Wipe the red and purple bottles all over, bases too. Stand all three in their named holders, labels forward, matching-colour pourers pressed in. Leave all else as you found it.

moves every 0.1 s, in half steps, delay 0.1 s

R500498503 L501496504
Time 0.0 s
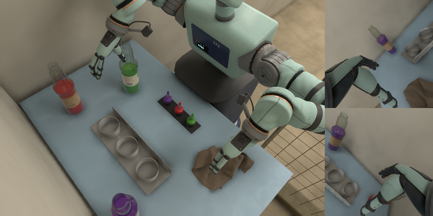C558 R465635372500600500426500432080t513490603i518589604m503590605e452602456 L549656310500600500574500568081t513510603i518411604m503410605e638632324

L501496504e494508494
Le487532484
Le479554476
Le468566473
Le463568474
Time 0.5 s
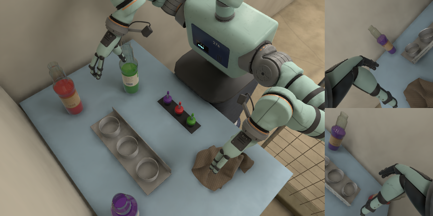C558 R465635372500600500426500432080t513490603i518589604m503590605e452602456 L549656310500600500574500568081t513510603i518411604m503410605e634643320

Le458566477
Le463552483
hold
hold
R501496504
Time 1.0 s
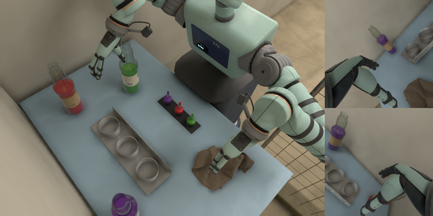C558 R465635372500600500426500432080t513490603i518589604m503590605e452602456 L549656310500600500574500568081t513510603i518411604m503410605e628653316

hold
L499496501t500499500i500501500m500502500
L482488493t500495501i500505501m500505500
L461476483t500496501i500506501m500505500e458480480
L435464471t500493501i500506501m500505500e430474471
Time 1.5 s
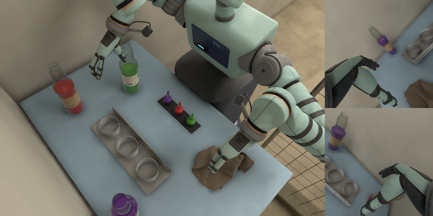C558 R465635372500600500426500432080t513490603i518589604m503590605e452602456 L545654308500600500574499568079t513507604i518416605m503414605e624650314

L414456464t500496500i500503500m500501500e400480467
L404450459t500492501i500504501m500502500e384486471
L403450458t500499500i500500499e379488479
L404454459t500495500i500503500m500502500e380492489
L404462459t500488501i500508501m500505501e381496499
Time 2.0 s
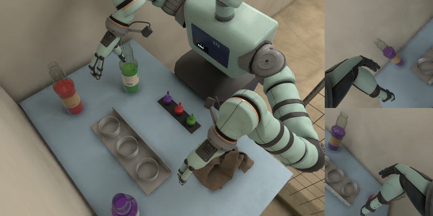C558 R465635372500600500426500432080t513490603i518589604m503590605e452602456 L520642296501600501574498568069t513500605i518420605m504417605e594644309

L407470459t500502500i500499500m500502500e385500509
L411482461
L414492464
L417500467
L418504465
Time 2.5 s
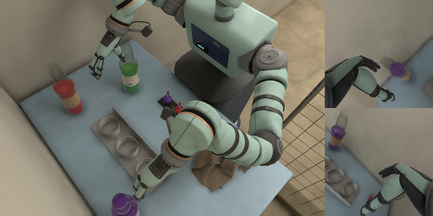C558 R465635372500600500426500432080t513490603i518589604m503590605e452602456 L495638285501600502574498568070t513501605i518419605m504420605e567641314

L421506465
L434506472
L454504481
L476500490
hold
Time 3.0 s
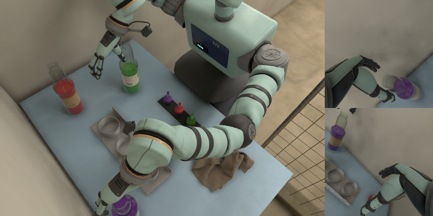C558 R465635372500600500426500432080t513490603i518589604m503590605e452602456 L479640278501600501574499568070t513502605i518419605m504420605e553634321

L501498501
hold
hold
L503514503
L504534501
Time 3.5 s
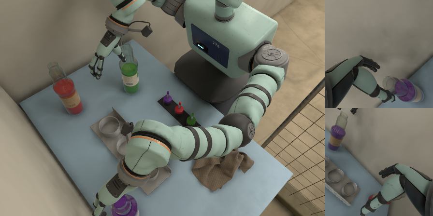C558 R465635372500600500426500432080t513490603i518589604m503590605e452602456 L479641278500600500574500568070t513502605i518419605m504420605e553636321

L503548500
L503552500
L503546503
L504536504
L503520503
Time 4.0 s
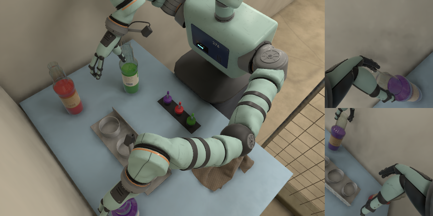C558 R465635372500600500426500432080t513490603i518589604m503590605e452602456 L479655278500600500574500568070t513502605i518419605m504420605e557646318

L503506503
hold
hold
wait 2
L501494504
L503492506
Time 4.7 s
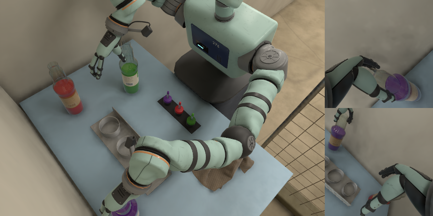C558 R465635372500600500426500432080t513490603i518589604m503590605e452602456 L479656278500600500574500568070t513502605i518419605m504420605e557647318

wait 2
Lt500501500i500501500m500501500
Lt500497500i500505500m500505500
hold
Li500505500m500505500
Lt500497500i500505500m500505500
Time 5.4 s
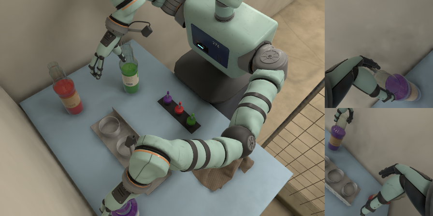C558 R465635372500600500426500432080t513490603i518589604m503590605e452602456 L479655278500600500574500568063t513499605i518424605m504424605e557646318

Lt500497500i500505500m500505500
Li500505500m500505500
Lt500497500i500505500m500505500
Lt500497500i500505500m500505500
Li500505500m500505500
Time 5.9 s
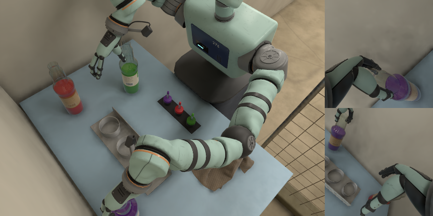C558 R465635372500600500426500432080t513490603i518589604m503590605e452602456 L479655278500600500574500568052t513496605i518431605m504431605e557646318

Lt500497500i500505500m500505500
Lt500497500i500505500m500505500
Lt500497500i500505500m500505500
Lt500496500i501500500m499500500
Lt500500499i500501500m500501500
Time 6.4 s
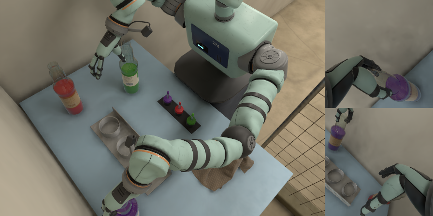C558 R465635372500600500426500432080t513490603i518589604m503590605e452602456 L479655278500600500574500568043t513492605i518437605m504437605e557646318

Lt500489499i500508499m500504499
Lt501479497i499516497m501509498
Lt502472495i499519495m500511497
hold
Lt502470493i499520494m500513496
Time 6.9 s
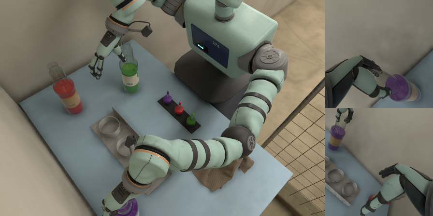C558 R465635372500600500426500432080t513490603i518589604m503590605e452602456 L479655278500600500574500568039t513490605i518439605m503438605e557646318

hold
hold
hold
hold
hold
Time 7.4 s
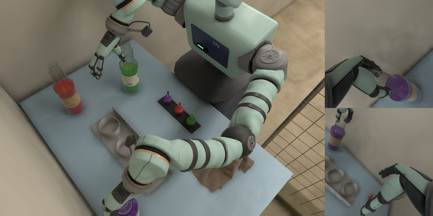C558 R465635372500600500426500432080t513490603i518589604m503590605e452602456 L479655278500600500574500568038t513490605i518440605m503439605e557646318

hold
L503476503
L504452504
L504426510499502501500
L507410518
L512426530500502500500
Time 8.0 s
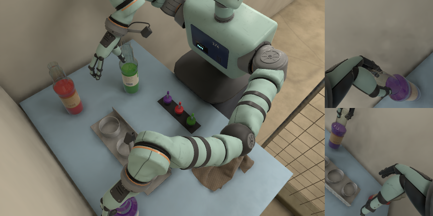C558 R465635371500600500426500432080t513490603i518589604m503590605e452602456 L480646278500600500574500567038t513490605i518440605m503439605e555639320

L518454541500504500500
L523480555500506500500
L528490571500508500500
L535492587501510499500
L539490599501512499500
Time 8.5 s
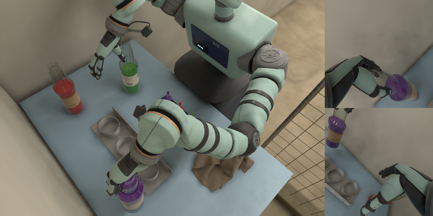C558 R465635372500600500426500432080t513490603i518589604m503590605e452602456 L485638292499600499578501563038t513490605i518440605m503439605e561643316

L541490608501512499500
L543492612501514499500
L544492614503514497500
L543492612503514497500
L540492609503512497500e520474495
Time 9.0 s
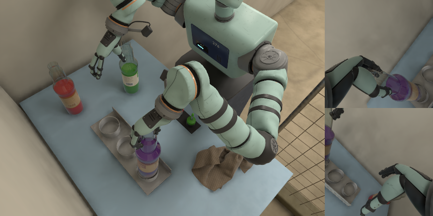C558 R465635372500600500426500432080t513490603i518589604m503590605e452602456 L497638321499600498585501553038t513490605i518440605m503439605e572639312

L539492605504512499500
L534492592504512499500
L532492578501510499500
L523490561501506499500
L517494545501504499500
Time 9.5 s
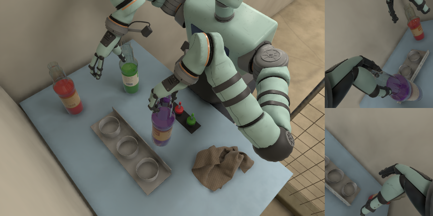C558 R465635372500600500426500432080t513490603i518589604m503590605e452602456 L507639345500600499589501545038t513490605i518440605m503439605e575630312

L511512531501504499500t501470492m501512496e493514499
L507530518
L503540509
L503544506
L503538503
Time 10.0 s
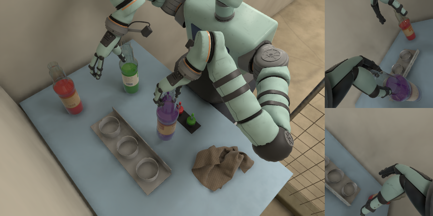C558 R465635372500600500426500432080t513490603i518589604m503590605e452602456 L508647350500600499590500543038t513490605i518440605m503439606e575637311

L503528503
L503518503e496536499
L501510504e493532499
L500502503e499514499
L501498501500500500500e501508499
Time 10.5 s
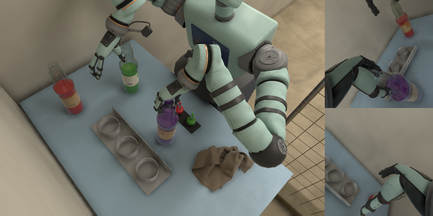C558 R465635372500600500426500432080t513490603i518589604m503590605e452602456 L509655351500600500590500543038t513490605i518440605m503439606e575643311

Le500508500
hold
hold
hold
L500500503t500484498i499510498m501506498
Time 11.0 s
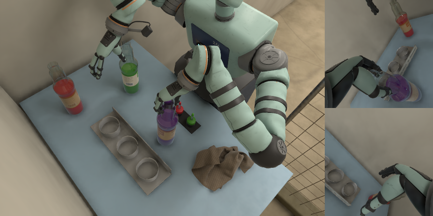C558 R465635372500600500426500432080t513490603i518589604m503590605e452602456 L509655350500600500590500543038t513490605i518440605m503439606e575644311

Lt500500501i500501500m500501500
L503500503t500501500i500499500m500499500
L501496501t500501500i500498500m500498500
L501472501t500501499i500498500m500497500
L503444500t500502500i500498500m500497500
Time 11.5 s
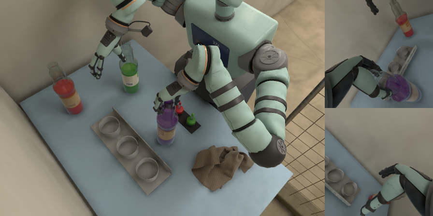C558 R465635372500600500426500432080t513490603i518589604m503590605e452602456 L508655351500600500590500543043t513493605i518437606m503437606e575642311

L503424497t500506500i500491500m500491500
L499418487t500509500i500486500m500487500
L495438455t500512500i500482500m500483500e503490500
L489464424501498501500t500513498i500483499m500483499e506526494
L490486409503484503500i500488498m500487499e509530494
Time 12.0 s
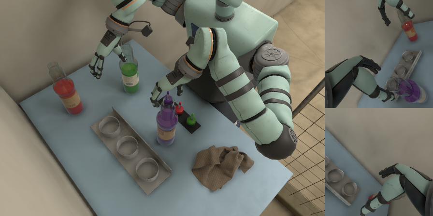C558 R465635372500600500426500432080t513490603i518589604m503590605e452602456 L507638344500600500590500543072t513505605i518420606m503421606e576634311

L490494412501470504500t500504499
L494496436501458507500i500497499
L496498459503452509500
L497498469503450509500
L497498472504450507500e500478503
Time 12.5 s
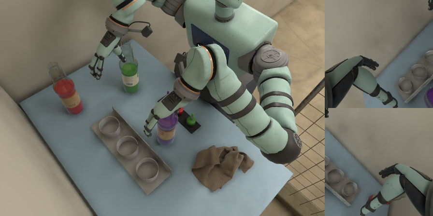C558 R465635372500600500426500432080t513490603i518589604m503590605e452602456 L504637325494600504571501571081t513511603i518410604m503411605e580631311

L497498472504450507500e496478504
L499496473504452507500e497474506
L500496475504452507500e494468508
L500496477503454506500e497466508
L499496482503464506500e496466510
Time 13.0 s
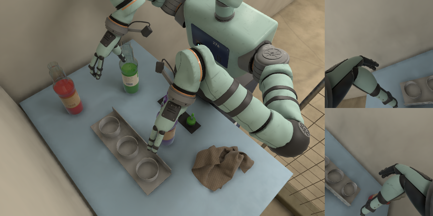C558 R465635372500600500426500432080t513490603i518589604m503590605e452602456 L503637317487599504531500595081t513511603i518410604m503411605e580622313

L499496487501476504500
L501496496500488503500
hold
hold
hold
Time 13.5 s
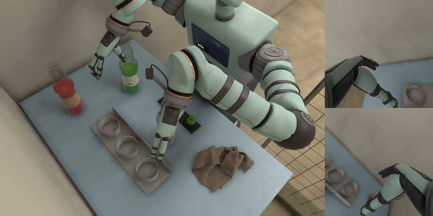C558 R465635372500600500426500432080t513490603i518589604m503590605e452602456 L503637314483599503516500599081t513511603i518410604m503411605e580619314

B499501505
B494502518
B489504535
B484506550
B481507558
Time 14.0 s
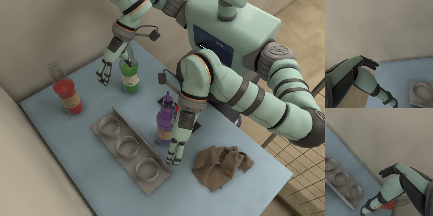C558 R476635363500600500433500425080t513490603i518589604m503590605e456602446 L520637310483599501506500600081t513511603i518410604m503411605e598619317

B481508559
B484507553
B487505540
B493503523
hold
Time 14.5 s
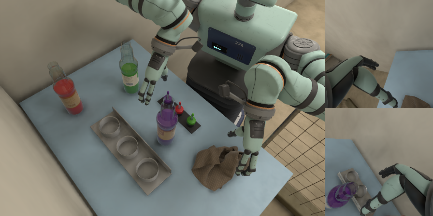C558 R501635351500600500447500415080t513490603i518589604m503590605e466602429 L553637306483598498490500599081t513511603i518410604m503411605e627619325

hold
hold
hold
hold
hold
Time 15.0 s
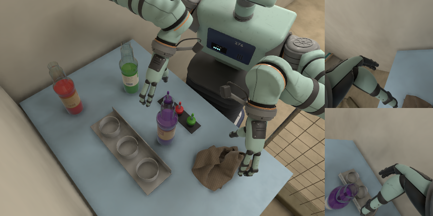C558 R500635351500600500447500415080t513490603i518589604m503590605e466602429 L552637305483599498489500599081t513511603i518410604m503411605e627619325

hold
L498498501
hold
hold
R502492503 L502492503
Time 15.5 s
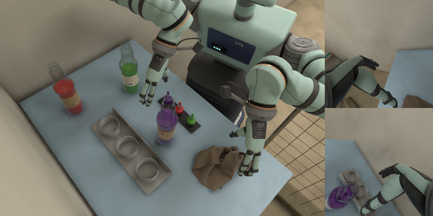C558 R500635351500600500447500415080t513490603i518589604m503590605e466602429 L552637305483599498490500599081t513511603i518410604m503411605e627619325

R503484505e504488503 L503484505e504478507
R503474505e508472507 L503474505e508456514
R503464505498500501500e510460510 L504462507498500501500e508448518
R501456506e512454509 L502456508e504444519
R500450504e513450511 L500448504e502440520
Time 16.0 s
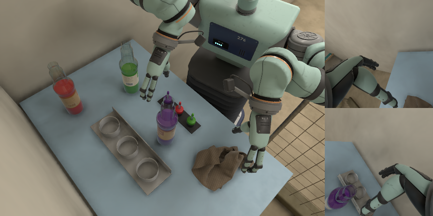C558 R501627352499600500447499415080t513490603i518589604m503590605e468593431 L552629306483598498489500599081t513511603i518410604m503411605e630607329

R501446502e517446509 L499444503e499440519
R501446502e517448509 L501446502e499444519
R501456502e511456508 L501454502e501452513
R501458502e511458508 L501456502498500501500e499456514
R499460503e510460506 L501462502e500460512
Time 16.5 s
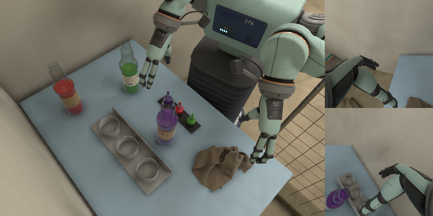C558 R501614352500600500447500415080t513490603i518589604m503590605e472578435 L552615306483598498489501599081t513511603i518410604m503411605e630591335

R499462503e509462504 L501462502e499460510
R501456502e512456505 L499456503e498456513
R501458502e512458505 L500458504e497458511
R499462503e509462504 L501462502e496462509
R499460503e509460504 L500458500e496460509
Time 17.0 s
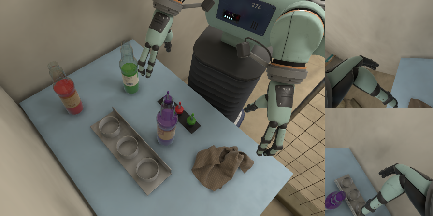C558 R501603352500600500447500415080t513490603i518589604m503590605e475566437 L552605306483598497489501599081t513511603i518410604m503411605e630579338

R500456500e511458503 L499456503e497456511
R501458502e510460501 L501460502500500500500e497458511
R501460502e508460502 L501460502e496460509
R501456502e511456503 L501454502e496458509
R498456501e511458503 L501456502e496458509
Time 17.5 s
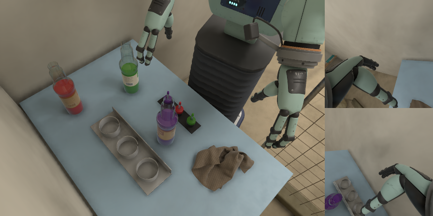C558 R501592351500600500447499415080t513490603i518589604m503590605e478554438 L552594306483598498489501599081t513511603i518410604m503411605e630566341

R499464503e507464501 L499464503e495464507
R501462502e507464501 L499462503e494464506
R500456500e509460500 L501458502500500500500e495460507
R501460502e509460500 L501460502e495460507
R501462502500500500500e507462501 L501460502500500500500e494462506
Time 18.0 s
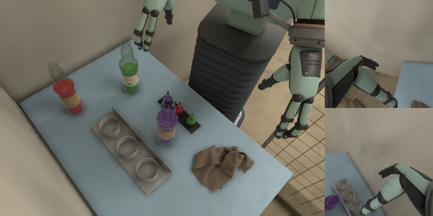C558 R500582351500600500447500415080t513490603i518589604m503590605e481543439 L552584306483599498489500599081t513511603i518410604m503411605e630555343

R499464503e506462499 L501464502e496464505
R499470503e504464500 L499470503e497466502
R501480502e503472498 L498480501e497474502
R500490500e504486495
hold
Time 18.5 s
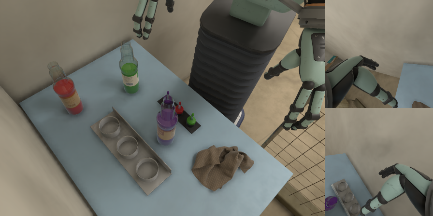C558 R500576351500600500447500415080t513490603i518589604m503590605e482534439 L552578305483599498489500599081t513511603i518410604m503411605e630547344

hold
R500494504500500500500
R500494504 L502492503500500500500
Rt500501500i500499500m500499500 L503494505
R510502506501502493500t500505501i500495501m500495500 L504508507
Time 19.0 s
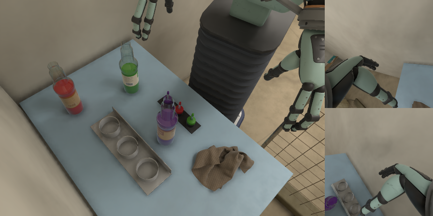C558 R500576351500600500447500415080t513490603i518589604m503589605e482534439 L552578305483599498490500599081t513511603i518410604m503411605e630547344

R521512509502506483500t500504501i500494501 L503528510501500502500
R538526515507514467500t500507501i500494501m500495500 L505550513499500503500
R561538523510524449500i500496500m500495500 L506566515499500503500
R576542529517532436500t500506501i500497500m500499500 L505576518500498504500
R582538532522534428500t500499500i500501500m500499500 L506578519500498504500
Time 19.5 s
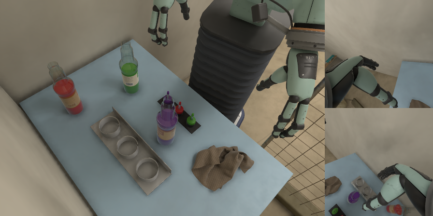C558 R514585355537593504438528427070t513498605i518580605m503582605e478541438 L553593308481598498489500599081t513511603i518410604m503411605e633553342

R580526533524534432500t500503500i500498500m500498500 L508578518498500505500
R575516532527534437500t500511501i500492501m500495500 L506578519498500505500
R572506531532534439500t500519501i500487501m500493500 L507580521500500504500
R572498531536534437500t500497499i500503499m500501500 L509580520500498504500
R571490529540534436500i500507499m500502500 L508578518500498504500
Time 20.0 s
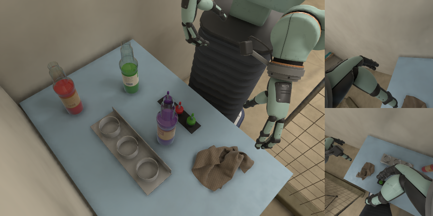C558 R537588362584554502451578460052t513510606i518572606m504577605e473555435 L555616313476597497488500599081t513511603i518410604m503411605e637564340

R566482527545532436500m500503500 L506580519500500504500
R560472526547530437500 L506580519500500504500
R557466523549528440500 L508580518498500505500
R550456520554526440500t500499500 L508580518
R546448518559524437500 L506580519500498504500
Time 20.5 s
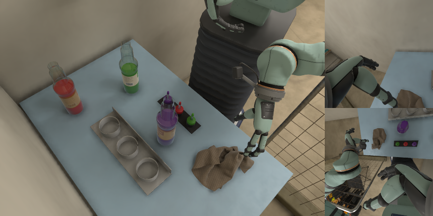C558 R553579367599501487500600510069t513499604i518580605m503580605e471570433 L556639317473596497488500599081t513511603i518410604m503411605e637577338

R537444514559520437500 L506578519498498505500
R528440509558516440500 L508578518498500505500
R517438506559512442500 L508580518500500504500e496548505
R511436503557508443500 L506580519500498504500e490548506
R502434499556504441500e509548495 L506580519498498505500e494556510
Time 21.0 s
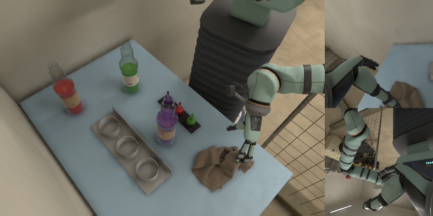C558 R560562368585463462553566554069t513498604i518580605m503580605e473584431 L558662322468595496487499599081t513511603i518410604m503411605e636591339

R493432495555502439500 L508580518498500505500e504574516
R483430491554498438500 L507574517498500505500e511584524
R473430488554496436500 L507572517e515586531
R467442473546504442500 L505556513497500504500e512572530
R464464451538518454500 L504536511e510554526
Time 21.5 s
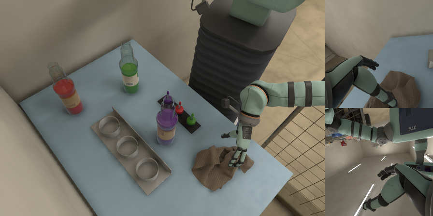C558 R553544363558447438572497570069t513498604i518580605m504580605e476597430 L559683326465594495486500599081t513511603i518410604m503411605e639611346

R461486435537530463500 L502518508499498503500e507532517
R458502425538538474500
R453516423540542478500
R448522428540542478500 L500496500
R461518451528530484500
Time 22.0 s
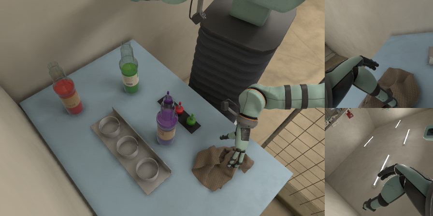C558 R539546342520464409583457535069t513498604i518580605m504580605e478603430 L560685326464593495486500599081t513511603i518410604m503411605e640615348

R485506481513514495500
hold
R500498504500502500500
hold
hold
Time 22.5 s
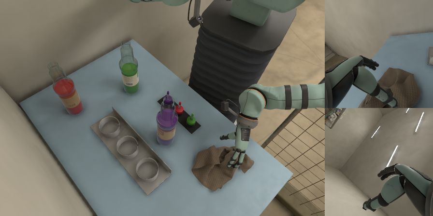C558 R537548339513469406584453527069t513498604i518580605m504580605e478603431 L560685326464593495486500599081t513511603i518410604m503411605e640615348

R481510483512512493500
R456528458529528486500
R442544450539538483500
R438552454542540481500
R437560464543540483500
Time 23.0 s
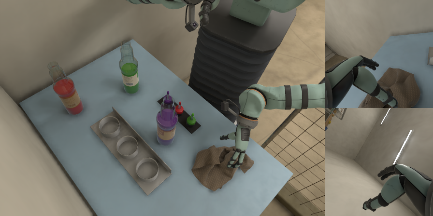C558 R525558329487493401580440493069t513498604i518580605m504580605e478604431 L560685326464593495486500599081t513511603i518410604m503411605e640615348

R436568472544540485500
R452582483551530476500
R474596494558518461500
R489604504561514450500
R494608515561514450500
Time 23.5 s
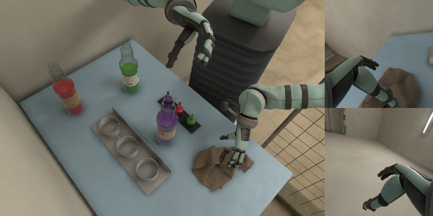C558 R513584325472547417554436445069t513498604i518580605m504580605e478606432 L560685326464593495486500599081t513511603i518410604m503411605e640615348

R496610525563518453500
R495610537566522454500
R493610550567528456500e501510506
R490608560567532460500
R487596567562536468500
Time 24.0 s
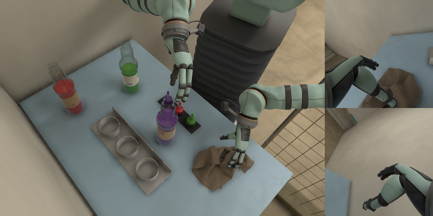C558 R512617338490593465513466407069t513498604i518580605m504580605e479611434 L560685326464593495486500599081t513511603i518410604m503411605e640615348

R484582566555536476500
R486556553542528486500
R489534538528520493500
R494516522517510497500
R498504508506504499500
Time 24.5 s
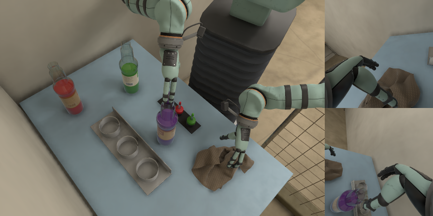C558 R510632351500600499488499401069t513498604i518580605m504580605e478612436 L560685326464593495486500599081t513511603i518410604m503411605e640615348

hold
hold
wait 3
R500494504
hold
R502494503
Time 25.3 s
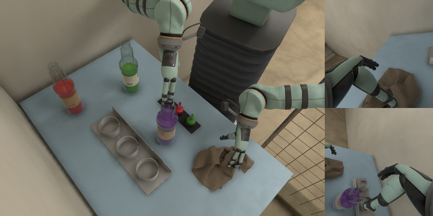C558 R509631351500600500487500401069t513498604i518580605m504580605e478612436 L560685326464593495486500599081t513511603i518410604m503411605e640615348

hold
hold
R500522500 L501520502e498522513
R499548498 L499542503e497540523
R499558498 L500554504
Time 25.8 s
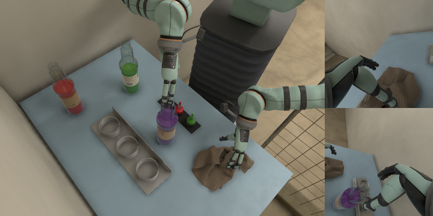C558 R509637351500600500487500401069t513498604i518580605m504580605e479614437 L560690326464593495486500599081t513511603i518410604m503411605e640620350

R498558501 L501560502
R499558503 L501562502
R502558503 L501558502
R502548503 L502550503e488536527
R501536502 L502536503
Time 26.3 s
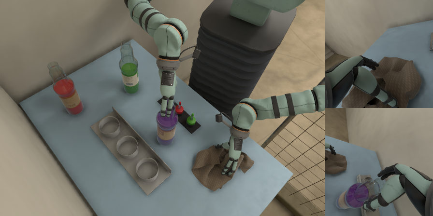C558 R509653351500600500487500401069t513498604i518580605m504580605e482622441 L559707326464593495486500599081t513511603i518410604m503411605e636629357

R501520502 L502518503
L501504502
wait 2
Rt500503500i500498500m500498500 Lt500498500i500506501m500503500
Rt500506500i500495500m500495500 Lt500495501i500508501m500506500
Ri500495500 Lt500494501i500508501
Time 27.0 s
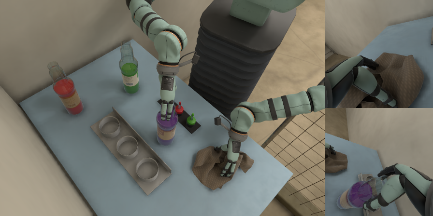C558 R509656351500600500487500401067t513500604i518579605m504579605e483623441 L560710326464593495486500599081t513509603i518414605m503412605e635631358

Rt500505500i500495500m500495500 Lt500492501i500506500m500506500
Rt500505500i500495500m500495500 Lt500493500i500506500m500506500
Rt500505500i500495500m500495500 Lt499494500i500505500m500506500
Rt500505500i500495500m500495500 Lt499495500i500505500m500506500
Rt500505500i500495500m500495500 Lt500494500i500506500m500505500
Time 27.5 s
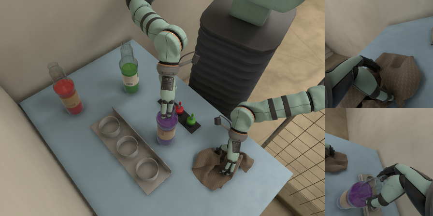C558 R509656351500600500487500401051t513508604i518571605m504571605e483623441 L560710326464593495486500599064t513499604i518424605m503421605e635631358

Rt500505500i500495500m500495500 Lt500494500i500505500m500505500
Rt500504500i500495500m500495500 Lt500495500i500505500m500505500
Rt500499500i500495500m500495500 Lt500495500i500505500m500505500
Ri501500500m500495500 Lt500495500i500505500m500505500
Rt500505500i500497500m500499500 Lt500495500i500505500m500505500
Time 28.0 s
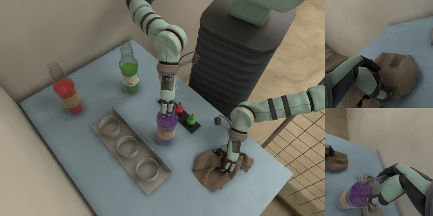C558 R509656351500600500487500401043t513510604i518566605m504565605e483623441 L560710326464593495486500599049t513492604i518432605m503429605e635631358

Rt501518498i500491499m500497499 Lt500495500i500505500m500505500
Rt502528494i499484497m500494498 Lt500496500i500505500m500505500
Rt503529492i499482495m500491497 Lt500496500i500505500m500505500
Rt502526494i499483496 Lt500496500i500505500m500505500
Rt502525494 Lt500496500i500505500m500504500
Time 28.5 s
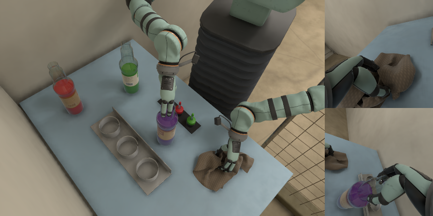C558 R509656351500600500487500401039t512513604i518565605m503564605e483623441 L560710326464593495486500599035t513486604i518440605m503437605e635631358

Rm500491498 Lt500496500i500505500m500504500
Lt500496500i500505500m500504500
Lt500496500i500505500m500504500
Lt500495500i500505500m500504500
Lt500495500i500505500m500504500
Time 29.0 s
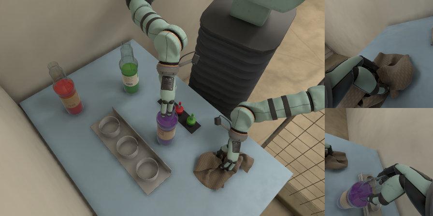C558 R509656351500600500487500401039t512513604i518565605m503564605e483623441 L560710326464593495486500599023t513481605i518447605m503443605e635631358

Lt500495500i500505500m500504500
Lt500495500i500506500m500505500
Lt500495500i500506500m500505500
Lt500495500i500506500m500505500
Lt500495500i500506499m500505500
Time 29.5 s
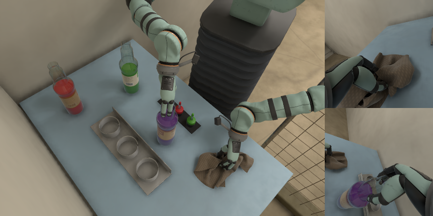C558 R509656351500600500487500401039t512513604i518565605m503564605e483623441 L560710326464593495486500599010t513474605i518454606m503449605e635631358

Lt500494500i500507498m500505500
Lt500494500m500505500
L500498500t500493500m500505500
Lt500497499i499503499m500506500
Li499502500m500506500
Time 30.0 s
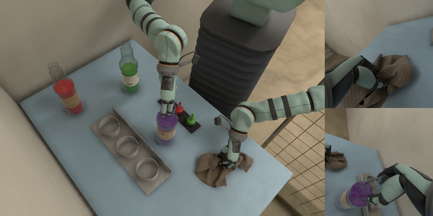C558 R509656351500600500487500401039t512513604i518565605m503564605e483623441 L560710326464593495486500599002t513471606i519457606m503456606e635631358

Lt500494498m500503499
Lt501482495i499508497m500503498
Lt502472490i498514494m501505496
Lt504465484i498520490m501508494
Lm501509494
Lt503466483
hold
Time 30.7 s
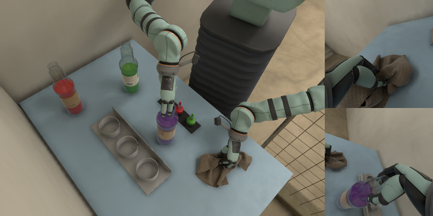C558 R509656351500600500487500401039t512513604i518565605m503564605e483623441 L560710326464593495486500599000t513470606i518457606m502458605e635631358

Li498521489
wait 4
Le489484488
Le476470474
Le473464472
Le469464474
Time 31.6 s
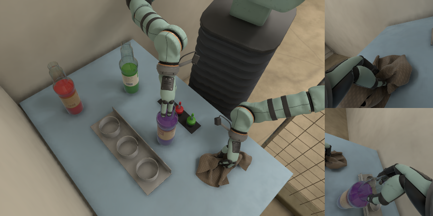C558 R509656351500600500487500401039t512513604i518565605m503564605e483623441 L560710326464593495486500599000t513469606i518457606m502458605e632626354

Le473470481
hold
hold
hold
hold
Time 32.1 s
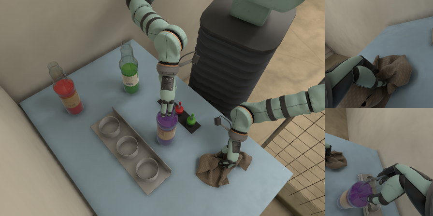C558 R509656351500600500487500401039t512513604i518565605m503564605e483623441 L560710326464593495486500599000t513469606i518457606m502458605e629622351

R499476503 L501472502e517498497
R499452503 L499440503e539496496
R497426504500498500500t503527493i499482496 L499410503500502500500e554496498
R492412507t503529492i499480495m501490497 L494390506499504503500e556496501
R483428510500496500500 L472392516502514512500e537486496
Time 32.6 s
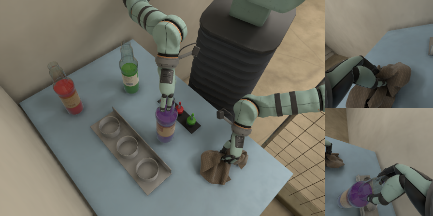C558 R508643351500600500488500401039t513513605i518565605m503564605e480618439 L559693326464593496487499599000t513469606i518457606m502458605e639621351

R470456512500494500500 L448406527503524521500e514474488
R451480516500492500500 L430436535504532528500e496480489
R435490518500488500500 L418462539506536531500e484492493
R421494523500486500500 L413478542507538533500e477502497
R413492528500484500500 L416482542507538533500e470506500
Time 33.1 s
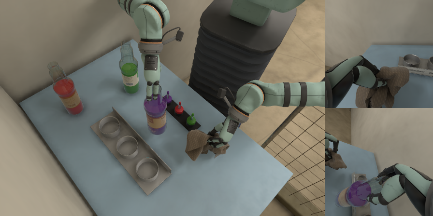C558 R494639355500600500497500400039t513513605i517565605m503564605e473614447 L539677336443581514517494598000t513469606i518457606m503459605e638617349

R411492529500482500500 L416480542508540535500e466510505
R414490527500484500500 L416482542506540536500e458514507
R422492525500486500500 L412486544505536534500
R432492522498486501500 L406494550505532529500
R450490517498490501500 L402508555505524520500
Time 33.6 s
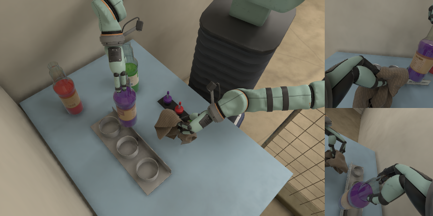C558 R471639362501600500513500401039t513513605i517565605m503564605e467611456 L514674349432561541550498586000t513469606i518457606m503459604e625622352

R464492513501494502500 L409526555502514512500
R478492510501496502500 L442546539498504501500
R490490506 L480560518494500494500
R499490503 L518562495492500490500
R505490502500500500500 L545560477492498490500
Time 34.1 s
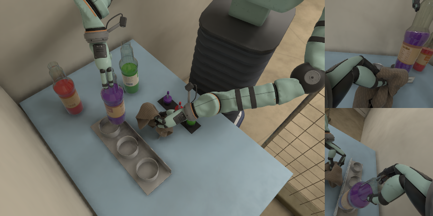C558 R464639364500600500516500401039t513513605i517565605m503564605e466610458 L502688357435562544556500583000t513469606i518457606m503459604e611630362

L552556471492498490500
L552554471493500488500
R503492501 L550548470493500488500
L548542471492500490500
L549536473492500490500
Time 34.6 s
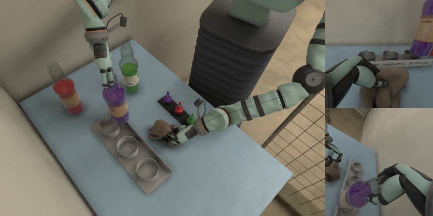C558 R464639364500600500516500401039t513513605i517565605m503564605e466610458 L515703348441570540556500583000t513469606i518457606m503459604e615633364

L549532473495500491500
L542524477496500493500
L534518483496500493500
Rt501529492 L520510491
hold
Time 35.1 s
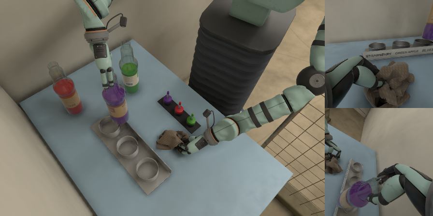C558 R464638364500600500516500401039t513513605i517565605m503564605e466610458 L524709342445575537556500583000t513469606i518457606m503460604e618633363

hold
hold
hold
hold
hold
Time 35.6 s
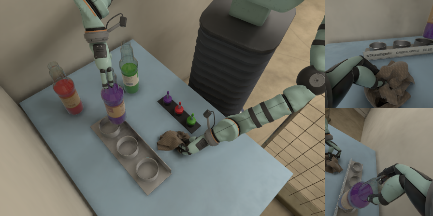C558 R464639364500600500516500401039t512513605i517564605m503564605e466610457 L524709342446575537556500583000t514469606i518457606m503460604e618633363

R506492499
R506492499
hold
hold
R509490500
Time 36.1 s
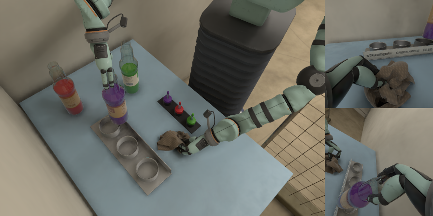C558 R465639364500600500516500401039t512513605i517564605m503564605e467610457 L524709342446575537556500583000t514469606i518457606m503460604e618633363

R517490497
R528492493
R541492491
R557490487
R573492482
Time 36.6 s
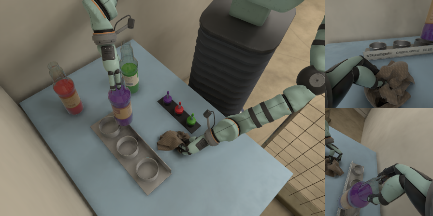C558 R473639362500600500516500401039t512513604i517564605m503564605e468611455 L524709342446575537556500583000t514469606i518457606m503460604e618633363

R589492478
R600492474
R604490474
R604490474e534514454
R593492478t504529492e535514455
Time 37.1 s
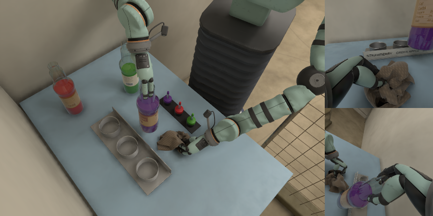C558 R499638354500600500516500401038t512513604i518564605m503564605e474614444 L524709342446575537556500583000t514469606i518457606m503460604e618633363

R579492481e530506460
R563492486e524502468
R545492491e517500477
R529502495e513504486
R517514497e511510496
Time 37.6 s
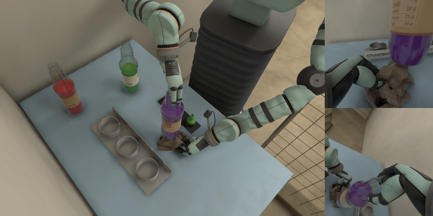C558 R514639350500600500516500401038t513513605i518564605m503564605e480615437 L525709342446575537556500583000t514469606i518457606m503460604e617633363

R509532500e511520503
R503546501e510526510
R501542502e509522509
R501524502
R501508502
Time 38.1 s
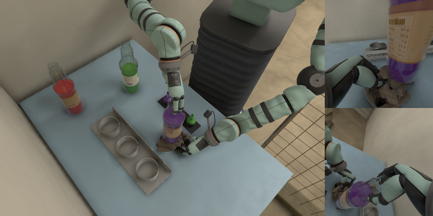C558 R515650350500600500516500401038t513513605i518564605m503564605e482621439 L525709342446575537556500583000t514469606i518457606m503460604e617633363

hold
hold
hold
R501498502
R501510502
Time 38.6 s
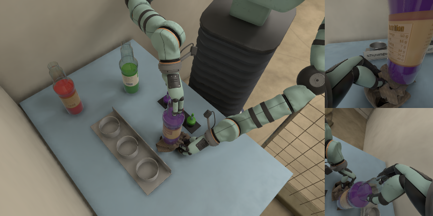C558 R514651350500600500516500401038t513513605i518564605m503564605e482621439 L525709342446575537556500583000t513469606i518457606m503460604e617633363

R503514501500516500500t501529491
R504504503500552500500
R504496503500580500500
R503498501500590500500
R502500499501592502500
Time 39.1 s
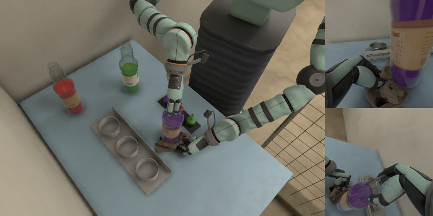C558 R515653350502600501466501406038t510513604i518564605m503564605e489626436 L525709342446575537556500583000t513469606i518457606m503460604e617633363

R502500499499592503500t505529492
R503500501
R503502501499474503500
R501502502499416503500
R497502504498394501500
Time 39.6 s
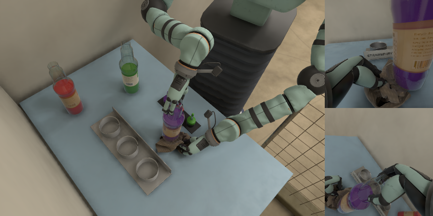C558 R515653349500600501457501410038t511513604i518564605m503564605e491627435 L525709342445575537556500583000t513469606i518457606m503460604e617633363

R497502504499390498500
R499500503499390498500
R500500500499390498500
R500500500499392498500
R500496500499392498500
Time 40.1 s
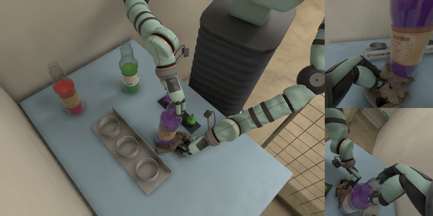C558 R515654350499600501555501416038t512513604i517564605m503564605e481617437 L525709342446575537556500583000t514469606i518457606m503460603e617633363

R500496500499390498500
R503498501499430498500
R504500500499518498500
R503500501500584500500
R500502504499606498500
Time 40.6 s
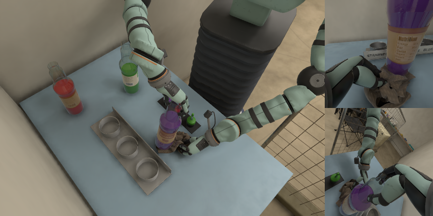C558 R514655349498600501570502429038t512513604i517564605m503564605e481614435 L525709342446575537556500583000t514469606i518457606m503460604e617633363

R500502504498608497500
R504502503499608498500
R504502500500610500500
R503502498500610500500
R502502499498610501500
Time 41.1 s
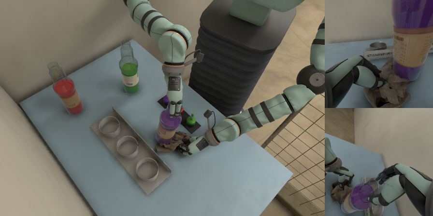C558 R515655350501600501476501403038t512513604i518564605m503563605e483619436 L525709342446575537556500583000t514469606i518457606m503460604e617633363

R501502502498610501500
R503502501499568503500
R503502501499482503500
R501502502501418502500
R497502504500394500500
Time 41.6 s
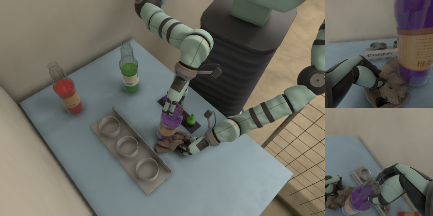C558 R515655349500600500457500410038t513513604i517564605m503563605e487621434 L525709342445575537556500583000t514469606i518457606m503460604e617633363

R496502505499390498500
R497500504499390498500
R498500501499390498500
R499502498499390498500
R498500497499392498500
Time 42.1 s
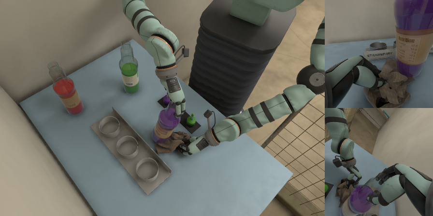C558 R515655350499600502555502417038t514513604i517564605m503563605e478612437 L525709342446575537556500583000t514469606i518457606m503460604e617633363

R501500497498392497500
R503500498497432495500
R503502498498516497500
R501502502499582498500
R501502506496606497500
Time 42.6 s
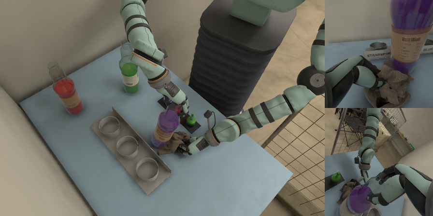C558 R514655349498600502570503429038t514513604i517565605m503563605e479610434 L525709342446575537556500583000t514469606i518457606m503460604e617633363

R503502505496608497500
R503502501496608497500
R503502498497610499500
R502502499499610498500
R500502500500610500500
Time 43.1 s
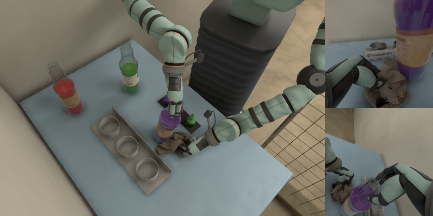C558 R515655350501600501475501403038t513513604i517564605m503563605e480614435 L525709342446575537556500583000t514469606i518457606m503460604e617633363

R501502502499610503500
R503502501499588503500
R503502501499546503500
hold
Rt501529492
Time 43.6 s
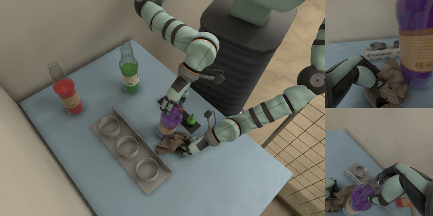C558 R515655349500600499424499435038t513513604i517564605m503563605e492619428 L525709342446575537556500583000t514469606i518457606m503460604e617633363

hold
R500502504
R496502509
R490502515
R486502519
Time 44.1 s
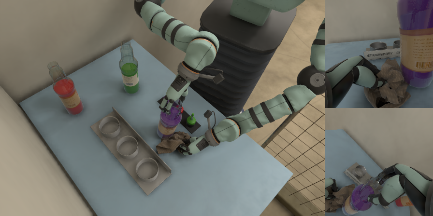C558 R514655351500600499424499435038t511513604i517564605m503563605e490619429 L525709342446575537556500583000t514469606i518457606m503460604e617633363

R481504524
R479504528
R480506525
R484506520
R488506516
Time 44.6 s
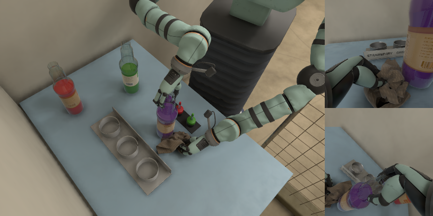C558 R509655357500600499424499435038t511513604i517564605m503563605e486621435 L525709342446575537556500583000t514469606i518457606m503460604e617633363

hold
hold
hold
R501482502503500498500
R501460502
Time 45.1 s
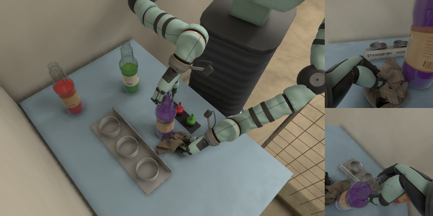C558 R508654358500600500424500435038t511513604i517564605m503564605e485621436 L525709342446575537556500583000t514469606i518457606m503460604e617633363

R502434499502496499500
R502420499501492502500t504529492 Lm501507497
R504434500501486502500
R507458496500480500500
R510476492500468500500
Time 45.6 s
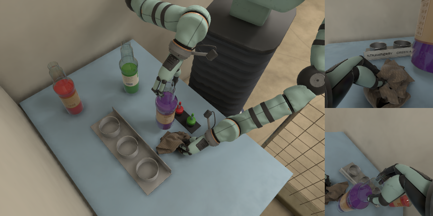C558 R509640357500600500431500427038t512513604i517564605m503563605e483616433 L525709342446575537556500583000t513469606i518457606m502461604e617633363

R510488490500458500500
R512494489500450500500
R515494489500444500500
R516492487500440500500
R516492487499440498500
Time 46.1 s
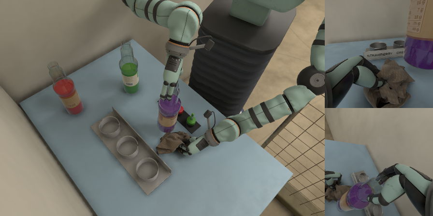C558 R512640353499600501473501404038t513513604i517564605m503563605e479614436 L525709342446575537556500583000t513469606i518457606m502461604e617633363

R514492488499446498500
R512494489499454498500
R510494492500464500500
R507494496500474500500
R505502497500484500500
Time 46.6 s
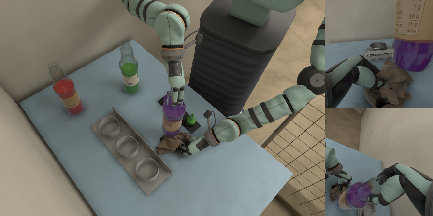C558 R514640350499600501512501401038t513513604i517564605m503563605e478613437 L525709342446575537556500583000t513469606i518457606m502461604e618633363

R503514498500490500500
R503532501
R502546503
R501540502
R503524501
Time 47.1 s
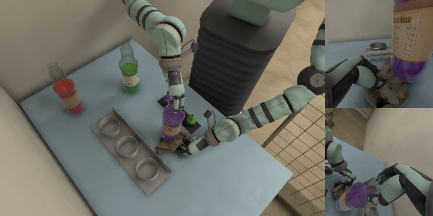C558 R515650350499600501517501401038t513513604i517564605m503563605e480618439 L525709342446575537556500583000t513469606i518457606m502461604e618633363

R503510501
R501498502
hold
hold
R501494502
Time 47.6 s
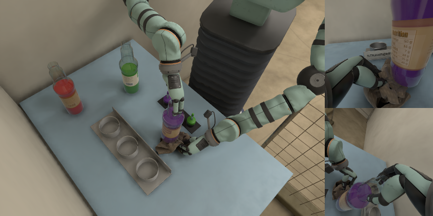C558 R515652350499600501517501401038t513513604i517564605m503563605e481619439 L525709342446575537556500583000t513469606i518457606m502461604e617633363

R501500502
R501508502
R496508505
R486504512
R483502514502518499500
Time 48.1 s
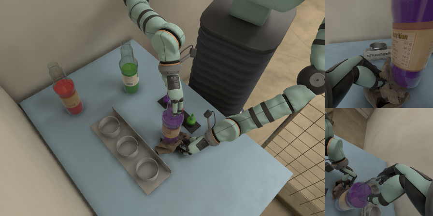C558 R513653351499600500517500401038t513513604i517564605m503563605e480619441 L525709342446575537556500583000t513469606i518457606m502461604e617633363

R490500510502554499500
R497500504501580502500
R503500501501590502500
R503500501501592502500
R502496499501592502500
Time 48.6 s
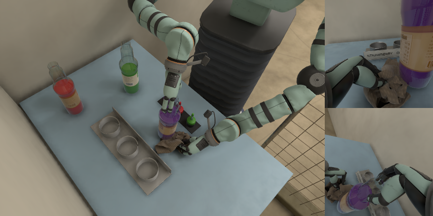C558 R512654352501600501450501413038t512513604i517564605m503563605e488625437 L525709342446575537556500583000t514469606i518457606m502461604e617633363

R503494501
R504498503499474503500
R501500502499416503500
R497498504500394500500
R497498504501390497500
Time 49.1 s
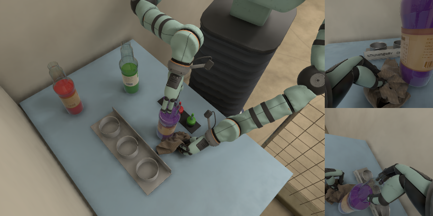C558 R512655352499600502476501403038t513513604i517564605m503563605e483622439 L525709342446575537556500583000t514469606i518457606m502461604e617633363

R499500503499390498500t501529492
R500500500499390498500
R500500500499392498500
R498500501501392497500
R500500500502390499500
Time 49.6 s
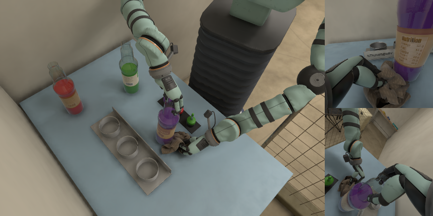C558 R512655352499600500570501429038t512513604i517564605m503563605e478614437 L525709342446575537556500583000t513469606i518457606m502461604e617633363

R502500499500430500500
R503500501500518500500
R500500504503584501500
R499502507500606500500
R500502504499608498500
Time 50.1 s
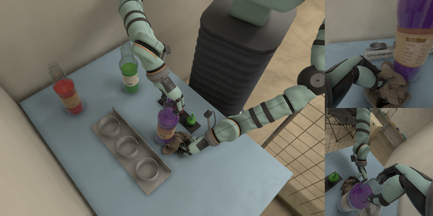C558 R512655352498600501554502416038t511513604i517564605m503563605e476613439 L525709342446575537556500583000t514469606i518457606m502461604e617633363

R503500501499608498500
R504500500500610500500
R504502500500610500500t505529492m500491498
R502502499498610501500
R502500499499610503500
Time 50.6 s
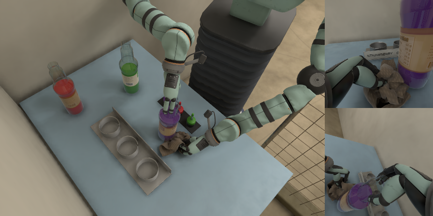C558 R512655352501600501456502410038t511513604i518564605m503563605e482618436 L525709342446575537556500583000t514469606i518457606m502461604e617633363

R503500501499590503500
R503500501499546503500
hold
R499500503501502502500
hold
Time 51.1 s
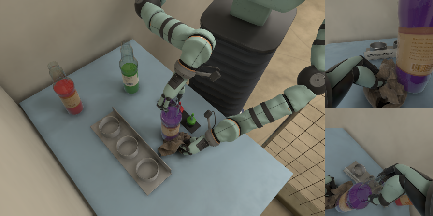C558 R512655352501600501424501435038t511513604i517564605m503563605e491622431 L525709342446575537556500583000t514469606i518457606m502461604e617633363

hold
R500500500498464501500
R500500500498426501500
R497500504498410501500
R497500504500408500500
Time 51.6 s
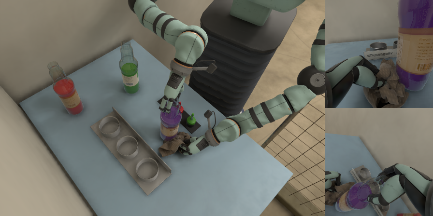C558 R512655352499600500459500409038t512513604i517564605m503563605e482618437 L525709342446575537556500583000t514469606i518457606m502461604e617633363

R498500501499410498500
R500496500499416498500
R501476502499446498500
R501448502
R498414501
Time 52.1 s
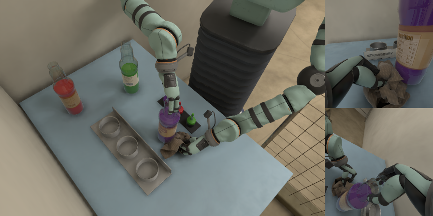C558 R512650352500600500516500401038t513513604i517564605m503563605e474611441 L525709341446575537556500583000t514470606i518457606m502462603e618633363

R497394502 L502500503501500502500
R492386502 L504492503506500510500
R483384503 L505482502511498519500
R472382504 L507472501517498527500
R466382505 L508464498522500536500e514524522
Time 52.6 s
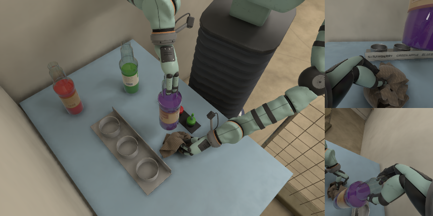C558 R507622352500600499515499401038t513513604i517564605m503563605e469594439 L525706341437565542555499583000t514469606i518457606m502461604e621636364

R458384507 L510462497521500538500
R454386507 L511464499523500537500
R452388508 L511464499523500537500
R451398507 L509466500522500536500
R456422506 L506472499516500528500
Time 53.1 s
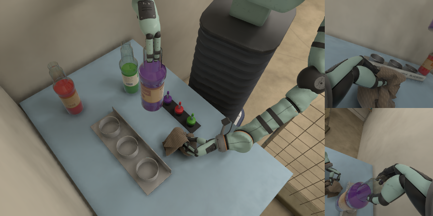C558 R494594354500600500516500401038t513513604i517564605m503563605e466577441 L527696340421530553556500583000t513469606i518457606m502461604e621640369

R463446507 L504480500511498519500
R472470507
R481486504 L502492503502500503500
R490492503
R497492504 L504496503
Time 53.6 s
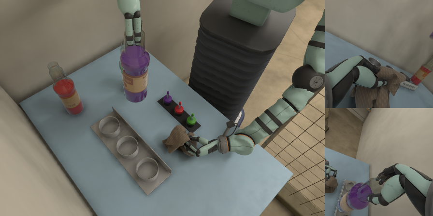C558 R487588355500600500516500401038t513513604i517564605m503563605e465573443 L527694340418520554555500583000t513469606i518457606m502461604e620640370

Rt501529492i500481495
R502492503
hold
hold
hold
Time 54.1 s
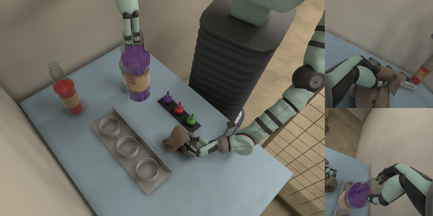C558 R486588355500600500515500401038t512513604i518564605m503563605e465573443 L527694340418520554555500583000t513469606i518457606m502461604e619640370

hold
L502494503
R503492505
hold
hold
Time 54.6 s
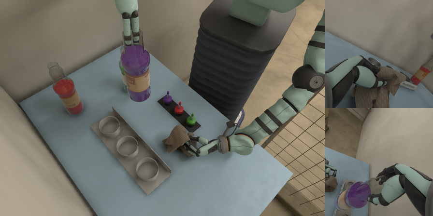C558 R486588355500600500515500401038t511513604i518564605m503563605e465574443 L527694340418520554555500583000t513469606i518457606m502461604e620640370

hold
hold
hold
R508512502500502500500 L507486501
R513536502500506500500 L512478498501502502500
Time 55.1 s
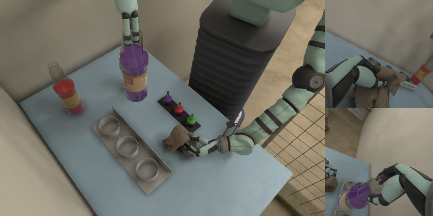C558 R486590355500600500515500401038t511513604i518564605m503563605e465574443 L527693340418520554555500583000t513469606i518457606m502461604e621640370

R516556500501514502500 L515470494502502503500
R520568498501522502500t504529492 L516464491502502503500
R530574497500532500500 L517458490502502503500
R539574496500540500500e510538485 L519454489502502503500
R548572496500550500500e516534475 L518452492503502505500
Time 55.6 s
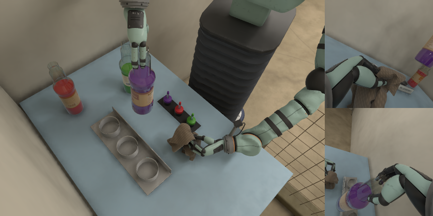C558 R492610354500600500490500400038t512513604i518564605m503563605e465584443 L531684337419518556557500582000t513469606i518457606m502461604e631638365

R554572495500558500500 L515450494504504507500
R556574494498560501500 L509452495505504509500
R555572492499558503500 L503452498505504509500
R549572493501554502500 L498452501508504510500
R541566495500546500500 L493454504508504510500
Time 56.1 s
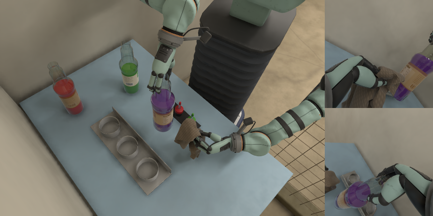C558 R506632351499600500440500420038t513513604i518564605m503563605e475591430 L533671335420509559559500581000t513469606i518457606m502461604e636634361

R531544499500536500500 L490456506506504510500
R523518501500526500500 L487456510506504510500
R514518501500516500500 L487458510508504510500
R508532502498510501500 L487460510508504510500
R505542504 L489464509506504510500
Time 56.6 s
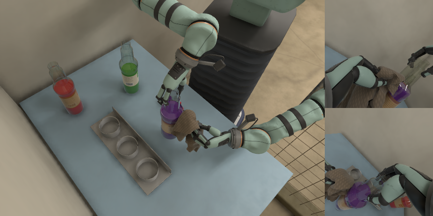C558 R512644350499600500424500435038t512513604i518564605m503563605e482596423 L529660337422498562562500578000t513469606i518457606m502461604e636632359

R502544503 L490470508505502509500
R502538503 L492476507503502505500
R500528504 L495482507502502503500
R500518504 L489488513
R502510503 L479494521
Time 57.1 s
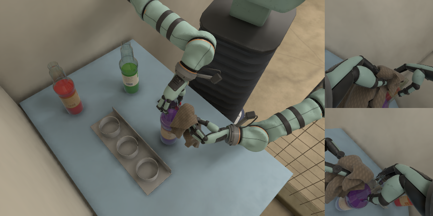C558 R512655350499600500424499436038t512513604i518564605m503563605e484602424 L527655339423492563564500577000t513469606i518457606m502461604e635632359

R502508503 L474496524
R499510503 L473498522
L475500516
L480500513
L485498511
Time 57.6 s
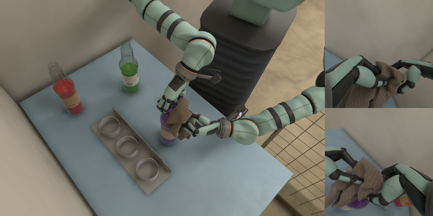C558 R512655350499600499424499435038t512513604i518564605m503563605e484602424 L520655344423492563564500577000t513469606i518457606m502461604e630633361

R501508502502500499500t503531491i499479495m501489497 L490496510
L493498508
L494498506
hold
hold
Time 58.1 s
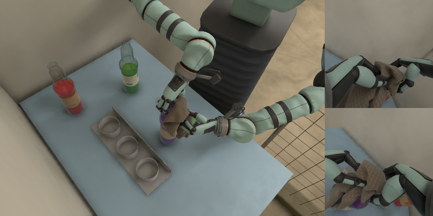C558 R512655350499600500423499436037t509513604i518564605m503563605e484602424 L519655345423492563564500577000t513469606i518457606m502461604e630634361

hold
R501508502 L497534504493496492500
R499510503 L498570505486492483500
L504582503484492479500
L511584499484492475500
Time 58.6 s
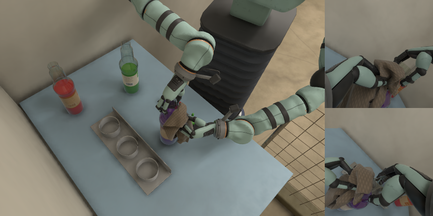C558 R512655350499600500424499436037t509513604i518564605m503563605e484602424 L520667344420505560560501580000t514469606i518457606m502461604e628636364

L510612501479488466500
R501508502 L500642509475484459500
L495652512473482456500
L497640511474484457500
L499558510488494479500
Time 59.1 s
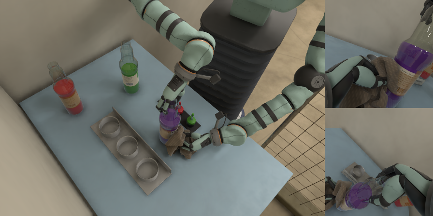C558 R512655350499600500424499435037t507513604i519563605m503563605e484602424 L522704344422543544549501587000t514469606i518457606m502461604e617642374

L498480505501502502500
L497494504500500500500
L497528504495496491500
Rt509532492 L496472500504502507500
L495390498518512531500
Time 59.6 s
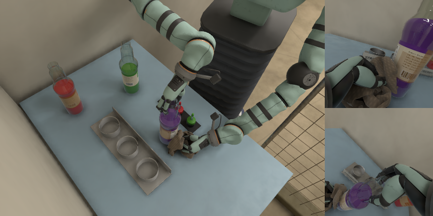C558 R512655350499600500424499435037t507513604i519563605m503563605e484602424 L522703345421543545550500587000t513469606i518457606m502461604e619642373

L495350496526516543500
L496346497528516542500e541474459
L489372504522514536500e520480475
L481398511518512529500e502486483
R502504503 L477408513518512524500
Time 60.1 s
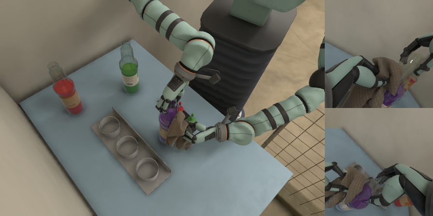C558 R512655350499600500424499435038t507512604i519563605m503563605e484602424 L520667345420505560560500580000t513469606i518457606m502461604e629636364

R499500503502494499500 L488420507516508521500
R501500502502462499500 L495468503506504510500
R504500503499428498500 L500516504497500499500
R505500504499410498500 L500524504495498496500
R503500505499406498500e461484540
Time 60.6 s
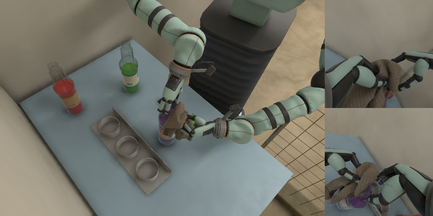C558 R511655350499600500459500409038t511512605i518563605m503562605e476601432 L519661345422498562562500578000t513469606i518457606m502461604e629635363

R502502503501406497500
R502500503501412497500
R502500503499446498500
R503500501
hold
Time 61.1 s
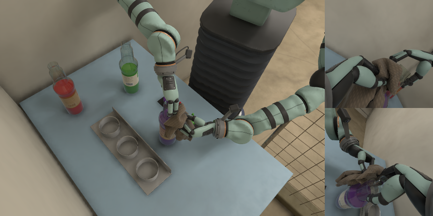C558 R511655351499600499517499401038t513512605i518563605m503561605e471597437 L519661345422498562562500578000t513469606i518457606m502461604e628635363

hold
hold
R501504502 L499510507497498495500
R497508504 L500528509492496490500
R499510503 L508550502489494485500
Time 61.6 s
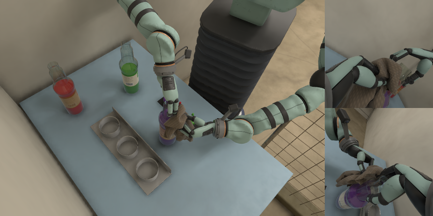C558 R511655351500600499517499401037t513512605i518563605m503561605e471597437 L519664345421502561561500579000t513469606i518457606m502461604e629636363

L512574498487492480500
R499508503 L510610501478488469500
L501644511473486460500
L495654512473484456500t503467484
L498640513476484456500
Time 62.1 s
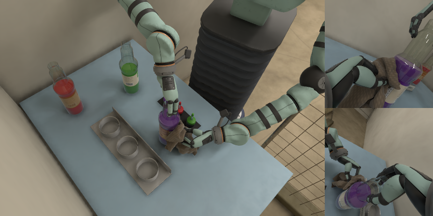C558 R511655351500600499517499401037t512512605i518563605m503561605e471597437 L521697345420536548552500586000t514469605i518457606m502461604e621641372

L499558510488494479500
L498482505501502502500
L497496504500500500500
L497528504495496491500
L496470500504502507500
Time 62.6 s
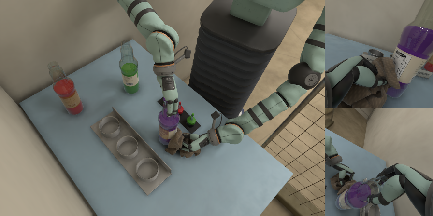C558 R511655351500600499517499401037t512512605i519562605m503561605e471597437 L522706345422546543549500587000t514468606i518457606m502461604e616643375

L495390496517512530500
L495350496525516541500
L496348497526516543500
L490374503523514537500e521482472
L483402510518512529500e501490486
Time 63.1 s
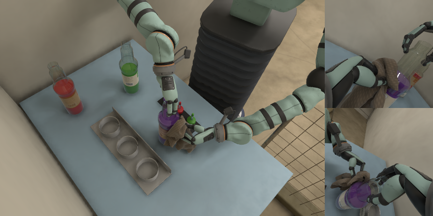C558 R511655351499600499517499401038t511511605i518562605m503561605e471597437 L521672344419511558558500581000t514468606i518457606m502461604e629637364

R502504503 L482432512513510520500
R499500503502492499500t504534490m501489497 L491456505509506511500
R502500503503460501500 L498476501504502507500
R504500503501428502500
R503500501500412500500
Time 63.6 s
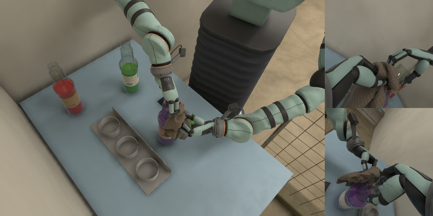C558 R511655351499600500544501410037t512511605i518562605m503561605e471595437 L518661346421498562562501579000t514468606i518457606m502461604e629635363

R503500501499408498500
R505500502501406497500
R505498502501412497500 L503498501
R508498502499444498500 L516498489
L531496478
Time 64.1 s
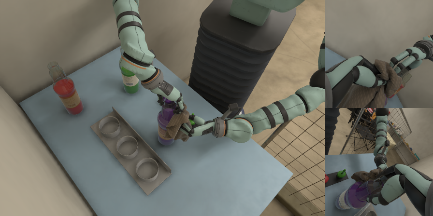C558 R511655350501600499593499464037t513512605i518562605m503561605e479601428 L520662345421498562562501579000t514468606i518457606m502461604e630635363

L543490471501500502500
Ri499479494 L549486468504502503500
L531490478
hold
R499500503 L501498502
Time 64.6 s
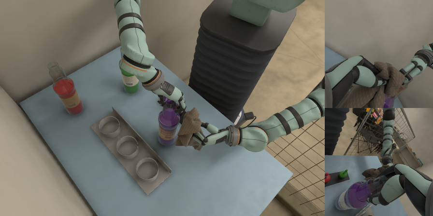C558 R512655350500600499594500466037t512512605i519562605m504561605e480601428 L528660338422496562562500578000t514468606i518457606m502461604e635632360

hold
hold
L501496502
hold
hold
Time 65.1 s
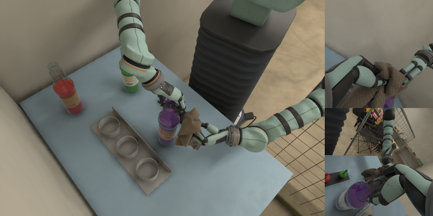C558 R511655350500600499594499466037t512512605i519562605m504561605e480601428 L528660338422496562562500578000t514468606i518457606m502461604e635632360

hold
hold
hold
hold
hold
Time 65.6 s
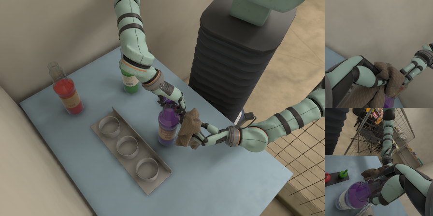C558 R511655350500600499594499466037t512512605i519562605m504561605e480601428 L528660338422496562562500578000t514468606i518457606m502461604e635632360

hold
hold
hold
hold
hold
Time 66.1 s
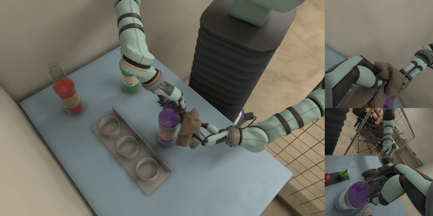C558 R511655350500600499594499466037t512512605i519562605m504561605e480601428 L528660338422496562562500578000t514468606i518457606m502461604e635632360

hold
hold
hold
hold
hold
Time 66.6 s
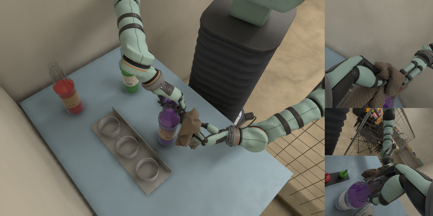C558 R511655350500600499594499466037t512512605i519562605m504561605e480601428 L528660338422496562562500578000t514468606i518457606m502461604e635632360

Rt505534490m500489497
hold
hold
hold
hold
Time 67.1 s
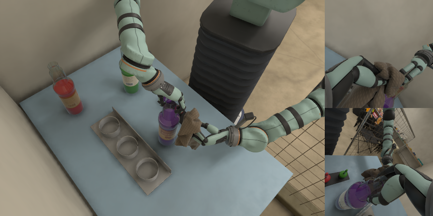C558 R511655350500600499594499466037t512512605i519562605m503561605e480601428 L528660338422496562562500578000t514468606i518457606m502461604e635632360

hold
hold
hold
R501492502
hold
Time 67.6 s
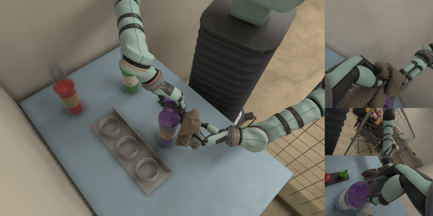C558 R511655350500600499594500466037t512512605i519562605m503561605e480601427 L528660338422496562562500578000t514468606i518457606m502461604e635632360

hold
hold
hold
R502490503
hold
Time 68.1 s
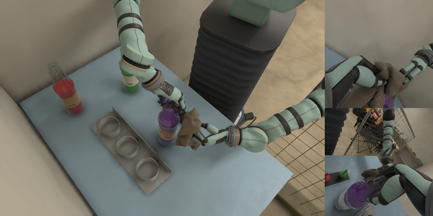C558 R511654350500600499594500466037t513512605i519563605m503561605e480600428 L528660338422496562562500578000t514468606i518457606m502461604e635632360

hold
hold
R502498503t502529493i498482496m501491497
Rt500513499i499492499m500496499
Rt500499500i501500500m500501500
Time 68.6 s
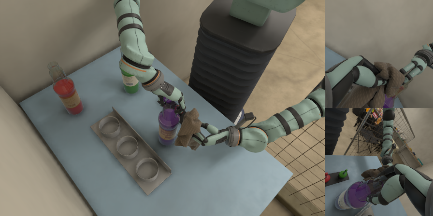C558 R511655350500600499594499466038t513511605i519563606m503561606e480601428 L528660338422496562562500578000t514468606i518457606m502461604e635632360

Rt500499500i501501500
Rt500499500i500502500m500502500
Rt500499500i500502500m500502500
Rt500497500i500504500m500505500
Rt500494499i499509500m500510500
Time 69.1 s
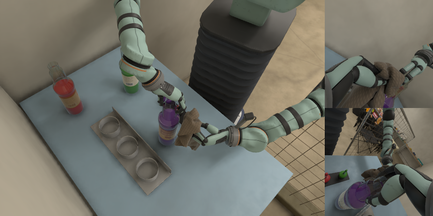C558 R511655350500600499594499466045t513507605i519566606m503565606e480601427 L528660338422496562563500578000t514468606i518457606m502461604e635632360

Rt500491499i499513500m500513500
Rt500494500i499509500
Rt500497500
hold
Rt500501500
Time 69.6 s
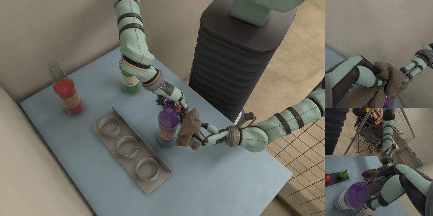C558 R511655350500600499594499466064t513500605i518577606m503577606e480601427 L528660338422496562562500578000t514468606i518457606m502461604e635632360

R494504506
R490510510500502500500
R491508509500530500500
R496502505501568502500
R499498503501588502500
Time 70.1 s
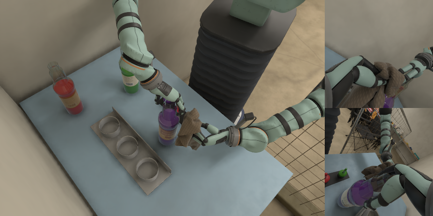C558 R510657351499600500582501443064t513501605i518577606m503577606e475601433 L528660338422496562563500578000t514468606i518457606m502461604e635632360

R502496503500592500500
R503496505497592499500
R504496503497590499500
R504498503500590500500
R503496501500592500500
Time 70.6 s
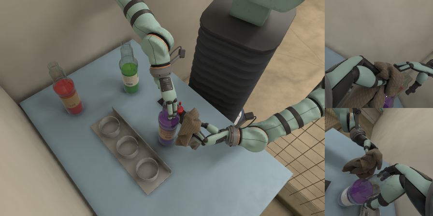C558 R510657352500600501511501401064t513501605i518577606m503577606e471595437 L528660338422496562563500578000t514468606i518457606m502461604e635632360

R502494499498594501500
R502496499498594501500
R501498502499592503500
R501498502499590503500
R501496502500562504500
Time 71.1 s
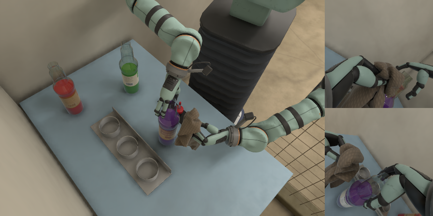C558 R510657351501600499431500428064t513501605i518577606m503577606e480601428 L528660338422496562563500578000t514468606i518457606m502461604e635632360

R502496503502524503500
hold
hold
hold
hold
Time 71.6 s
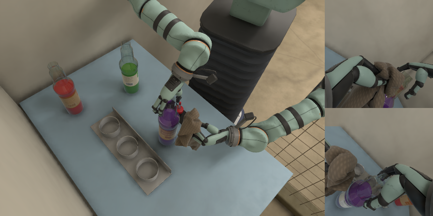C558 R510657352499600500424500436064t513501605i518577606m503577606e482601425 L528660338422496562563500578000t514468606i518457606m502461604e635632360

hold
R498498501
hold
hold
hold
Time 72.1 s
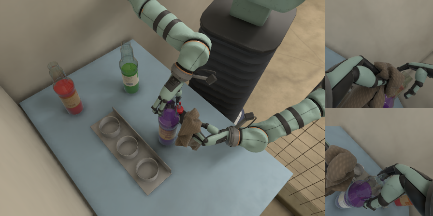C558 R509657351499600500424500435064t513501605i518577606m503577606e482601425 L528660338422496562562500578000t514468606i518457606m502461604e635632360

R504492503t500504500i500498500m500496500
R505488502t500505500i500497500
R504490503t500505500m500495500
Rt500505500i500497500m500495500
Rt500505500i500497500m500495500
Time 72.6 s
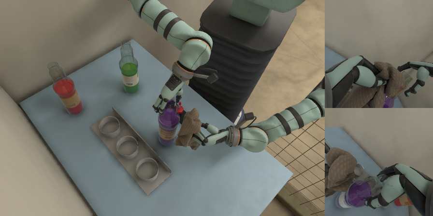C558 R510655351499600500424500435054t513506605i518574606m503572606e482601425 L528660338422496562562500578000t514468606i518457606m502461604e635632360

Rt500504500m500495500
Rt500504500i500497500m500495500
Rt500504500i500497500m500494500
Rt500504500i500497500m500494500
Rt500499500i500497500m500494500
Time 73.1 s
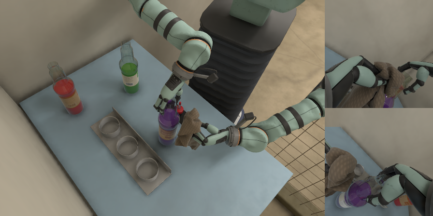C558 R510655351499600500424500435043t513511605i518570606m503564606e482601425 L528660338422496562562500578000t514468606i518457606m502461604e635632360

Ri500496500m500499500
Ri500496500
Ri500495500m500500499
Ri500494499
Rt500506500i500496499m500497499
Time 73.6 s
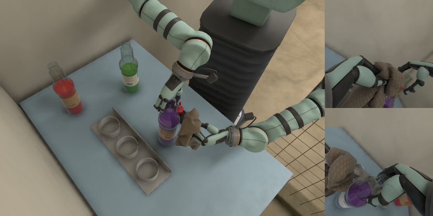C558 R510656351499600500424500435042t513509605i518565606m503563605e482601425 L528660338422496562563500578000t514468606i518457606m502461604e635632360

Rt501517498i499490498m500493499
Rt502528494i499484496m500491497
Rt502529493i499481496m501490497
Rt502529492i499480495m501489497
hold
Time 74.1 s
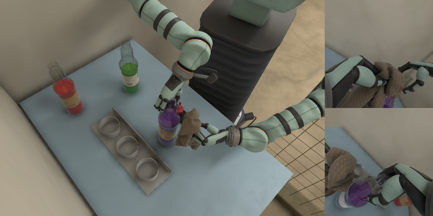C558 R510656351499600500424500435037t513513604i518564605m503561605e482601425 L528660338422496562562500578000t514468606i518457606m502461604e635632360

Ri499480495
L497494506
L470480524502502503500
L445466540504502507500
L450472537
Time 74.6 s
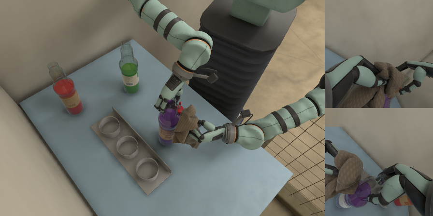C558 R510656351499600500424500435037t512513604i518564605m503561605e482601425 L522656342423493563563500577000t514468606i518457606m502461604e631633360

L470494524
R502500503 L487532514493496492500
R502504503 L499566507489494484500
L509580504486492478500
R501504502 L513584499482490476500
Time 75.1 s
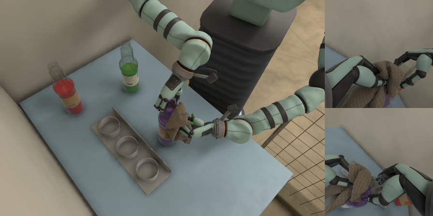C558 R510656352499600500424499435037t512513604i517564605m503561605e482601425 L519668345420505560560500580000t514468606i518457606m502462604e628636364

L508610502478488469500
Rt505528492m501488496 L500644512475486459500
L494654515472484454500
L498638513476484456500
L499556510489494481500
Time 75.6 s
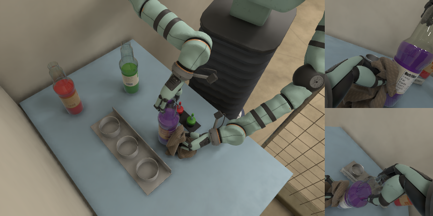C558 R510656352499600500424499435037t511512604i517564605m503561605e482601425 L521704345422544544549500587000t514468606i518457606m502461604e617642374

L497480506502502503500
L496494505499500498500
Rt506529493 L498528505494496490500
L497472502504502507500
L495388498518512531500
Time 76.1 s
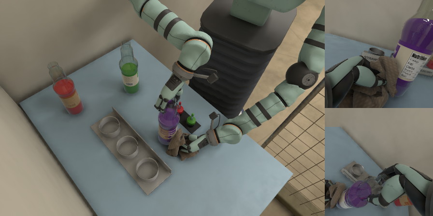C558 R510656352499600500424499435037t512512604i517564605m503561605e482601425 L521703345422543545550500587000t514468606i518457606m502461604e618642374

L496348497526516543500
L495348498529516543500
L489372504523514537500e518480474
L481398511518512529500e502488487
R503498501 L480408513516510525500
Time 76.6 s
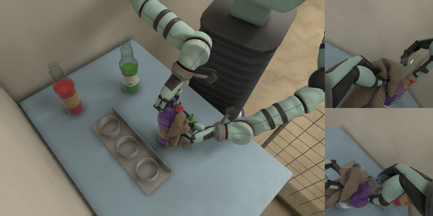C558 R510656352499600500424499435037t512512604i517563605m503561605e482601425 L519667345420505560560500580000t514468606i518457606m502462604e628636364

R501496502499494498500 L489420509516508521500
R503494501499462498500e477490517 L496470505507504508500
R503494498500428500500 L500522504495500496500
R503494498500410500500 L501528506494498494500
R503494501499406498500
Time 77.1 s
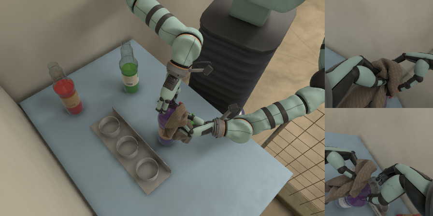C558 R510656351499600501460500408037t514512604i517563605m503560605e475599432 L518662345421499562562500579000t514468606i518457606m502461604e628635363

R503496501499408498500
R503496501499414498500
R502494499499446498500e491480505
Rt501532491i500479495m501489497
hold
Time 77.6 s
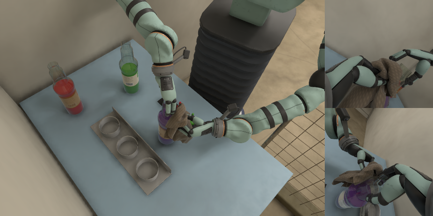C558 R509655351499600500518500402037t514511605i517562605m503559605e471595437 L518662346421499562562500579000t514468606i518457606m502461604e628635363

hold
hold
R502500503t502534491i500479494m500488496 L499508507496498497500
R499506503 L502522508494498494500
R501506502500500500500 L508546502490496487500
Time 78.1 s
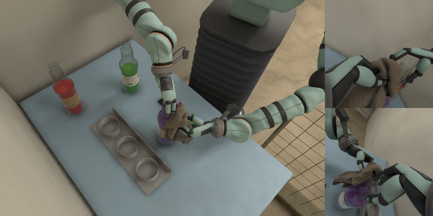C558 R509656351500600500518500402037t513511605i518562606m503559605e470595437 L518665346421502561561500579000t514468606i518456606m502461604e628636364

L513572499486492478500
L510610501478488469500
R501504502 L501644511473484460500
L497654511473482456500
L500640512476484456500
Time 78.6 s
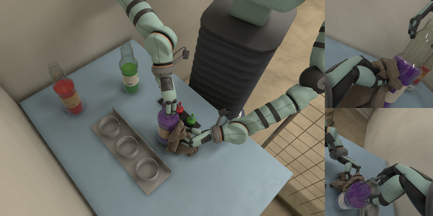C558 R510656351500600500518500402037t511510605i519561605m503559605e471595437 L521697346420536548552500586000t514468606i518456606m502462604e621642372

L499558510489494481500
L498480505501502502500
L499494503499500498500
L499526503495496491500
L498470501504502507500
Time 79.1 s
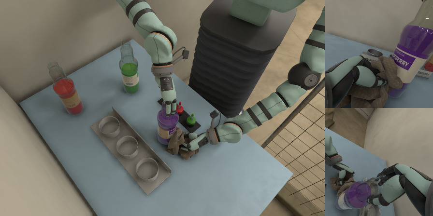C558 R510656351500600500518500402037t511510605i519561606m503559605e471595437 L521706346422546543549500587000t514468606i518456606m502462604e617643376

L496390497517512530500
L497350495526516543500
L496346497529518543500
L490374503522514536500
L483404510517512527500e500490488
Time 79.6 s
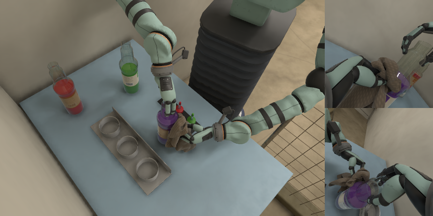C558 R509656351499600500518500402037t509510604i519560605m503559605e470595437 L520672345419511558558500581000t514468606i518456606m502462604e628636364

R502500503t508535490 L484434511513508520500e494496497
R499496503500494500500 L494462506509504511500
R503496501502462499500t506535490m501488496 L499480503
R504496500503428501500
R506496499500412500500 L501496502499500503500
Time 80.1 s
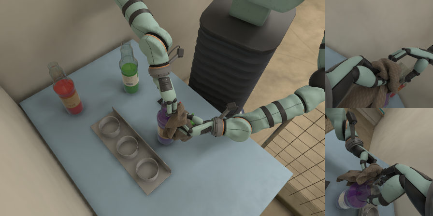C558 R509656351500600501545501410037t512510605i519561605m503558605e471594436 L518662346421500562562500579000t514468606i518456606m502462604e628636363

R506496499498408501500 L501496502
R508496502499408498500
R508496502499412498500 L503496501
R508496502499444498500 L516498491
R506496503500480500500 L531496478
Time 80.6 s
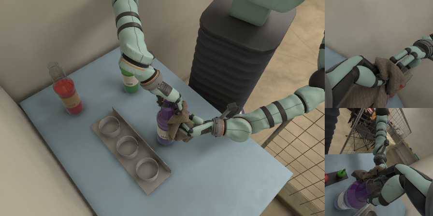C558 R511655350501600499593498464037t512510605i519561606m503558605e480600427 L519662345421499562562500579000t514468606i518456606m502462604e629636363

L545488470501502502500
L548482466504502503500
R502496503 L531486478
L510492494501500502500
L501496502
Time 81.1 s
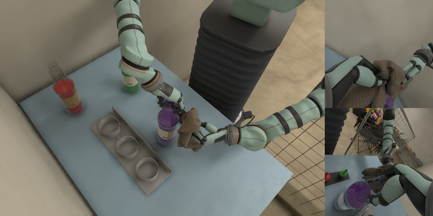C558 R511655350501600499594499466037t512510605i519561606m503558605e480600427 L527660339422497562562500578000t514468606i518456606m502462604e635632360

hold
hold
hold
hold
hold
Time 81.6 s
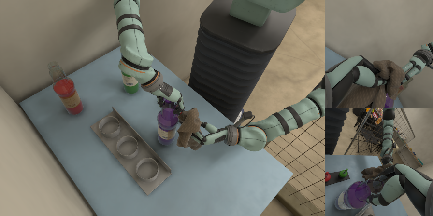C558 R511655350501600499594499466037t512510605i519561606m503558605e480600427 L527660339422497562562500578000t514468606i518456606m502462604e635633360

hold
hold
hold
hold
hold
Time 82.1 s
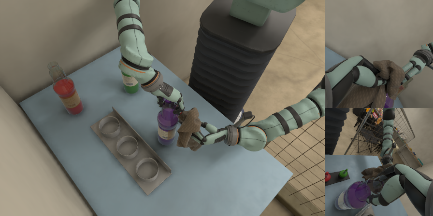C558 R511655350501600500594499466037t512510605i519561606m503558605e480600427 L527660339422497562562500578000t514468606i518456606m502462604e635633360

hold
hold
hold
hold
hold
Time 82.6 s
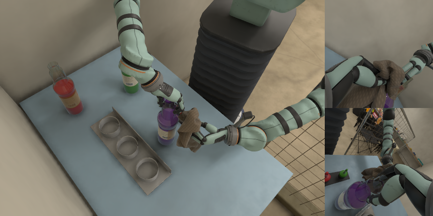C558 R511655350501600500594499466037t512510605i519561606m503558605e480600427 L527660339422497562562500578000t514468606i518456606m502462604e635633360

hold
hold
hold
hold
hold
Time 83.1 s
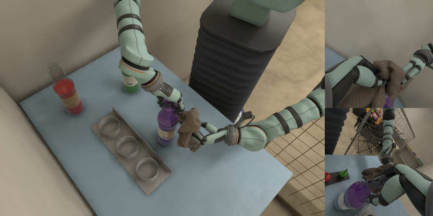C558 R511655350501600500594499466037t512510605i519561606m503558605e480600427 L527660339422497562562500578000t514468606i518456606m502462604e635633360

hold
hold
hold
hold
hold
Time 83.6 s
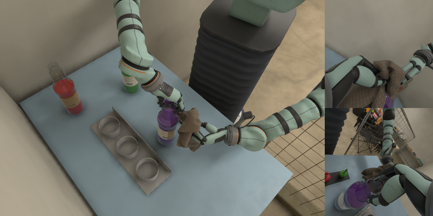C558 R511655350501600500594499466037t512510605i519561606m503558605e480600427 L527660339422497562562500578000t514468606i518456606m502462604e635633360

hold
hold
hold
hold
Rt503529494i498483496m500490497
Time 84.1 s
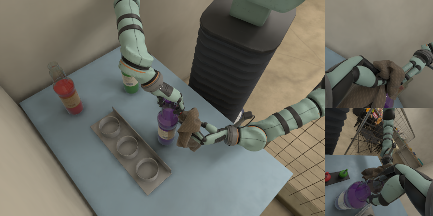C558 R511655350501600500594499466037t512510605i519561606m503558605e480600427 L527660339422497562562500578000t514468606i518456606m502462604e635633360

Rt501511499i499494499m500496499
Rt500499500i500501500m500501500
Rt500499500
Rt500499500i501502500m500502500
Rt500499500i500502500m500502500
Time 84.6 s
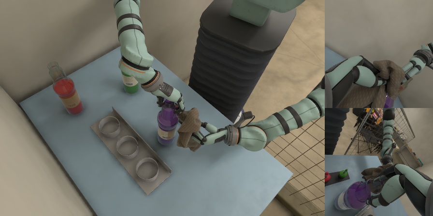C558 R511655350501600499594499466042t511507605i519563606m503560606e480600427 L527660339422497562562500578000t514468606i518456606m502462604e635633360

Rt501497500i500505500m500506500
Rt502494499i499509499m500512499
Rt502491499i499513499m500515499
Rt501495500
Rt500499500
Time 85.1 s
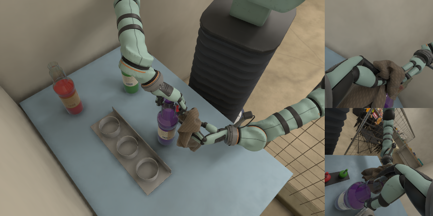C558 R511655350501600499594499466063t513499604i518576605m503575605e480600427 L527660339422497562562500578000t514468606i518456606m502462604e635633360

hold
hold
R497498506
R492498511500504500500
R494498510501534502500
R497498506501570502500
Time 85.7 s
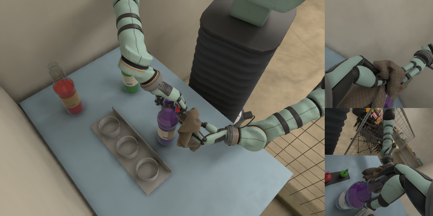C558 R510655351500600500592500461064t513501604i518578605m503577605e477600430 L527660339422497562562500578000t514468606i518456606m502462604e635633360

R497496504500588500500
R499496503498592501500
R502496503498592501500
R505496504499592498500
R505496502499592498500
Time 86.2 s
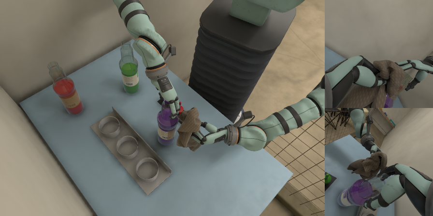C558 R509656352499600501534501406064t513501604i518578605m503577605e470592437 L527660339422497562562500578000t514468606i518456606m502462604e635633360

R502496499498592501500
R500496500498592501500
R500496500498594501500
R500496500499594503500e545510450
R501496502500588504500
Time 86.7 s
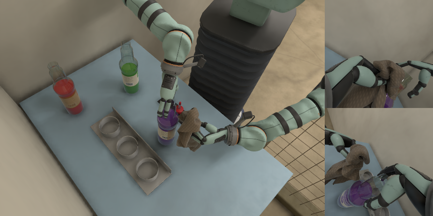C558 R509656352501600500450500414064t513501604i518578605m503577605e477596429 L527660339422497562562500578000t514468606i518456606m502462604e635633360

R504498503502558503500
R503496501501522502500
hold
hold
hold
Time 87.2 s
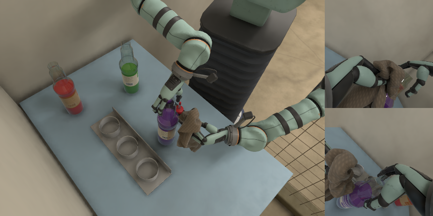C558 R510655351500600500423500436064t513501604i518578605m503577605e481596424 L527660339422497562562500578000t514468606i518456606m502462604e635633360

hold
Rt500506500i500494500m500496500
Rt500507500i500493500m500495500
Rt500507500i500493500m500495500
Rt500506500i500493500m500495500
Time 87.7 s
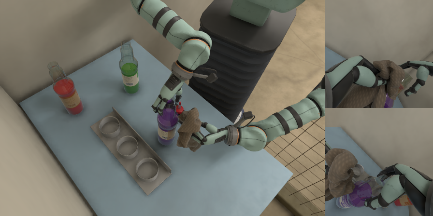C558 R510655351500600500424500436054t513506604i518572605m503573605e482596424 L527660339422497562562500578000t514468606i518456606m502462604e635633360

Rt500505500i500494500m500495500
Rt500505500i500495500m500495500
Rt500504500i500495500m500495500
Rt500499500i500501500m500495500
Rm500496500
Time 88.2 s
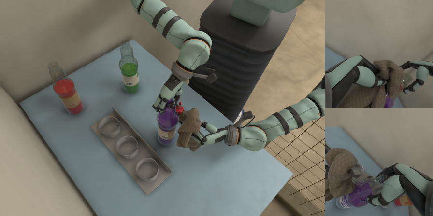C558 R510655351500600500424500436042t513511604i518566605m503566605e482596424 L527660339422497562562500578000t514468606i518456606m502462604e635633360

Rm500496500
Rt500508500i500495500m500499500
Rt501519498i499488499m500495499
Rt502528494i499482497m501492498
Rt502527493i499482496m501491497
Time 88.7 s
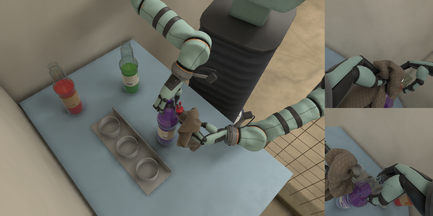C558 R510655351500600500424500436039t512513605i518566605m503564605e481596424 L527660339422497562562500578000t514468606i518456606m502462604e635633360

Rt502520496i500486498m500491498
R499498503
hold
Ri499486497m501492498
hold
L492492507501500502500
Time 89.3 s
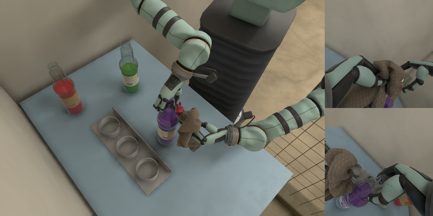C558 R510655351500600500424500436038t513513605i518565605m503563605e481596424 L527660339422497562562500578000t514468606i518456606m502462604e635633360

L464476522503502505500
L446466535504504507500
L454476533
L473502522499498498500
R502504503t502523495i499485497 L491540512491494489500
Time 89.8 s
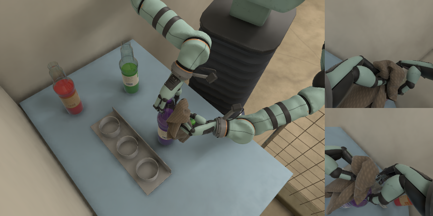C558 R510655351500600500424500435038t513513605i518565605m504563605e481596424 L517656345423493563563500578000t514468606i518456606m502462604e628634361

R502506503t502524494i499484497m500491498 L503570505488492482500
R501506502t502523495i499485497m500492498 L512580500486492478500
Rt503526493i499483496m500491497 L512588498482492476500
Rt503528492i499481496m501490497 L508616502477488467500
Rt505529492m501489497 L500646512474484457500
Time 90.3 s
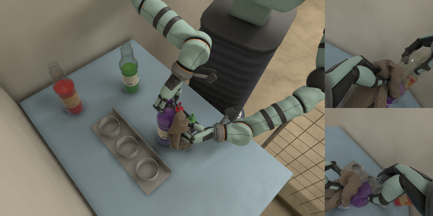C558 R510656351499600500424499436038t511514604i518565605m503564605e481597424 L520681344419519555557500582000t514468606i518456606m502462604e625638366

L497654511472482454500
L499624510478486460500
L499538507492496486500
L499478503502502503500
L498502501498498497500
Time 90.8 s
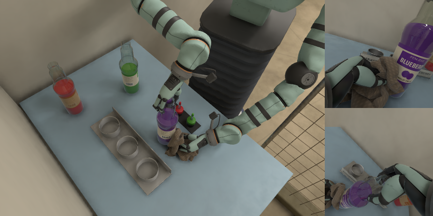C558 R509656352500600500424499435038t511514604i518565605m503563605e481597424 L520703345422543545550500587000t514468606i518456606m502462604e617642374

L499520503
L496454500507504512500
L495378496519512533500
L497346495526516543500
L496350497528516542500e536474462
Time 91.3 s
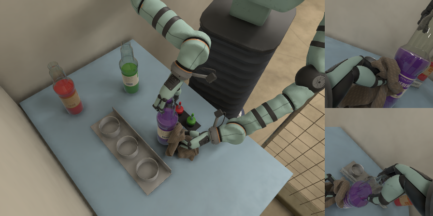C558 R509656352500600500424500435038t511514604i518565605m503563605e481597424 L520685344419525553555500584000t514468606i518456606m502462604e625639367

L489378504524514535500e515482478
R502504503 L481400511518512529500
R502500503 L483410510516510525500
R501496502500488500500 L491426505513508520500
R502496499500454500500 L499482503503502505500
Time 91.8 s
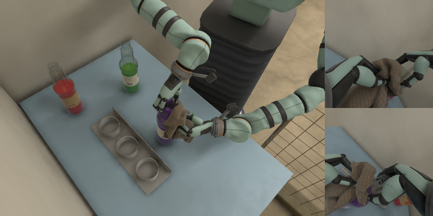C558 R509655352499600500426500433038t512514604i518565605m503563605e481596425 L517658345422495563563500578000t514468606i518456606m502462603e628634362

R502496499500424500500t503531491i500479495m501488497 L504526503495498496500
R501496502500410500500t503530491m501489497 L502526503495498496500
R499496503499408498500t502522495i500484497m501491498e464482538 L498508505
R500498500501406497500t502525494i499483497
R499498498499418498500t502528493i499482496m500490498
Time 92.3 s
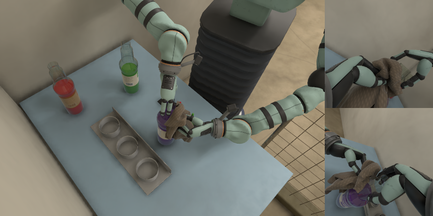C558 R509655351499600501497501400038t513513605i518565605m503563605e471593435 L517662345421499562562501579000t514468606i518456606m502462603e627635363

R501496497497454499500t503531491i499479495m500489497
Rt503529492i499481495
Rt503532491i499479495m501489497
hold
Rm501489497
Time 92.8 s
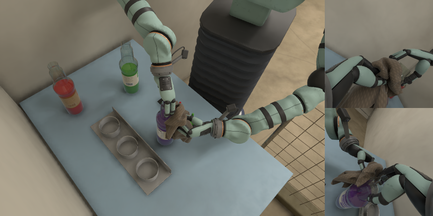C558 R509655351499600499518500402038t512513605i519564605m503562605e470591436 L517662345421499562562500579000t514468606i518456606m502462603e627635363

R502500503t504533490m501488496 L497504504498498497500
R501506502 L496516505496498493500
R501506502 L501536502492496490500
R502506503 L508560498489494484500
L511594499483490473500
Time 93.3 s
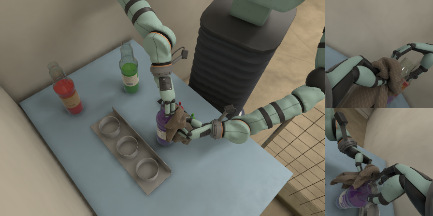C558 R509655351499600499518499402037t511513605i519564606m504562605e470592436 L518670344420507559559500581000t514468606i518456606m503463603e626636364

R501506502502500499500 L505632509474486462500
L494652515473484456500
L497654511472482454500
L499596510482490469500
L499502507498500497500
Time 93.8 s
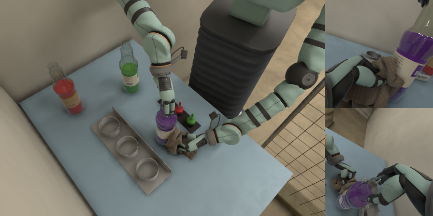C558 R508655351500600500518500402037t511512605i519563606m504562605e470592436 L519705345422545544549500587000t514468606i518456606m502462603e614642375

L499482503502502503500
L500524504495496491500
L497500504499498498500
L496418500513508523500
L495360496523516537500
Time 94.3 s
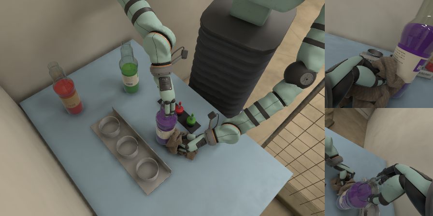C558 R508655351500600500518500402037t511512605i519563606m504562605e470592436 L519698345420538547551500586000t514468606i518456606m502462603e618641372

L498344497526518543500
L494362501525514541500
L486392508522512531500
R504502503 L480420513514510522500e493492492
R502498503 L488450507508506514500e495498498
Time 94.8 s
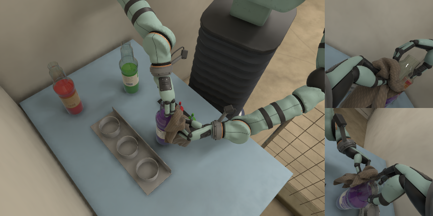C558 R509655351500600500518500402037t510512605i519562605m504561605e470591436 L516665346421504561561500580000t514468606i518456606m502462603e626635363

L507474496505504509500
R503498501 L525488484
L540490473502500503500
R504498503 L551484465503500505500
Rt504531492i498482495m500490498 L539484471
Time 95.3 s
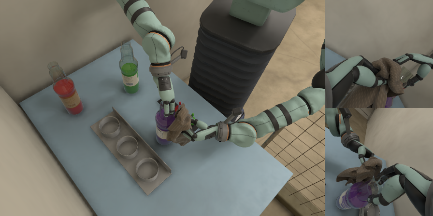C558 R509655351500600500518500402037t510512605i519563606m504562605e470591436 L523661340421498562562500579000t514468606i518456606m502462603e631633361

Rt504529493i498483496 L518490488501502502500
Rt504526494i498485496m500491498
hold
Rt504527494i499484496
Rt505530493i499482496m500490497
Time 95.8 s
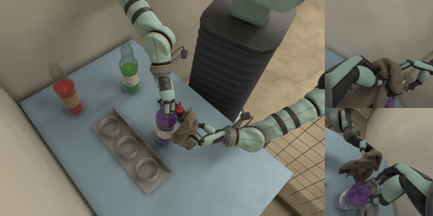C558 R509655351500600500518500402038t510512605i518563605m503562605e470591436 L525660338422497563563500578000t514468606i518456606m502462603e632632360

Rt505533491i499480495m501489497
Rt505534490m501488496 L501498502
Ri499479494
L501498502
hold
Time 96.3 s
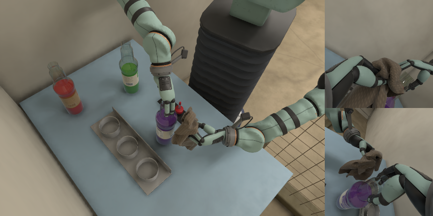C558 R509655351500600500518500402037t511512605i519563606m504562605e470591436 L526660338422497563563501578000t514468606i518456606m502462603e632632360

hold
hold
R503498501e504532507
Re508570518
Re516590521
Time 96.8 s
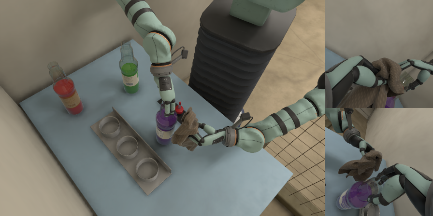C558 R509655351500600500518500402037t511512605i519563606m504562605e471598438 L526660338422497563563500578000t514468606i518456606m502462603e632632360

Re526596522
Re538596518
Re549594514
Re562592509
Re574586505
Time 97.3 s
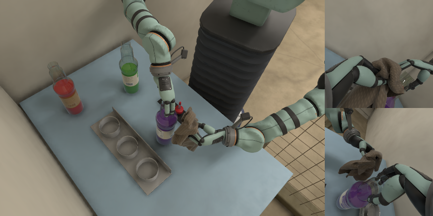C558 R509655351500600500518500402037t511512605i519563606m504562605e482624442 L525660338422497563563500578000t514468606i518456606m502462603e632633360

Re584578499
Re595568493
Re602556486
Re592538485
hold
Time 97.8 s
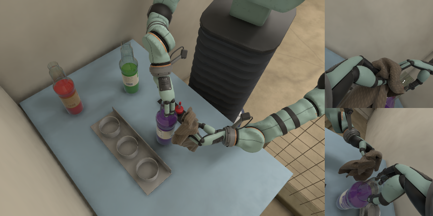C558 R509655351501600500518500402037t511512605i519563606m504562605e506640440 L526660338422497563563500578000t514468606i518456606m502462603e632632360

hold
Rt503529493i498483496m500490497
Rt503528493
Rt503530493i498482496
R501490502t504533490i499480494m501488496
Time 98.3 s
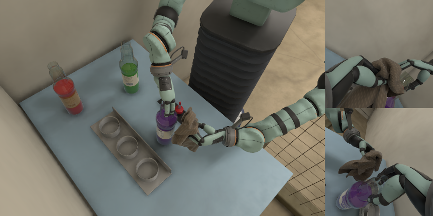C558 R509655351500600500518500402038t510512605i518563606m503562605e507640440 L525660338422497563563500578000t514468606i518456606m502462603e632632360

R501472502t504529493i499482496m501490497e487490493
R499448503t503528493i499483496e466478489
R495420507498502501500t504530492i498482495m500489497e448464485
R488416511500504500500t504533490i498479494m500488496e453462485
R480436518499506498500
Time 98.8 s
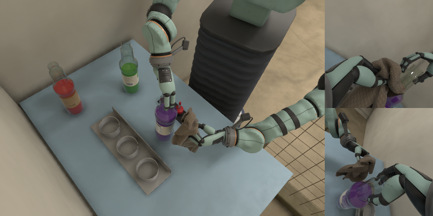C558 R507642351499600500516500401037t510512605i518563606m503562605e499635438 L526660338422497563563500578000t514468606i518456606m502462603e632633360

R468462525500510500500
R451480534500514500500
R437490542500518500500
R424494552500522500500
R415492557500524500500
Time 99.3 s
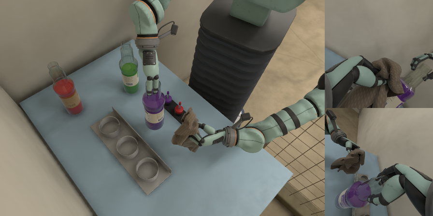C558 R493639361500600499501499400037t510512605i518563606m503562605e492635446 L526660338422497563563500578000t514468606i518456606m502462603e632633360

R406492562502526499500e473506550
R404494565503528501500
R405494564501530502500
R407492563501528502500
R410492560501528502500e479496541
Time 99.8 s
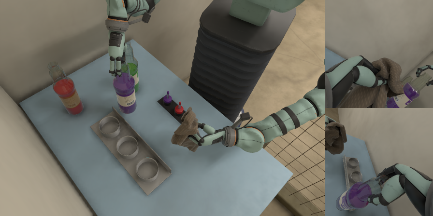C558 R467639379500600500475500403037t510512605i518563606m503562605e484636461 L525660338422497563563500578000t514468606i518456606m502462603e632632360

R417492556501526502500e485498534
R427492550501522502500t503533491
R438492541500518500500
R454492533500514500500
R470496524501510502500
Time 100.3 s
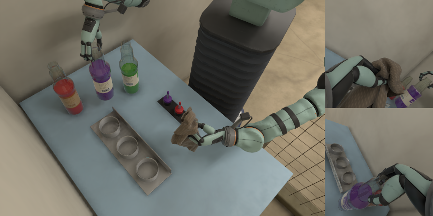C558 R447639391500600499457500410037t510512605i518563606m503562605e481635469 L525660338422497563563500578000t514468606i518456606m502462603e632633360

R483514514501508502500
R491532509
R500542504
R504542503
R504536503
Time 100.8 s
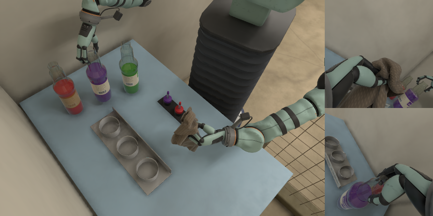C558 R444649393500600500454500411037t510512605i518563606m503562605e484638473 L525660338422497563563500578000t514468606i518456606m502462603e632633360

R503526501
R504516500
R505508502
R504500503
R504498503
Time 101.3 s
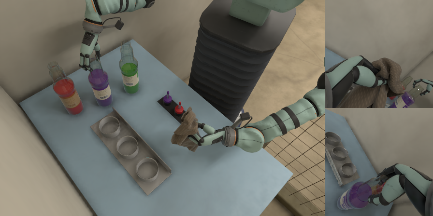C558 R444655393500600500454500411037t509512605i518563606m503562605e486640474 L525660338422497563563500578000t514468606i518456606m502462603e632633360

hold
hold
hold
R503492501
hold
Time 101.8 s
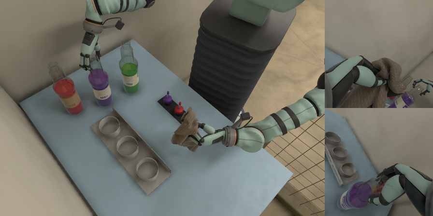C558 R444655393500600500454500411037t509512605i518563606m503562605e486640474 L525660338422497563563500578000t514468606i518456606m502462603e632633360

hold
hold
hold
R503490501
hold
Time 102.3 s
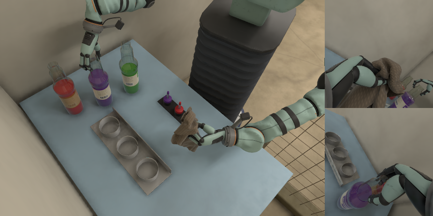C558 R444655393500600500454500411037t509512605i518563606m503562605e486640474 L525660338422497563563500578000t514468606i518456606m503462603e632633360

hold
hold
R504496503t501522495i500486497m501492497
Rt500505500i500497500m500498500
Rt500499500i500501500m500501500
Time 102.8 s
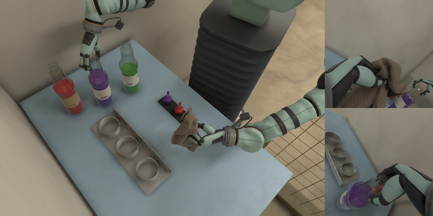C558 R444655393500600500454500411038t509512605i518563606m503562605e486640474 L525660338422497563563500578000t514468606i518456606m502462603e632633360

Rt500499500i499502500m500501500
Rt501499500i500502500m500502500
Rt501498500i500502500m500502500
Rt502495500i500506500m500506500
Rt502492499i500511499m501513499
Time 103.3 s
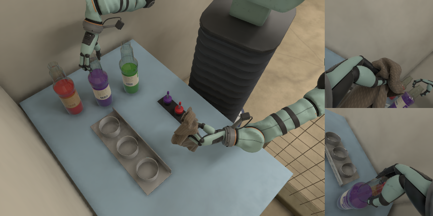C558 R444655393500600500454500411046t510508605i518567606m502566606e486640474 L525660338422497563563500578000t514468606i518456606m502462603e632633360

Rt502489500i500514500m501517499
Rt502492500i500510500m501511500
Rm500505500
hold
hold
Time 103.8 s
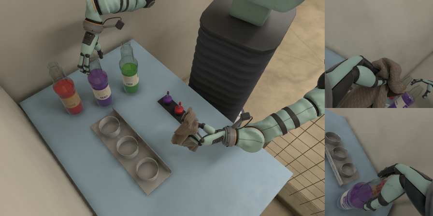C558 R444655393500600500454500411071t512498605i518581606m503581605e486640474 L525660338422497563563500578000t514468606i518456606m502462603e632633360

hold
R503490501
R503472501
R501452502
R497432499500502500500
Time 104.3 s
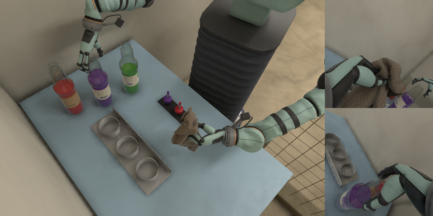C558 R444650393500600500454500411071t512498605i518581606m503581605e484638473 L525660338422497563563500578000t514468606i518456606m502462603e632633360

R486426496500506500500
R459440488500514500500
R433462478500522500500
R418480472500526500500
R413492471500530500500
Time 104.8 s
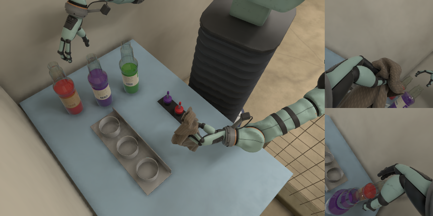C558 R431637389501600500441501419071t512498605i518581606m503581605e476628464 L525660338422497562563500578000t514468606i518456606m502462603e632633360

R413496471499530503500
R423500477499526503500
R451510486499518503500
R476516495
R493512499
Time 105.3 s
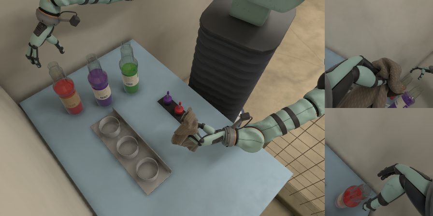C558 R413639384501600500427501432071t512498605i518581606m503581605e472620455 L525660338422497563563500578000t514468606i518456606m502462603e632633360

R499502503499502503500
hold
hold
hold
hold
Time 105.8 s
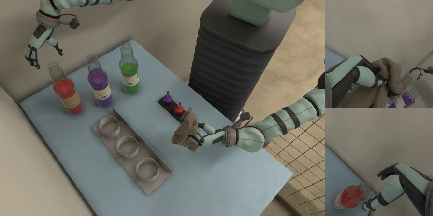C558 R413640384500600500426500433071t512498605i518581606m503581605e473620455 L525660338422497563563500578000t514468606i518456606m502462603e632633360

R504496500
hold
hold
R504516500
R504538500
R503550501
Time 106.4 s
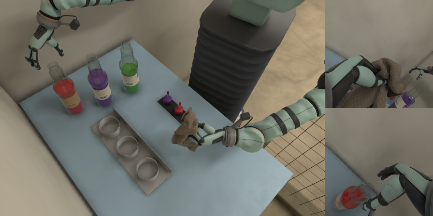C558 R413643383500600500426500433071t512498605i518581606m503581605e473621456 L525660338422497563563500578000t514468606i518456606m502462603e632633360

R503552501
R503544501
R504532503
R502516503
hold
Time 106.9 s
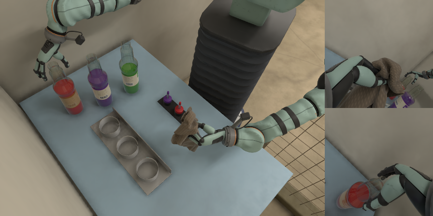C558 R413656383500600500426500433071t512498605i518581606m503581605e475625457 L525660338422497563563500578000t514468606i518456606m502462603e632633360

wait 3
Rt500502500i500499500m500497500
Rt500505500i500497500m500495500
hold
Rt500504500i500497500m500495500
Rt500504500i500497500m500495500
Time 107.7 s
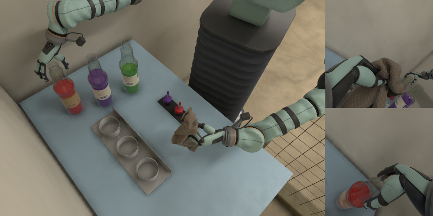C558 R413656384500600500426500433063t513502605i518578606m503577605e475625457 L525660338422497563563500578000t514468606i518456606m502462603e632633360

Rt500504500m500495500
Rt500504500i500497500m500495500
Rt500504500i500497500m500495500
Rt500504500m500495500
Rt500504500i500497500m500495500
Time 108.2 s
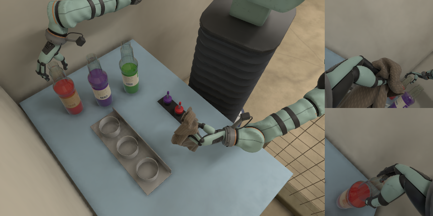C558 R413656384500600500426500433051t513507605i518574606m503569605e475625457 L525660338422497563563500578000t514468606i518456606m502462603e632633360

Rt500504500m500495500
Rt500504500i500497500m500495500
Rt500504500i500497500m500495500
Rt500499500i500497500m500500499
Ri500497500
Ri500496500
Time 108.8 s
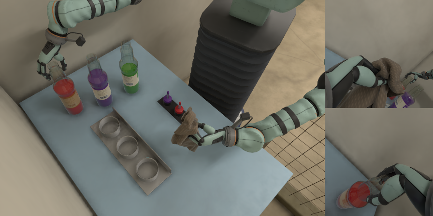C558 R413656384500600500426500433044t513510605i518569606m503565605e475625457 L525660338422497563563500578000t514468606i518456606m502462603e632633360

Ri500495500
Ri500494500
Rt500502500i500499500
Rt501512499i500493499m500497500
Rt502524496i499486497m500493499
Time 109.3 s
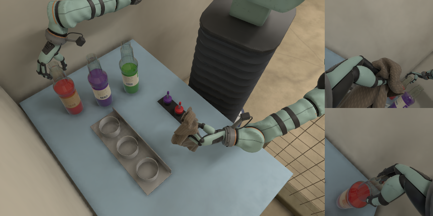C558 R413656383500600500426500433041t513511605i518565606m503565605e475625457 L525660338422497563563500578000t514468606i518456606m502462603e632633360

Rt502529493i499481495m501491498
Ri499481495
Rt502529492i499479494m501489497
hold
R503492501 L499498503499500498500
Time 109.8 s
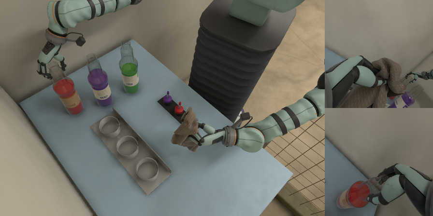C558 R413656384500600500426500433038t513513605i517564605m504563605e475625457 L525660338422497563563500578000t514468606i518456606m502462603e632633360

R503474501 L491504512493498488500
R503452501 L482512521484496475500
R508426498498498501500 L475518530476494465500
R514412492500494500500 L470522533471492461500
R523428485501488502500 L464524538470492459500
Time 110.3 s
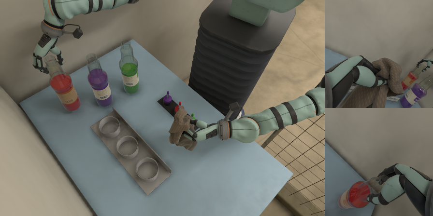C558 R414643383500600500428500431038t512512605i517564605m503563605e473621455 L519666344422526557559499581000t514468606i518456606m502462603e633629357

R534456474500484500500 L455528543472494458500
R550478463500476500500 L437536551476494465500
R563488453500468500500 L424544556481496474500
R580492451500460500500 L435554548488498482500
R596490451499454498500 L458560532491498489500
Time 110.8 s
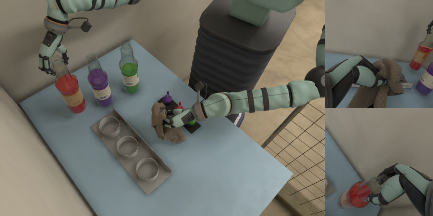C558 R428639371499600500448500415038t512513605i517564605m503563605e476621450 L502679356431556546555500583000t514468606i518456606m502462603e614628359

R608490456499452498500 L500560504492500490500
R617490460500450500500 L539560480491500489500
R618490466500450500500 L556560469493498488500
R613492473499452498500 L555558467493498488500
R601494480499458498500e526514481 L552552471491500489500
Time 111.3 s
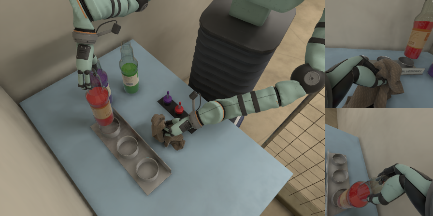C558 R458638360499600500491500400038t512512605i517564605m504563605e481625446 L510697352437566541555500584000t514468606i518456606m502462603e613632364

R586494486499464498500 L551544472491500489500
R569492492501472497500 L551538472494500490500
R552492494502480499500 L549532473495500491500
R535492497500486500500 L544528476495500491500
R521492500499492498500 L533522481496500493500
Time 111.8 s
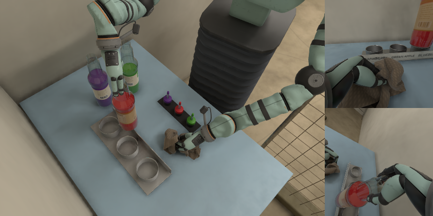C558 R474638357499600500515500401038t512512605i517564605m504563605e485627443 L522708343444574537555500584000t514468606i518456606m502462603e617634363

R510492501 L520510491
hold
R504494503500500500500
hold
R503492501
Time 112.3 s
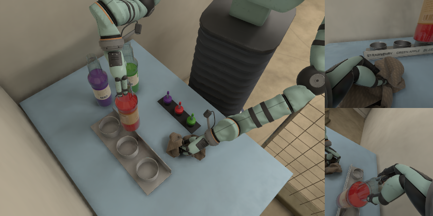C558 R475639357500600500516500401038t512512605i517564605m504563605e486628442 L524710342445575537555500584000t515468606i518456606m503462603e618634363

L503498501
L497478504501500502500
L493452508504500507500
L486422512506500510500
L483404514508500514500e523458460
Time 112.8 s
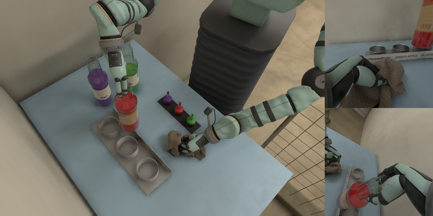C558 R475639357500600500516500401038t512512605i517564605m504563605e486628442 L522700343442572538555500584000t514468606i518456606m502462603e622630359

L473404522509500516500
R502492503 L461414529510500513500
L451434534507502512500
L444454538507502512500
L439466543506500510500
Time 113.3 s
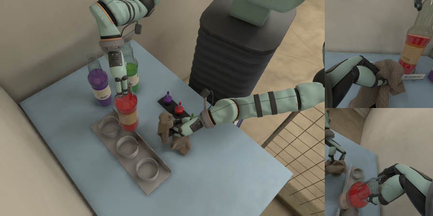C558 R475639357500600500516500401038t512512605i517564605m504563605e486628442 L511681351434561544555500584000t514468606i518456606m502462603e620624354

L441474542505500509500
L454496533504500507500
L472518520
L494532510
Ri500480495m500490497 L507538501
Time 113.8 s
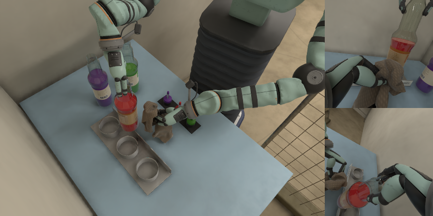C558 R475639357500600500516500401038t512512605i517564605m504563605e486628442 L500682358432557545555500583000t514468606i518456606m502462603e611630362

L518538492498500497500
L528534484496500493500
L534532483493498492500
L536532482493498492500
L535530481495500491500
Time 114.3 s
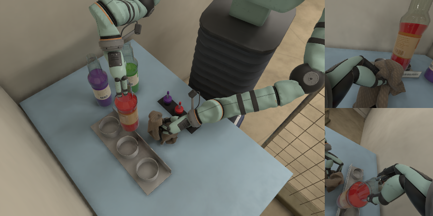C558 R475639357500600500516500401038t512513605i518564605m503562605e486628442 L506693354434562543554500584000t514468606i518456606m503462603e613633364

L535530481495500491500
L535530481493500492500
L536528482493500492500
L537526480495500491500
L537524480495500491500
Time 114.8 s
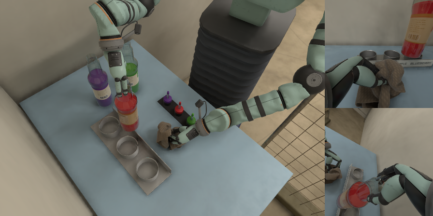C558 R475639357500600500516500401038t512513605i518564605m503562605e486628442 L516702348440569540555500584000t514468606i518456606m502462603e616633364

L535524481495500491500
L535522481496500493500
L534520483494500494500
L531518485494500494500
L520510491
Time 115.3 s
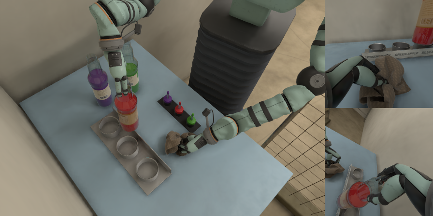C558 R475639357500600500516500401038t512513605i518564605m503563605e486628442 L524709342444575536555500584000t514468606i518456606m503463603e618634363

hold
hold
hold
R508492498
R517492497
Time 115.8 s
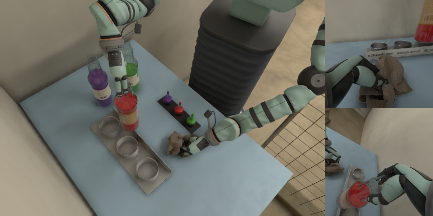C558 R475639357500600500516500401038t512513605i518564605m503563605e486628442 L525709341445575536555500584000t515468606i518456606m503463603e618634363

R528492496
R542492493
R560492489
R578492484t504530491
R590492482e537512477
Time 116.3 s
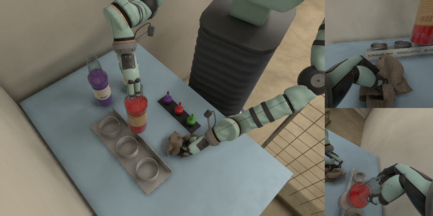C558 R488639354500600500516500401038t512513605i518564605m503563605e490630440 L525709341445575536555500584000t515468606i518456606m503463603e618634363

R595492481e543512474
R592492481
R584492483e522498478
R566492486e503490485
R546494493e500492488
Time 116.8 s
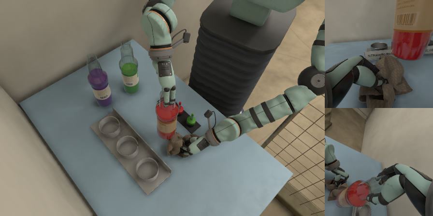C558 R511638348500600500516500401038t513513605i518564605m503562605e497631434 L525709341445575536555500584000t515468606i518456606m503463603e618634363

R528502496
R517514497
R509534500
R503546501
R501540502
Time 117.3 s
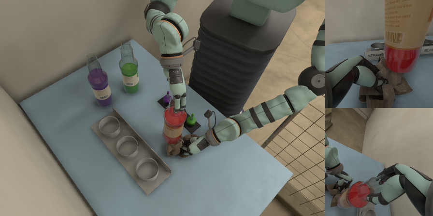C558 R515647347500600500516500401038t513513605i518564606m503562605e500634435 L525709341445575536555500584000t515468606i518456606m503463603e619634363

R501526502t502529492
R501510502
hold
hold
hold
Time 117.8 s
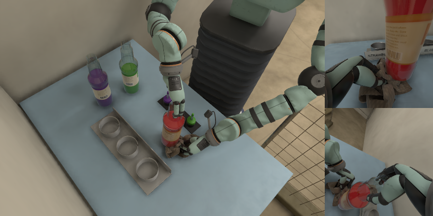C558 R515651347500600500516500401038t513513605i518564606m503562605e500635437 L525709341445575536555500584000t515468606i518456606m503463603e619634363

R503494501
R503506501
R499518503
R484514513
R472498520500506500500
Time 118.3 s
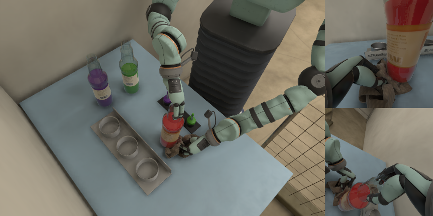C558 R514654348500600499516500401038t513513605i518564605m503562605e500636439 L525709341445575536555500584000t515468606i518456606m503463603e619634363

R479496516500542500500
R494498506500580500500
R503498501500596500500
R503498498501600502500
R503498498501602502500
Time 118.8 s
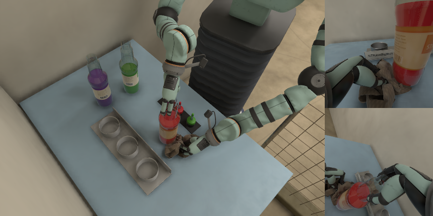C558 R511655350501600500451501413038t512513605i518564606m503562605e512641438 L525709341445575536555500584000t515468606i518456606m503463603e618634363

R503498501501602502500
R503500501499598503500
R503500501500566504500e551478469
R503498501500540504500e514482481
R501498502499524503500e498488488
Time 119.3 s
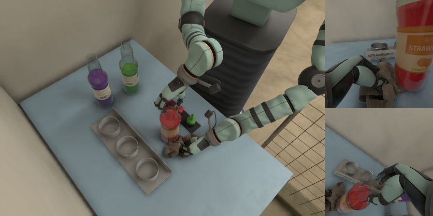C558 R511655350501600500406501467038t512513604i518564606m503563605e530637428 L525709341445575536555500584000t515468606i518456606m503463603e618634363

R499500503499508503500
R498500501499460503500
R500498500498414501500e404524545
R498500501498394501500
R497500504500388500500
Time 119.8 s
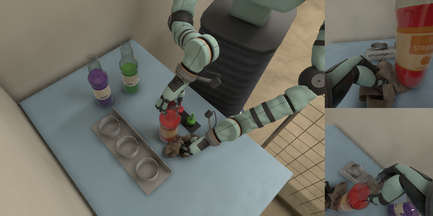C558 R511655350499600500431499427038t512513604i518564605m503562605e514640435 L525709341445575536555500584000t515468606i518456606m503463603e618634363

R499500503502388499500
R501500502501390497500
R501500502501390497500
R501498502499390498500
R498498501501390497500
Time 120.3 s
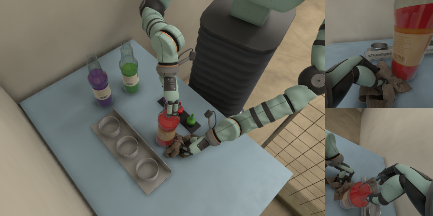C558 R511655350498600500528500404038t513513605i518564605m503562604e491632441 L525709341445575536555500584000t515468606i518456606m503463603e618634363

R498500501501392497500e488458463
R498500501501392497500
R500500500502390499500
R502500499502390499500
R503498501500424500500
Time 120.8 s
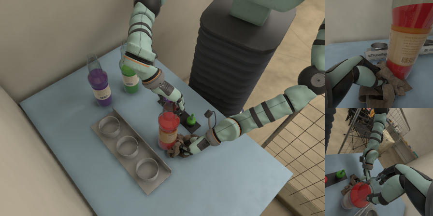C558 R511655350500600499596499474038t514513605i518564605m503562604e493617425 L525709341445575536555500584000t515468606i518456606m503463603e618633363

R501500502501508502500
R499500503501576502500e478554556
R498500505501602502500
R497500504500606500500t501530491
R501502502500606500500e498548554
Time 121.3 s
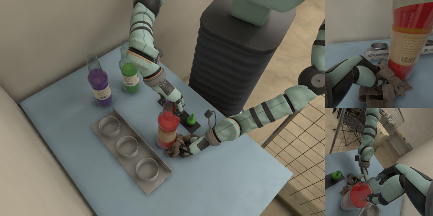C558 R511655350500600500568500427038t513513605i518564605m503562604e489626436 L525709341445575536555500584000t515468606i518456606m503463603e619634363

R504502500500606500500
R504500500498606501500e531542522
R503500501498606501500
R502500499498608501500
R503500498498608501500
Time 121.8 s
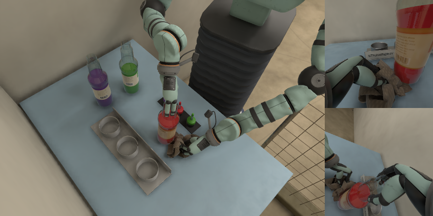C558 R511655351500600501476501403038t510513604i519564605m503562605e499636440 L525709341445575536555500584000t515468606i518456606m503463603e618634363

R502498499498606501500t505530492m501489497
R502498499498590501500
R503498501497550504500
R501498502497516504500t507530492i498481495
hold
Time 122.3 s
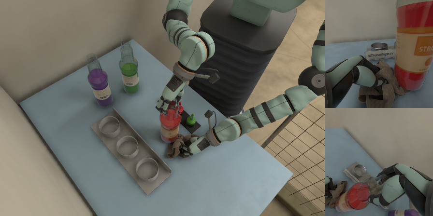C558 R511655350500600501425501434038t510513604i519564605m503562605e516639434 L525709341445575536555500584000t515468606i518456606m503463603e618634363

hold
hold
hold
R502478499
R500454500e489486488
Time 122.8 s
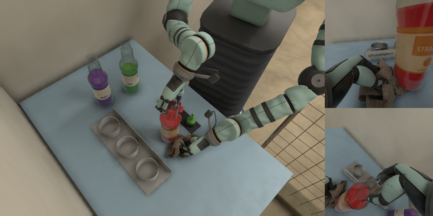C558 R511654351500600501425501434038t513512604i518564605m503562605e516639433 L525709341445575536555500584000t515468606i518456606m503463603e618634363

R500430500497498502500e475476480
R501420502497494502500e473470476
R503436501498486501500e468472484
R502460499500478500500e455472493
R502480499500468500500e434472505
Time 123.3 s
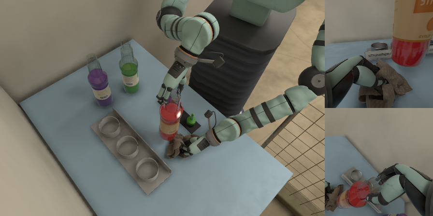C558 R512640350499600499432499427038t514512604i517564605m503561605e507633429 L525709341445575536555500584000t515468606i518456606m503463603e618633363

R502490499500458500500e430472514
R503492501501448497500e437476519
R504492500501440497500t501530492m501490496
R506492499499434498500
R505492497499432498500
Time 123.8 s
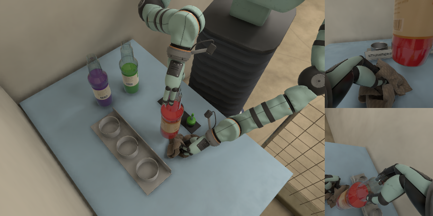C558 R513639350499600500476499403038t514512604i517564605m503561605e492627434 L525709341445575536555500584000t515468606i518456606m503463603e619633363

R505492497499430498500
R505492497499430498500
R505492497499430498500
R505492497499430498500t500530491
R505492497499430498500
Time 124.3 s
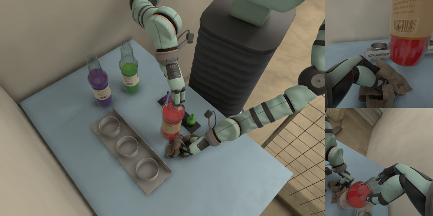C558 R514640349500600500541500409038t514512604i517564605m503561605e486622435 L525709341445575536555500584000t515468606i518456606m503463603e619633363

R505492497499432498500
R505490497499434498500
R506492499499438498500e519478464
R506492499500446500500
R506492499500452500500
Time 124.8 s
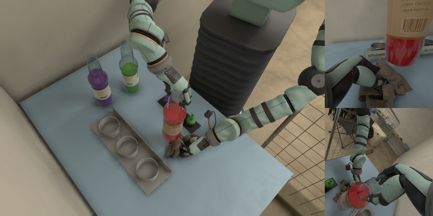C558 R515639348501600500585499448038t512513604i517564605m503562605e489616427 L525709341445575536555500584000t515468606i518456606m503463603e619633363

R504492500500464500500
R503496501500474500500
R501504502500484500500
R501514502501490502500
R501532502
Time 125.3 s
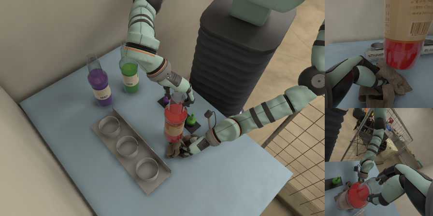C558 R516642348501600500595499469038t512513604i517564605m503562605e492613423 L525709341445575536555500584000t515468606i518456606m503463603e619633363

R501546502
R501540502
R501524502
R501508502
hold
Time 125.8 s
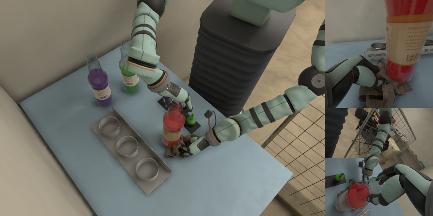C558 R516652347501600500595500469038t512513604i517564605m503562605e494616423 L525709341445575536555500584000t515468606i518456606m503463603e619633363

hold
R501494502
R501504502
R501516502
R489516509
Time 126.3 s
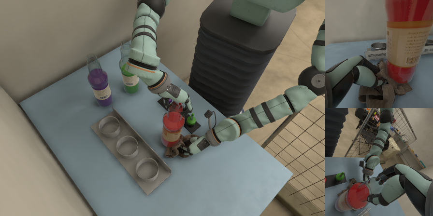C558 R516654347500600500595500469038t512512604i517564605m503562605e495617424 L525709341445575536555500584000t515468606i518456606m503463603e619633363

R472506520
R472502520499480498500
R485500511500452500500
R498498501501484502500
R502500499501546502500
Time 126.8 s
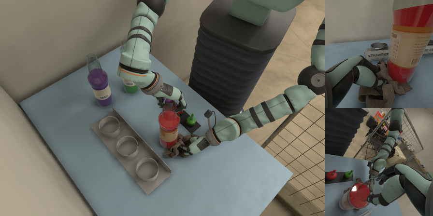C558 R511655350501600500599499484038t512512604i517564605m503562604e494615423 L525709341445575536555500584000t515468606i518456606m503463603e618633363

R500500504501582502500
R499500507500592500500
R500500504500592500500
R500502500500592500500
R502502499498592501500t504530492i500482496
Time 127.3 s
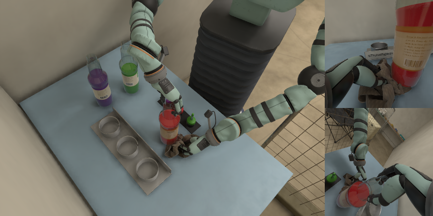C558 R511655351501600500556500417038t511512604i518563605m503562604e488627439 L525709341445575536555500584000t515468606i518456606m503463603e618634363

R503502501498592501500
R503500501500592500500
R503502501500594500500
R503502501499594503500
R502500499499594503500
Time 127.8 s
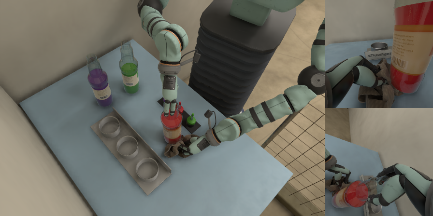C558 R511655351500600500473500404037t510512604i519563605m504562604e496634440 L525709341445575536555500584000t515468606i518456606m503463603e618634363

R502500499498566501500t507530492m500489496
R503500501499528503500
R500500500499508503500
Rt509530492
hold
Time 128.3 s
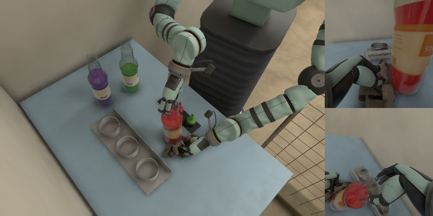C558 R511655351500600500446500416037t510513604i519563605m504562605e503637437 L525709341445575536555500584000t515468606i518456606m503463603e618634363

R501500502498472501500
R501502502498432501500
R498502501498410501500
R497500502497406499500
R498486501499432498500
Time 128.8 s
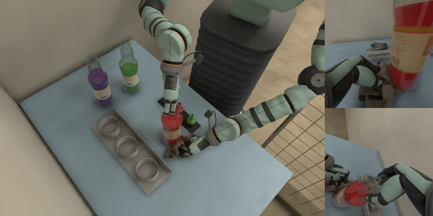C558 R511655351500600499503499400037t516512604i519564605m503560604e490631442 L525709341445575536555500584000t515468606i518456606m503463603e618634363

R500468500499472498500
R502458499499502498500t500530492i499481496m500491497 L513492495502500503500
R503458501500522500500 L529476486505500509500
R505470502500538500500 L539454480512502518500
R506484503498552501500 L542434477518502529500
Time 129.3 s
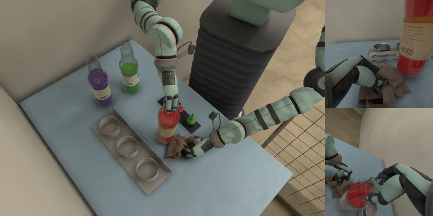C558 R511648350500600499500499400037t516513604i519564606m503561604e488628440 L530705338440570539555500584000t515468606i518456606m503463603e626632360

R505490502498568501500 L528426484521502534500e552502499
R505492502500580500500t500530492i498480495 L508424498526504538500e532508508
R505494502500580500500e557512466 L496424505527504540500
R503494501501570502500e547502465 L489424504525502541500
R503492501501554502500e529492470 L485422506527504540500
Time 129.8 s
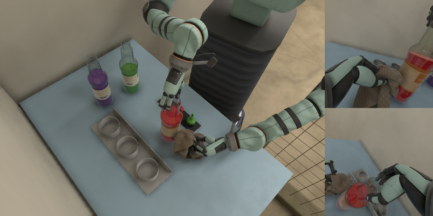C558 R512648350500600499437500422037t515513605i518564606m502561604e500632433 L532684336423536553557499582000t514468606i518456606m503463603e635634361

R503494501499538503500e514488476 L483422510527504540500
R501506502499522503500t500530492e498486488 L480420513525504536500
R500524504 L477418515520506532500
R500530504 L473418517517506527500
R498526505 L471424518516506521500
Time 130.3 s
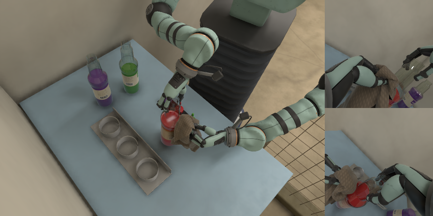C558 R512653350499600499424499435037t514513605i517564606m502561604e501630431 L526662339421500561561499579000t514468606i518456606m503463603e634634361

R500516504t500530492i500480495e492498502 L476446518510506513500
R499506503e493494499 L482476517
R501506502 L484494516
R501506502502500499500 L482498512501500502500
L484498511
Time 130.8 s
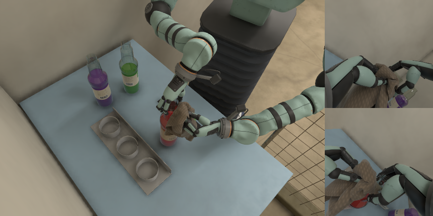C558 R512655350499600499424498436037t512513604i519564606m502561604e500630432 L520655344423492563563500577000t514468606i518456606m503463603e631634362

L487498510
L491498509
hold
hold
Rt506529492
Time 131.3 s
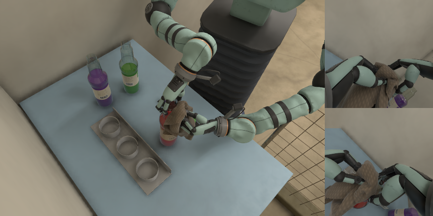C558 R512655350499600499423498436037t509513604i519564606m502562604e500630432 L519655344423492563563500578000t514468606i518456606m503463603e630635362

hold
L494504506499500498500
R503506501 L496534505492496490500
R500506500t507529492 L497566504486492483500
L504580503484492479500
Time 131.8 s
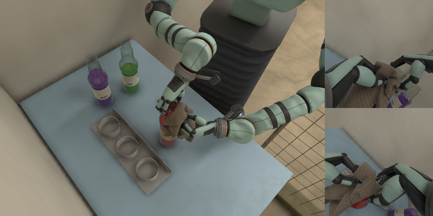C558 R511655350499600499423498436037t509513604i519563606m502562604e499630432 L519663344421500561561500579000t514468606i518456606m503463603e629636364

R501506502 L511586499485492477500
Rt508530492i498481495 L510612501480488468500
L500644512474484457500
L492654514472484454500
Rt510530492 L496638514474486457500
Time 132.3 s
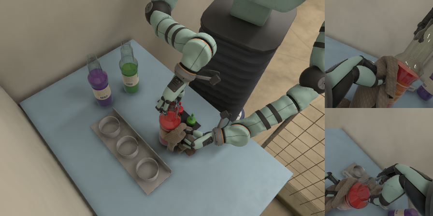C558 R511655350499600499424498435037t509513604i518563606m502562604e499630432 L522697343420536548551500586000t516467605i518455606m503463603e621641372

L497558511489494481500
L495482507501500502500
L496494505499498498500
L497526506495496491500
L495472503504504507500
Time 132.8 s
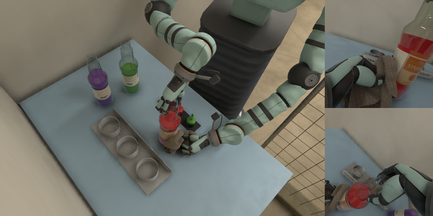C558 R512655350499600499424499435037t512512604i518563606m502561604e499630432 L522706344422546543548500588000t516467605i518455606m503463603e616643375

L495390498518512531500
L495350496526516543500
L495346498526516543500
L487372505522514536500e520482475
L477398513519512530500
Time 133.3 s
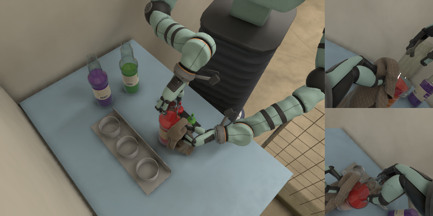C558 R511655350499600499424499435037t511512604i517564606m502562604e499630432 L521672343419511557558500582000t515467605i518455606m503463603e629637365

R504502503 L476406514518512524500
R500498504500494500500 L488418507516510521500
R503498501499462498500 L495468507506504510500
R504498500499428498500 L499518507496498497500
R505498502500410500500 L499524507
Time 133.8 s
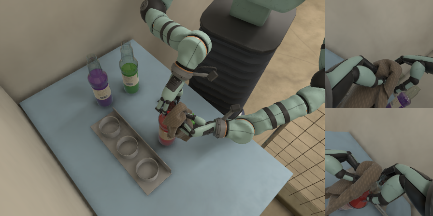C558 R511655350499600499444499417037t514512605i517564606m502561604e491627435 L519660344421496562562500579000t516467605i518455606m503463603e629636363

R505498504502406499500 L497508506498500497500
R505498502501406497500t500532490i500478494m502490498 L495500507499500498500
R504498500498412497500
R503496501498446497500
hold
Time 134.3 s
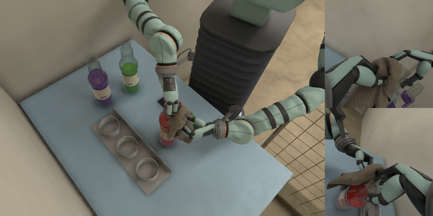C558 R511655350500600499516499401037t512511604i517563605m503560605e480619441 L519662344421498561561500579000t516467605i518455606m503463603e629636363

hold
hold
R501502502 L498510505498498497500
R498506501 L497526504493496492500
R500506500 L505550502489496485500
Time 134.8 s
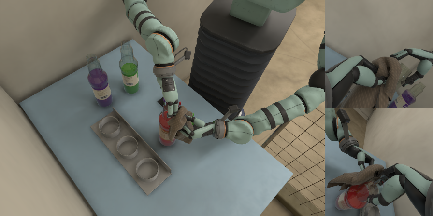C558 R511655350500600498518498402037t512511604i517562605m503560605e479619441 L519665344420501560560500580000t516467605i518455606m503463603e628636364

R500506500 L512574498486492478500
L510610501480488468500
R500506500502500499500 L501644511475486459500
L495654512473484456500
L497640511474484457500
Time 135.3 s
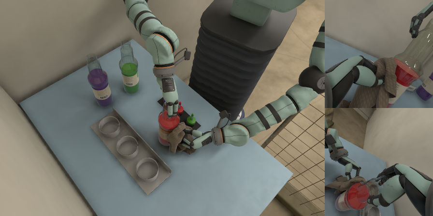C558 R511655349500600499518499402037t510511604i518561605m503560604e480619441 L521697344420535548551500586000t516467605i518455606m503463603e620641372

R500506504 L499558510488492479500
L498480505501502502500
L499494503500500500500
L500528504495496491500
L498472501504502507500
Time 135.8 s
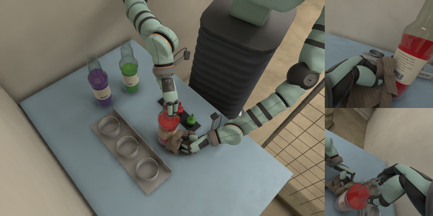C558 R511655349500600499518499402037t509511604i518561605m503560604e480619441 L521706344422545543548500588000t516467605i518455606m503463603e615643376

L496390497517512530500
L498350497525516541500
L496346497527518544500e542476460
L490372503523516537500e517482477
L483404510518512529500e501486486
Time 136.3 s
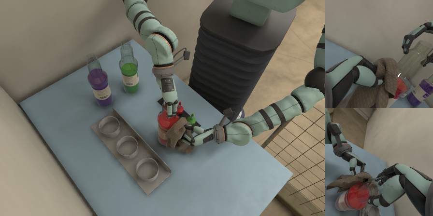C558 R511655349500600499518499402037t508510604i518561605m503560604e479619441 L520672343419510558558500581000t516467605i518455606m503464603e628638365

R502502503t508535491 L481432511512508518500
R499498503500494500500 L491458505509504511500
R503496501500462500500 L499476503
R505496502501428502500
R505496502500412500500
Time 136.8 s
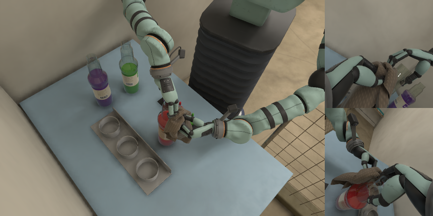C558 R511655350500600499545499411037t512510604i517561605m503559604e478616440 L518662344421499561561499579000t516467605i518455606m503464603e628636363

R503498501500408500500
R503498501500408500500 L498496505501500502500
R505496502502414499500 L501496502
R506496503502446499500 L515498489
R505496504500480500500 L531496478
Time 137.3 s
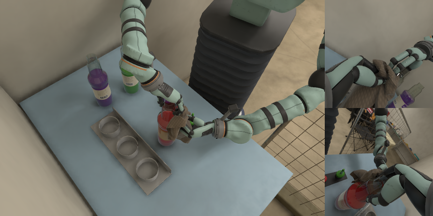C558 R511655349501600500593499464037t514510604i517562605m503559604e485611428 L519662344421498561561500579000t516467605i518455606m503464603e629636363

L545490470501502502500
L549486468
L532490480501500502500
L510494494
hold
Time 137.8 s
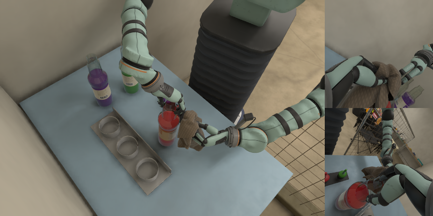C558 R511655349501600500594499466037t514511604i517562605m503559605e485611427 L528660337421496562562500579000t516467605i518455606m503464603e635633360

hold
hold
hold
hold
hold
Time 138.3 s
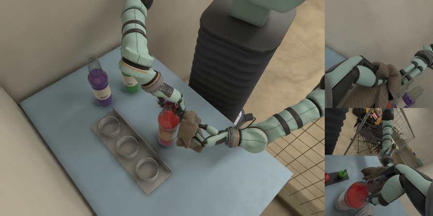C558 R511655349501600500594499466037t514511604i517562605m503560605e485611427 L528660337421496562562500579000t516467605i518455606m503464603e634633360

R501492502
hold
hold
hold
R502492503
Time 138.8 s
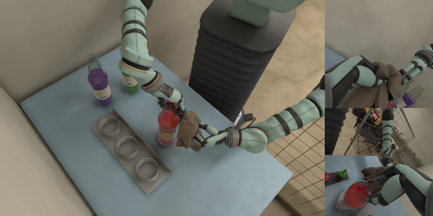C558 R511655349501600500594499466037t514511604i517562605m503560605e485611427 L527660337421496562562500579000t516467605i518455606m503464603e634633360

hold
hold
hold
hold
R502496503t501518498i500489498m500495499
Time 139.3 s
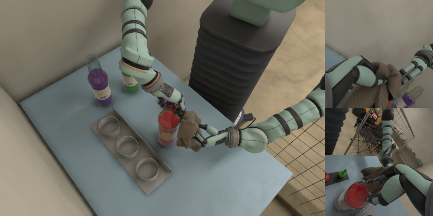C558 R511655349501600500594499466037t514511604i517562605m503560605e485611427 L527660337421496562562500579000t516467605i518455606m503464603e635633360

Rt500499500i500499500m500499500
Ri500501500m500501500
Rt500499500i500502500m500502500
Rt500499500i500502500m500503500
Rt500499500i500503500m500503500
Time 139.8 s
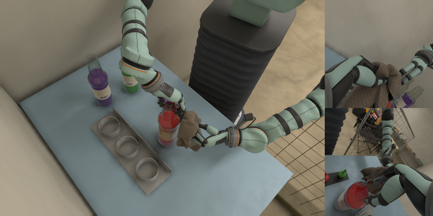C558 R511655349501600500594499466043t513507605i518564606m503562605e485611427 L528660337421496562562500579000t516467605i518455606m503464603e634633360

Rt500495499i500508500m500509500
Rt500491499i500512499m500514500
Rt500493500i500511500
R499498503t499497500i500506500m500508500
hold
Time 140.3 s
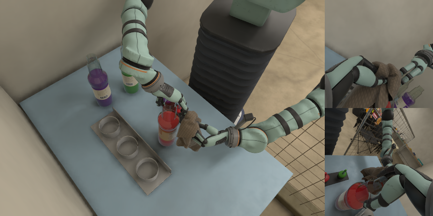C558 R511655349501600500594499466065t513499604i518577606m503576605e485611427 L528660337421496562562500579000t516467605i518455606m503464603e634633360

Rt500501500
R498500505t500501500
R496506509
R495508507500520500500
R497502506500558500500
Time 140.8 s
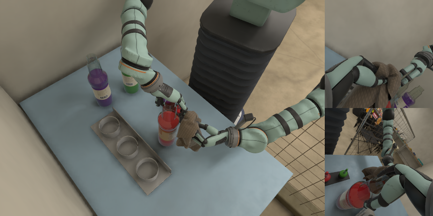C558 R510657350501600500592499460064t513501604i518578606m503578605e484612429 L528660337421496562562500579000t516467605i518455606m503464603e634633360

R498498505500584500500
R500496504500590500500
R502498503499590498500
R503498501497592499500e493516524
R503496501498592501500
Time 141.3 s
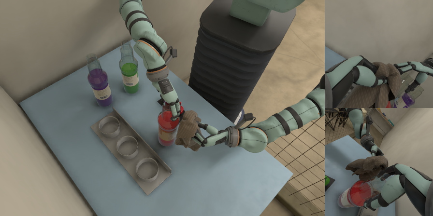C558 R510657351500600500532499405064t513501604i518578606m503578605e477616441 L527660337421496562562500579000t516467605i518455606m503464603e634633360

R503496501500592500500
R503498501500592500500
R501498502500592500500
R501496502499592503500
R501498502502592503500
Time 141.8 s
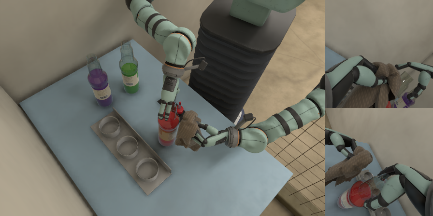C558 R510657350501600499449499414064t513501604i518578606m503578605e486623436 L528660337421496562562500579000t516467605i518455606m503464603e634633360

R502498503501572502500
R502498503501534502500
R500496504502508503500
hold
R499498503
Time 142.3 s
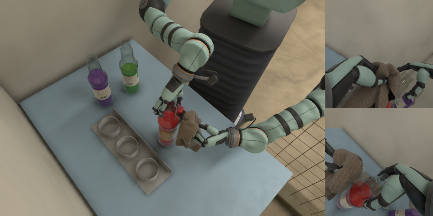C558 R510656350499600499424499435064t513501604i518578606m503578605e494627432 L528660337421496562562500579000t516467605i518455606m503464603e634633360

hold
hold
hold
hold
R498498505
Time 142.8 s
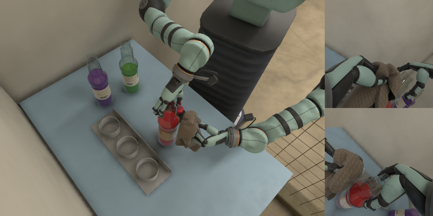C558 R510657350499600499424499435064t513501604i518578606m503578605e495627432 L528660337421496562562500579000t516467605i518455606m503464603e634633360

hold
R499496503
hold
hold
R502494503t500503500m500498500
R502490503t500507500i500496500m500495500
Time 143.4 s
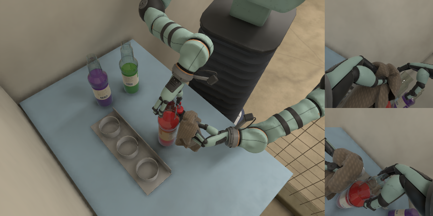C558 R510656350499600500424499435064t513501604i518578606m503577605e494627432 L528660337421496562562500579000t516467605i518455606m503464603e634633360

hold
R501494502t500506500m500495500
Rt500506500i500496500m500495500
Ri500496500m500495500
Rt500505500i500496500m500495500
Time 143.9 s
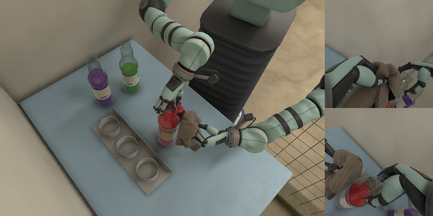C558 R510656350499600500424499435047t513510604i518571606m503570605e495626432 L528660337421496562562500579000t516467605i518455606m503464603e634633360

Rt500504500i500496500m500495500
Rt500504500i500496500m500495500
Rt500499500i500496500m500495500
Rt499500500i500499500m500499500
Rt500511499i500493499m501497499
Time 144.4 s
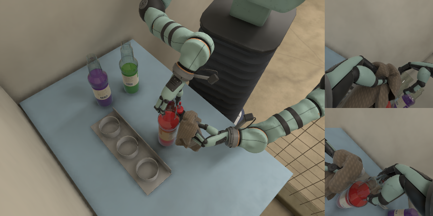C558 R510656350499600500424499435042t513511604i518567606m503565606e495626432 L528660337421496562562500579000t516467605i518455606m503464603e634633360

Rt502523495i500487498m501494498
Rt503529492i499482496m500491497
hold
Rt502528492i499481496m500489497
hold
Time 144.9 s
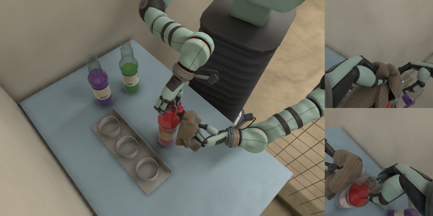C558 R511656350499600500424499435038t513515604i517567605m503565605e495627432 L528660337421496562562500579000t516467605i518455606m503464603e634633360

hold
hold
L471478521502502503500
L442464539504504507500
L447474536503502505500
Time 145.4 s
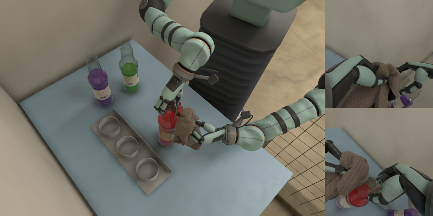C558 R511656350499600500424499435038t513515604i517566605m503564605e495626432 L522656341423493563563500578000t516467605i518455606m503464603e631634361

R499498503 L468494525
R501502502 L487532514495496491500
R501504502 L499566507488492482500
L508580502484492479500
R501504502 L513586499482492476500
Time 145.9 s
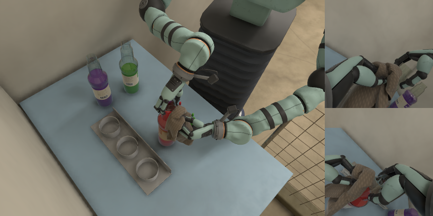C558 R511656350499600499424499435038t512515604i517566605m503564605e495627432 L518668344420504560560500580000t516467605i518455606m503464602e627637364

L510610501480488468500
L500642512475484459500
Rt505528492 L493652513472484454500
L497638511476486456500
L499558510489494481500
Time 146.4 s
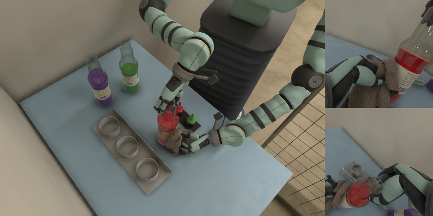C558 R510656350499600499424499435038t511515604i517566605m503565605e495626432 L520704343421543544549500587000t516466605i518455606m503464603e615642374

L497480506501502502500
L497494504499500498500
R503504501500502500500 L498526505495496491500
L497470502504502507500
Rt506528492 L495388498517512530500
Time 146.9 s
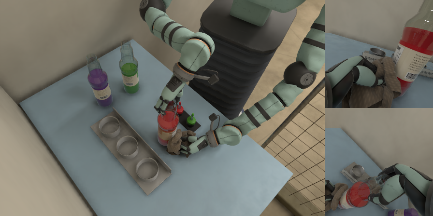C558 R510656350499600499424498436038t511515604i518566605m503565605e495627431 L520703344421542545549500587000t516467605i518455606m503464603e617642374

L496350497524516544500
L495348498527516544500
L489372504523514537500e519482476
L481398511518512529500e502488487
R504500503t508528492 L479408512518510524500
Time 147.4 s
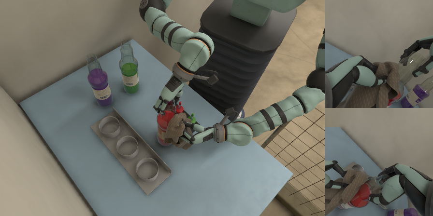C558 R510656350499600499424499436038t511515604i517566605m503565605e495626432 L518667344420505560560500580000t516467605i518455606m503464602e627636364

R500496504499494498500 L490420506516508521500
R501496502499462498500 L497472504505504509500
R503496501500426500500 L500522504495500496500
R501496502500410500500 L501526506494498494500
R501496502499408498500 L499510507
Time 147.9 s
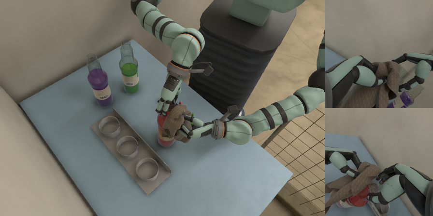C558 R510656350499600499460499408038t515515604i517566605m502564605e484622438 L518662344421498561561499579000t516467605i518455606m503464602e627635363

R500496500501408497500 L497500506
R500496500499414498500t500530490i500479495m501489497
R500494500497446499500
hold
hold
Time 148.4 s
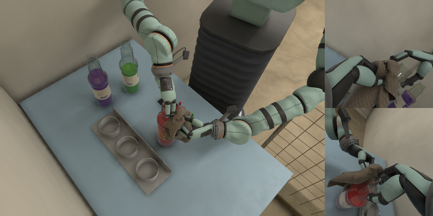C558 R509656350500600499517499402038t513514604i517566605m502563605e477616442 L517662344421498561561499579000t516467605i518455606m503464602e627636363

R503494501499500498500
hold
hold
hold
R501500502 L501508506496498497500
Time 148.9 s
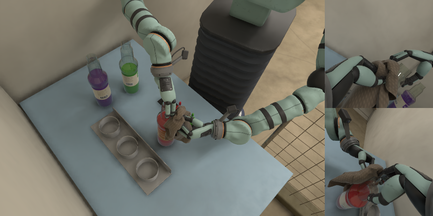C558 R509656350501600499518499402038t512514604i517565605m502563605e477616442 L517662344421498561561500579000t516467605i518455606m503464602e627636363

R501506502 L502522508493498492500
L508546502490496487500
L512572498487492480500
L511608499480488468500
L503642510474484457500
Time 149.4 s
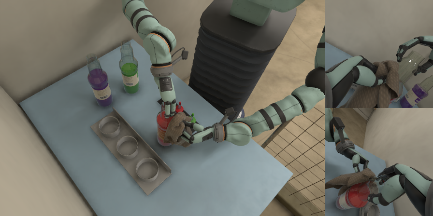C558 R509656350500600498518498402038t511513604i517565605m502563605e477616442 L520680343419518556556499583000t516467605i518455606m503464603e626638366

L497654511473484456500
L499640510474486457500
L499558510488492479500
L498480505501500502500
L499494503500500500500
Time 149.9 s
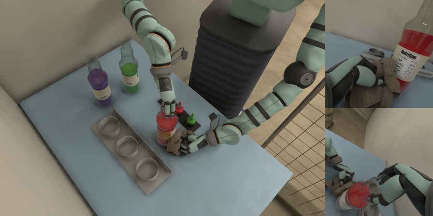C558 R509656350501600498518498402038t511514604i517565605m502563605e477616442 L520703345421543544549500587000t516467605i518455606m503464603e617642374

L500526504495498491500
L498470501504502507500
L495390496517510530500
L497350495525516541500
L498346497527518544500e543476458
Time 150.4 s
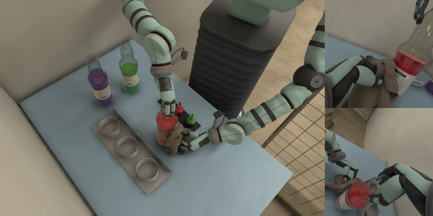C558 R509656350501600498518498402038t511513604i517565605m502563605e477616442 L520686344419526552554499584000t516466605i518454606m503464603e624639368

L490372503523514537500
L483402510518512529500
R502500503 L484434511512508518500
R499496503501494502500 L494462506509504511500
R503496501501462502500 L499480503
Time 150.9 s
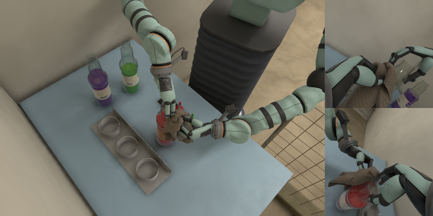C558 R509656350500600499520499402038t511513604i517564605m502563605e476616442 L517663345421500561561499579000t516466605i518454606m503464602e627636364

R504496500502428499500 L501490502
R503494498500412500500
R503494498500408500500e530492456
R503496498500406500500
R506496499499412498500 L503496501
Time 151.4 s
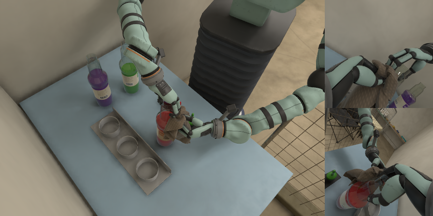C558 R509656349501600500583499444038t512513604i517564605m502562605e481612432 L517662345421499561561499579000t516466605i518455606m503464602e627636363

R507494501499446498500 L516496491
R506494503500480500500 L530496481
L543488471502502503500
L549482468503502505500
L532486480
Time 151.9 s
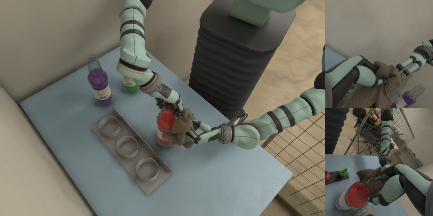C558 R510656349502600500594498466038t512513604i517564605m502562605e485610427 L525661338421497562562499579000t516466605i518454606m503464602e633634361

hold
L501496502
hold
hold
hold
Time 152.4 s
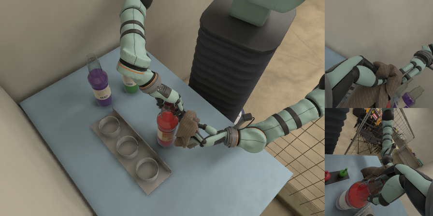C558 R510656349501600500594499466038t512513604i517564605m502562605e485610427 L527660337421496562562500579000t516466605i518454606m503464602e634633360

Rt502525494i500485497m501492498
Rt501509499i500495499m500497499
Rt500499500i500501500m500501500
Rt500499500m500501500
Rt500499500i500502500m500502500
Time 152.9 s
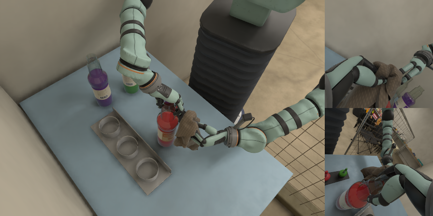C558 R510655349501600500594499466042t512511604i518566605m502564605e485610427 L527660337421496562562500579000t516466605i518454606m503464602e634633360

Rt500498500i500502500m500502500
Rt500495500i500506500m500506500
Rt501490500i500511500m501511500
Ri500510500m501511500
R501498502i500505500
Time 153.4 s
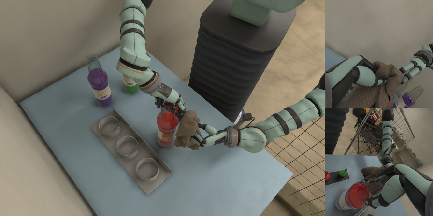C558 R510655349501600500594498466060t512502604i518576605m503574605e485610427 L527660337421496562562500579000t516466605i518454606m503464602e634633360

Rt501498500
hold
hold
R501498506t500501500
R499498507500506500500
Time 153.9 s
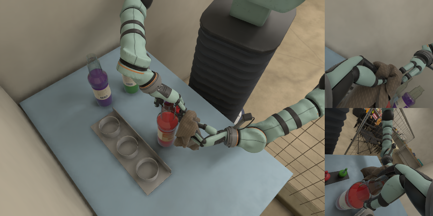C558 R510655349501600500594499466064t513500604i518577605m503577605e485610427 L527660337421496562562500579000t516466605i518454606m503464602e634633360

R500498504501540502500
R500498504501574502500
R500498504500588500500
R500496504497592499500
R502496503497592499500
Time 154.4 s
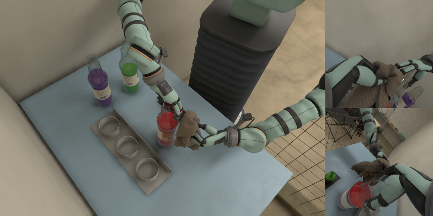C558 R510656350500600500555500417064t513501604i518577605m503577605e476612438 L527660337421496562562500579000t516466605i518454606m503464602e634633360

R504498503499592498500
R503498501500592500500e513522502
R503496501500592500500
R501496502498592501500
R501498502499592503500
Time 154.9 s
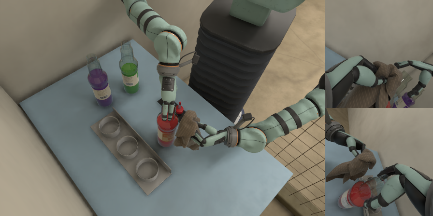C558 R510656350501600499472499404064t513501604i518577605m503577605e480617438 L527660337421496562562500579000t516466605i518454606m503464602e633633360

R500498500501592502500
R501498502501586502500
R502498503502554503500
R502498503502520503500
hold
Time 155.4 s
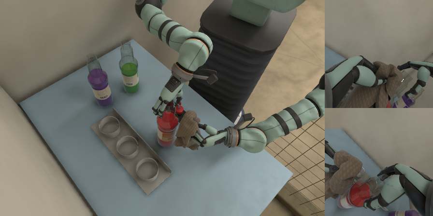C558 R510656350500600499424499436064t513501604i518577605m503577605e492623431 L527660337421496562562500579000t516466605i518454606m503464602e633633360

R497498504
Rt500503500i500498500m500498500
Rt500506500i500495500m500495500
Rt500506500i500495500m500495500
Rt500506500i500495500m500495500
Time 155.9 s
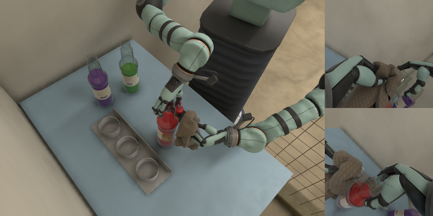C558 R510656350499600499423499436055t513505604i518573605m503573605e492623431 L527660337421496562562500579000t516466605i518454606m503464602e633633360

Rt500505500i500495500m500495500
Rt500505500i500495500m500495500
Rt500505500i500495500m500495500
Rt500504500i500499500m500495500
Rt500504500i500501500m500495500
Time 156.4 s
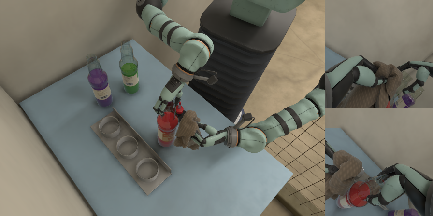C558 R510656350499600499424499436043t513512604i518568605m503567605e492623430 L527660337421496562562500579000t516466605i518454606m503464602e633633360

Rt500502500i500498500m500499500
Rt500513498i500490499m500496499
Rt501523495i499483498m500492498
Rt502528492i499481496m500490497
hold
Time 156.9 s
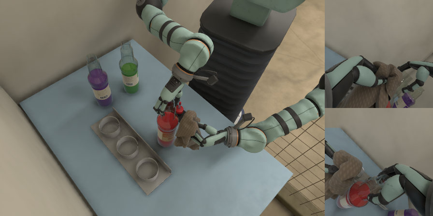C558 R510656350499600499424499436039t513515604i518567605m503565605e492623430 L527660337421496562562500579000t516466605i518454606m503464602e633633360

Rt502522495i500484497m501491498
Rt502519496i500486498
hold
Rm500492499
hold
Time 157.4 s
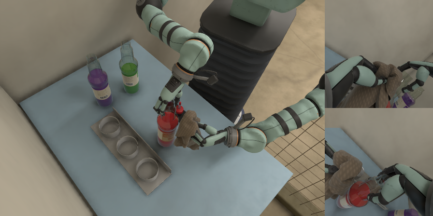C558 R510656350499600499424499436039t513514604i518567605m503565605e492623430 L527660337421496562562500579000t516466605i518454606m503464602e633633360

hold
L472478516502502503500
L446464530504504507500
L450474530503502505500
L470494524
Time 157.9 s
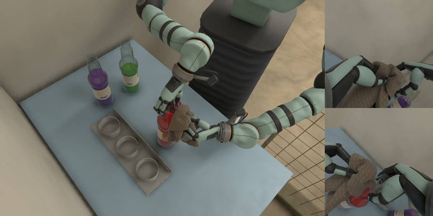C558 R510656350499600499424499436039t513514604i518567605m503565606e492623430 L519656342423492563563500578000t516466605i518455606m503464602e628633361

R499500503 L487532514495496491500
R501504502 L499566507488492482500
Rt501521495i499485497m501492497 L510578501484492479500
R501504502t502524494i499483497m501491497 L515584498483492477500
Rt502527493i499481496m501490497 L512610500480488468500
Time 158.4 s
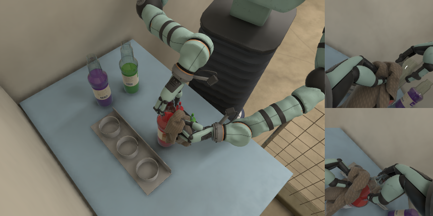C558 R510656350499600499423499436038t512515604i518567605m503565605e492623431 L519672342419510558558500581000t516466605i518454606m503464602e626637364

Rt503528492i499480496m501489497 L500640509475484459500
L495652512472482454500
L500638512476484456500
L498556508489494481500
L497480504502502503500
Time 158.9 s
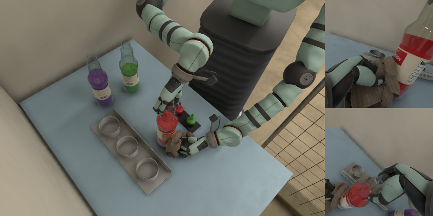C558 R510656350499600499423499436038t512515604i517566605m503565605e492623430 L520705343422544544549500587000t516466605i518454607m503464603e613641375

L497494504500500500500
L498526505494496490500
L497470502504502507500
L496388497518512531500
L495348496526516543500e567480451
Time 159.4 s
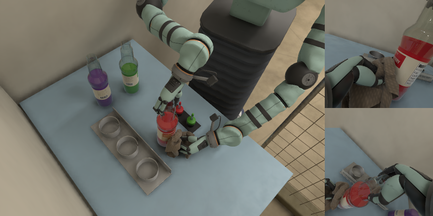C558 R510656350499600499423499436038t512515604i517566605m503565605e492623430 L520695343420535548551500586000t516466605i518454607m503464603e619640371

L496346497527516544500e546476459
L490370503523514537500e521480472
L483396510518512529500e502484483
R502498503t506528492 L481408511518512524500e497488486
R500496504500494500500 L489418504516508521500e501488486
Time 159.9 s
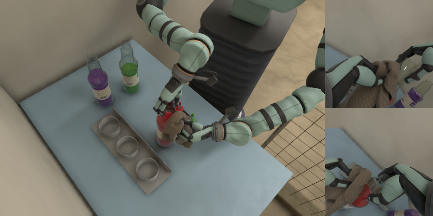C558 R510656350499600499423499436038t512515604i517566605m503565605e492623431 L517662343421499561561499579000t516466605i518454607m503464602e626635363

R501494502500462500500 L497472504505502509500
R500494500500426500500 L504522503495498496500
R498494501499410498500t503525493i500482496m500491498 L503528505494498494500
R498494501499408498500t502521495i500485497m500492498
R497496499499408498500t502524494i500483497
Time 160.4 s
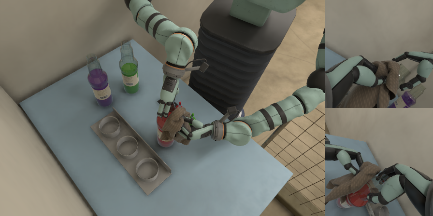C558 R509656350499600500476499403038t514514604i517566605m503564605e480617438 L517662343421498561561500579000t516466605i518454607m503464602e626636363

R499496498499414498500t501529492i500480496m501489498
R499494498499446498500t501530491i500479495m501489497
R502494499499480498500t500523494i500484497m501491498
Rt501523495
Rt501526494i499483497
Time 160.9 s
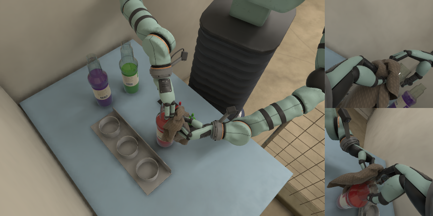C558 R509656349500600499518499402038t513513604i518565605m503564605e476613440 L517662343421498561561500579000t516466605i518454607m503464602e626636363

Rt502529492i499481496m501490497
R501498502t503532491i499479495m501489497 L500502504499500498500
R501502502 L497512504497498495500
R499506503 L499528503493496492500
L507552501489494485500
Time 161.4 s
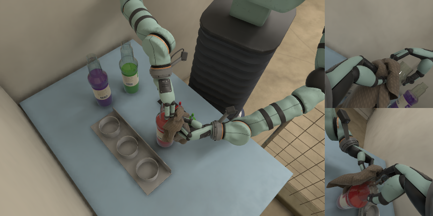C558 R509656349501600499518499402038t512513605i518565605m503563605e476613440 L517666343420502560560500580000t516466605i518454607m503464602e625636364

L511582499485492477500
L508618502477488467500
L499648510472484458500
L496654509472482454500
L499618510479486462500
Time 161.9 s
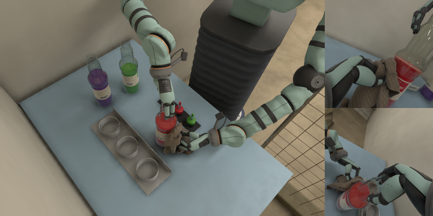C558 R508656349500600499518499402038t512513605i518564605m503563605e476613440 L519699343420538546550500586000t516466605i518454607m503464603e615641373

L500528509493496488500
L500478504502502503500
L499510503497498495500
L498516501496498493500
L497444499509506516500
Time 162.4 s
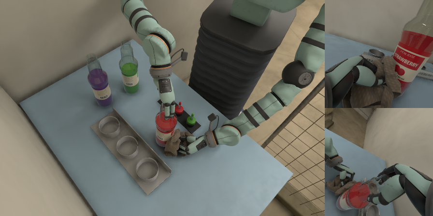C558 R509656349500600499518499402038t512513605i518564605m503563605e476613440 L519706343422546543548500588000t516466605i518454607m503464603e612642375

L495372496522512536500
L497344495526516543500
L495352498526516543500
L490382506521514534500e513484479
R504502503 L482412512516512525500
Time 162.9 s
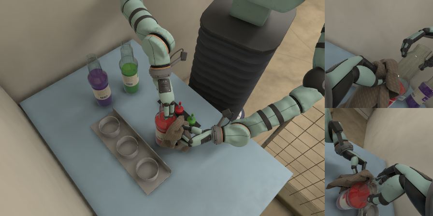C558 R508656349500600499518499402038t511512605i517564605m503563605e476613440 L518671343419509558559500581000t516466605i518454607m503464602e626637364

R502498503 L485442511511506516500
R501496502 L500466500506504510500
L520482487503502505500
Rt504532491 L536490475502500503500
Rt503525494i500485497m500492498 L549486468503502505500
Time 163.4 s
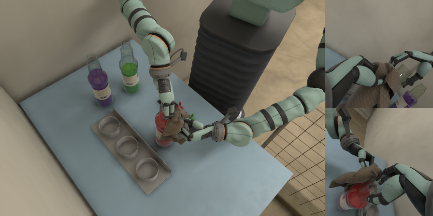C558 R508656349501600499518499402038t511513605i518564605m503563605e476613440 L520662341421499561561500579000t516466605i518454607m503464602e628635362

L546482467
L524488482
L507494496501500502500
hold
L500498504
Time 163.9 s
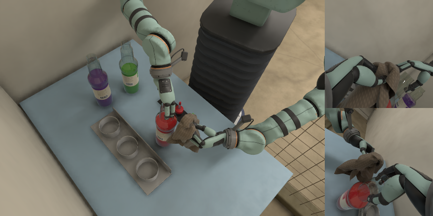C558 R509656349500600499518499402038t511513605i519564606m503563605e476613440 L526660336422496562562500579000t516466605i518454607m503464602e632633360

hold
hold
hold
hold
Le495490491
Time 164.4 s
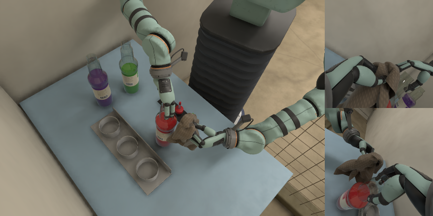C558 R509656349500600499518499402038t511513605i519564606m503563605e476613440 L526660336422496562562500579000t516466605i518454607m503464602e632633360

Le495476478
Le491466471
Le488464470
L501496502e483460470
Le478460473
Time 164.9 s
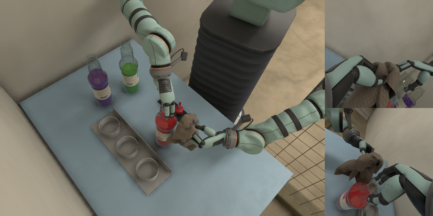C558 R509656349500600499518499402038t511513605i519564606m503563605e476613440 L526660336421496562562500579000t516466605i518454607m503464602e630625353

Rt503526494 Le475458475
Rt503525495 Le468458476
Le465458478
Le472468486
hold
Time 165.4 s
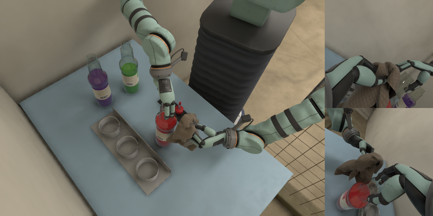C558 R509656349500600499518499402038t511512605i519564606m503563605e476613440 L526660336421496562562500579000t516466605i518454607m503464602e623614347

hold
hold
Rt503524495i499486497 L505498502499502498500
Rt501512498i499493499m500496499 L527502499492502490500
Rt500499500i500501500m500501500 L550508495485502481500
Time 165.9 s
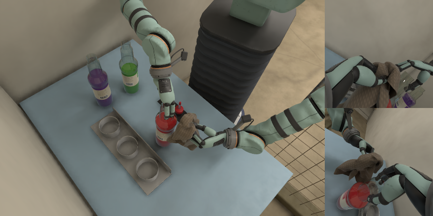C558 R509656349500600499518499402039t511512605i518564606m503563605e476613440 L528661336422500562562500578000t516466605i518454607m503464602e624612346

L575512490477504471500
R501496502501506502500t500499500i500502500m500502500 L593516490472506465500
R501496502501532502500t500499500i500502500m500502500 L600518490468508463500
R504498503500558500500t501497500i500503500m500503500 L599520488468508463500
R502498503500572500500t502493500i500508500m500508500 L592526488470508462500
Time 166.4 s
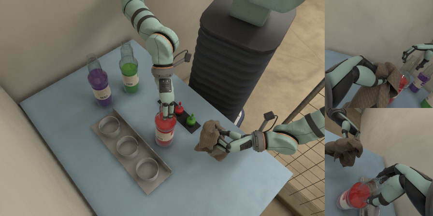C558 R509656349500600500495500400045t511509605i518567606m503566605e477614439 L552667332430539560566501575000t516466605i518454607m503464603e643598341

R501498502500576500500t502490500i500511500m500511500 L581538489470506462500
R501498502499576503500t501493500 L556556489472506465500e506490499
R499496503499570503500 L529572491475506472500e482518501
R498496501501544502500i499501500 L501576490481502478500
R499498503500516500500t500501500 L482578492487500484500
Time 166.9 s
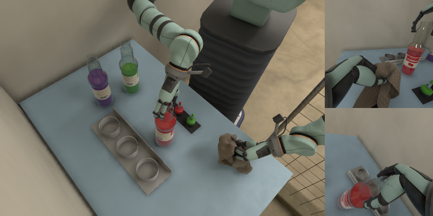C558 R509655349500600500439500421065t512500605i518578606m503577605e486619433 L564685328448570549569500573000t516466605i518454607m503464603e644599342

L474576494489500488500
L472572495489500488500
L477558497490498490500
L486542499493498492500
L491520500
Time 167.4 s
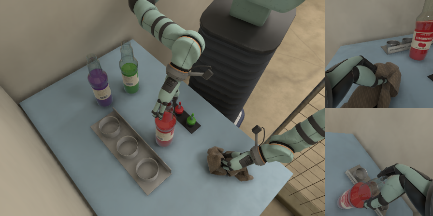C558 R509656349500600500438500422064t512501605i517578606m503577605e486619433 L559704326455578544569499572000t516466605i518454607m503464603e632612346

hold
hold
hold
Rt500503500i500498500m500496500 Lt500472486i497522490m501501499
Ri500497500m500495500 Lt498492497i499503499m500487504
Rt500503500 Lt496523501i500476501m500466504
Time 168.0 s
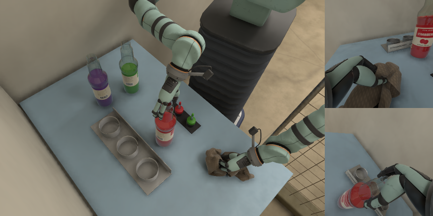C558 R509656349500600500438500422061t513502605i517577606m503575605e486619433 L558705326455578543569499573000t516466605i519454607m503463603e632613346

Rt500503500i500497500m500495500 Lt497533500i500466499m500457502
Rt500503500i500497500m500495500 Lt498538499i499469498m501466499
Rt500503500i500497500m500495500 Li499480497m501483498
Rt500503500i500497500m500495500 Lt500512498m500493498
Rt500503500i500497500m500495500 Lt500504499m500498499
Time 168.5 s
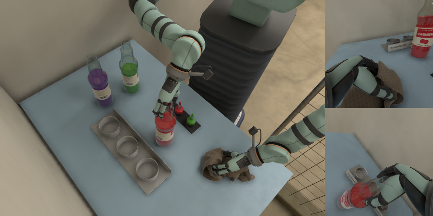C558 R509656349500600500438500422051t513506605i517572606m503568605e486619433 L558705326455578543569499573071t513502605i517419606m504418605e632613346

Rt500503500i500496500m500499500 Li500499500m500499500
Rt500503500
Rt500503500i500496500
Rt500504500i500495500
Rt500504500i500495500
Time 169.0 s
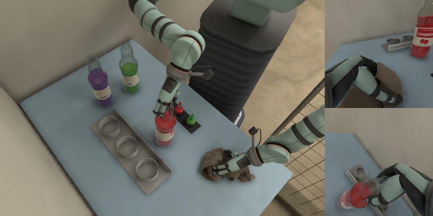C558 R509656349500600500438500422044t513510605i517567606m503567606e486619433 L558705326455578543569499573075t513504604i517417605m504417605e632613346

Rt500504500i500499500
Rt500507499i500494499m500496499
Rt501518496i500487497m501493498
Rt502527493i500480495m501489497
Rt502527492
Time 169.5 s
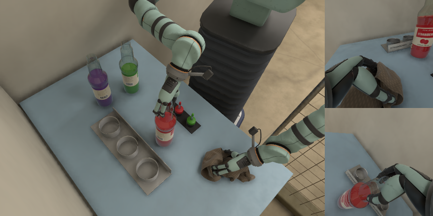C558 R509656349500600500438500422039t513513604i518564605m503566605e486619433 L558705326455578543569499573075t513504604i517417605m504417605e632613346

Rt502528492i499480495m500488497 L503488501
L510470494
L516448489
L519426485502500503500
L516412489506500506500
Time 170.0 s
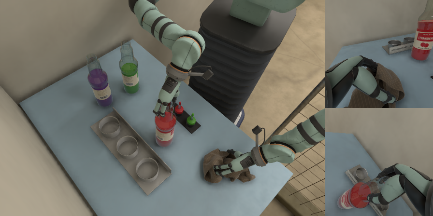C558 R509656349500600500438500422038t513514604i518564605m503565605e486619433 L561697323455578543568499573075t513504604i517417605m504417605e637604343

L507406496510500510500
L498406505512502514500
L493408508513502516500
L493420508512502514500
L495440507510500510500
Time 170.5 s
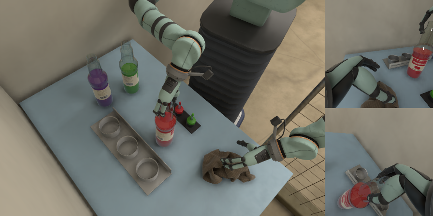C558 R509656349500600500438500422038t513514604i518564605m503565605e486619433 L561673323447569550568500573075t513504604i517417605m504417605e644588340

L497462506507500505500
L498480505
L498492505501502502500
hold
hold
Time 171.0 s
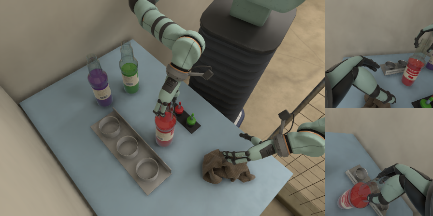C558 R509656349500600500438500422038t513514604i518564605m503565605e486619433 L561666324445565553569499573075t513504604i517417605m504417605e644585339

hold
hold
L497496504
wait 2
R500474504
R499450503
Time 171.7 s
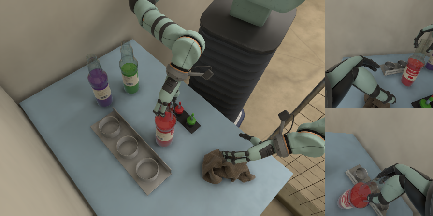C558 R509655349500600500438500422038t513514604i518564605m503565605e486619433 L561666324445564553569499572075t513504604i517417605m504417605e644585339

R496428497500498500500
R496414493501494502500
R491430484499488503500t503529492e489460481
R487458473498480501500e490466487
R478478457500470500500e495472487
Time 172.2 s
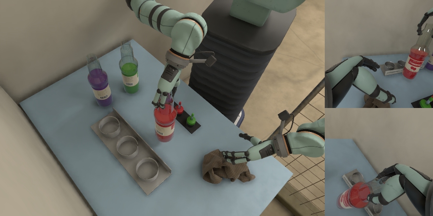C558 R507640346499600500443500418038t513514605i518564605m503565605e484611429 L561666324445564553569499572075t513504604i517417605m504417605e644585339

R472488442499462498500e502474483
R469494432499456498500e508474477
R467492429497452499500e517470470
R469492432497454499500e526470465
R471490440496458500500e535468460
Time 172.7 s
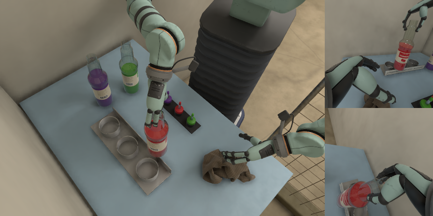C558 R499639328500600501479501402038t514514605i518563605m503565605e487603421 L560666323445565553569499572075t513504604i517417605m504417605e644585339

R476492454497466502500e538470461
R483492466497476502500e538472465
R491504480497484499500e534484474
R495512491497492499500e526492481
R497506499498496501500
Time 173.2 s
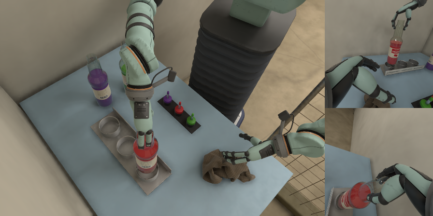C558 R494640317500600500504500400038t514514605i518563605m503565605e495598414 L561666323445564553569499572075t513504604i517417605m504417605e645585339

hold
hold
hold
hold
hold
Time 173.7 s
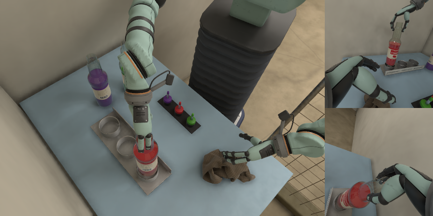C558 R494642317500600500505500400038t514514605i518563605m503565605e496598413 L560666324445564553569499572075t513504604i517417605m504417605e645585339

hold
hold
R501502506
R500512504
R500514504
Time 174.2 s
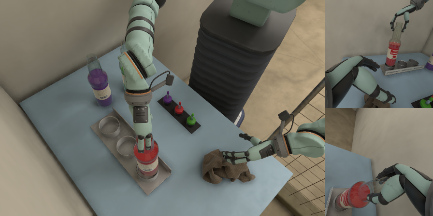C558 R494643317500600500505500400038t514514605i518563605m503565605e497599413 L560666324445564553569499572075t513504604i517417605m504417605e645585339

R502510503
R501512506t501529491
R502512508
R500516509
R498518508
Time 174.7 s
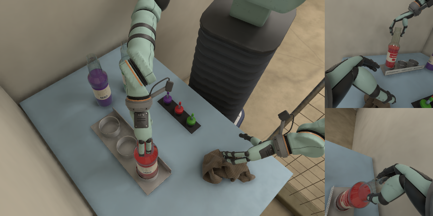C558 R494649316500600500505500400038t513514605i518563605m503565605e498601413 L560666323445564553569499572075t513504604i517417605m504417605e645585339

R499516507
R501512506
hold
R501494506
hold
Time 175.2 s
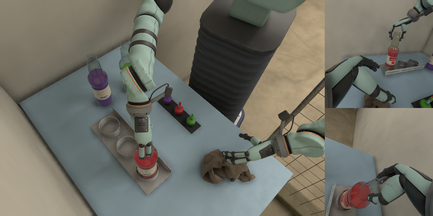C558 R494654317500600500505500400038t513514604i518563605m503565605e500602413 L561666323445564553569499572075t513504604i517417605m504417605e645585339

hold
R499496507t500515497i499490498m501494499
Rt500499500i500499500m500499500
Ri500501500m500501500
Rt500499500i500502500m500502500
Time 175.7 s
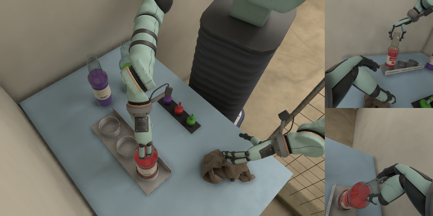C558 R494654317500600500505500400041t513511605i518564605m503565605e500602413 L561666324445564553569499572075t513504604i517417605m504417605e644585339

Rt500499500i500502500m500503500
Rt500498500i500502500m500503500
Rt500493500i500508500m500508500
Rt500489500i500515500m500512500
Rt500489500i500514500m500512500
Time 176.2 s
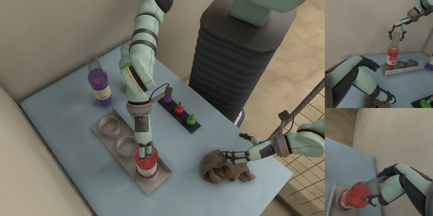C558 R494654317500600500505500400052t513507605i518571606m503572605e500602413 L561666324445564553569499572075t513504604i517417605m504417605e644585339

Ri500507500m501506500
hold
hold
hold
hold
R500484504
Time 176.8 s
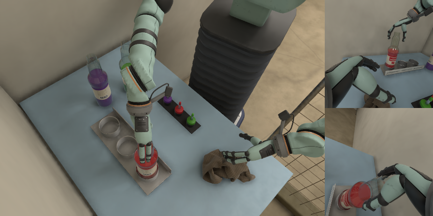C558 R494654317500600500505500400071t513498605i518581606m504581606e500602413 L561666324445564553569499572075t513504604i517417605m504417605e644585339

R500462504
R499440507
R496426514500502500500
R484432529500506500500
R467454555500512500500
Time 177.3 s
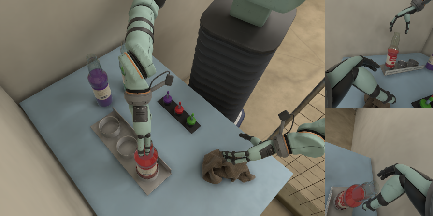C558 R492640319499600500503500400070t513498605i518581606m504581606e492600416 L561666324445564553569499572075t513504604i517417605m504417605e644585339

R454476574499516498500e425516562
R446490580501518497500
R446496583502518499500
R446498583502518499500
R447498582502518499500
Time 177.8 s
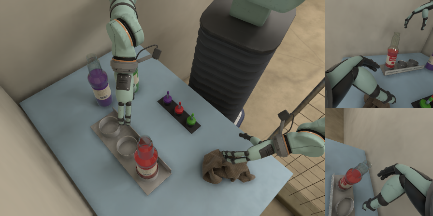C558 R479637340499600499486499401070t513498605i518581606m504581606e474604436 L560666324445564553569499572075t513504604i517417605m504417605e644585339

R450500578502518499500
R457500567502514499500
R468498550502510499500
R480498530502506499500
R492498511
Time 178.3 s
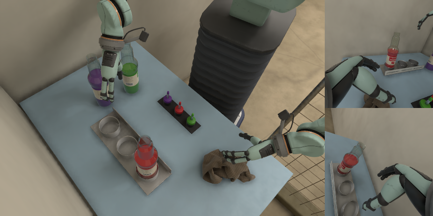C558 R469637355499600499475499403070t513498605i518581606m504581606e467605451 L560666324445565553569499572075t513504604i517417605m504417605e644585339

hold
hold
hold
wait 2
R501498502
hold
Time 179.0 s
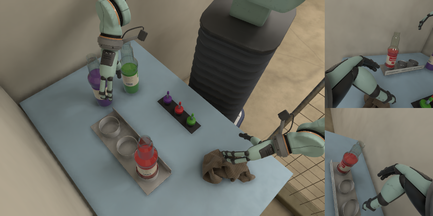C558 R469637355500600500475500403070t513498605i518581606m504581606e467605451 L560666324445565553569499572075t513504604i517417605m504417605e644585339

R503498501
hold
hold
hold
R501496502e518536492
Re540568482
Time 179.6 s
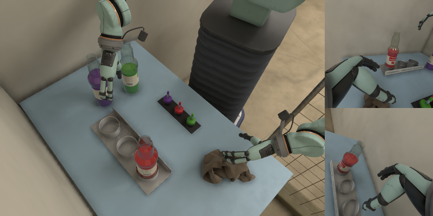C558 R469637355500600500475500403070t513498605i518581606m504581606e468608450 L560666324445565553569499572075t513504604i517417605m504417605e644585339

Re554576477
Re562572472
Re570566466
Re576558460
Re581546457
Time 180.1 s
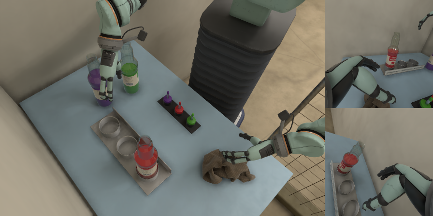C558 R469637355501600500475500403070t513498605i518581606m504581606e485627442 L560666324445565553569499572075t513504604i517417605m504417605e644585339

Re584534453
Re575522458
hold
hold
hold
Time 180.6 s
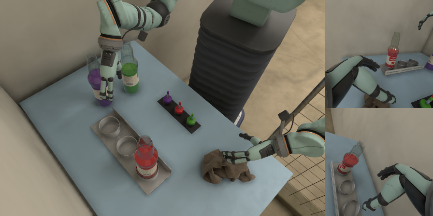C558 R469637355500600500475500403070t513498605i518581606m504581606e499632434 L561666324445564553569499572075t513504604i517417605m504417605e644585339

R495498507500502500500
R483498528500506500500e483506519
R468496550500512500500e475512537
R453496572500516500500
R443498587500520500500
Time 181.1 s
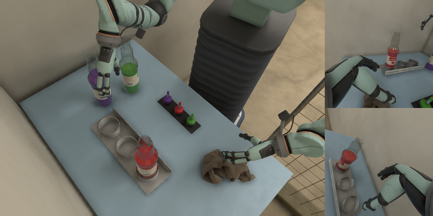C558 R464637362500600500468500405070t513498605i518581606m504581606e495635441 L561666324445564553569499572075t513504604i517417605m504417605e644585339

R440498593500520500500
R439498591500520500500
R439498591502522499500
R443500587503520501500
R459510562503514501500
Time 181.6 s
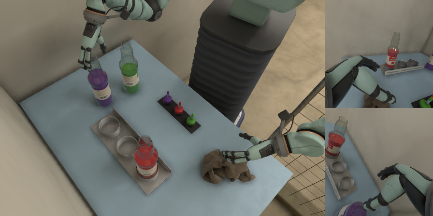C558 R448637387500600500451500413070t513498605i518581606m504581606e491640455 L560666324445564553569499572075t513504604i517417605m504417605e644585339

R477518536502508499500
R491512517500504500500
hold
hold
hold
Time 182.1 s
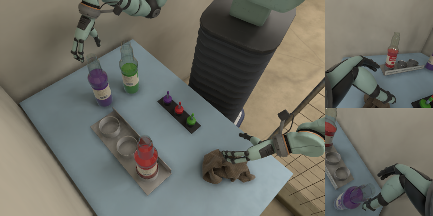C558 R444640394500600500446500416070t513498605i518581606m504581606e491641459 L560666324445565553569499572075t513504604i517417605m504417605e644585339

hold
R501518502
R499538503
R499550503
R501552502
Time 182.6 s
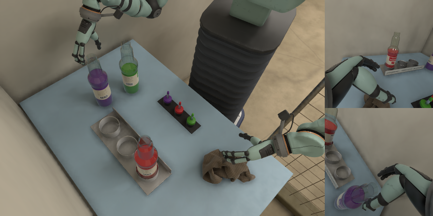C558 R444646394500600500446500416070t513498605i518581606m504581606e493643462 L560666324445565553569499572075t513504604i517417605m504417605e644585339

R501546502
R501534502
R501516502
hold
hold
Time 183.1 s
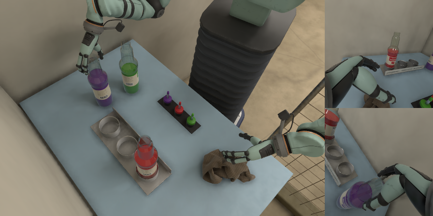C558 R443656394500600500446500416070t513498605i518581606m504581606e495645465 L560666324445565553569499572075t513504604i517417605m504417605e644585339

hold
Rt500505500i499496500m500495500
hold
hold
Rt499504500i500497500m500495500
Rt499504500i500496500m500495500
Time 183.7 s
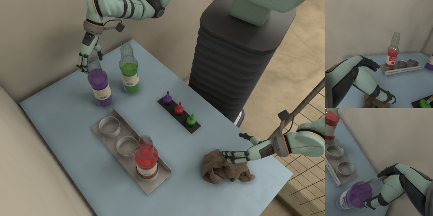C558 R443656394500600500446500416060t513503605i517577606m504575606e495645465 L560666324445565553569499572075t513504604i517417605m504417605e644585339

Rt500504500m500495500
Rt500504500i500497500m500495500
Rt500504500i500497500m500495500
Rt500504500i500496500m500495500
Rt500504500m500495500
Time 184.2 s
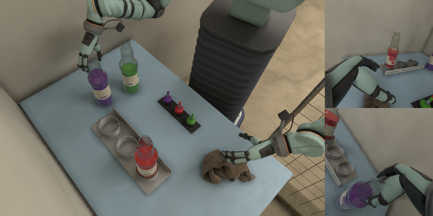C558 R443656394500600500446500416048t513509605i517571606m504567606e495645465 L560666324445565553569499572075t513504604i517417605m504417605e644585339

Rt500504500i500496500m500494500
R501498502t500499500i500496500m500494500
Ri500496500m500500499
Ri500495500
Ri500495500
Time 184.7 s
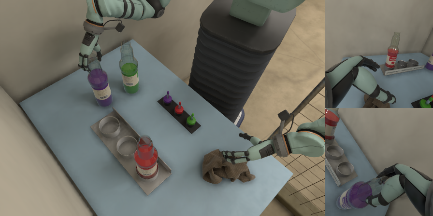C558 R443656394500600500446500416044t513508605i517566606m504565605e495645465 L560666324445565553569499572075t513504604i517417605m504417605e644585339

Ri500494500
Rt500506500i500496499m500498500
Rt501518498i500490498m500495499
Rt502528494i500484495m500492498
Rt502529493i500482495m500491498
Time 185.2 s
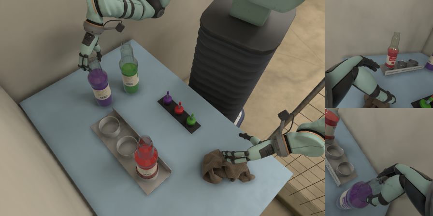C558 R444656394500600500446500416039t513511605i518563605m504564605e495645465 L560666324445565553569499572075t513504604i517417605m504417605e644585339

Rt502529492i499479494m500489497
hold
Rt501528493
hold
hold
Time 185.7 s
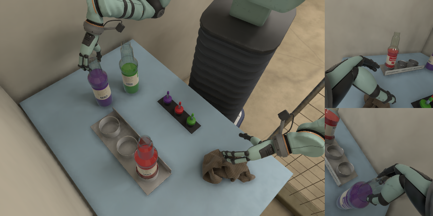C558 R444656394500600500446500416039t513511604i517563605m503563605e495645465 L560666324445565553569499572075t513504604i517417605m504417605e644585339

R502476503t501522496i500484497m500492499
R501452502t501521496i500485497
R503428496t501524495i500483496m500491498
R506412490500502500500t501527494i499482495m501490497e484476454
R510428481500504500500t502530492i499480494e491476450
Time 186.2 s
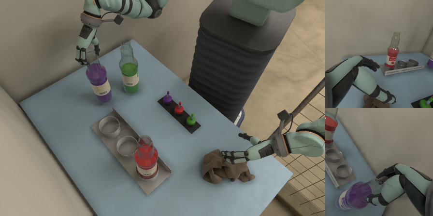C558 R444644393500600500445500416039t513511605i518562606m503563606e492642459 L560666324445565553569499572075t513504604i517417605m504417605e644585339

R514454467500504500500m501490496
R518476451500506500500
R522488437500508500500
R526492428500510500500
R528492423498510501500
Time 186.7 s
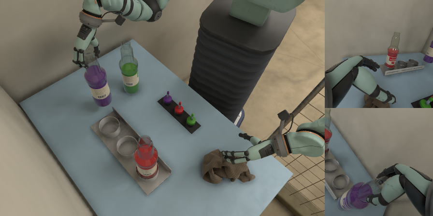C558 R448639378501600501440501420038t513511605i518562605m504563605e493637447 L560666324445565553569499572075t513504604i517417605m504417605e644585339

R527492425499510503500
R525490434499510503500
R521490447498506501500
R516494463498504501500
R509504479498504501500
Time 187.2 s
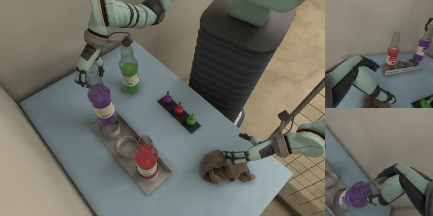C558 R453639361500600501434500425038t513511605i518562605m504563605e495631437 L560666324445565553569499572075t513504604i517417605m504417605e644585339

R505510488
R503506496
hold
hold
hold
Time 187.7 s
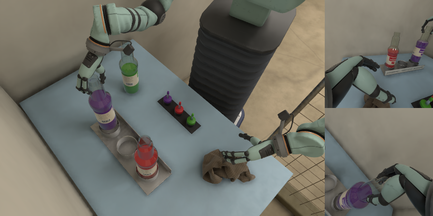C558 R454642359499600500434500425038t513511605i518562605m504563605e495631437 L560666324445565553569499572075t513504604i517417605m504417605e644585339

R502492503
R502494503500502500500
R501498502500510500500
R502506499500518500500
R502510499500516500500
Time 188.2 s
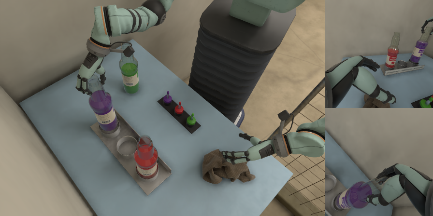C558 R453643358500600500428500430038t513511605i518562605m504563605e496632436 L560666324445565553569499572075t513504604i517417605m504417605e644585339

R501512502
R501512502
R502514503
R503518505
R502520508
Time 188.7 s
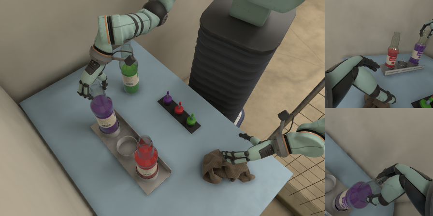C558 R454650358500600500426500433038t513511605i518562605m504563605e497634438 L560666324445565553569499572075t513504604i517417605m504417605e644585339

R501518506
R502514503
R502504503
hold
R502494503
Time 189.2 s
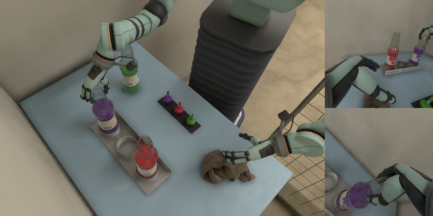C558 R454654358500600500426500433038t513511605i518562605m504563605e497635439 L560666324445565553569499572075t513504604i517417605m504417605e644585339

hold
R502498503t502523496i499485497m500492498
Rt501508499i500495499m500497499
Rt500499500i500501500m500501500
Rt500499500i500501500m500501500
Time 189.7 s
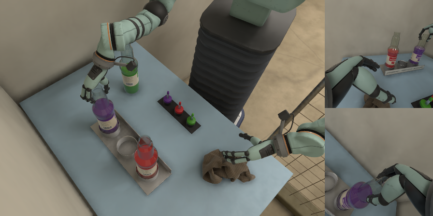C558 R454654359499600500426500432041t513510605i518563606m504564605e498635439 L560666324445564553569499572075t513504604i517417605m504417605e644585339

Rt500498500i500501500m500502500
Rt500498500i500502500m500502500
Rt500496500i500506500m500506500
Rt500493500i500512500m500511500
Rt500489500i500515500m500514500
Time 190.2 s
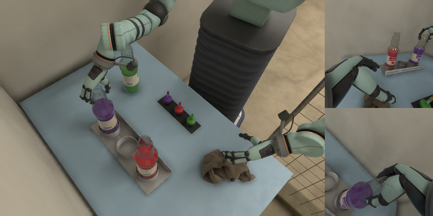C558 R454654359500600500426500432052t512505605i518570606m504571605e498635439 L560666324445564553569499572075t513504604i517417605m504417605e644585339

Rt500492500i500510500m500510500
hold
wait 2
Rt500501500
R499492503
R499472503
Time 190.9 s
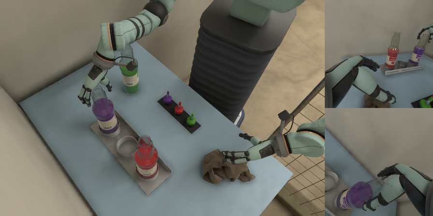C558 R454654359500600501426500432070t512498605i518580606m504580605e497635439 L560666324445564553569499572075t513504604i517417605m504417605e644585339

R501450502
R502432508e489482485
R506424519500498500500e479482496
R514444550500494500500e491506517
R522468577500490500500e510532534
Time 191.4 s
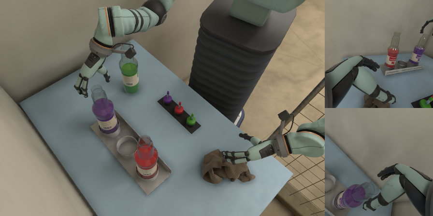C558 R455639361499600500427499431069t512498605i518580606m504580605e496633439 L560666324445564553569499572075t513504604i517417605m504417605e644585339

R528486592502488499500e522544543
R529494596502488499500e512540555
R529498596502486499500e506536563
R529500596502486499500e514534558
R529500596502488499500e526534550
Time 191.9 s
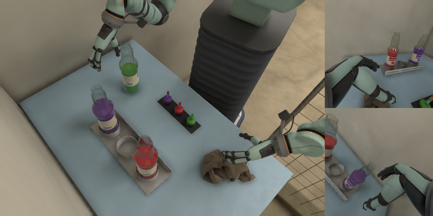C558 R463637386499600499436499423069t512498605i518580606m504580605e500645454 L561666324445564553569499572075t513504604i517417605m504417605e644585339

R529498596503488496500e515528560
R530500595503486496500e502520570
R529502589502488499500e506518568
R519512563502492499500e516516549
R510518534
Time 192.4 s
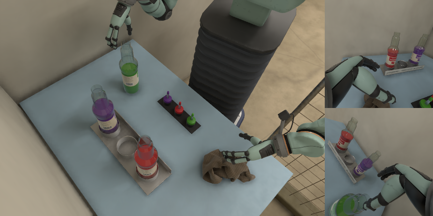C558 R471637410499600499445498417069t512498605i518580606m504580605e504651471 L560666324445564553569499572075t513504604i517417605m504417605e644585339

R505514513
R502506503502498499500
hold
hold
R500518504
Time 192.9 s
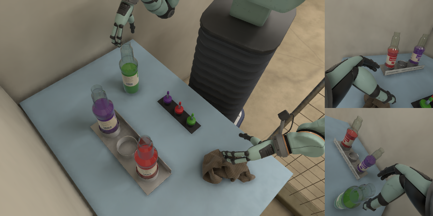C558 R472640412499600500446500416069t512498605i518580606m504580605e506652473 L560666324445564553569499572075t513504604i517417605m504417605e644585339

R500538504
R502550503
R501552502
R501544502
R501534502
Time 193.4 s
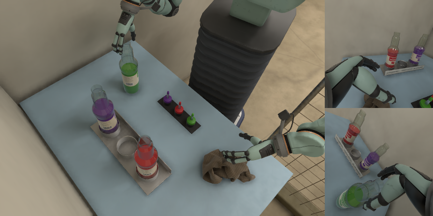C558 R472652412499600501446500416069t512498605i518580606m504580605e512654482 L560666324445565553569499572075t513504604i517417605m504417605e644585339

R499518503
hold
hold
hold
Rt500504500i500497500m500495500
hold
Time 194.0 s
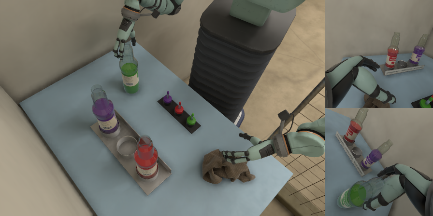C558 R472656412499600500446500416068t512499605i518580606m504580605e513655483 L560666324445565553569499572075t513504604i517417605m504417605e644585339

Rt500504500m500495500
Rt500504500i500497500m500495500
R501498502t500504500m500495500
Rt500504500i500497500m500495500
Rt500504500i500497500m500495500
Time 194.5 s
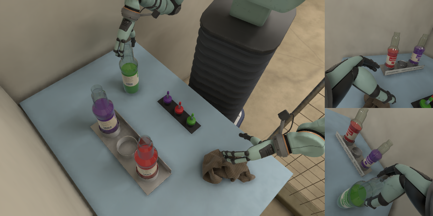C558 R472656412499600500446500416055t513505605i518575606m504571605e513655483 L560666324445565553569499572075t513504604i517417605m504417605e644585339

Rt500504500m500495500
Rt500504500i500497500m500495500
Rt500504500m500495500
Rt500504500i500497500m500501500
Rt500504500i500497500m500502500
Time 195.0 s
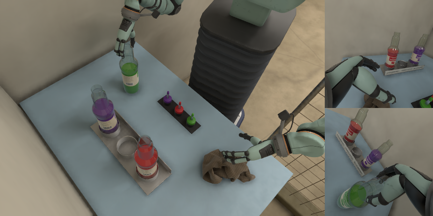C558 R472656412499600500446500416045t513511605i518571606m504566605e513655483 L560666324445565553569499572075t513504604i517417605m504417605e644585339

Rt500504500i500497500
Rt500504500i500497500
Rt500499500i500496500
Ri500499500
Rt501510498i500494499m500496499
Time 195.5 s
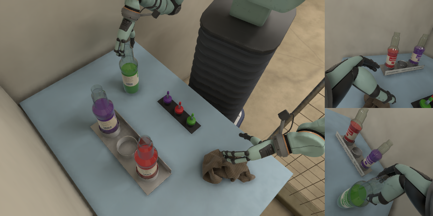C558 R472656412499600500446500416043t513512605i518568606m504569605e513655483 L560666324445565553569499572075t513504604i517417605m504417605e644585339

Rt502522495i500487497m500492498
Rt502529492i499482496m500490498
hold
Rt502528492i499481496m500489498
hold
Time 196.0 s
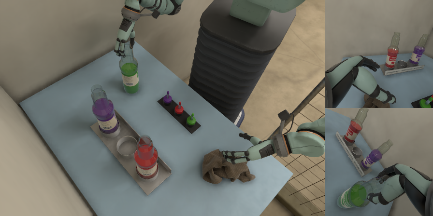C558 R472656412499600500446500416038t513515604i518566605m503567605e513655484 L560666324445565553569499572075t513504604i517417605m504417605e644585339

hold
hold
R501476502
R501452502
R501430497
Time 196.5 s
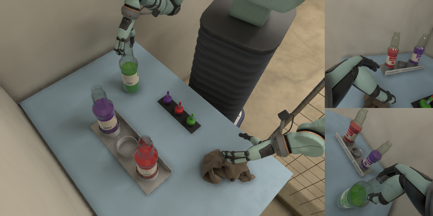C558 R472651412499600500446500416038t513515604i518566605m503566605e511654481 L560666324445565553569499572075t513504604i517417605m504417605e644585339

R503416489e470486434
R508432477500498500500e476486433
R513458465
R519480448500496500500
R523490430500494500500
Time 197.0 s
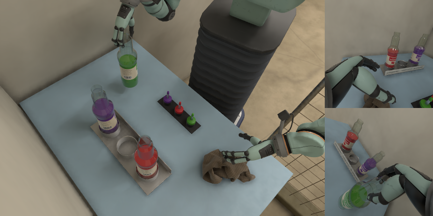C558 R474639404500600500448500415038t513515604i518565605m503566605e506651466 L560666324445565553569499572075t513504604i517417605m504417605e644585339

R526492415500492500500e471478461
R526494403498492501500e467472457
R526494394497492499500e479470441
R524494388497490499500
R519492386498490501500
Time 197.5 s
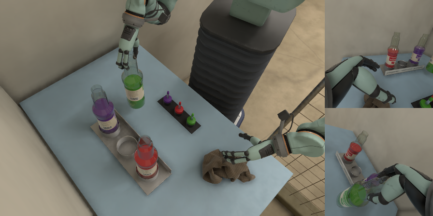C558 R480639376500600501454501411038t513515604i518565605m503566605e500643451 L560666324445565553569499572075t513504604i517417605m504417605e644585339

R509492389498490501500
R501492394496492500500
R492492404496492500500
R484492417497492502500
R478490432497494502500
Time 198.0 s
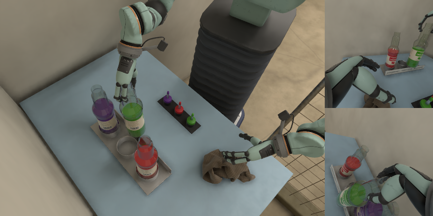C558 R479639348500600502462502408038t513515605i518565605m503566605e496629433 L560666324445565553569499572075t513504604i517417605m504417605e644585339

R479490450496496500500
R481492467496496500500
R487504480
R491512491
R495506498
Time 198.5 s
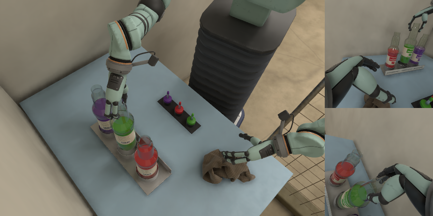C558 R474641338500600500464500407038t513515605i518565605m503566605e494622428 L560666324445565553569499572075t513504604i517417605m504417605e644585339

hold
hold
Rt501529491i499483496
R500496504
R496502505500504500500
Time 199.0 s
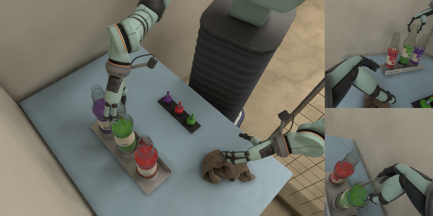C558 R474642338500600500464500407038t512515604i518565605m503566605e494623428 L560666324445564553569499572075t513504604i517417605m504417605e644585339

R493510504500510500500
R495514503
R497512504
R500514504
R502516503
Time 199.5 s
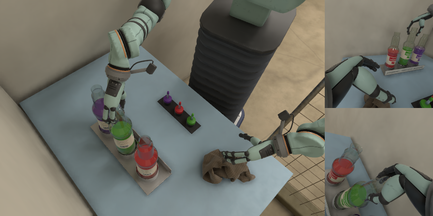C558 R473647338500600500460500408038t511515604i518565605m503567605e495624429 L560666324445564553569499572075t513504604i517417605m504417605e644585339

R506518503
R508520502
R506518503
R505512504
R502504503500502500500
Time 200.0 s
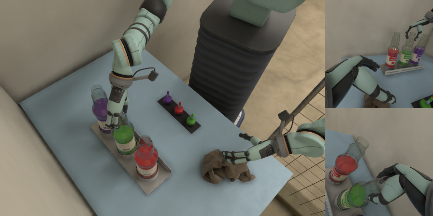C558 R474654338500600500460500408038t511515604i518565605m503567605e496626430 L560666324445564553569499572075t513504604i517417605m504417605e644585339

Rt504528491
R500496504
Rm501489496
R499500503t502522495i499487498m501491498
Rt500508499i500495500m500497500
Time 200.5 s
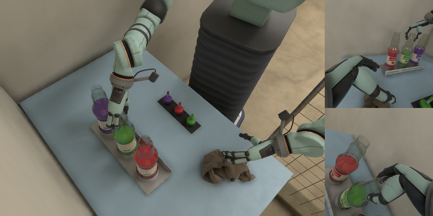C558 R474654338500600500460500409038t513515604i518565605m503566605e496626430 L561666324445564553569499572075t513504604i517417605m504417605e644585339

R500498504t499500500i500501500m500501500
Rt499499500i500501500m500501500
Rt500499500i500502500m500502500
Rt500498500i500502500m500502500
Rt500493500i500505500m500506500
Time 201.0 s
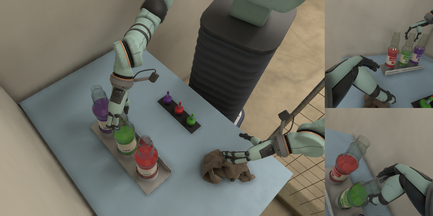C558 R474654338500600500459500409044t512512605i518569605m503569605e496626430 L561666324445564553569499572075t513504604i517417605m504417605e644585339

Rt500487500i499512500m500510500
Rt500490500i499512500m500508500
Rt500495500i499505500m500503500
Ri500498500
hold
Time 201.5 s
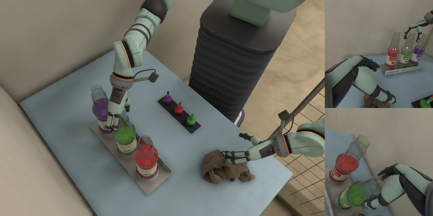C558 R474654338500600500459500409064t512502605i518579606m503577606e496626430 L561666324445564553569499572075t513504604i517417605m504417605e644585339

R499492503
R499470503
R503444505
R508426514
R518422529
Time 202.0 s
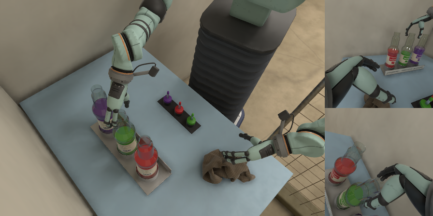C558 R475644339500600500459500409062t512502605i518577606m503577606e495625429 L560666324445564553569499572075t513504604i517417605m504417605e644585339

R539448561
R556486588e510558551
R561526597e514568570
R557554594
R553570587
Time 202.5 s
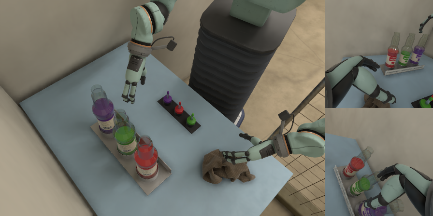C558 R489644359499600499459499409062t512502605i518577606m503577606e500639444 L561666324445564553569499572075t513504604i517417605m504417605e644585339

R553580583
R554584580
R552584581
R552582581
R551582579
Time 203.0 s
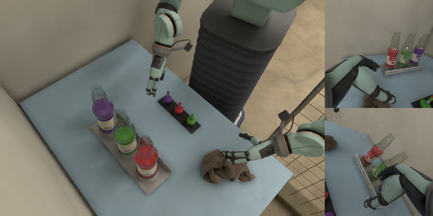C558 R503667381499600500459499409062t512502605i518577606m503577606e510653470 L561666324445564553569499572075t513504604i517417605m504417605e644585339

R544582571e517512591
R536580560e509504577
R522566536
R508548514
R502524503
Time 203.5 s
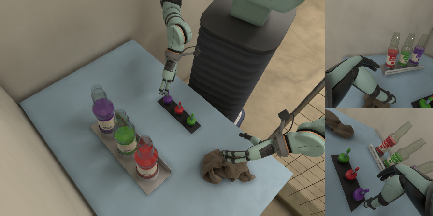C558 R511686393499600500459500409062t512502605i518577606m503577606e513654487 L560666324445564553569499572075t513504604i517417605m504417605e644585339

hold
R500498500
hold
R499500503
R499520503
R499544503
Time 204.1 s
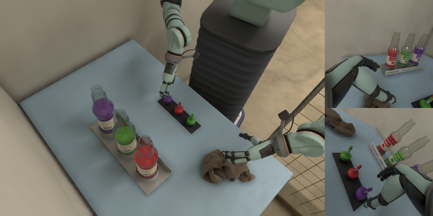C558 R511688393500600500459500409062t512502605i518577606m503577606e513654488 L561666324445564553569499572075t513504604i517417605m504417605e644585339

R499556503
R501560502
R501552502
R501538502
R499520503
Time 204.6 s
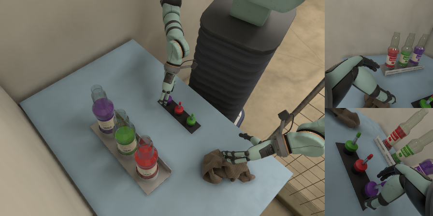C558 R511703393500600501459500409062t512502605i518577606m503577606e513654488 L560666324445565553569499572075t513504604i517417605m504417605e644585339

hold
hold
hold
Rt500503500i500496500m500495500
hold
Rt500503500m500495500
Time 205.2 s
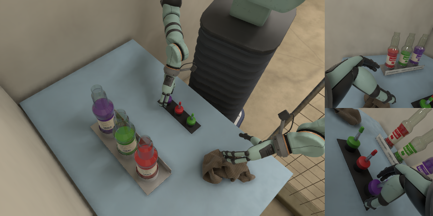C558 R511705393500600500460500409057t512504605i518574606m503574606e513654488 L560666324445564553569499572075t513504604i517417605m504417605e644585339

Rt500503500i500496500m500495500
Rt500503500i500496500m500495500
Rt500503500m500495500
Rt500503500i500496500m500495500
Rt500504500i500496500m500494500
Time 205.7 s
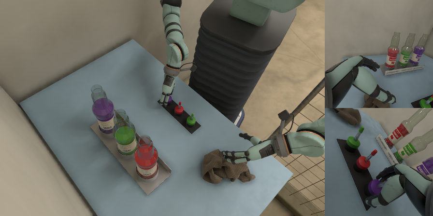C558 R511705393500600500460500409048t512507605i518569606m503567606e513654488 L560666324445564553569499572075t513504604i517417605m504417605e644585339

Ri500495500m500494500
Rt500504500i500495500m500494500
Rt500504500i500494500m500494500
Rt500504500i500494500m500494500
Rt500505500i500494500m500499500
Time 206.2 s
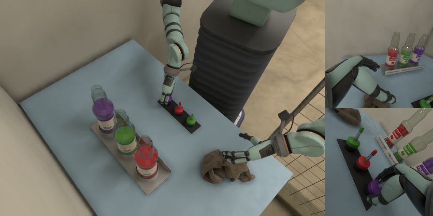C558 R511705393500600500460500409034t512513605i518561606m503559606e513654488 L560666324445564553569499572075t513504604i517417605m504417605e644585339

Rt500505500i500498500
Rt500505500
Rt501504499i500495499m501496499
Rt501510498i500490498m501493498
Rt501516496i499486496m501491497
Rt501517496i499485496m500491497
Ri499486496
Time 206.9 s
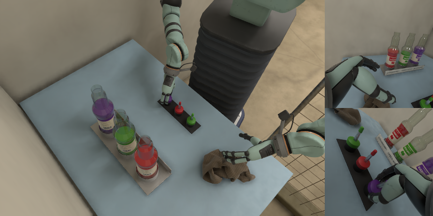C558 R511705393500600500460500409029t513517604i518559606m503558606e513654488 L560666324445564553569499572075t513504604i517417605m504417605e644585339

hold
Rt502517496
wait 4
R501472502e493498499
R499444503
R493422499
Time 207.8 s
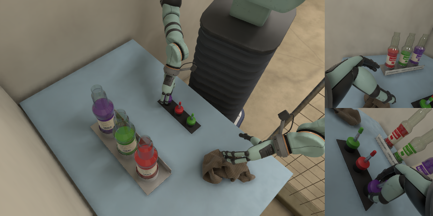C558 R511701393500600500460500409028t513517604i518559605m503557606e512654488 L560666324445564553569499572075t513504604i517417605m504417605e644585339

R482410492
R462408478
R444408465e463488450
R434408459
R432408460
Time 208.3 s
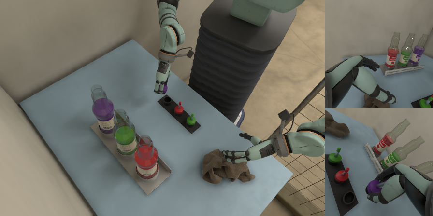C558 R502677387500600500460500409028t513516605i518558605m503557605e505652478 L561666324445564553569499572075t513504604i517417605m504417605e644585339

R432406460
R435406461
R433408462
R432408460
R432408460t500518496m501494498
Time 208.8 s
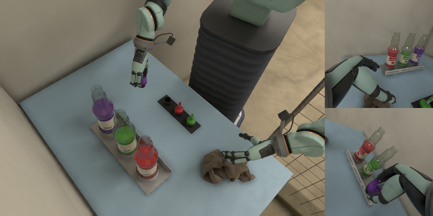C558 R483653376500600500460500409028t513516605i518558605m503557605e493643460 L560666324445565553569499572075t513504604i517417605m504417605e644585339

R432410460
R429418459
R428434458
R426462459
R430490461
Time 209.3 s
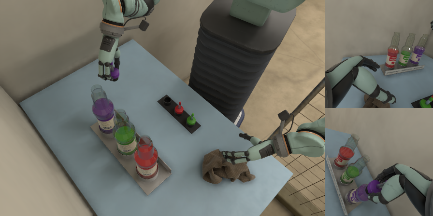C558 R463632364500600501460501408028t512516605i518558605m503557605e483626445 L560666324445565553569499572075t513504604i517417605m504417605e644585339

R450510473
R474520487
R492516498
R499504503
hold
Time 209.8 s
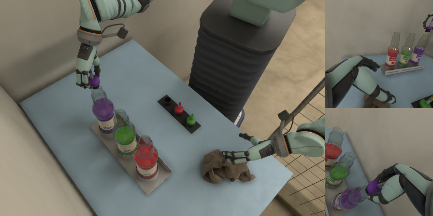C558 R453635359500600501460500409028t512516605i518558605m503557605e481623443 L560666324445565553569499572075t513504604i517417605m504417605e644585339

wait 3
R501498502
R501498502
R501498502
hold
hold
R501500502
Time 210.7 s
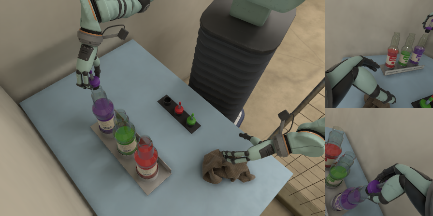C558 R453635358500600500459500409028t512516605i518558605m503557605e481624443 L560666324445565553569499572075t513504604i517417605m504417605e644585339

R499502503499498498500
R499504503
R500504504
R502502503
hold
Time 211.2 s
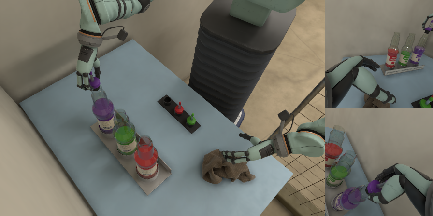C558 R453637359500600500460500408028t512516605i518558605m503557605e482624444 L560666324445565553569499572075t513504604i517417605m504417605e644585339

hold
hold
Rt502518495
hold
hold
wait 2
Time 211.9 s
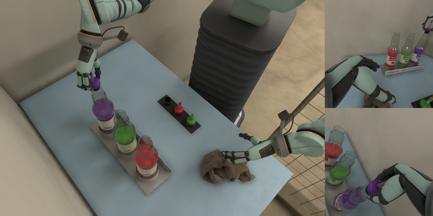C558 R453637358500600500460500408028t513516604i518558605m503557605e482624444 L560666324445565553569499572075t513504604i517417605m504417605e644585339

R501500502
R501502502
R501504502
R500504504
R500504504
R501504502
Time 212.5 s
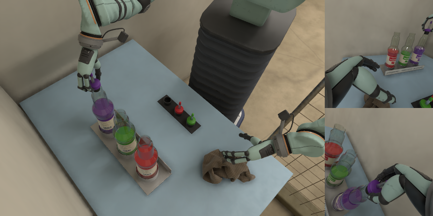C558 R453639359500600500460500408028t513516604i518558605m503557605e482625444 L560666324445565553569499572075t513504604i517417605m504417605e644585339

R501504502
R501504502
R501504502
R501504502
R499504503
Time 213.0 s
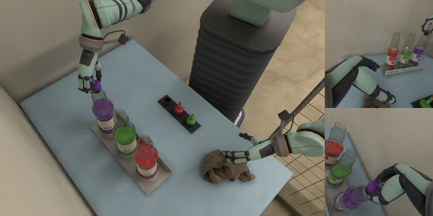C558 R453641358500600500460500408028t513516604i518558605m503557605e482625444 L560666324445565553569499572075t513504604i517417605m504417605e644585339

R500504504
R500504504
R501504502
R501504502
R501504502
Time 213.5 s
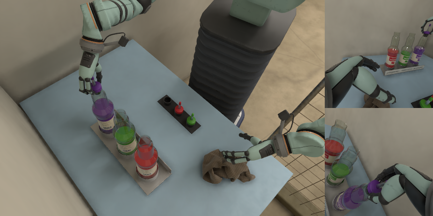C558 R453643359500600500460500408028t513516604i518558605m503557605e482626445 L560666324445565553569499572075t513504604i517417605m504417605e644585339

R501504502
R501506502
hold
R499504503500500500500
R499504503
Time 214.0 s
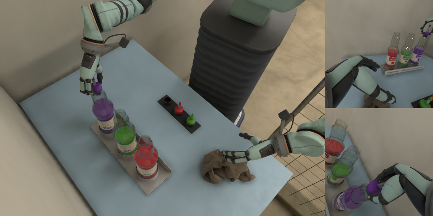C558 R453643359500600500460500408028t513516604i518557605m503557605e483626445 L561666324445564553569499572075t513504604i517417605m504417605e644585339

R499508503
hold
R499510503
Rt502519496i499489497m500495499
hold
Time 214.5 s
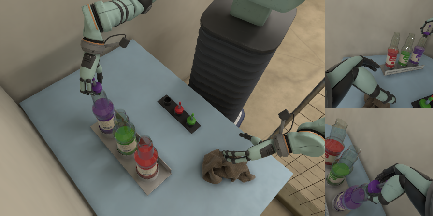C558 R453644359500600499460499408028t513516604i518557605m503556605e483627445 L561666324445564553569499572075t513504604i517417605m504417605e644585339

R498512501
hold
hold
R498498501500500500500
hold
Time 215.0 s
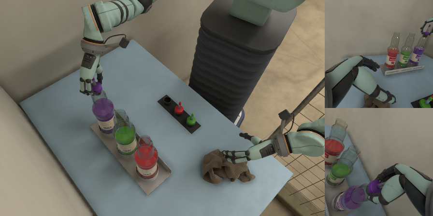C558 R453643359500600499460499408028t513516604i518557605m503556605e483626445 L561666324445564553569499572075t513504604i517417605m504417605e644585339

R498502501
hold
hold
R501496502
hold
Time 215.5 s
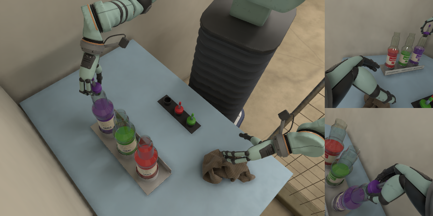C558 R453643358500600499460499408028t513516604i518557605m503556605e483626445 L561666324445565553569499572075t513504604i517417605m504417605e644585339

hold
R499498503
hold
R502496503
R501496502
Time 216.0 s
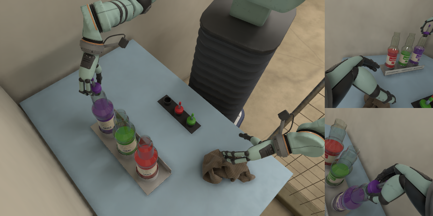C558 R453643358500600500460500408028t513516604i518558605m503557606e483626445 L560666324445565553569499572075t513504604i517417605m504417605e644585339

hold
hold
hold
Rt501514498i499491498m501496499
Rt500505499i500497499m500499499
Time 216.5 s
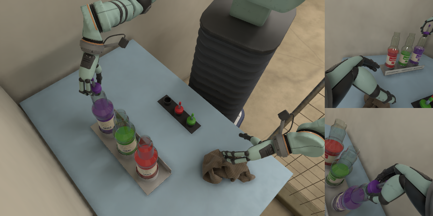C558 R453643358500600500460500408029t513516604i518558605m503557606e483626445 L560666324445565553569499572075t513504604i517417605m504417605e644585339

Rt500499500i500501500m500501500
Rt500499500i500501500m500501500
Rt500499500i500502500m500502500
Rt500498500i500503500m500503500
Rt500495500i500507500m500507500
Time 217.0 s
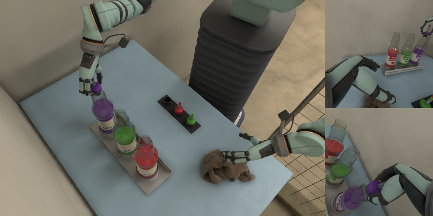C558 R453643358500600499460500408033t512513604i518560605m503559606e483626445 L560666324445565553569499572075t513504604i517417605m504417605e644585339

Rt500489500i500512500m500513500
Rt500486500i500514500m500515500
Rt500492500m500512500
Rt500498500
hold
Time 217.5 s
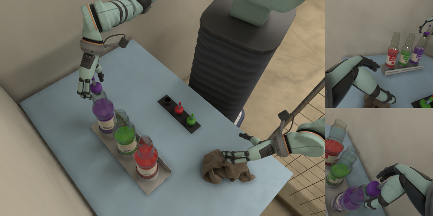C558 R453643358500600499460500408062t512500605i518575605m503575606e483626445 L560666324445565553569499572075t513504604i517417605m504417605e644585339

hold
hold
R501494502
R500472504
R500448504
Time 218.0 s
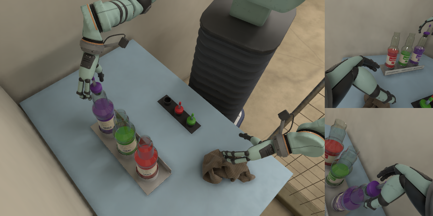C558 R453642358500600500460500408062t512501605i518576605m503577606e482626445 L560666324445565553569499572075t513504604i517417605m504417605e644585339

R499426503
R501412502
R501406502
R504406503
R522410506502500499500
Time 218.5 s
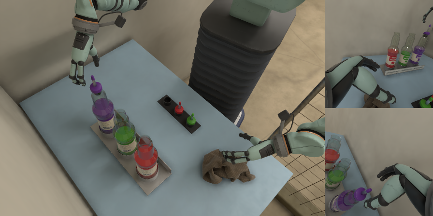C558 R453621358500600499460499408062t512501605i518576605m503577606e478615439 L560666324445565553569499572075t513504604i517417605m504417605e644585339

R546422509
R582460512
R609502515
R609542515
R600572515e545568514
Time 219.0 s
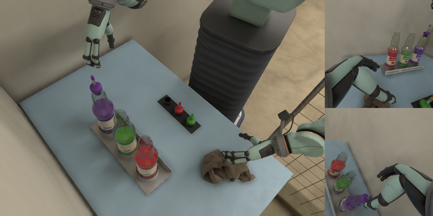C558 R472611360500600499460499408062t512502605i518576605m503577606e483619436 L560666324445564553569499572075t513504604i517417605m504417605e644585339

R590590514
R586594514
R584594515
R585594512
R585594512
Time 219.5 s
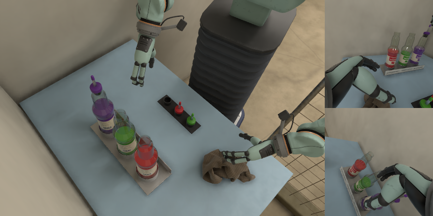C558 R496636363500600500460500408062t512502605i518576605m503577606e495637444 L560666324445564553569499572075t513504604i517417605m504417605e644585339

R583592513
R583592513
R583594513
R583592513
R581592514e524518519
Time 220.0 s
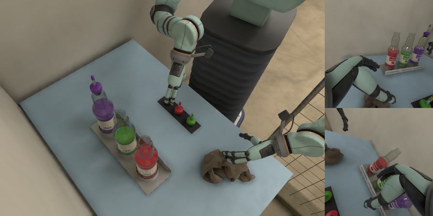C558 R520662365500600500460500408062t512502605i518576605m503577606e507647453 L561666324445564553569499572075t513504604i517417605m504417605e644585339

R576592513e502504508
R561588512e502502503
R534570508e504504503
R510550506
R499526503
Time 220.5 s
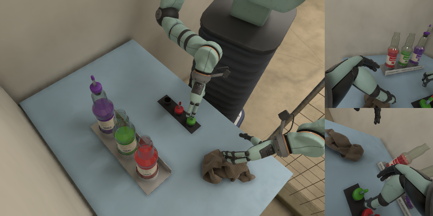C558 R535685367500600500460500408062t512502605i518576605m503577606e508648454 L561666324445564553569499572075t513504604i517417605m504417605e644585339

hold
hold
hold
R498518501
R497540502
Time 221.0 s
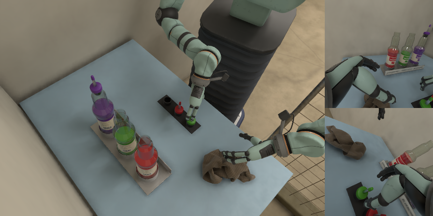C558 R535690367500600500460500408062t512502605i518576605m503577606e508648454 L561666324445564553569499572075t513504604i517417605m504417605e644585339

R497554502
R499558503
R501552502
R499538503e501496493
R499520503
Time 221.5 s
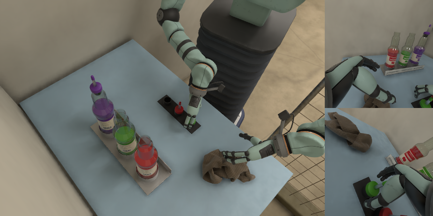C558 R535704367500600500460500408062t512502605i518576605m503577606e509649454 L561666324445564553569499572075t513504604i517417605m504417605e644585339

hold
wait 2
Rt500504500i500495500m501495500
hold
Rt500504500i500495500
Rt500504500i500495500m500495500
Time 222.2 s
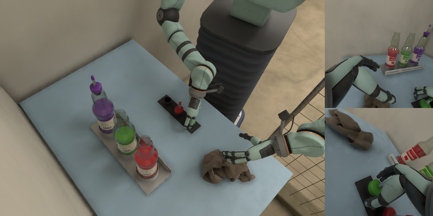C558 R535705367500600500460500408055t512505605i518572605m504573606e509648454 L561666324445564553569499572075t513504604i517417605m504417605e644585339

Rt500504500i500495500m500495500
Rt500504500i500495500m500495500
Rt500504500i500495500m500494499
Rt500504500i500495500m500494499
Rt500504500i500495500m500494500
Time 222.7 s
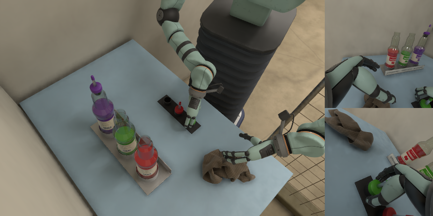C558 R535705367500600500460500408043t513510605i518565605m504565605e509648454 L561666324445564553569499572075t513504604i517417605m504417605e644585339

Rt500504500i500495500m500495500
Rt500504500i500495500m500495500
Rt500505500i500495500m500495500
Rt500505500i500499500m500498500
Rt500503499i500497499
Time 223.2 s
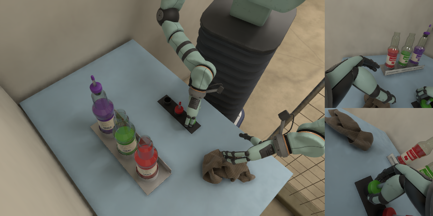C558 R535705367500600500460500408031t512515605i518559606m504559606e509648454 L561666324445564553569499572075t513504604i517417605m504417605e644585339

Rt501509498i499493498m500497498
Rt501515497i499488497m500494498
Rt501518496i499487497
Rm500493498
hold
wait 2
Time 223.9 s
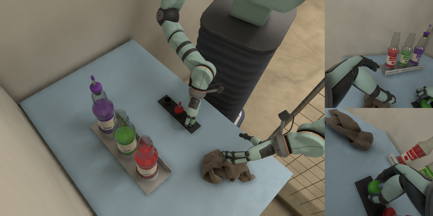C558 R535705367500600500460500408029t512517604i518558605m503558605e509648454 L561666324445564553569499572075t513504604i517417605m504417605e644585339

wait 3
R500470504
R497442504
R490422499
R482412492e482490489
R460408481
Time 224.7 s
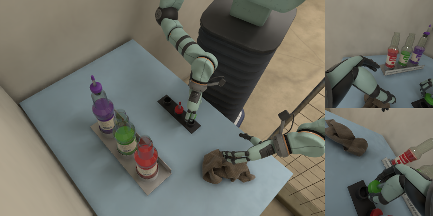C558 R533690366501600500460500408029t512516604i517558605m503558605e507648454 L561666324445564553569499572075t513504604i517417605m504417605e644585339

R441406471
R430406466
R428408465e462462464
R426408466e461458462
R427408467e463456463
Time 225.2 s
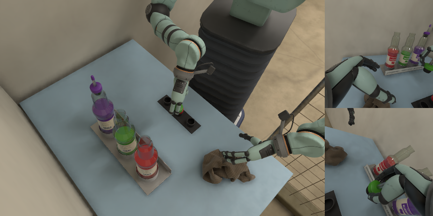C558 R514665357501600500461500408029t512516604i517558605m503558605e497639446 L560666324445564553569499572075t513504604i517417605m504417605e644585339

R429408467e464452460
R429406467
R428408465
R428410465
R423420465
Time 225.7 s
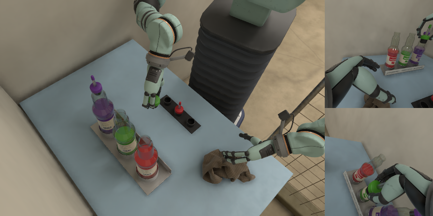C558 R494640347501600500461501408029t512517604i517558605m503558605e488625436 L560666324445564553569499572075t513504604i517417605m504417605e644585339

R423436465
R422462463
R426488466
R449508478
R472520491
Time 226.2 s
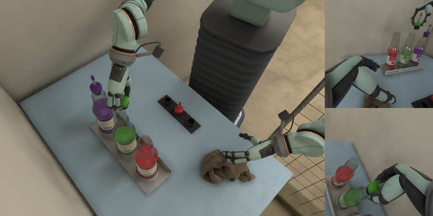C558 R475633338501600501461501408029t512517604i517558605m503558605e484613429 L560666324445565553569499572075t513504604i517417605m504417605e644585339

R487516498
hold
hold
hold
R503502501
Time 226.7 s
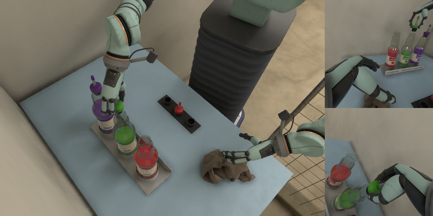C558 R474635337500600500460500408029t512517604i517558605m503558605e484613430 L561666324445564553569499572075t513504604i517417605m504417605e644585339

R503506498499500503500
R503506501
R501504502500500500500
R501502502
hold
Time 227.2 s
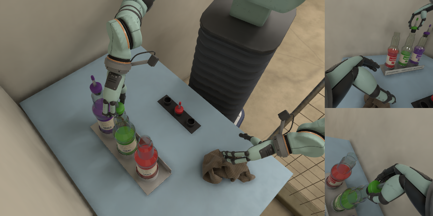C558 R474637336500600500460500408029t512517604i517558605m503558605e485614429 L560666324445564553569499572075t513504604i517417605m504417605e644585339

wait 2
R500498504
R500500504
R499502503
R501504502
R502504503
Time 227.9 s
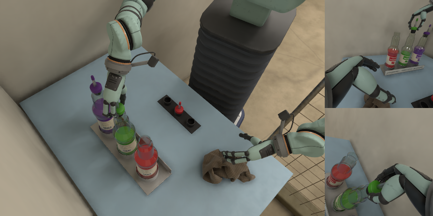C558 R474638336500600500460500408029t512517604i517558605m503558605e485614429 L560666324445564553569499572075t513504604i517417605m504417605e644585339

R500504504
R499504503
R499504503
R499504503
R499504503
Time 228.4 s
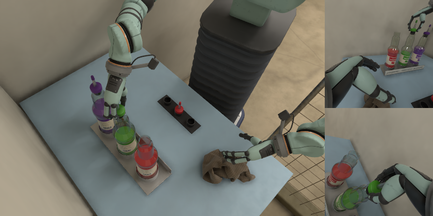C558 R474640336500600500460500408029t512516604i517558605m503558605e485615430 L561666324445564553569499572075t513504604i517417605m504417605e644585339

R500504504
R500504504
R499504503
R499504503t500517496
R502504503
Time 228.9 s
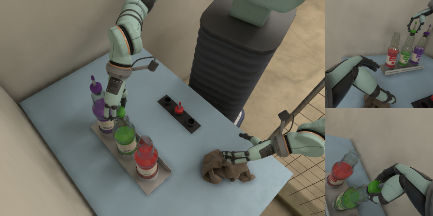C558 R474642336500600500460500408029t512516604i517558605m503558605e486616430 L560666324445564553569499572075t513504604i517417605m504417605e644585339

R502504503
R499504503
R499506503
hold
hold
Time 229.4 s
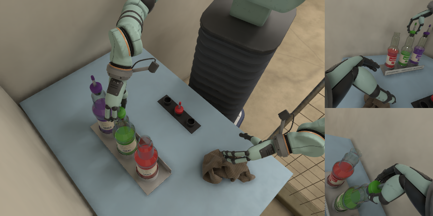C558 R474643336500600500460500408029t511516604i517557605m503558605e486616430 L561666324445564553569499572075t513504604i517417605m504417605e644585339

R499506503
R499508503
R497508504
R497510504
hold
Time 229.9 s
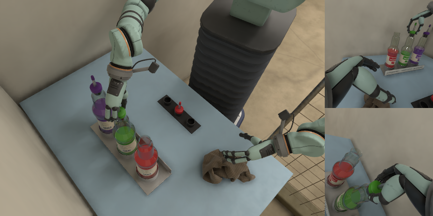C558 R474643336500600500460500408029t511516604i517557605m503558605e486616430 L561666324445564553569499572075t513504604i517417605m504417605e644585339

R499512503
hold
hold
R498498501500500500500
hold
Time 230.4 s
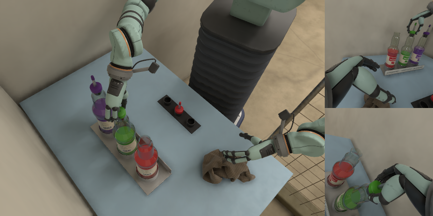C558 R474643336500600500460500408029t511516604i517557605m503557605e486616430 L561666324445564553569499572075t513504604i517417605m504417605e644585339

hold
hold
hold
R499496503t502518496
hold
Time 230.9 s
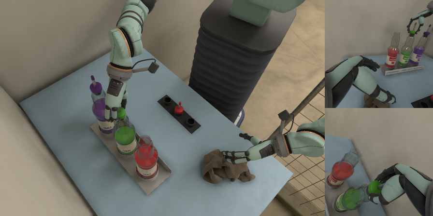C558 R474643336500600500460499408029t511516604i517557605m503558605e486616430 L561666324445565553569499572075t513504604i517417605m504417605e644585339

hold
hold
hold
Rt502513498i500492498m500496499
Rt500504500i500498500m500499500
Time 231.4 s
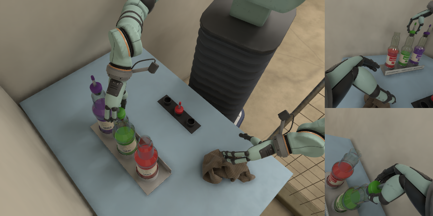C558 R474643336500600500460500408029t511516604i517557605m503558605e486616430 L560666324445564553569499572075t513504604i517417605m504417605e644585339

Rt500499500i500501500m500501500
Rt500499500i500501500m500501500
Rt500499500i500502500m500502500
Rt500498500i500503500m500503500
Rt500494500i500508500m500508500
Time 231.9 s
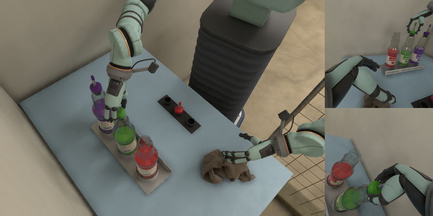C558 R474643336500600500460500408033t511513604i518559606m503560605e486616430 L560666324445564553569499572075t513504604i517417605m504417605e644585339

Rt501488500i500513500m500513500
Rt501487500i500515500m500514500
Rt501493500
Rt501499500
hold
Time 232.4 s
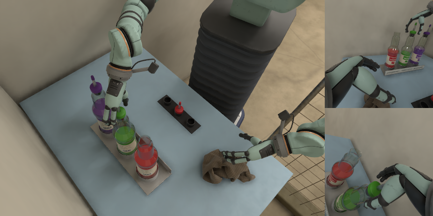C558 R474643336500600500460500408062t512501605i518576606m503575605e486616430 L560666324445564553569499572075t513504604i517417605m504417605e644585339

Rm501501500
hold
R500492504
R500472504
R500448504
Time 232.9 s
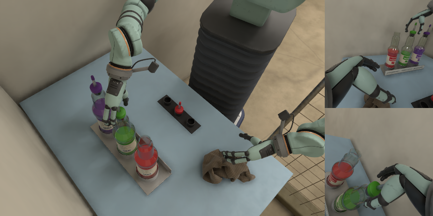C558 R474641336499600500460499408062t513502605i518577606m504576605e486615430 L560666324445564553569499572075t513504604i517417605m504417605e644585339

R500428504
R501416502
R501412502
R502412503
R509412511
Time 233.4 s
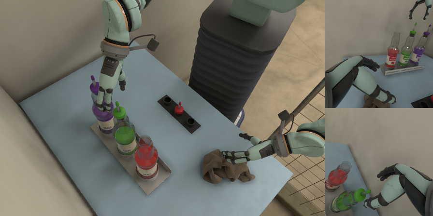C558 R474619336500600500460499408062t513502605i518577606m504576605e484606426 L560666324445564553569499572075t513504604i517417605m504417605e644585339

R522418522502500499500
R548450549
R571488570
R573532574
R567566566
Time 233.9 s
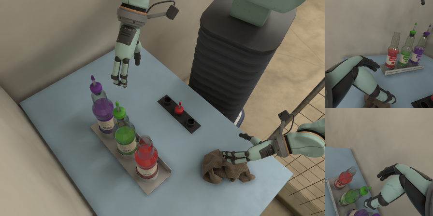C558 R488612349499600499460499408062t513502605i518577606m504576605e483610430 L561666324445564553569499572075t513504604i517417605m504417605e644585339

R558588555
R552598549
R550602548
R550600548
R550598548
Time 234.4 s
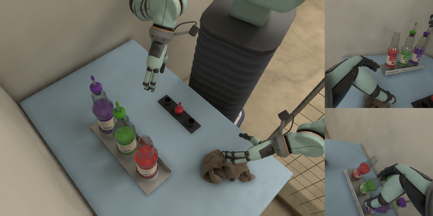C558 R503638362500600500460500408062t513502605i518577606m504576605e487630444 L560666324445564553569499572075t513504604i517417605m504417605e644585339

R548598549
R547598547
R547598547
R547598547
R546598545e518528552
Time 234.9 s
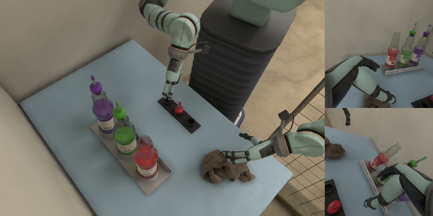C558 R516666374500600500460500408062t513502605i518577606m504576605e494643460 L561666324445564553569499572075t513504604i517417605m504417605e644585339

R541596541e514520545
R532588533e513516536
R517566518e509510520
R506544506e502504508
R499520503
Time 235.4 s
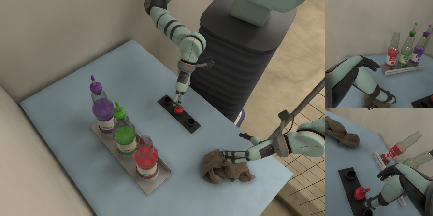C558 R523687380500600500460500408062t513502605i518577606m504576605e497647468 L561666324445564553569499572075t513504604i517417605m504417605e644585339

hold
hold
R501500502
R500518500
R502538499
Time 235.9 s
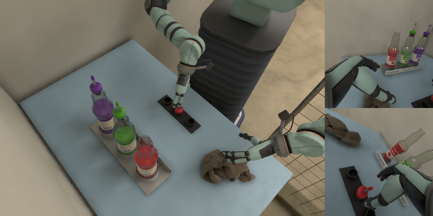C558 R523690380500600500460500408062t513502605i518577606m504576605e497647468 L561666324445564553569499572075t513504604i517417605m504417605e644585339

R500552500
R501560502
R499552503
R499540503e502500495
R499520503
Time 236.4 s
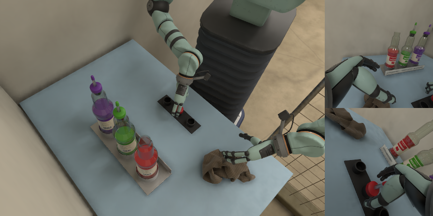C558 R523704380500600501460500408062t513502605i518577606m504576605e499648467 L561666324445564553569499572075t513504604i517417605m504417605e644585339

R499504503
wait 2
Rt500504500i500496500m500495500
hold
Rt500504500i500496500m500495500
Rt500504500i500496500m500495500
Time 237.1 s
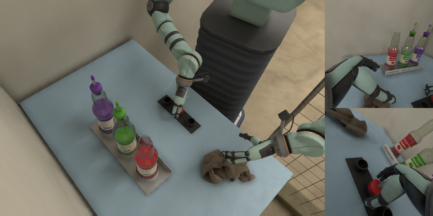C558 R523705380500600500460500408055t513505605i518573606m504572605e499648467 L561666324445564553569499572075t513504604i517417605m504417605e644585339

Rt500504500i500496500m500495500
Rt500504500i500496500m500495500
Rt500504500i500496500m500495500
Rt500504500i500496500m500495500
Rt500504500i500495500m500495500
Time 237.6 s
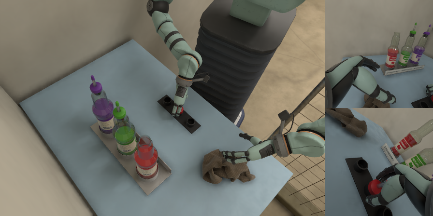C558 R523705380500600500460500408043t513510605i518568606m504565605e499648467 L560666324445564553569499572075t513504604i517417605m504417605e644585339

Rt500504500i500495500m500495500
Rt500504500i500494500m500495500
Rt500504500i500494500m500495500
Rt499505500i500494500m499500500
Rt500501500i500498500m500499500
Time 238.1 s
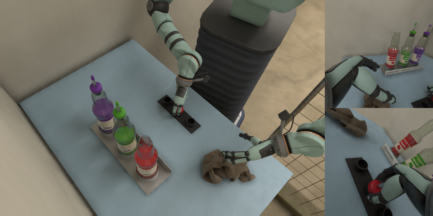C558 R523705380500600500460500408032t513515605i518560606m504559606e499648467 L560666324445564553569499572075t513504604i517417605m504417605e644585339

Rt500507499i500495499m500497499
Rt501513497i500491497m500494498
hold
Rt501513497i499490498m500493498
hold
hold
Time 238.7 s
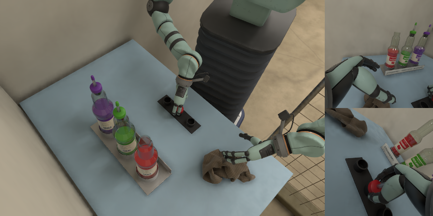C558 R523705380500600500460500408029t513517604i518559605m503558605e499648467 L560666324445564553569499572075t513504604i517417605m504417605e644585339

hold
hold
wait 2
R501472502
R501442502
R494422494t500514497
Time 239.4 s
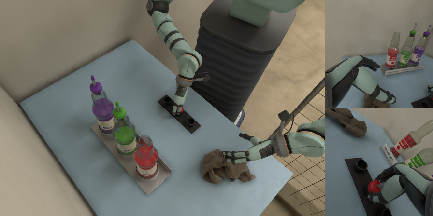C558 R523701380500600500460500408029t513517604i517559606m503558605e499648468 L560666324445564553569499572075t513504604i517417605m504417605e644585339

R489410481t501517496i500489497e486486478
R479406459t501518496i500488497m501493498e484480454
R470406439t501519496e486474437
R467408429e487468427
R465408425
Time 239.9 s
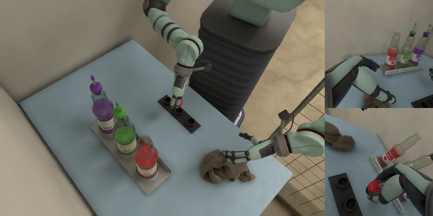C558 R518677369500600500460500408029t513517604i518558606m504558605e494642455 L560666324445564553569499572075t513504604i517417605m504417605e644585339

R465408425
R466408427
R467408429498500501500
R466406427
R465408428
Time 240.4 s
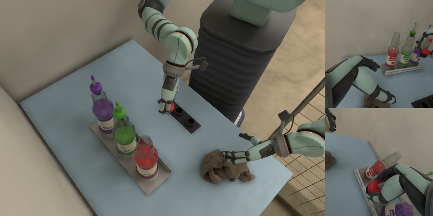C558 R508653348500600501460501408029t513517605i518558606m504558605e493628435 L561666324445565553569499572075t513504604i517417605m504417605e644585339

R465410428
R463420425
R462434423
R463462422
R464488426
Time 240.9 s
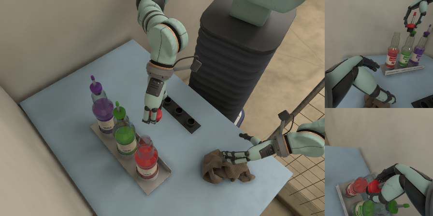C558 R498632327501600501461501408029t513517605i518558606m504558605e496607417 L561666324445565553569499572075t513504604i517417605m504417605e644585339

R473508451
R485518477
R492514493
hold
hold
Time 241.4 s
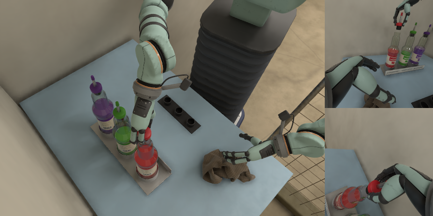C558 R493635316500600501460501408029t513517605i518558606m504558605e500601412 L561666324445564553569499572075t513504604i517417605m504417605e644585339

hold
hold
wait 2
R498498505
hold
hold
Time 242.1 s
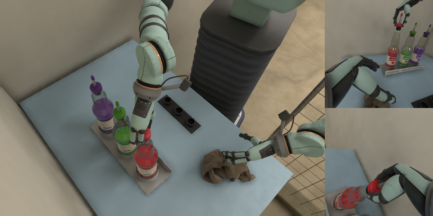C558 R493635317500600500460500408029t513517605i518558606m504558605e500601412 L561666324445564553569499572075t513504604i517417605m504417605e644585339

hold
R499500503
R498502501
R499504503
R500504504
R500502504
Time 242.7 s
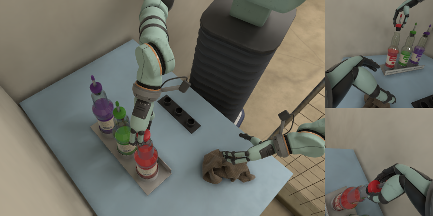C558 R493637316500600500460500408029t513517605i518558606m504558605e501601412 L561666324445564553569499572075t513504604i517417605m504417605e644585339

hold
hold
Rt502519495i499488496
hold
hold
R498496505t502516496i499490497m500494498
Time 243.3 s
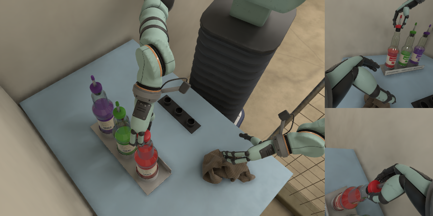C558 R493637316500600500460500408028t513517604i518558605m504558605e501601412 L561666324445564553569499572075t513504604i517417605m504417605e644585339

Rt501513497i499491498m500495498
hold
hold
Rm500495499
R500500504
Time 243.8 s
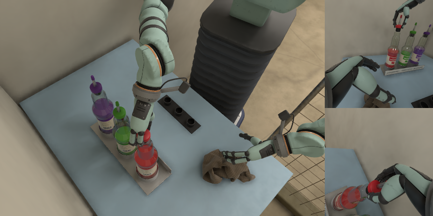C558 R492637316500600500460500408029t514516604i518558605m504558605e501601412 L561666324445564553569499572075t513504604i517417605m504417605e644585339

R500502504
R500504504
R500504504
R500504504
R498504505
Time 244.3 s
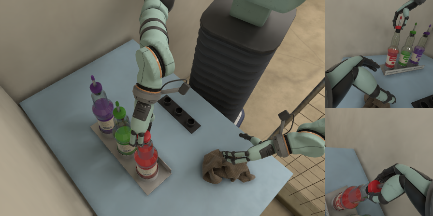C558 R493639316500600500460500408029t514516604i518558605m503558606e501602412 L561666324445564553569499572075t513504604i517417605m504417605e644585339

R498504505
R500504504
R500504504
R498504505
R498504505
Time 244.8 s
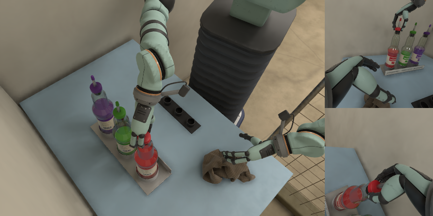C558 R493641316500600500460500408029t514516604i518558605m503558606e501603412 L561666324445564553569499572075t513504604i517417605m504417605e644585339

R500502504
R500502504
R499504503t499514497i499491498m501495498
R500504504
R498504505
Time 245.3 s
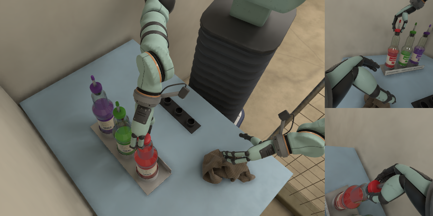C558 R493643316500600500460500408029t514516604i518558605m504558605e502603412 L561666324445564553569499572075t513504604i517417605m504417605e644585339

R498504505
R498506505t500516497i499490497m500494498
Rt500517496i499489497
Rt501519496i500488497m500493498
R499506503
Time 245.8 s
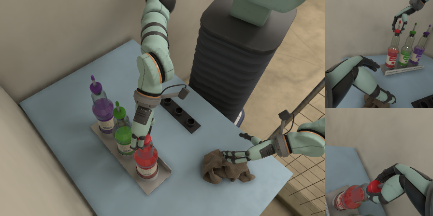C558 R493643316500600500460500408029t513516604i517558605m503558605e502604412 L561666324445564553569499572075t513504604i517417605m504417605e644585339

R499508503
R498510505
R498510505
hold
R497512504
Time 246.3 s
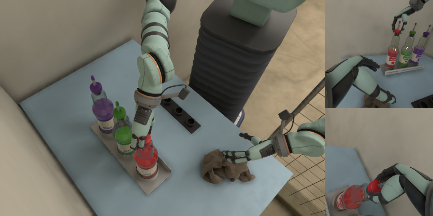C558 R493643316500600500460500408028t513517604i518558605m503558605e502603412 L561666324445564553569499572075t513504604i517417605m504417605e644585339

hold
hold
R498498501500500500500
hold
hold
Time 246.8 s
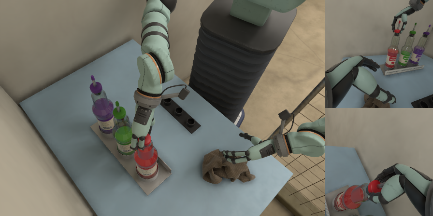C558 R493643316500600500460500408029t513516604i518558605m503557605e502603412 L561666324445564553569499572075t513504604i517417605m504417605e644585339

hold
hold
R500496504
hold
hold
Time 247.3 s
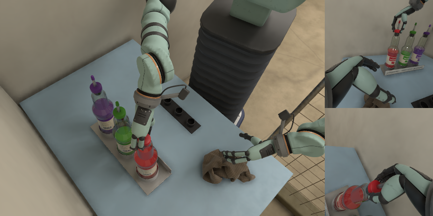C558 R493643316500600500460500408029t513516604i518558605m503557605e502603412 L561666324445564553569499572075t513504604i517417605m504417605e644585339

hold
hold
Rt500517496i499489497m501494498
Rt500508499i499495499m500497499
Rt500499500i500501500m500501500
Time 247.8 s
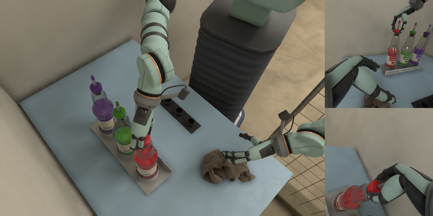C558 R493643316500600500460500408029t513516605i518558605m504558605e502603412 L561666324445564553569499572075t513504604i517417605m504417605e644585339

Rt500499500
Rt500499500i500502500m500502500
Rt500499500i500502500m500503500
Rt500497500i500504500m500504500
Rt500491500i500510500m500511500
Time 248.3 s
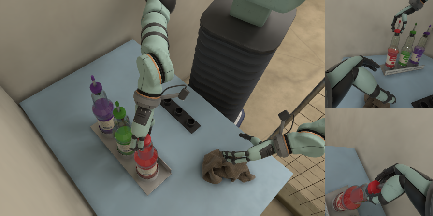C558 R493643316500600500460500408036t513512605i518561605m503561605e502603412 L561666324445564553569499572075t513504604i517417605m504417605e644585339

Rt500485499i500515500m500515500
Rt500489500i500513500m500513500
Rt500496500
hold
hold
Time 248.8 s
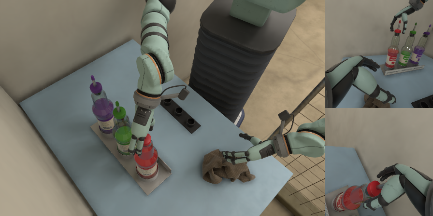C558 R493643316500600500460500408062t513501605i518577606m503577605e502603412 L561666324445564553569499572075t513504604i517417605m504417605e644585339

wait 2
R500478504
R498454505
R498430505
R500414504
R500408504
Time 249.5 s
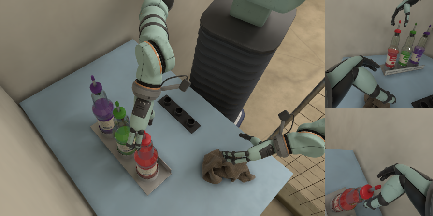C558 R492630316500600500460499408062t513501605i518577606m503577605e501599411 L561666324445564553569499572075t513504604i517417605m504417605e644585339

R500406504
R510410513
R521416525
R541444546502500499500
R562480566e485544518
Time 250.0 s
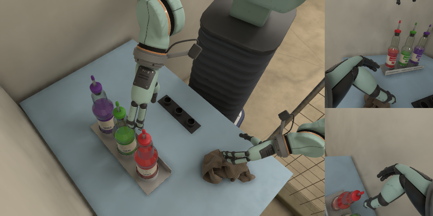C558 R498609320500600500460500408062t513502605i518577606m503577605e499593411 L561666324445564553569499572075t513504604i517417605m504417605e644585339

R568518572
R565550567
R557570557502500499500
R552580551e501564534
R550586548e491552537
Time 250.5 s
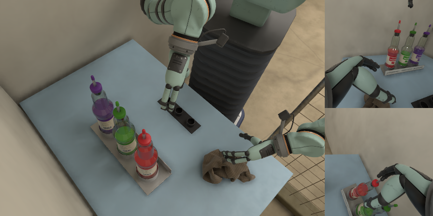C558 R514622336499600499460499408062t513502605i518577606m503577605e497613419 L561666324445564553569499572075t513504604i517417605m504417605e644585339

R548586549e494550535
R539570540
R528548530
R515526519
R505510509
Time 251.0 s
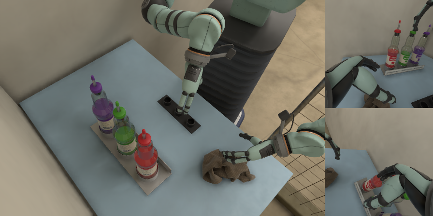C558 R524638345500600500460500408062t513502605i518577606m503577605e498623426 L561666324445564553569499572075t513504604i517417605m504417605e644585339

hold
hold
hold
hold
hold
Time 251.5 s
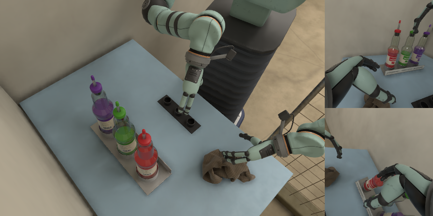C558 R524639345500600500460500408062t513502605i518577606m503577605e498623426 L561666324445564553569499572075t513504604i517417605m504417605e644585339

hold
hold
hold
hold
hold
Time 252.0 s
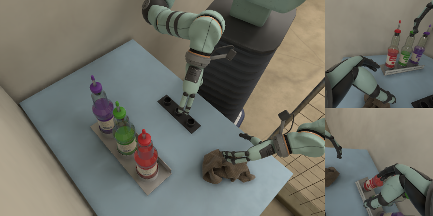C558 R524639345500600500460500408062t513502605i518577606m503577605e498623426 L561666324445564553569499572075t513504604i517417605m504417605e644585339

done
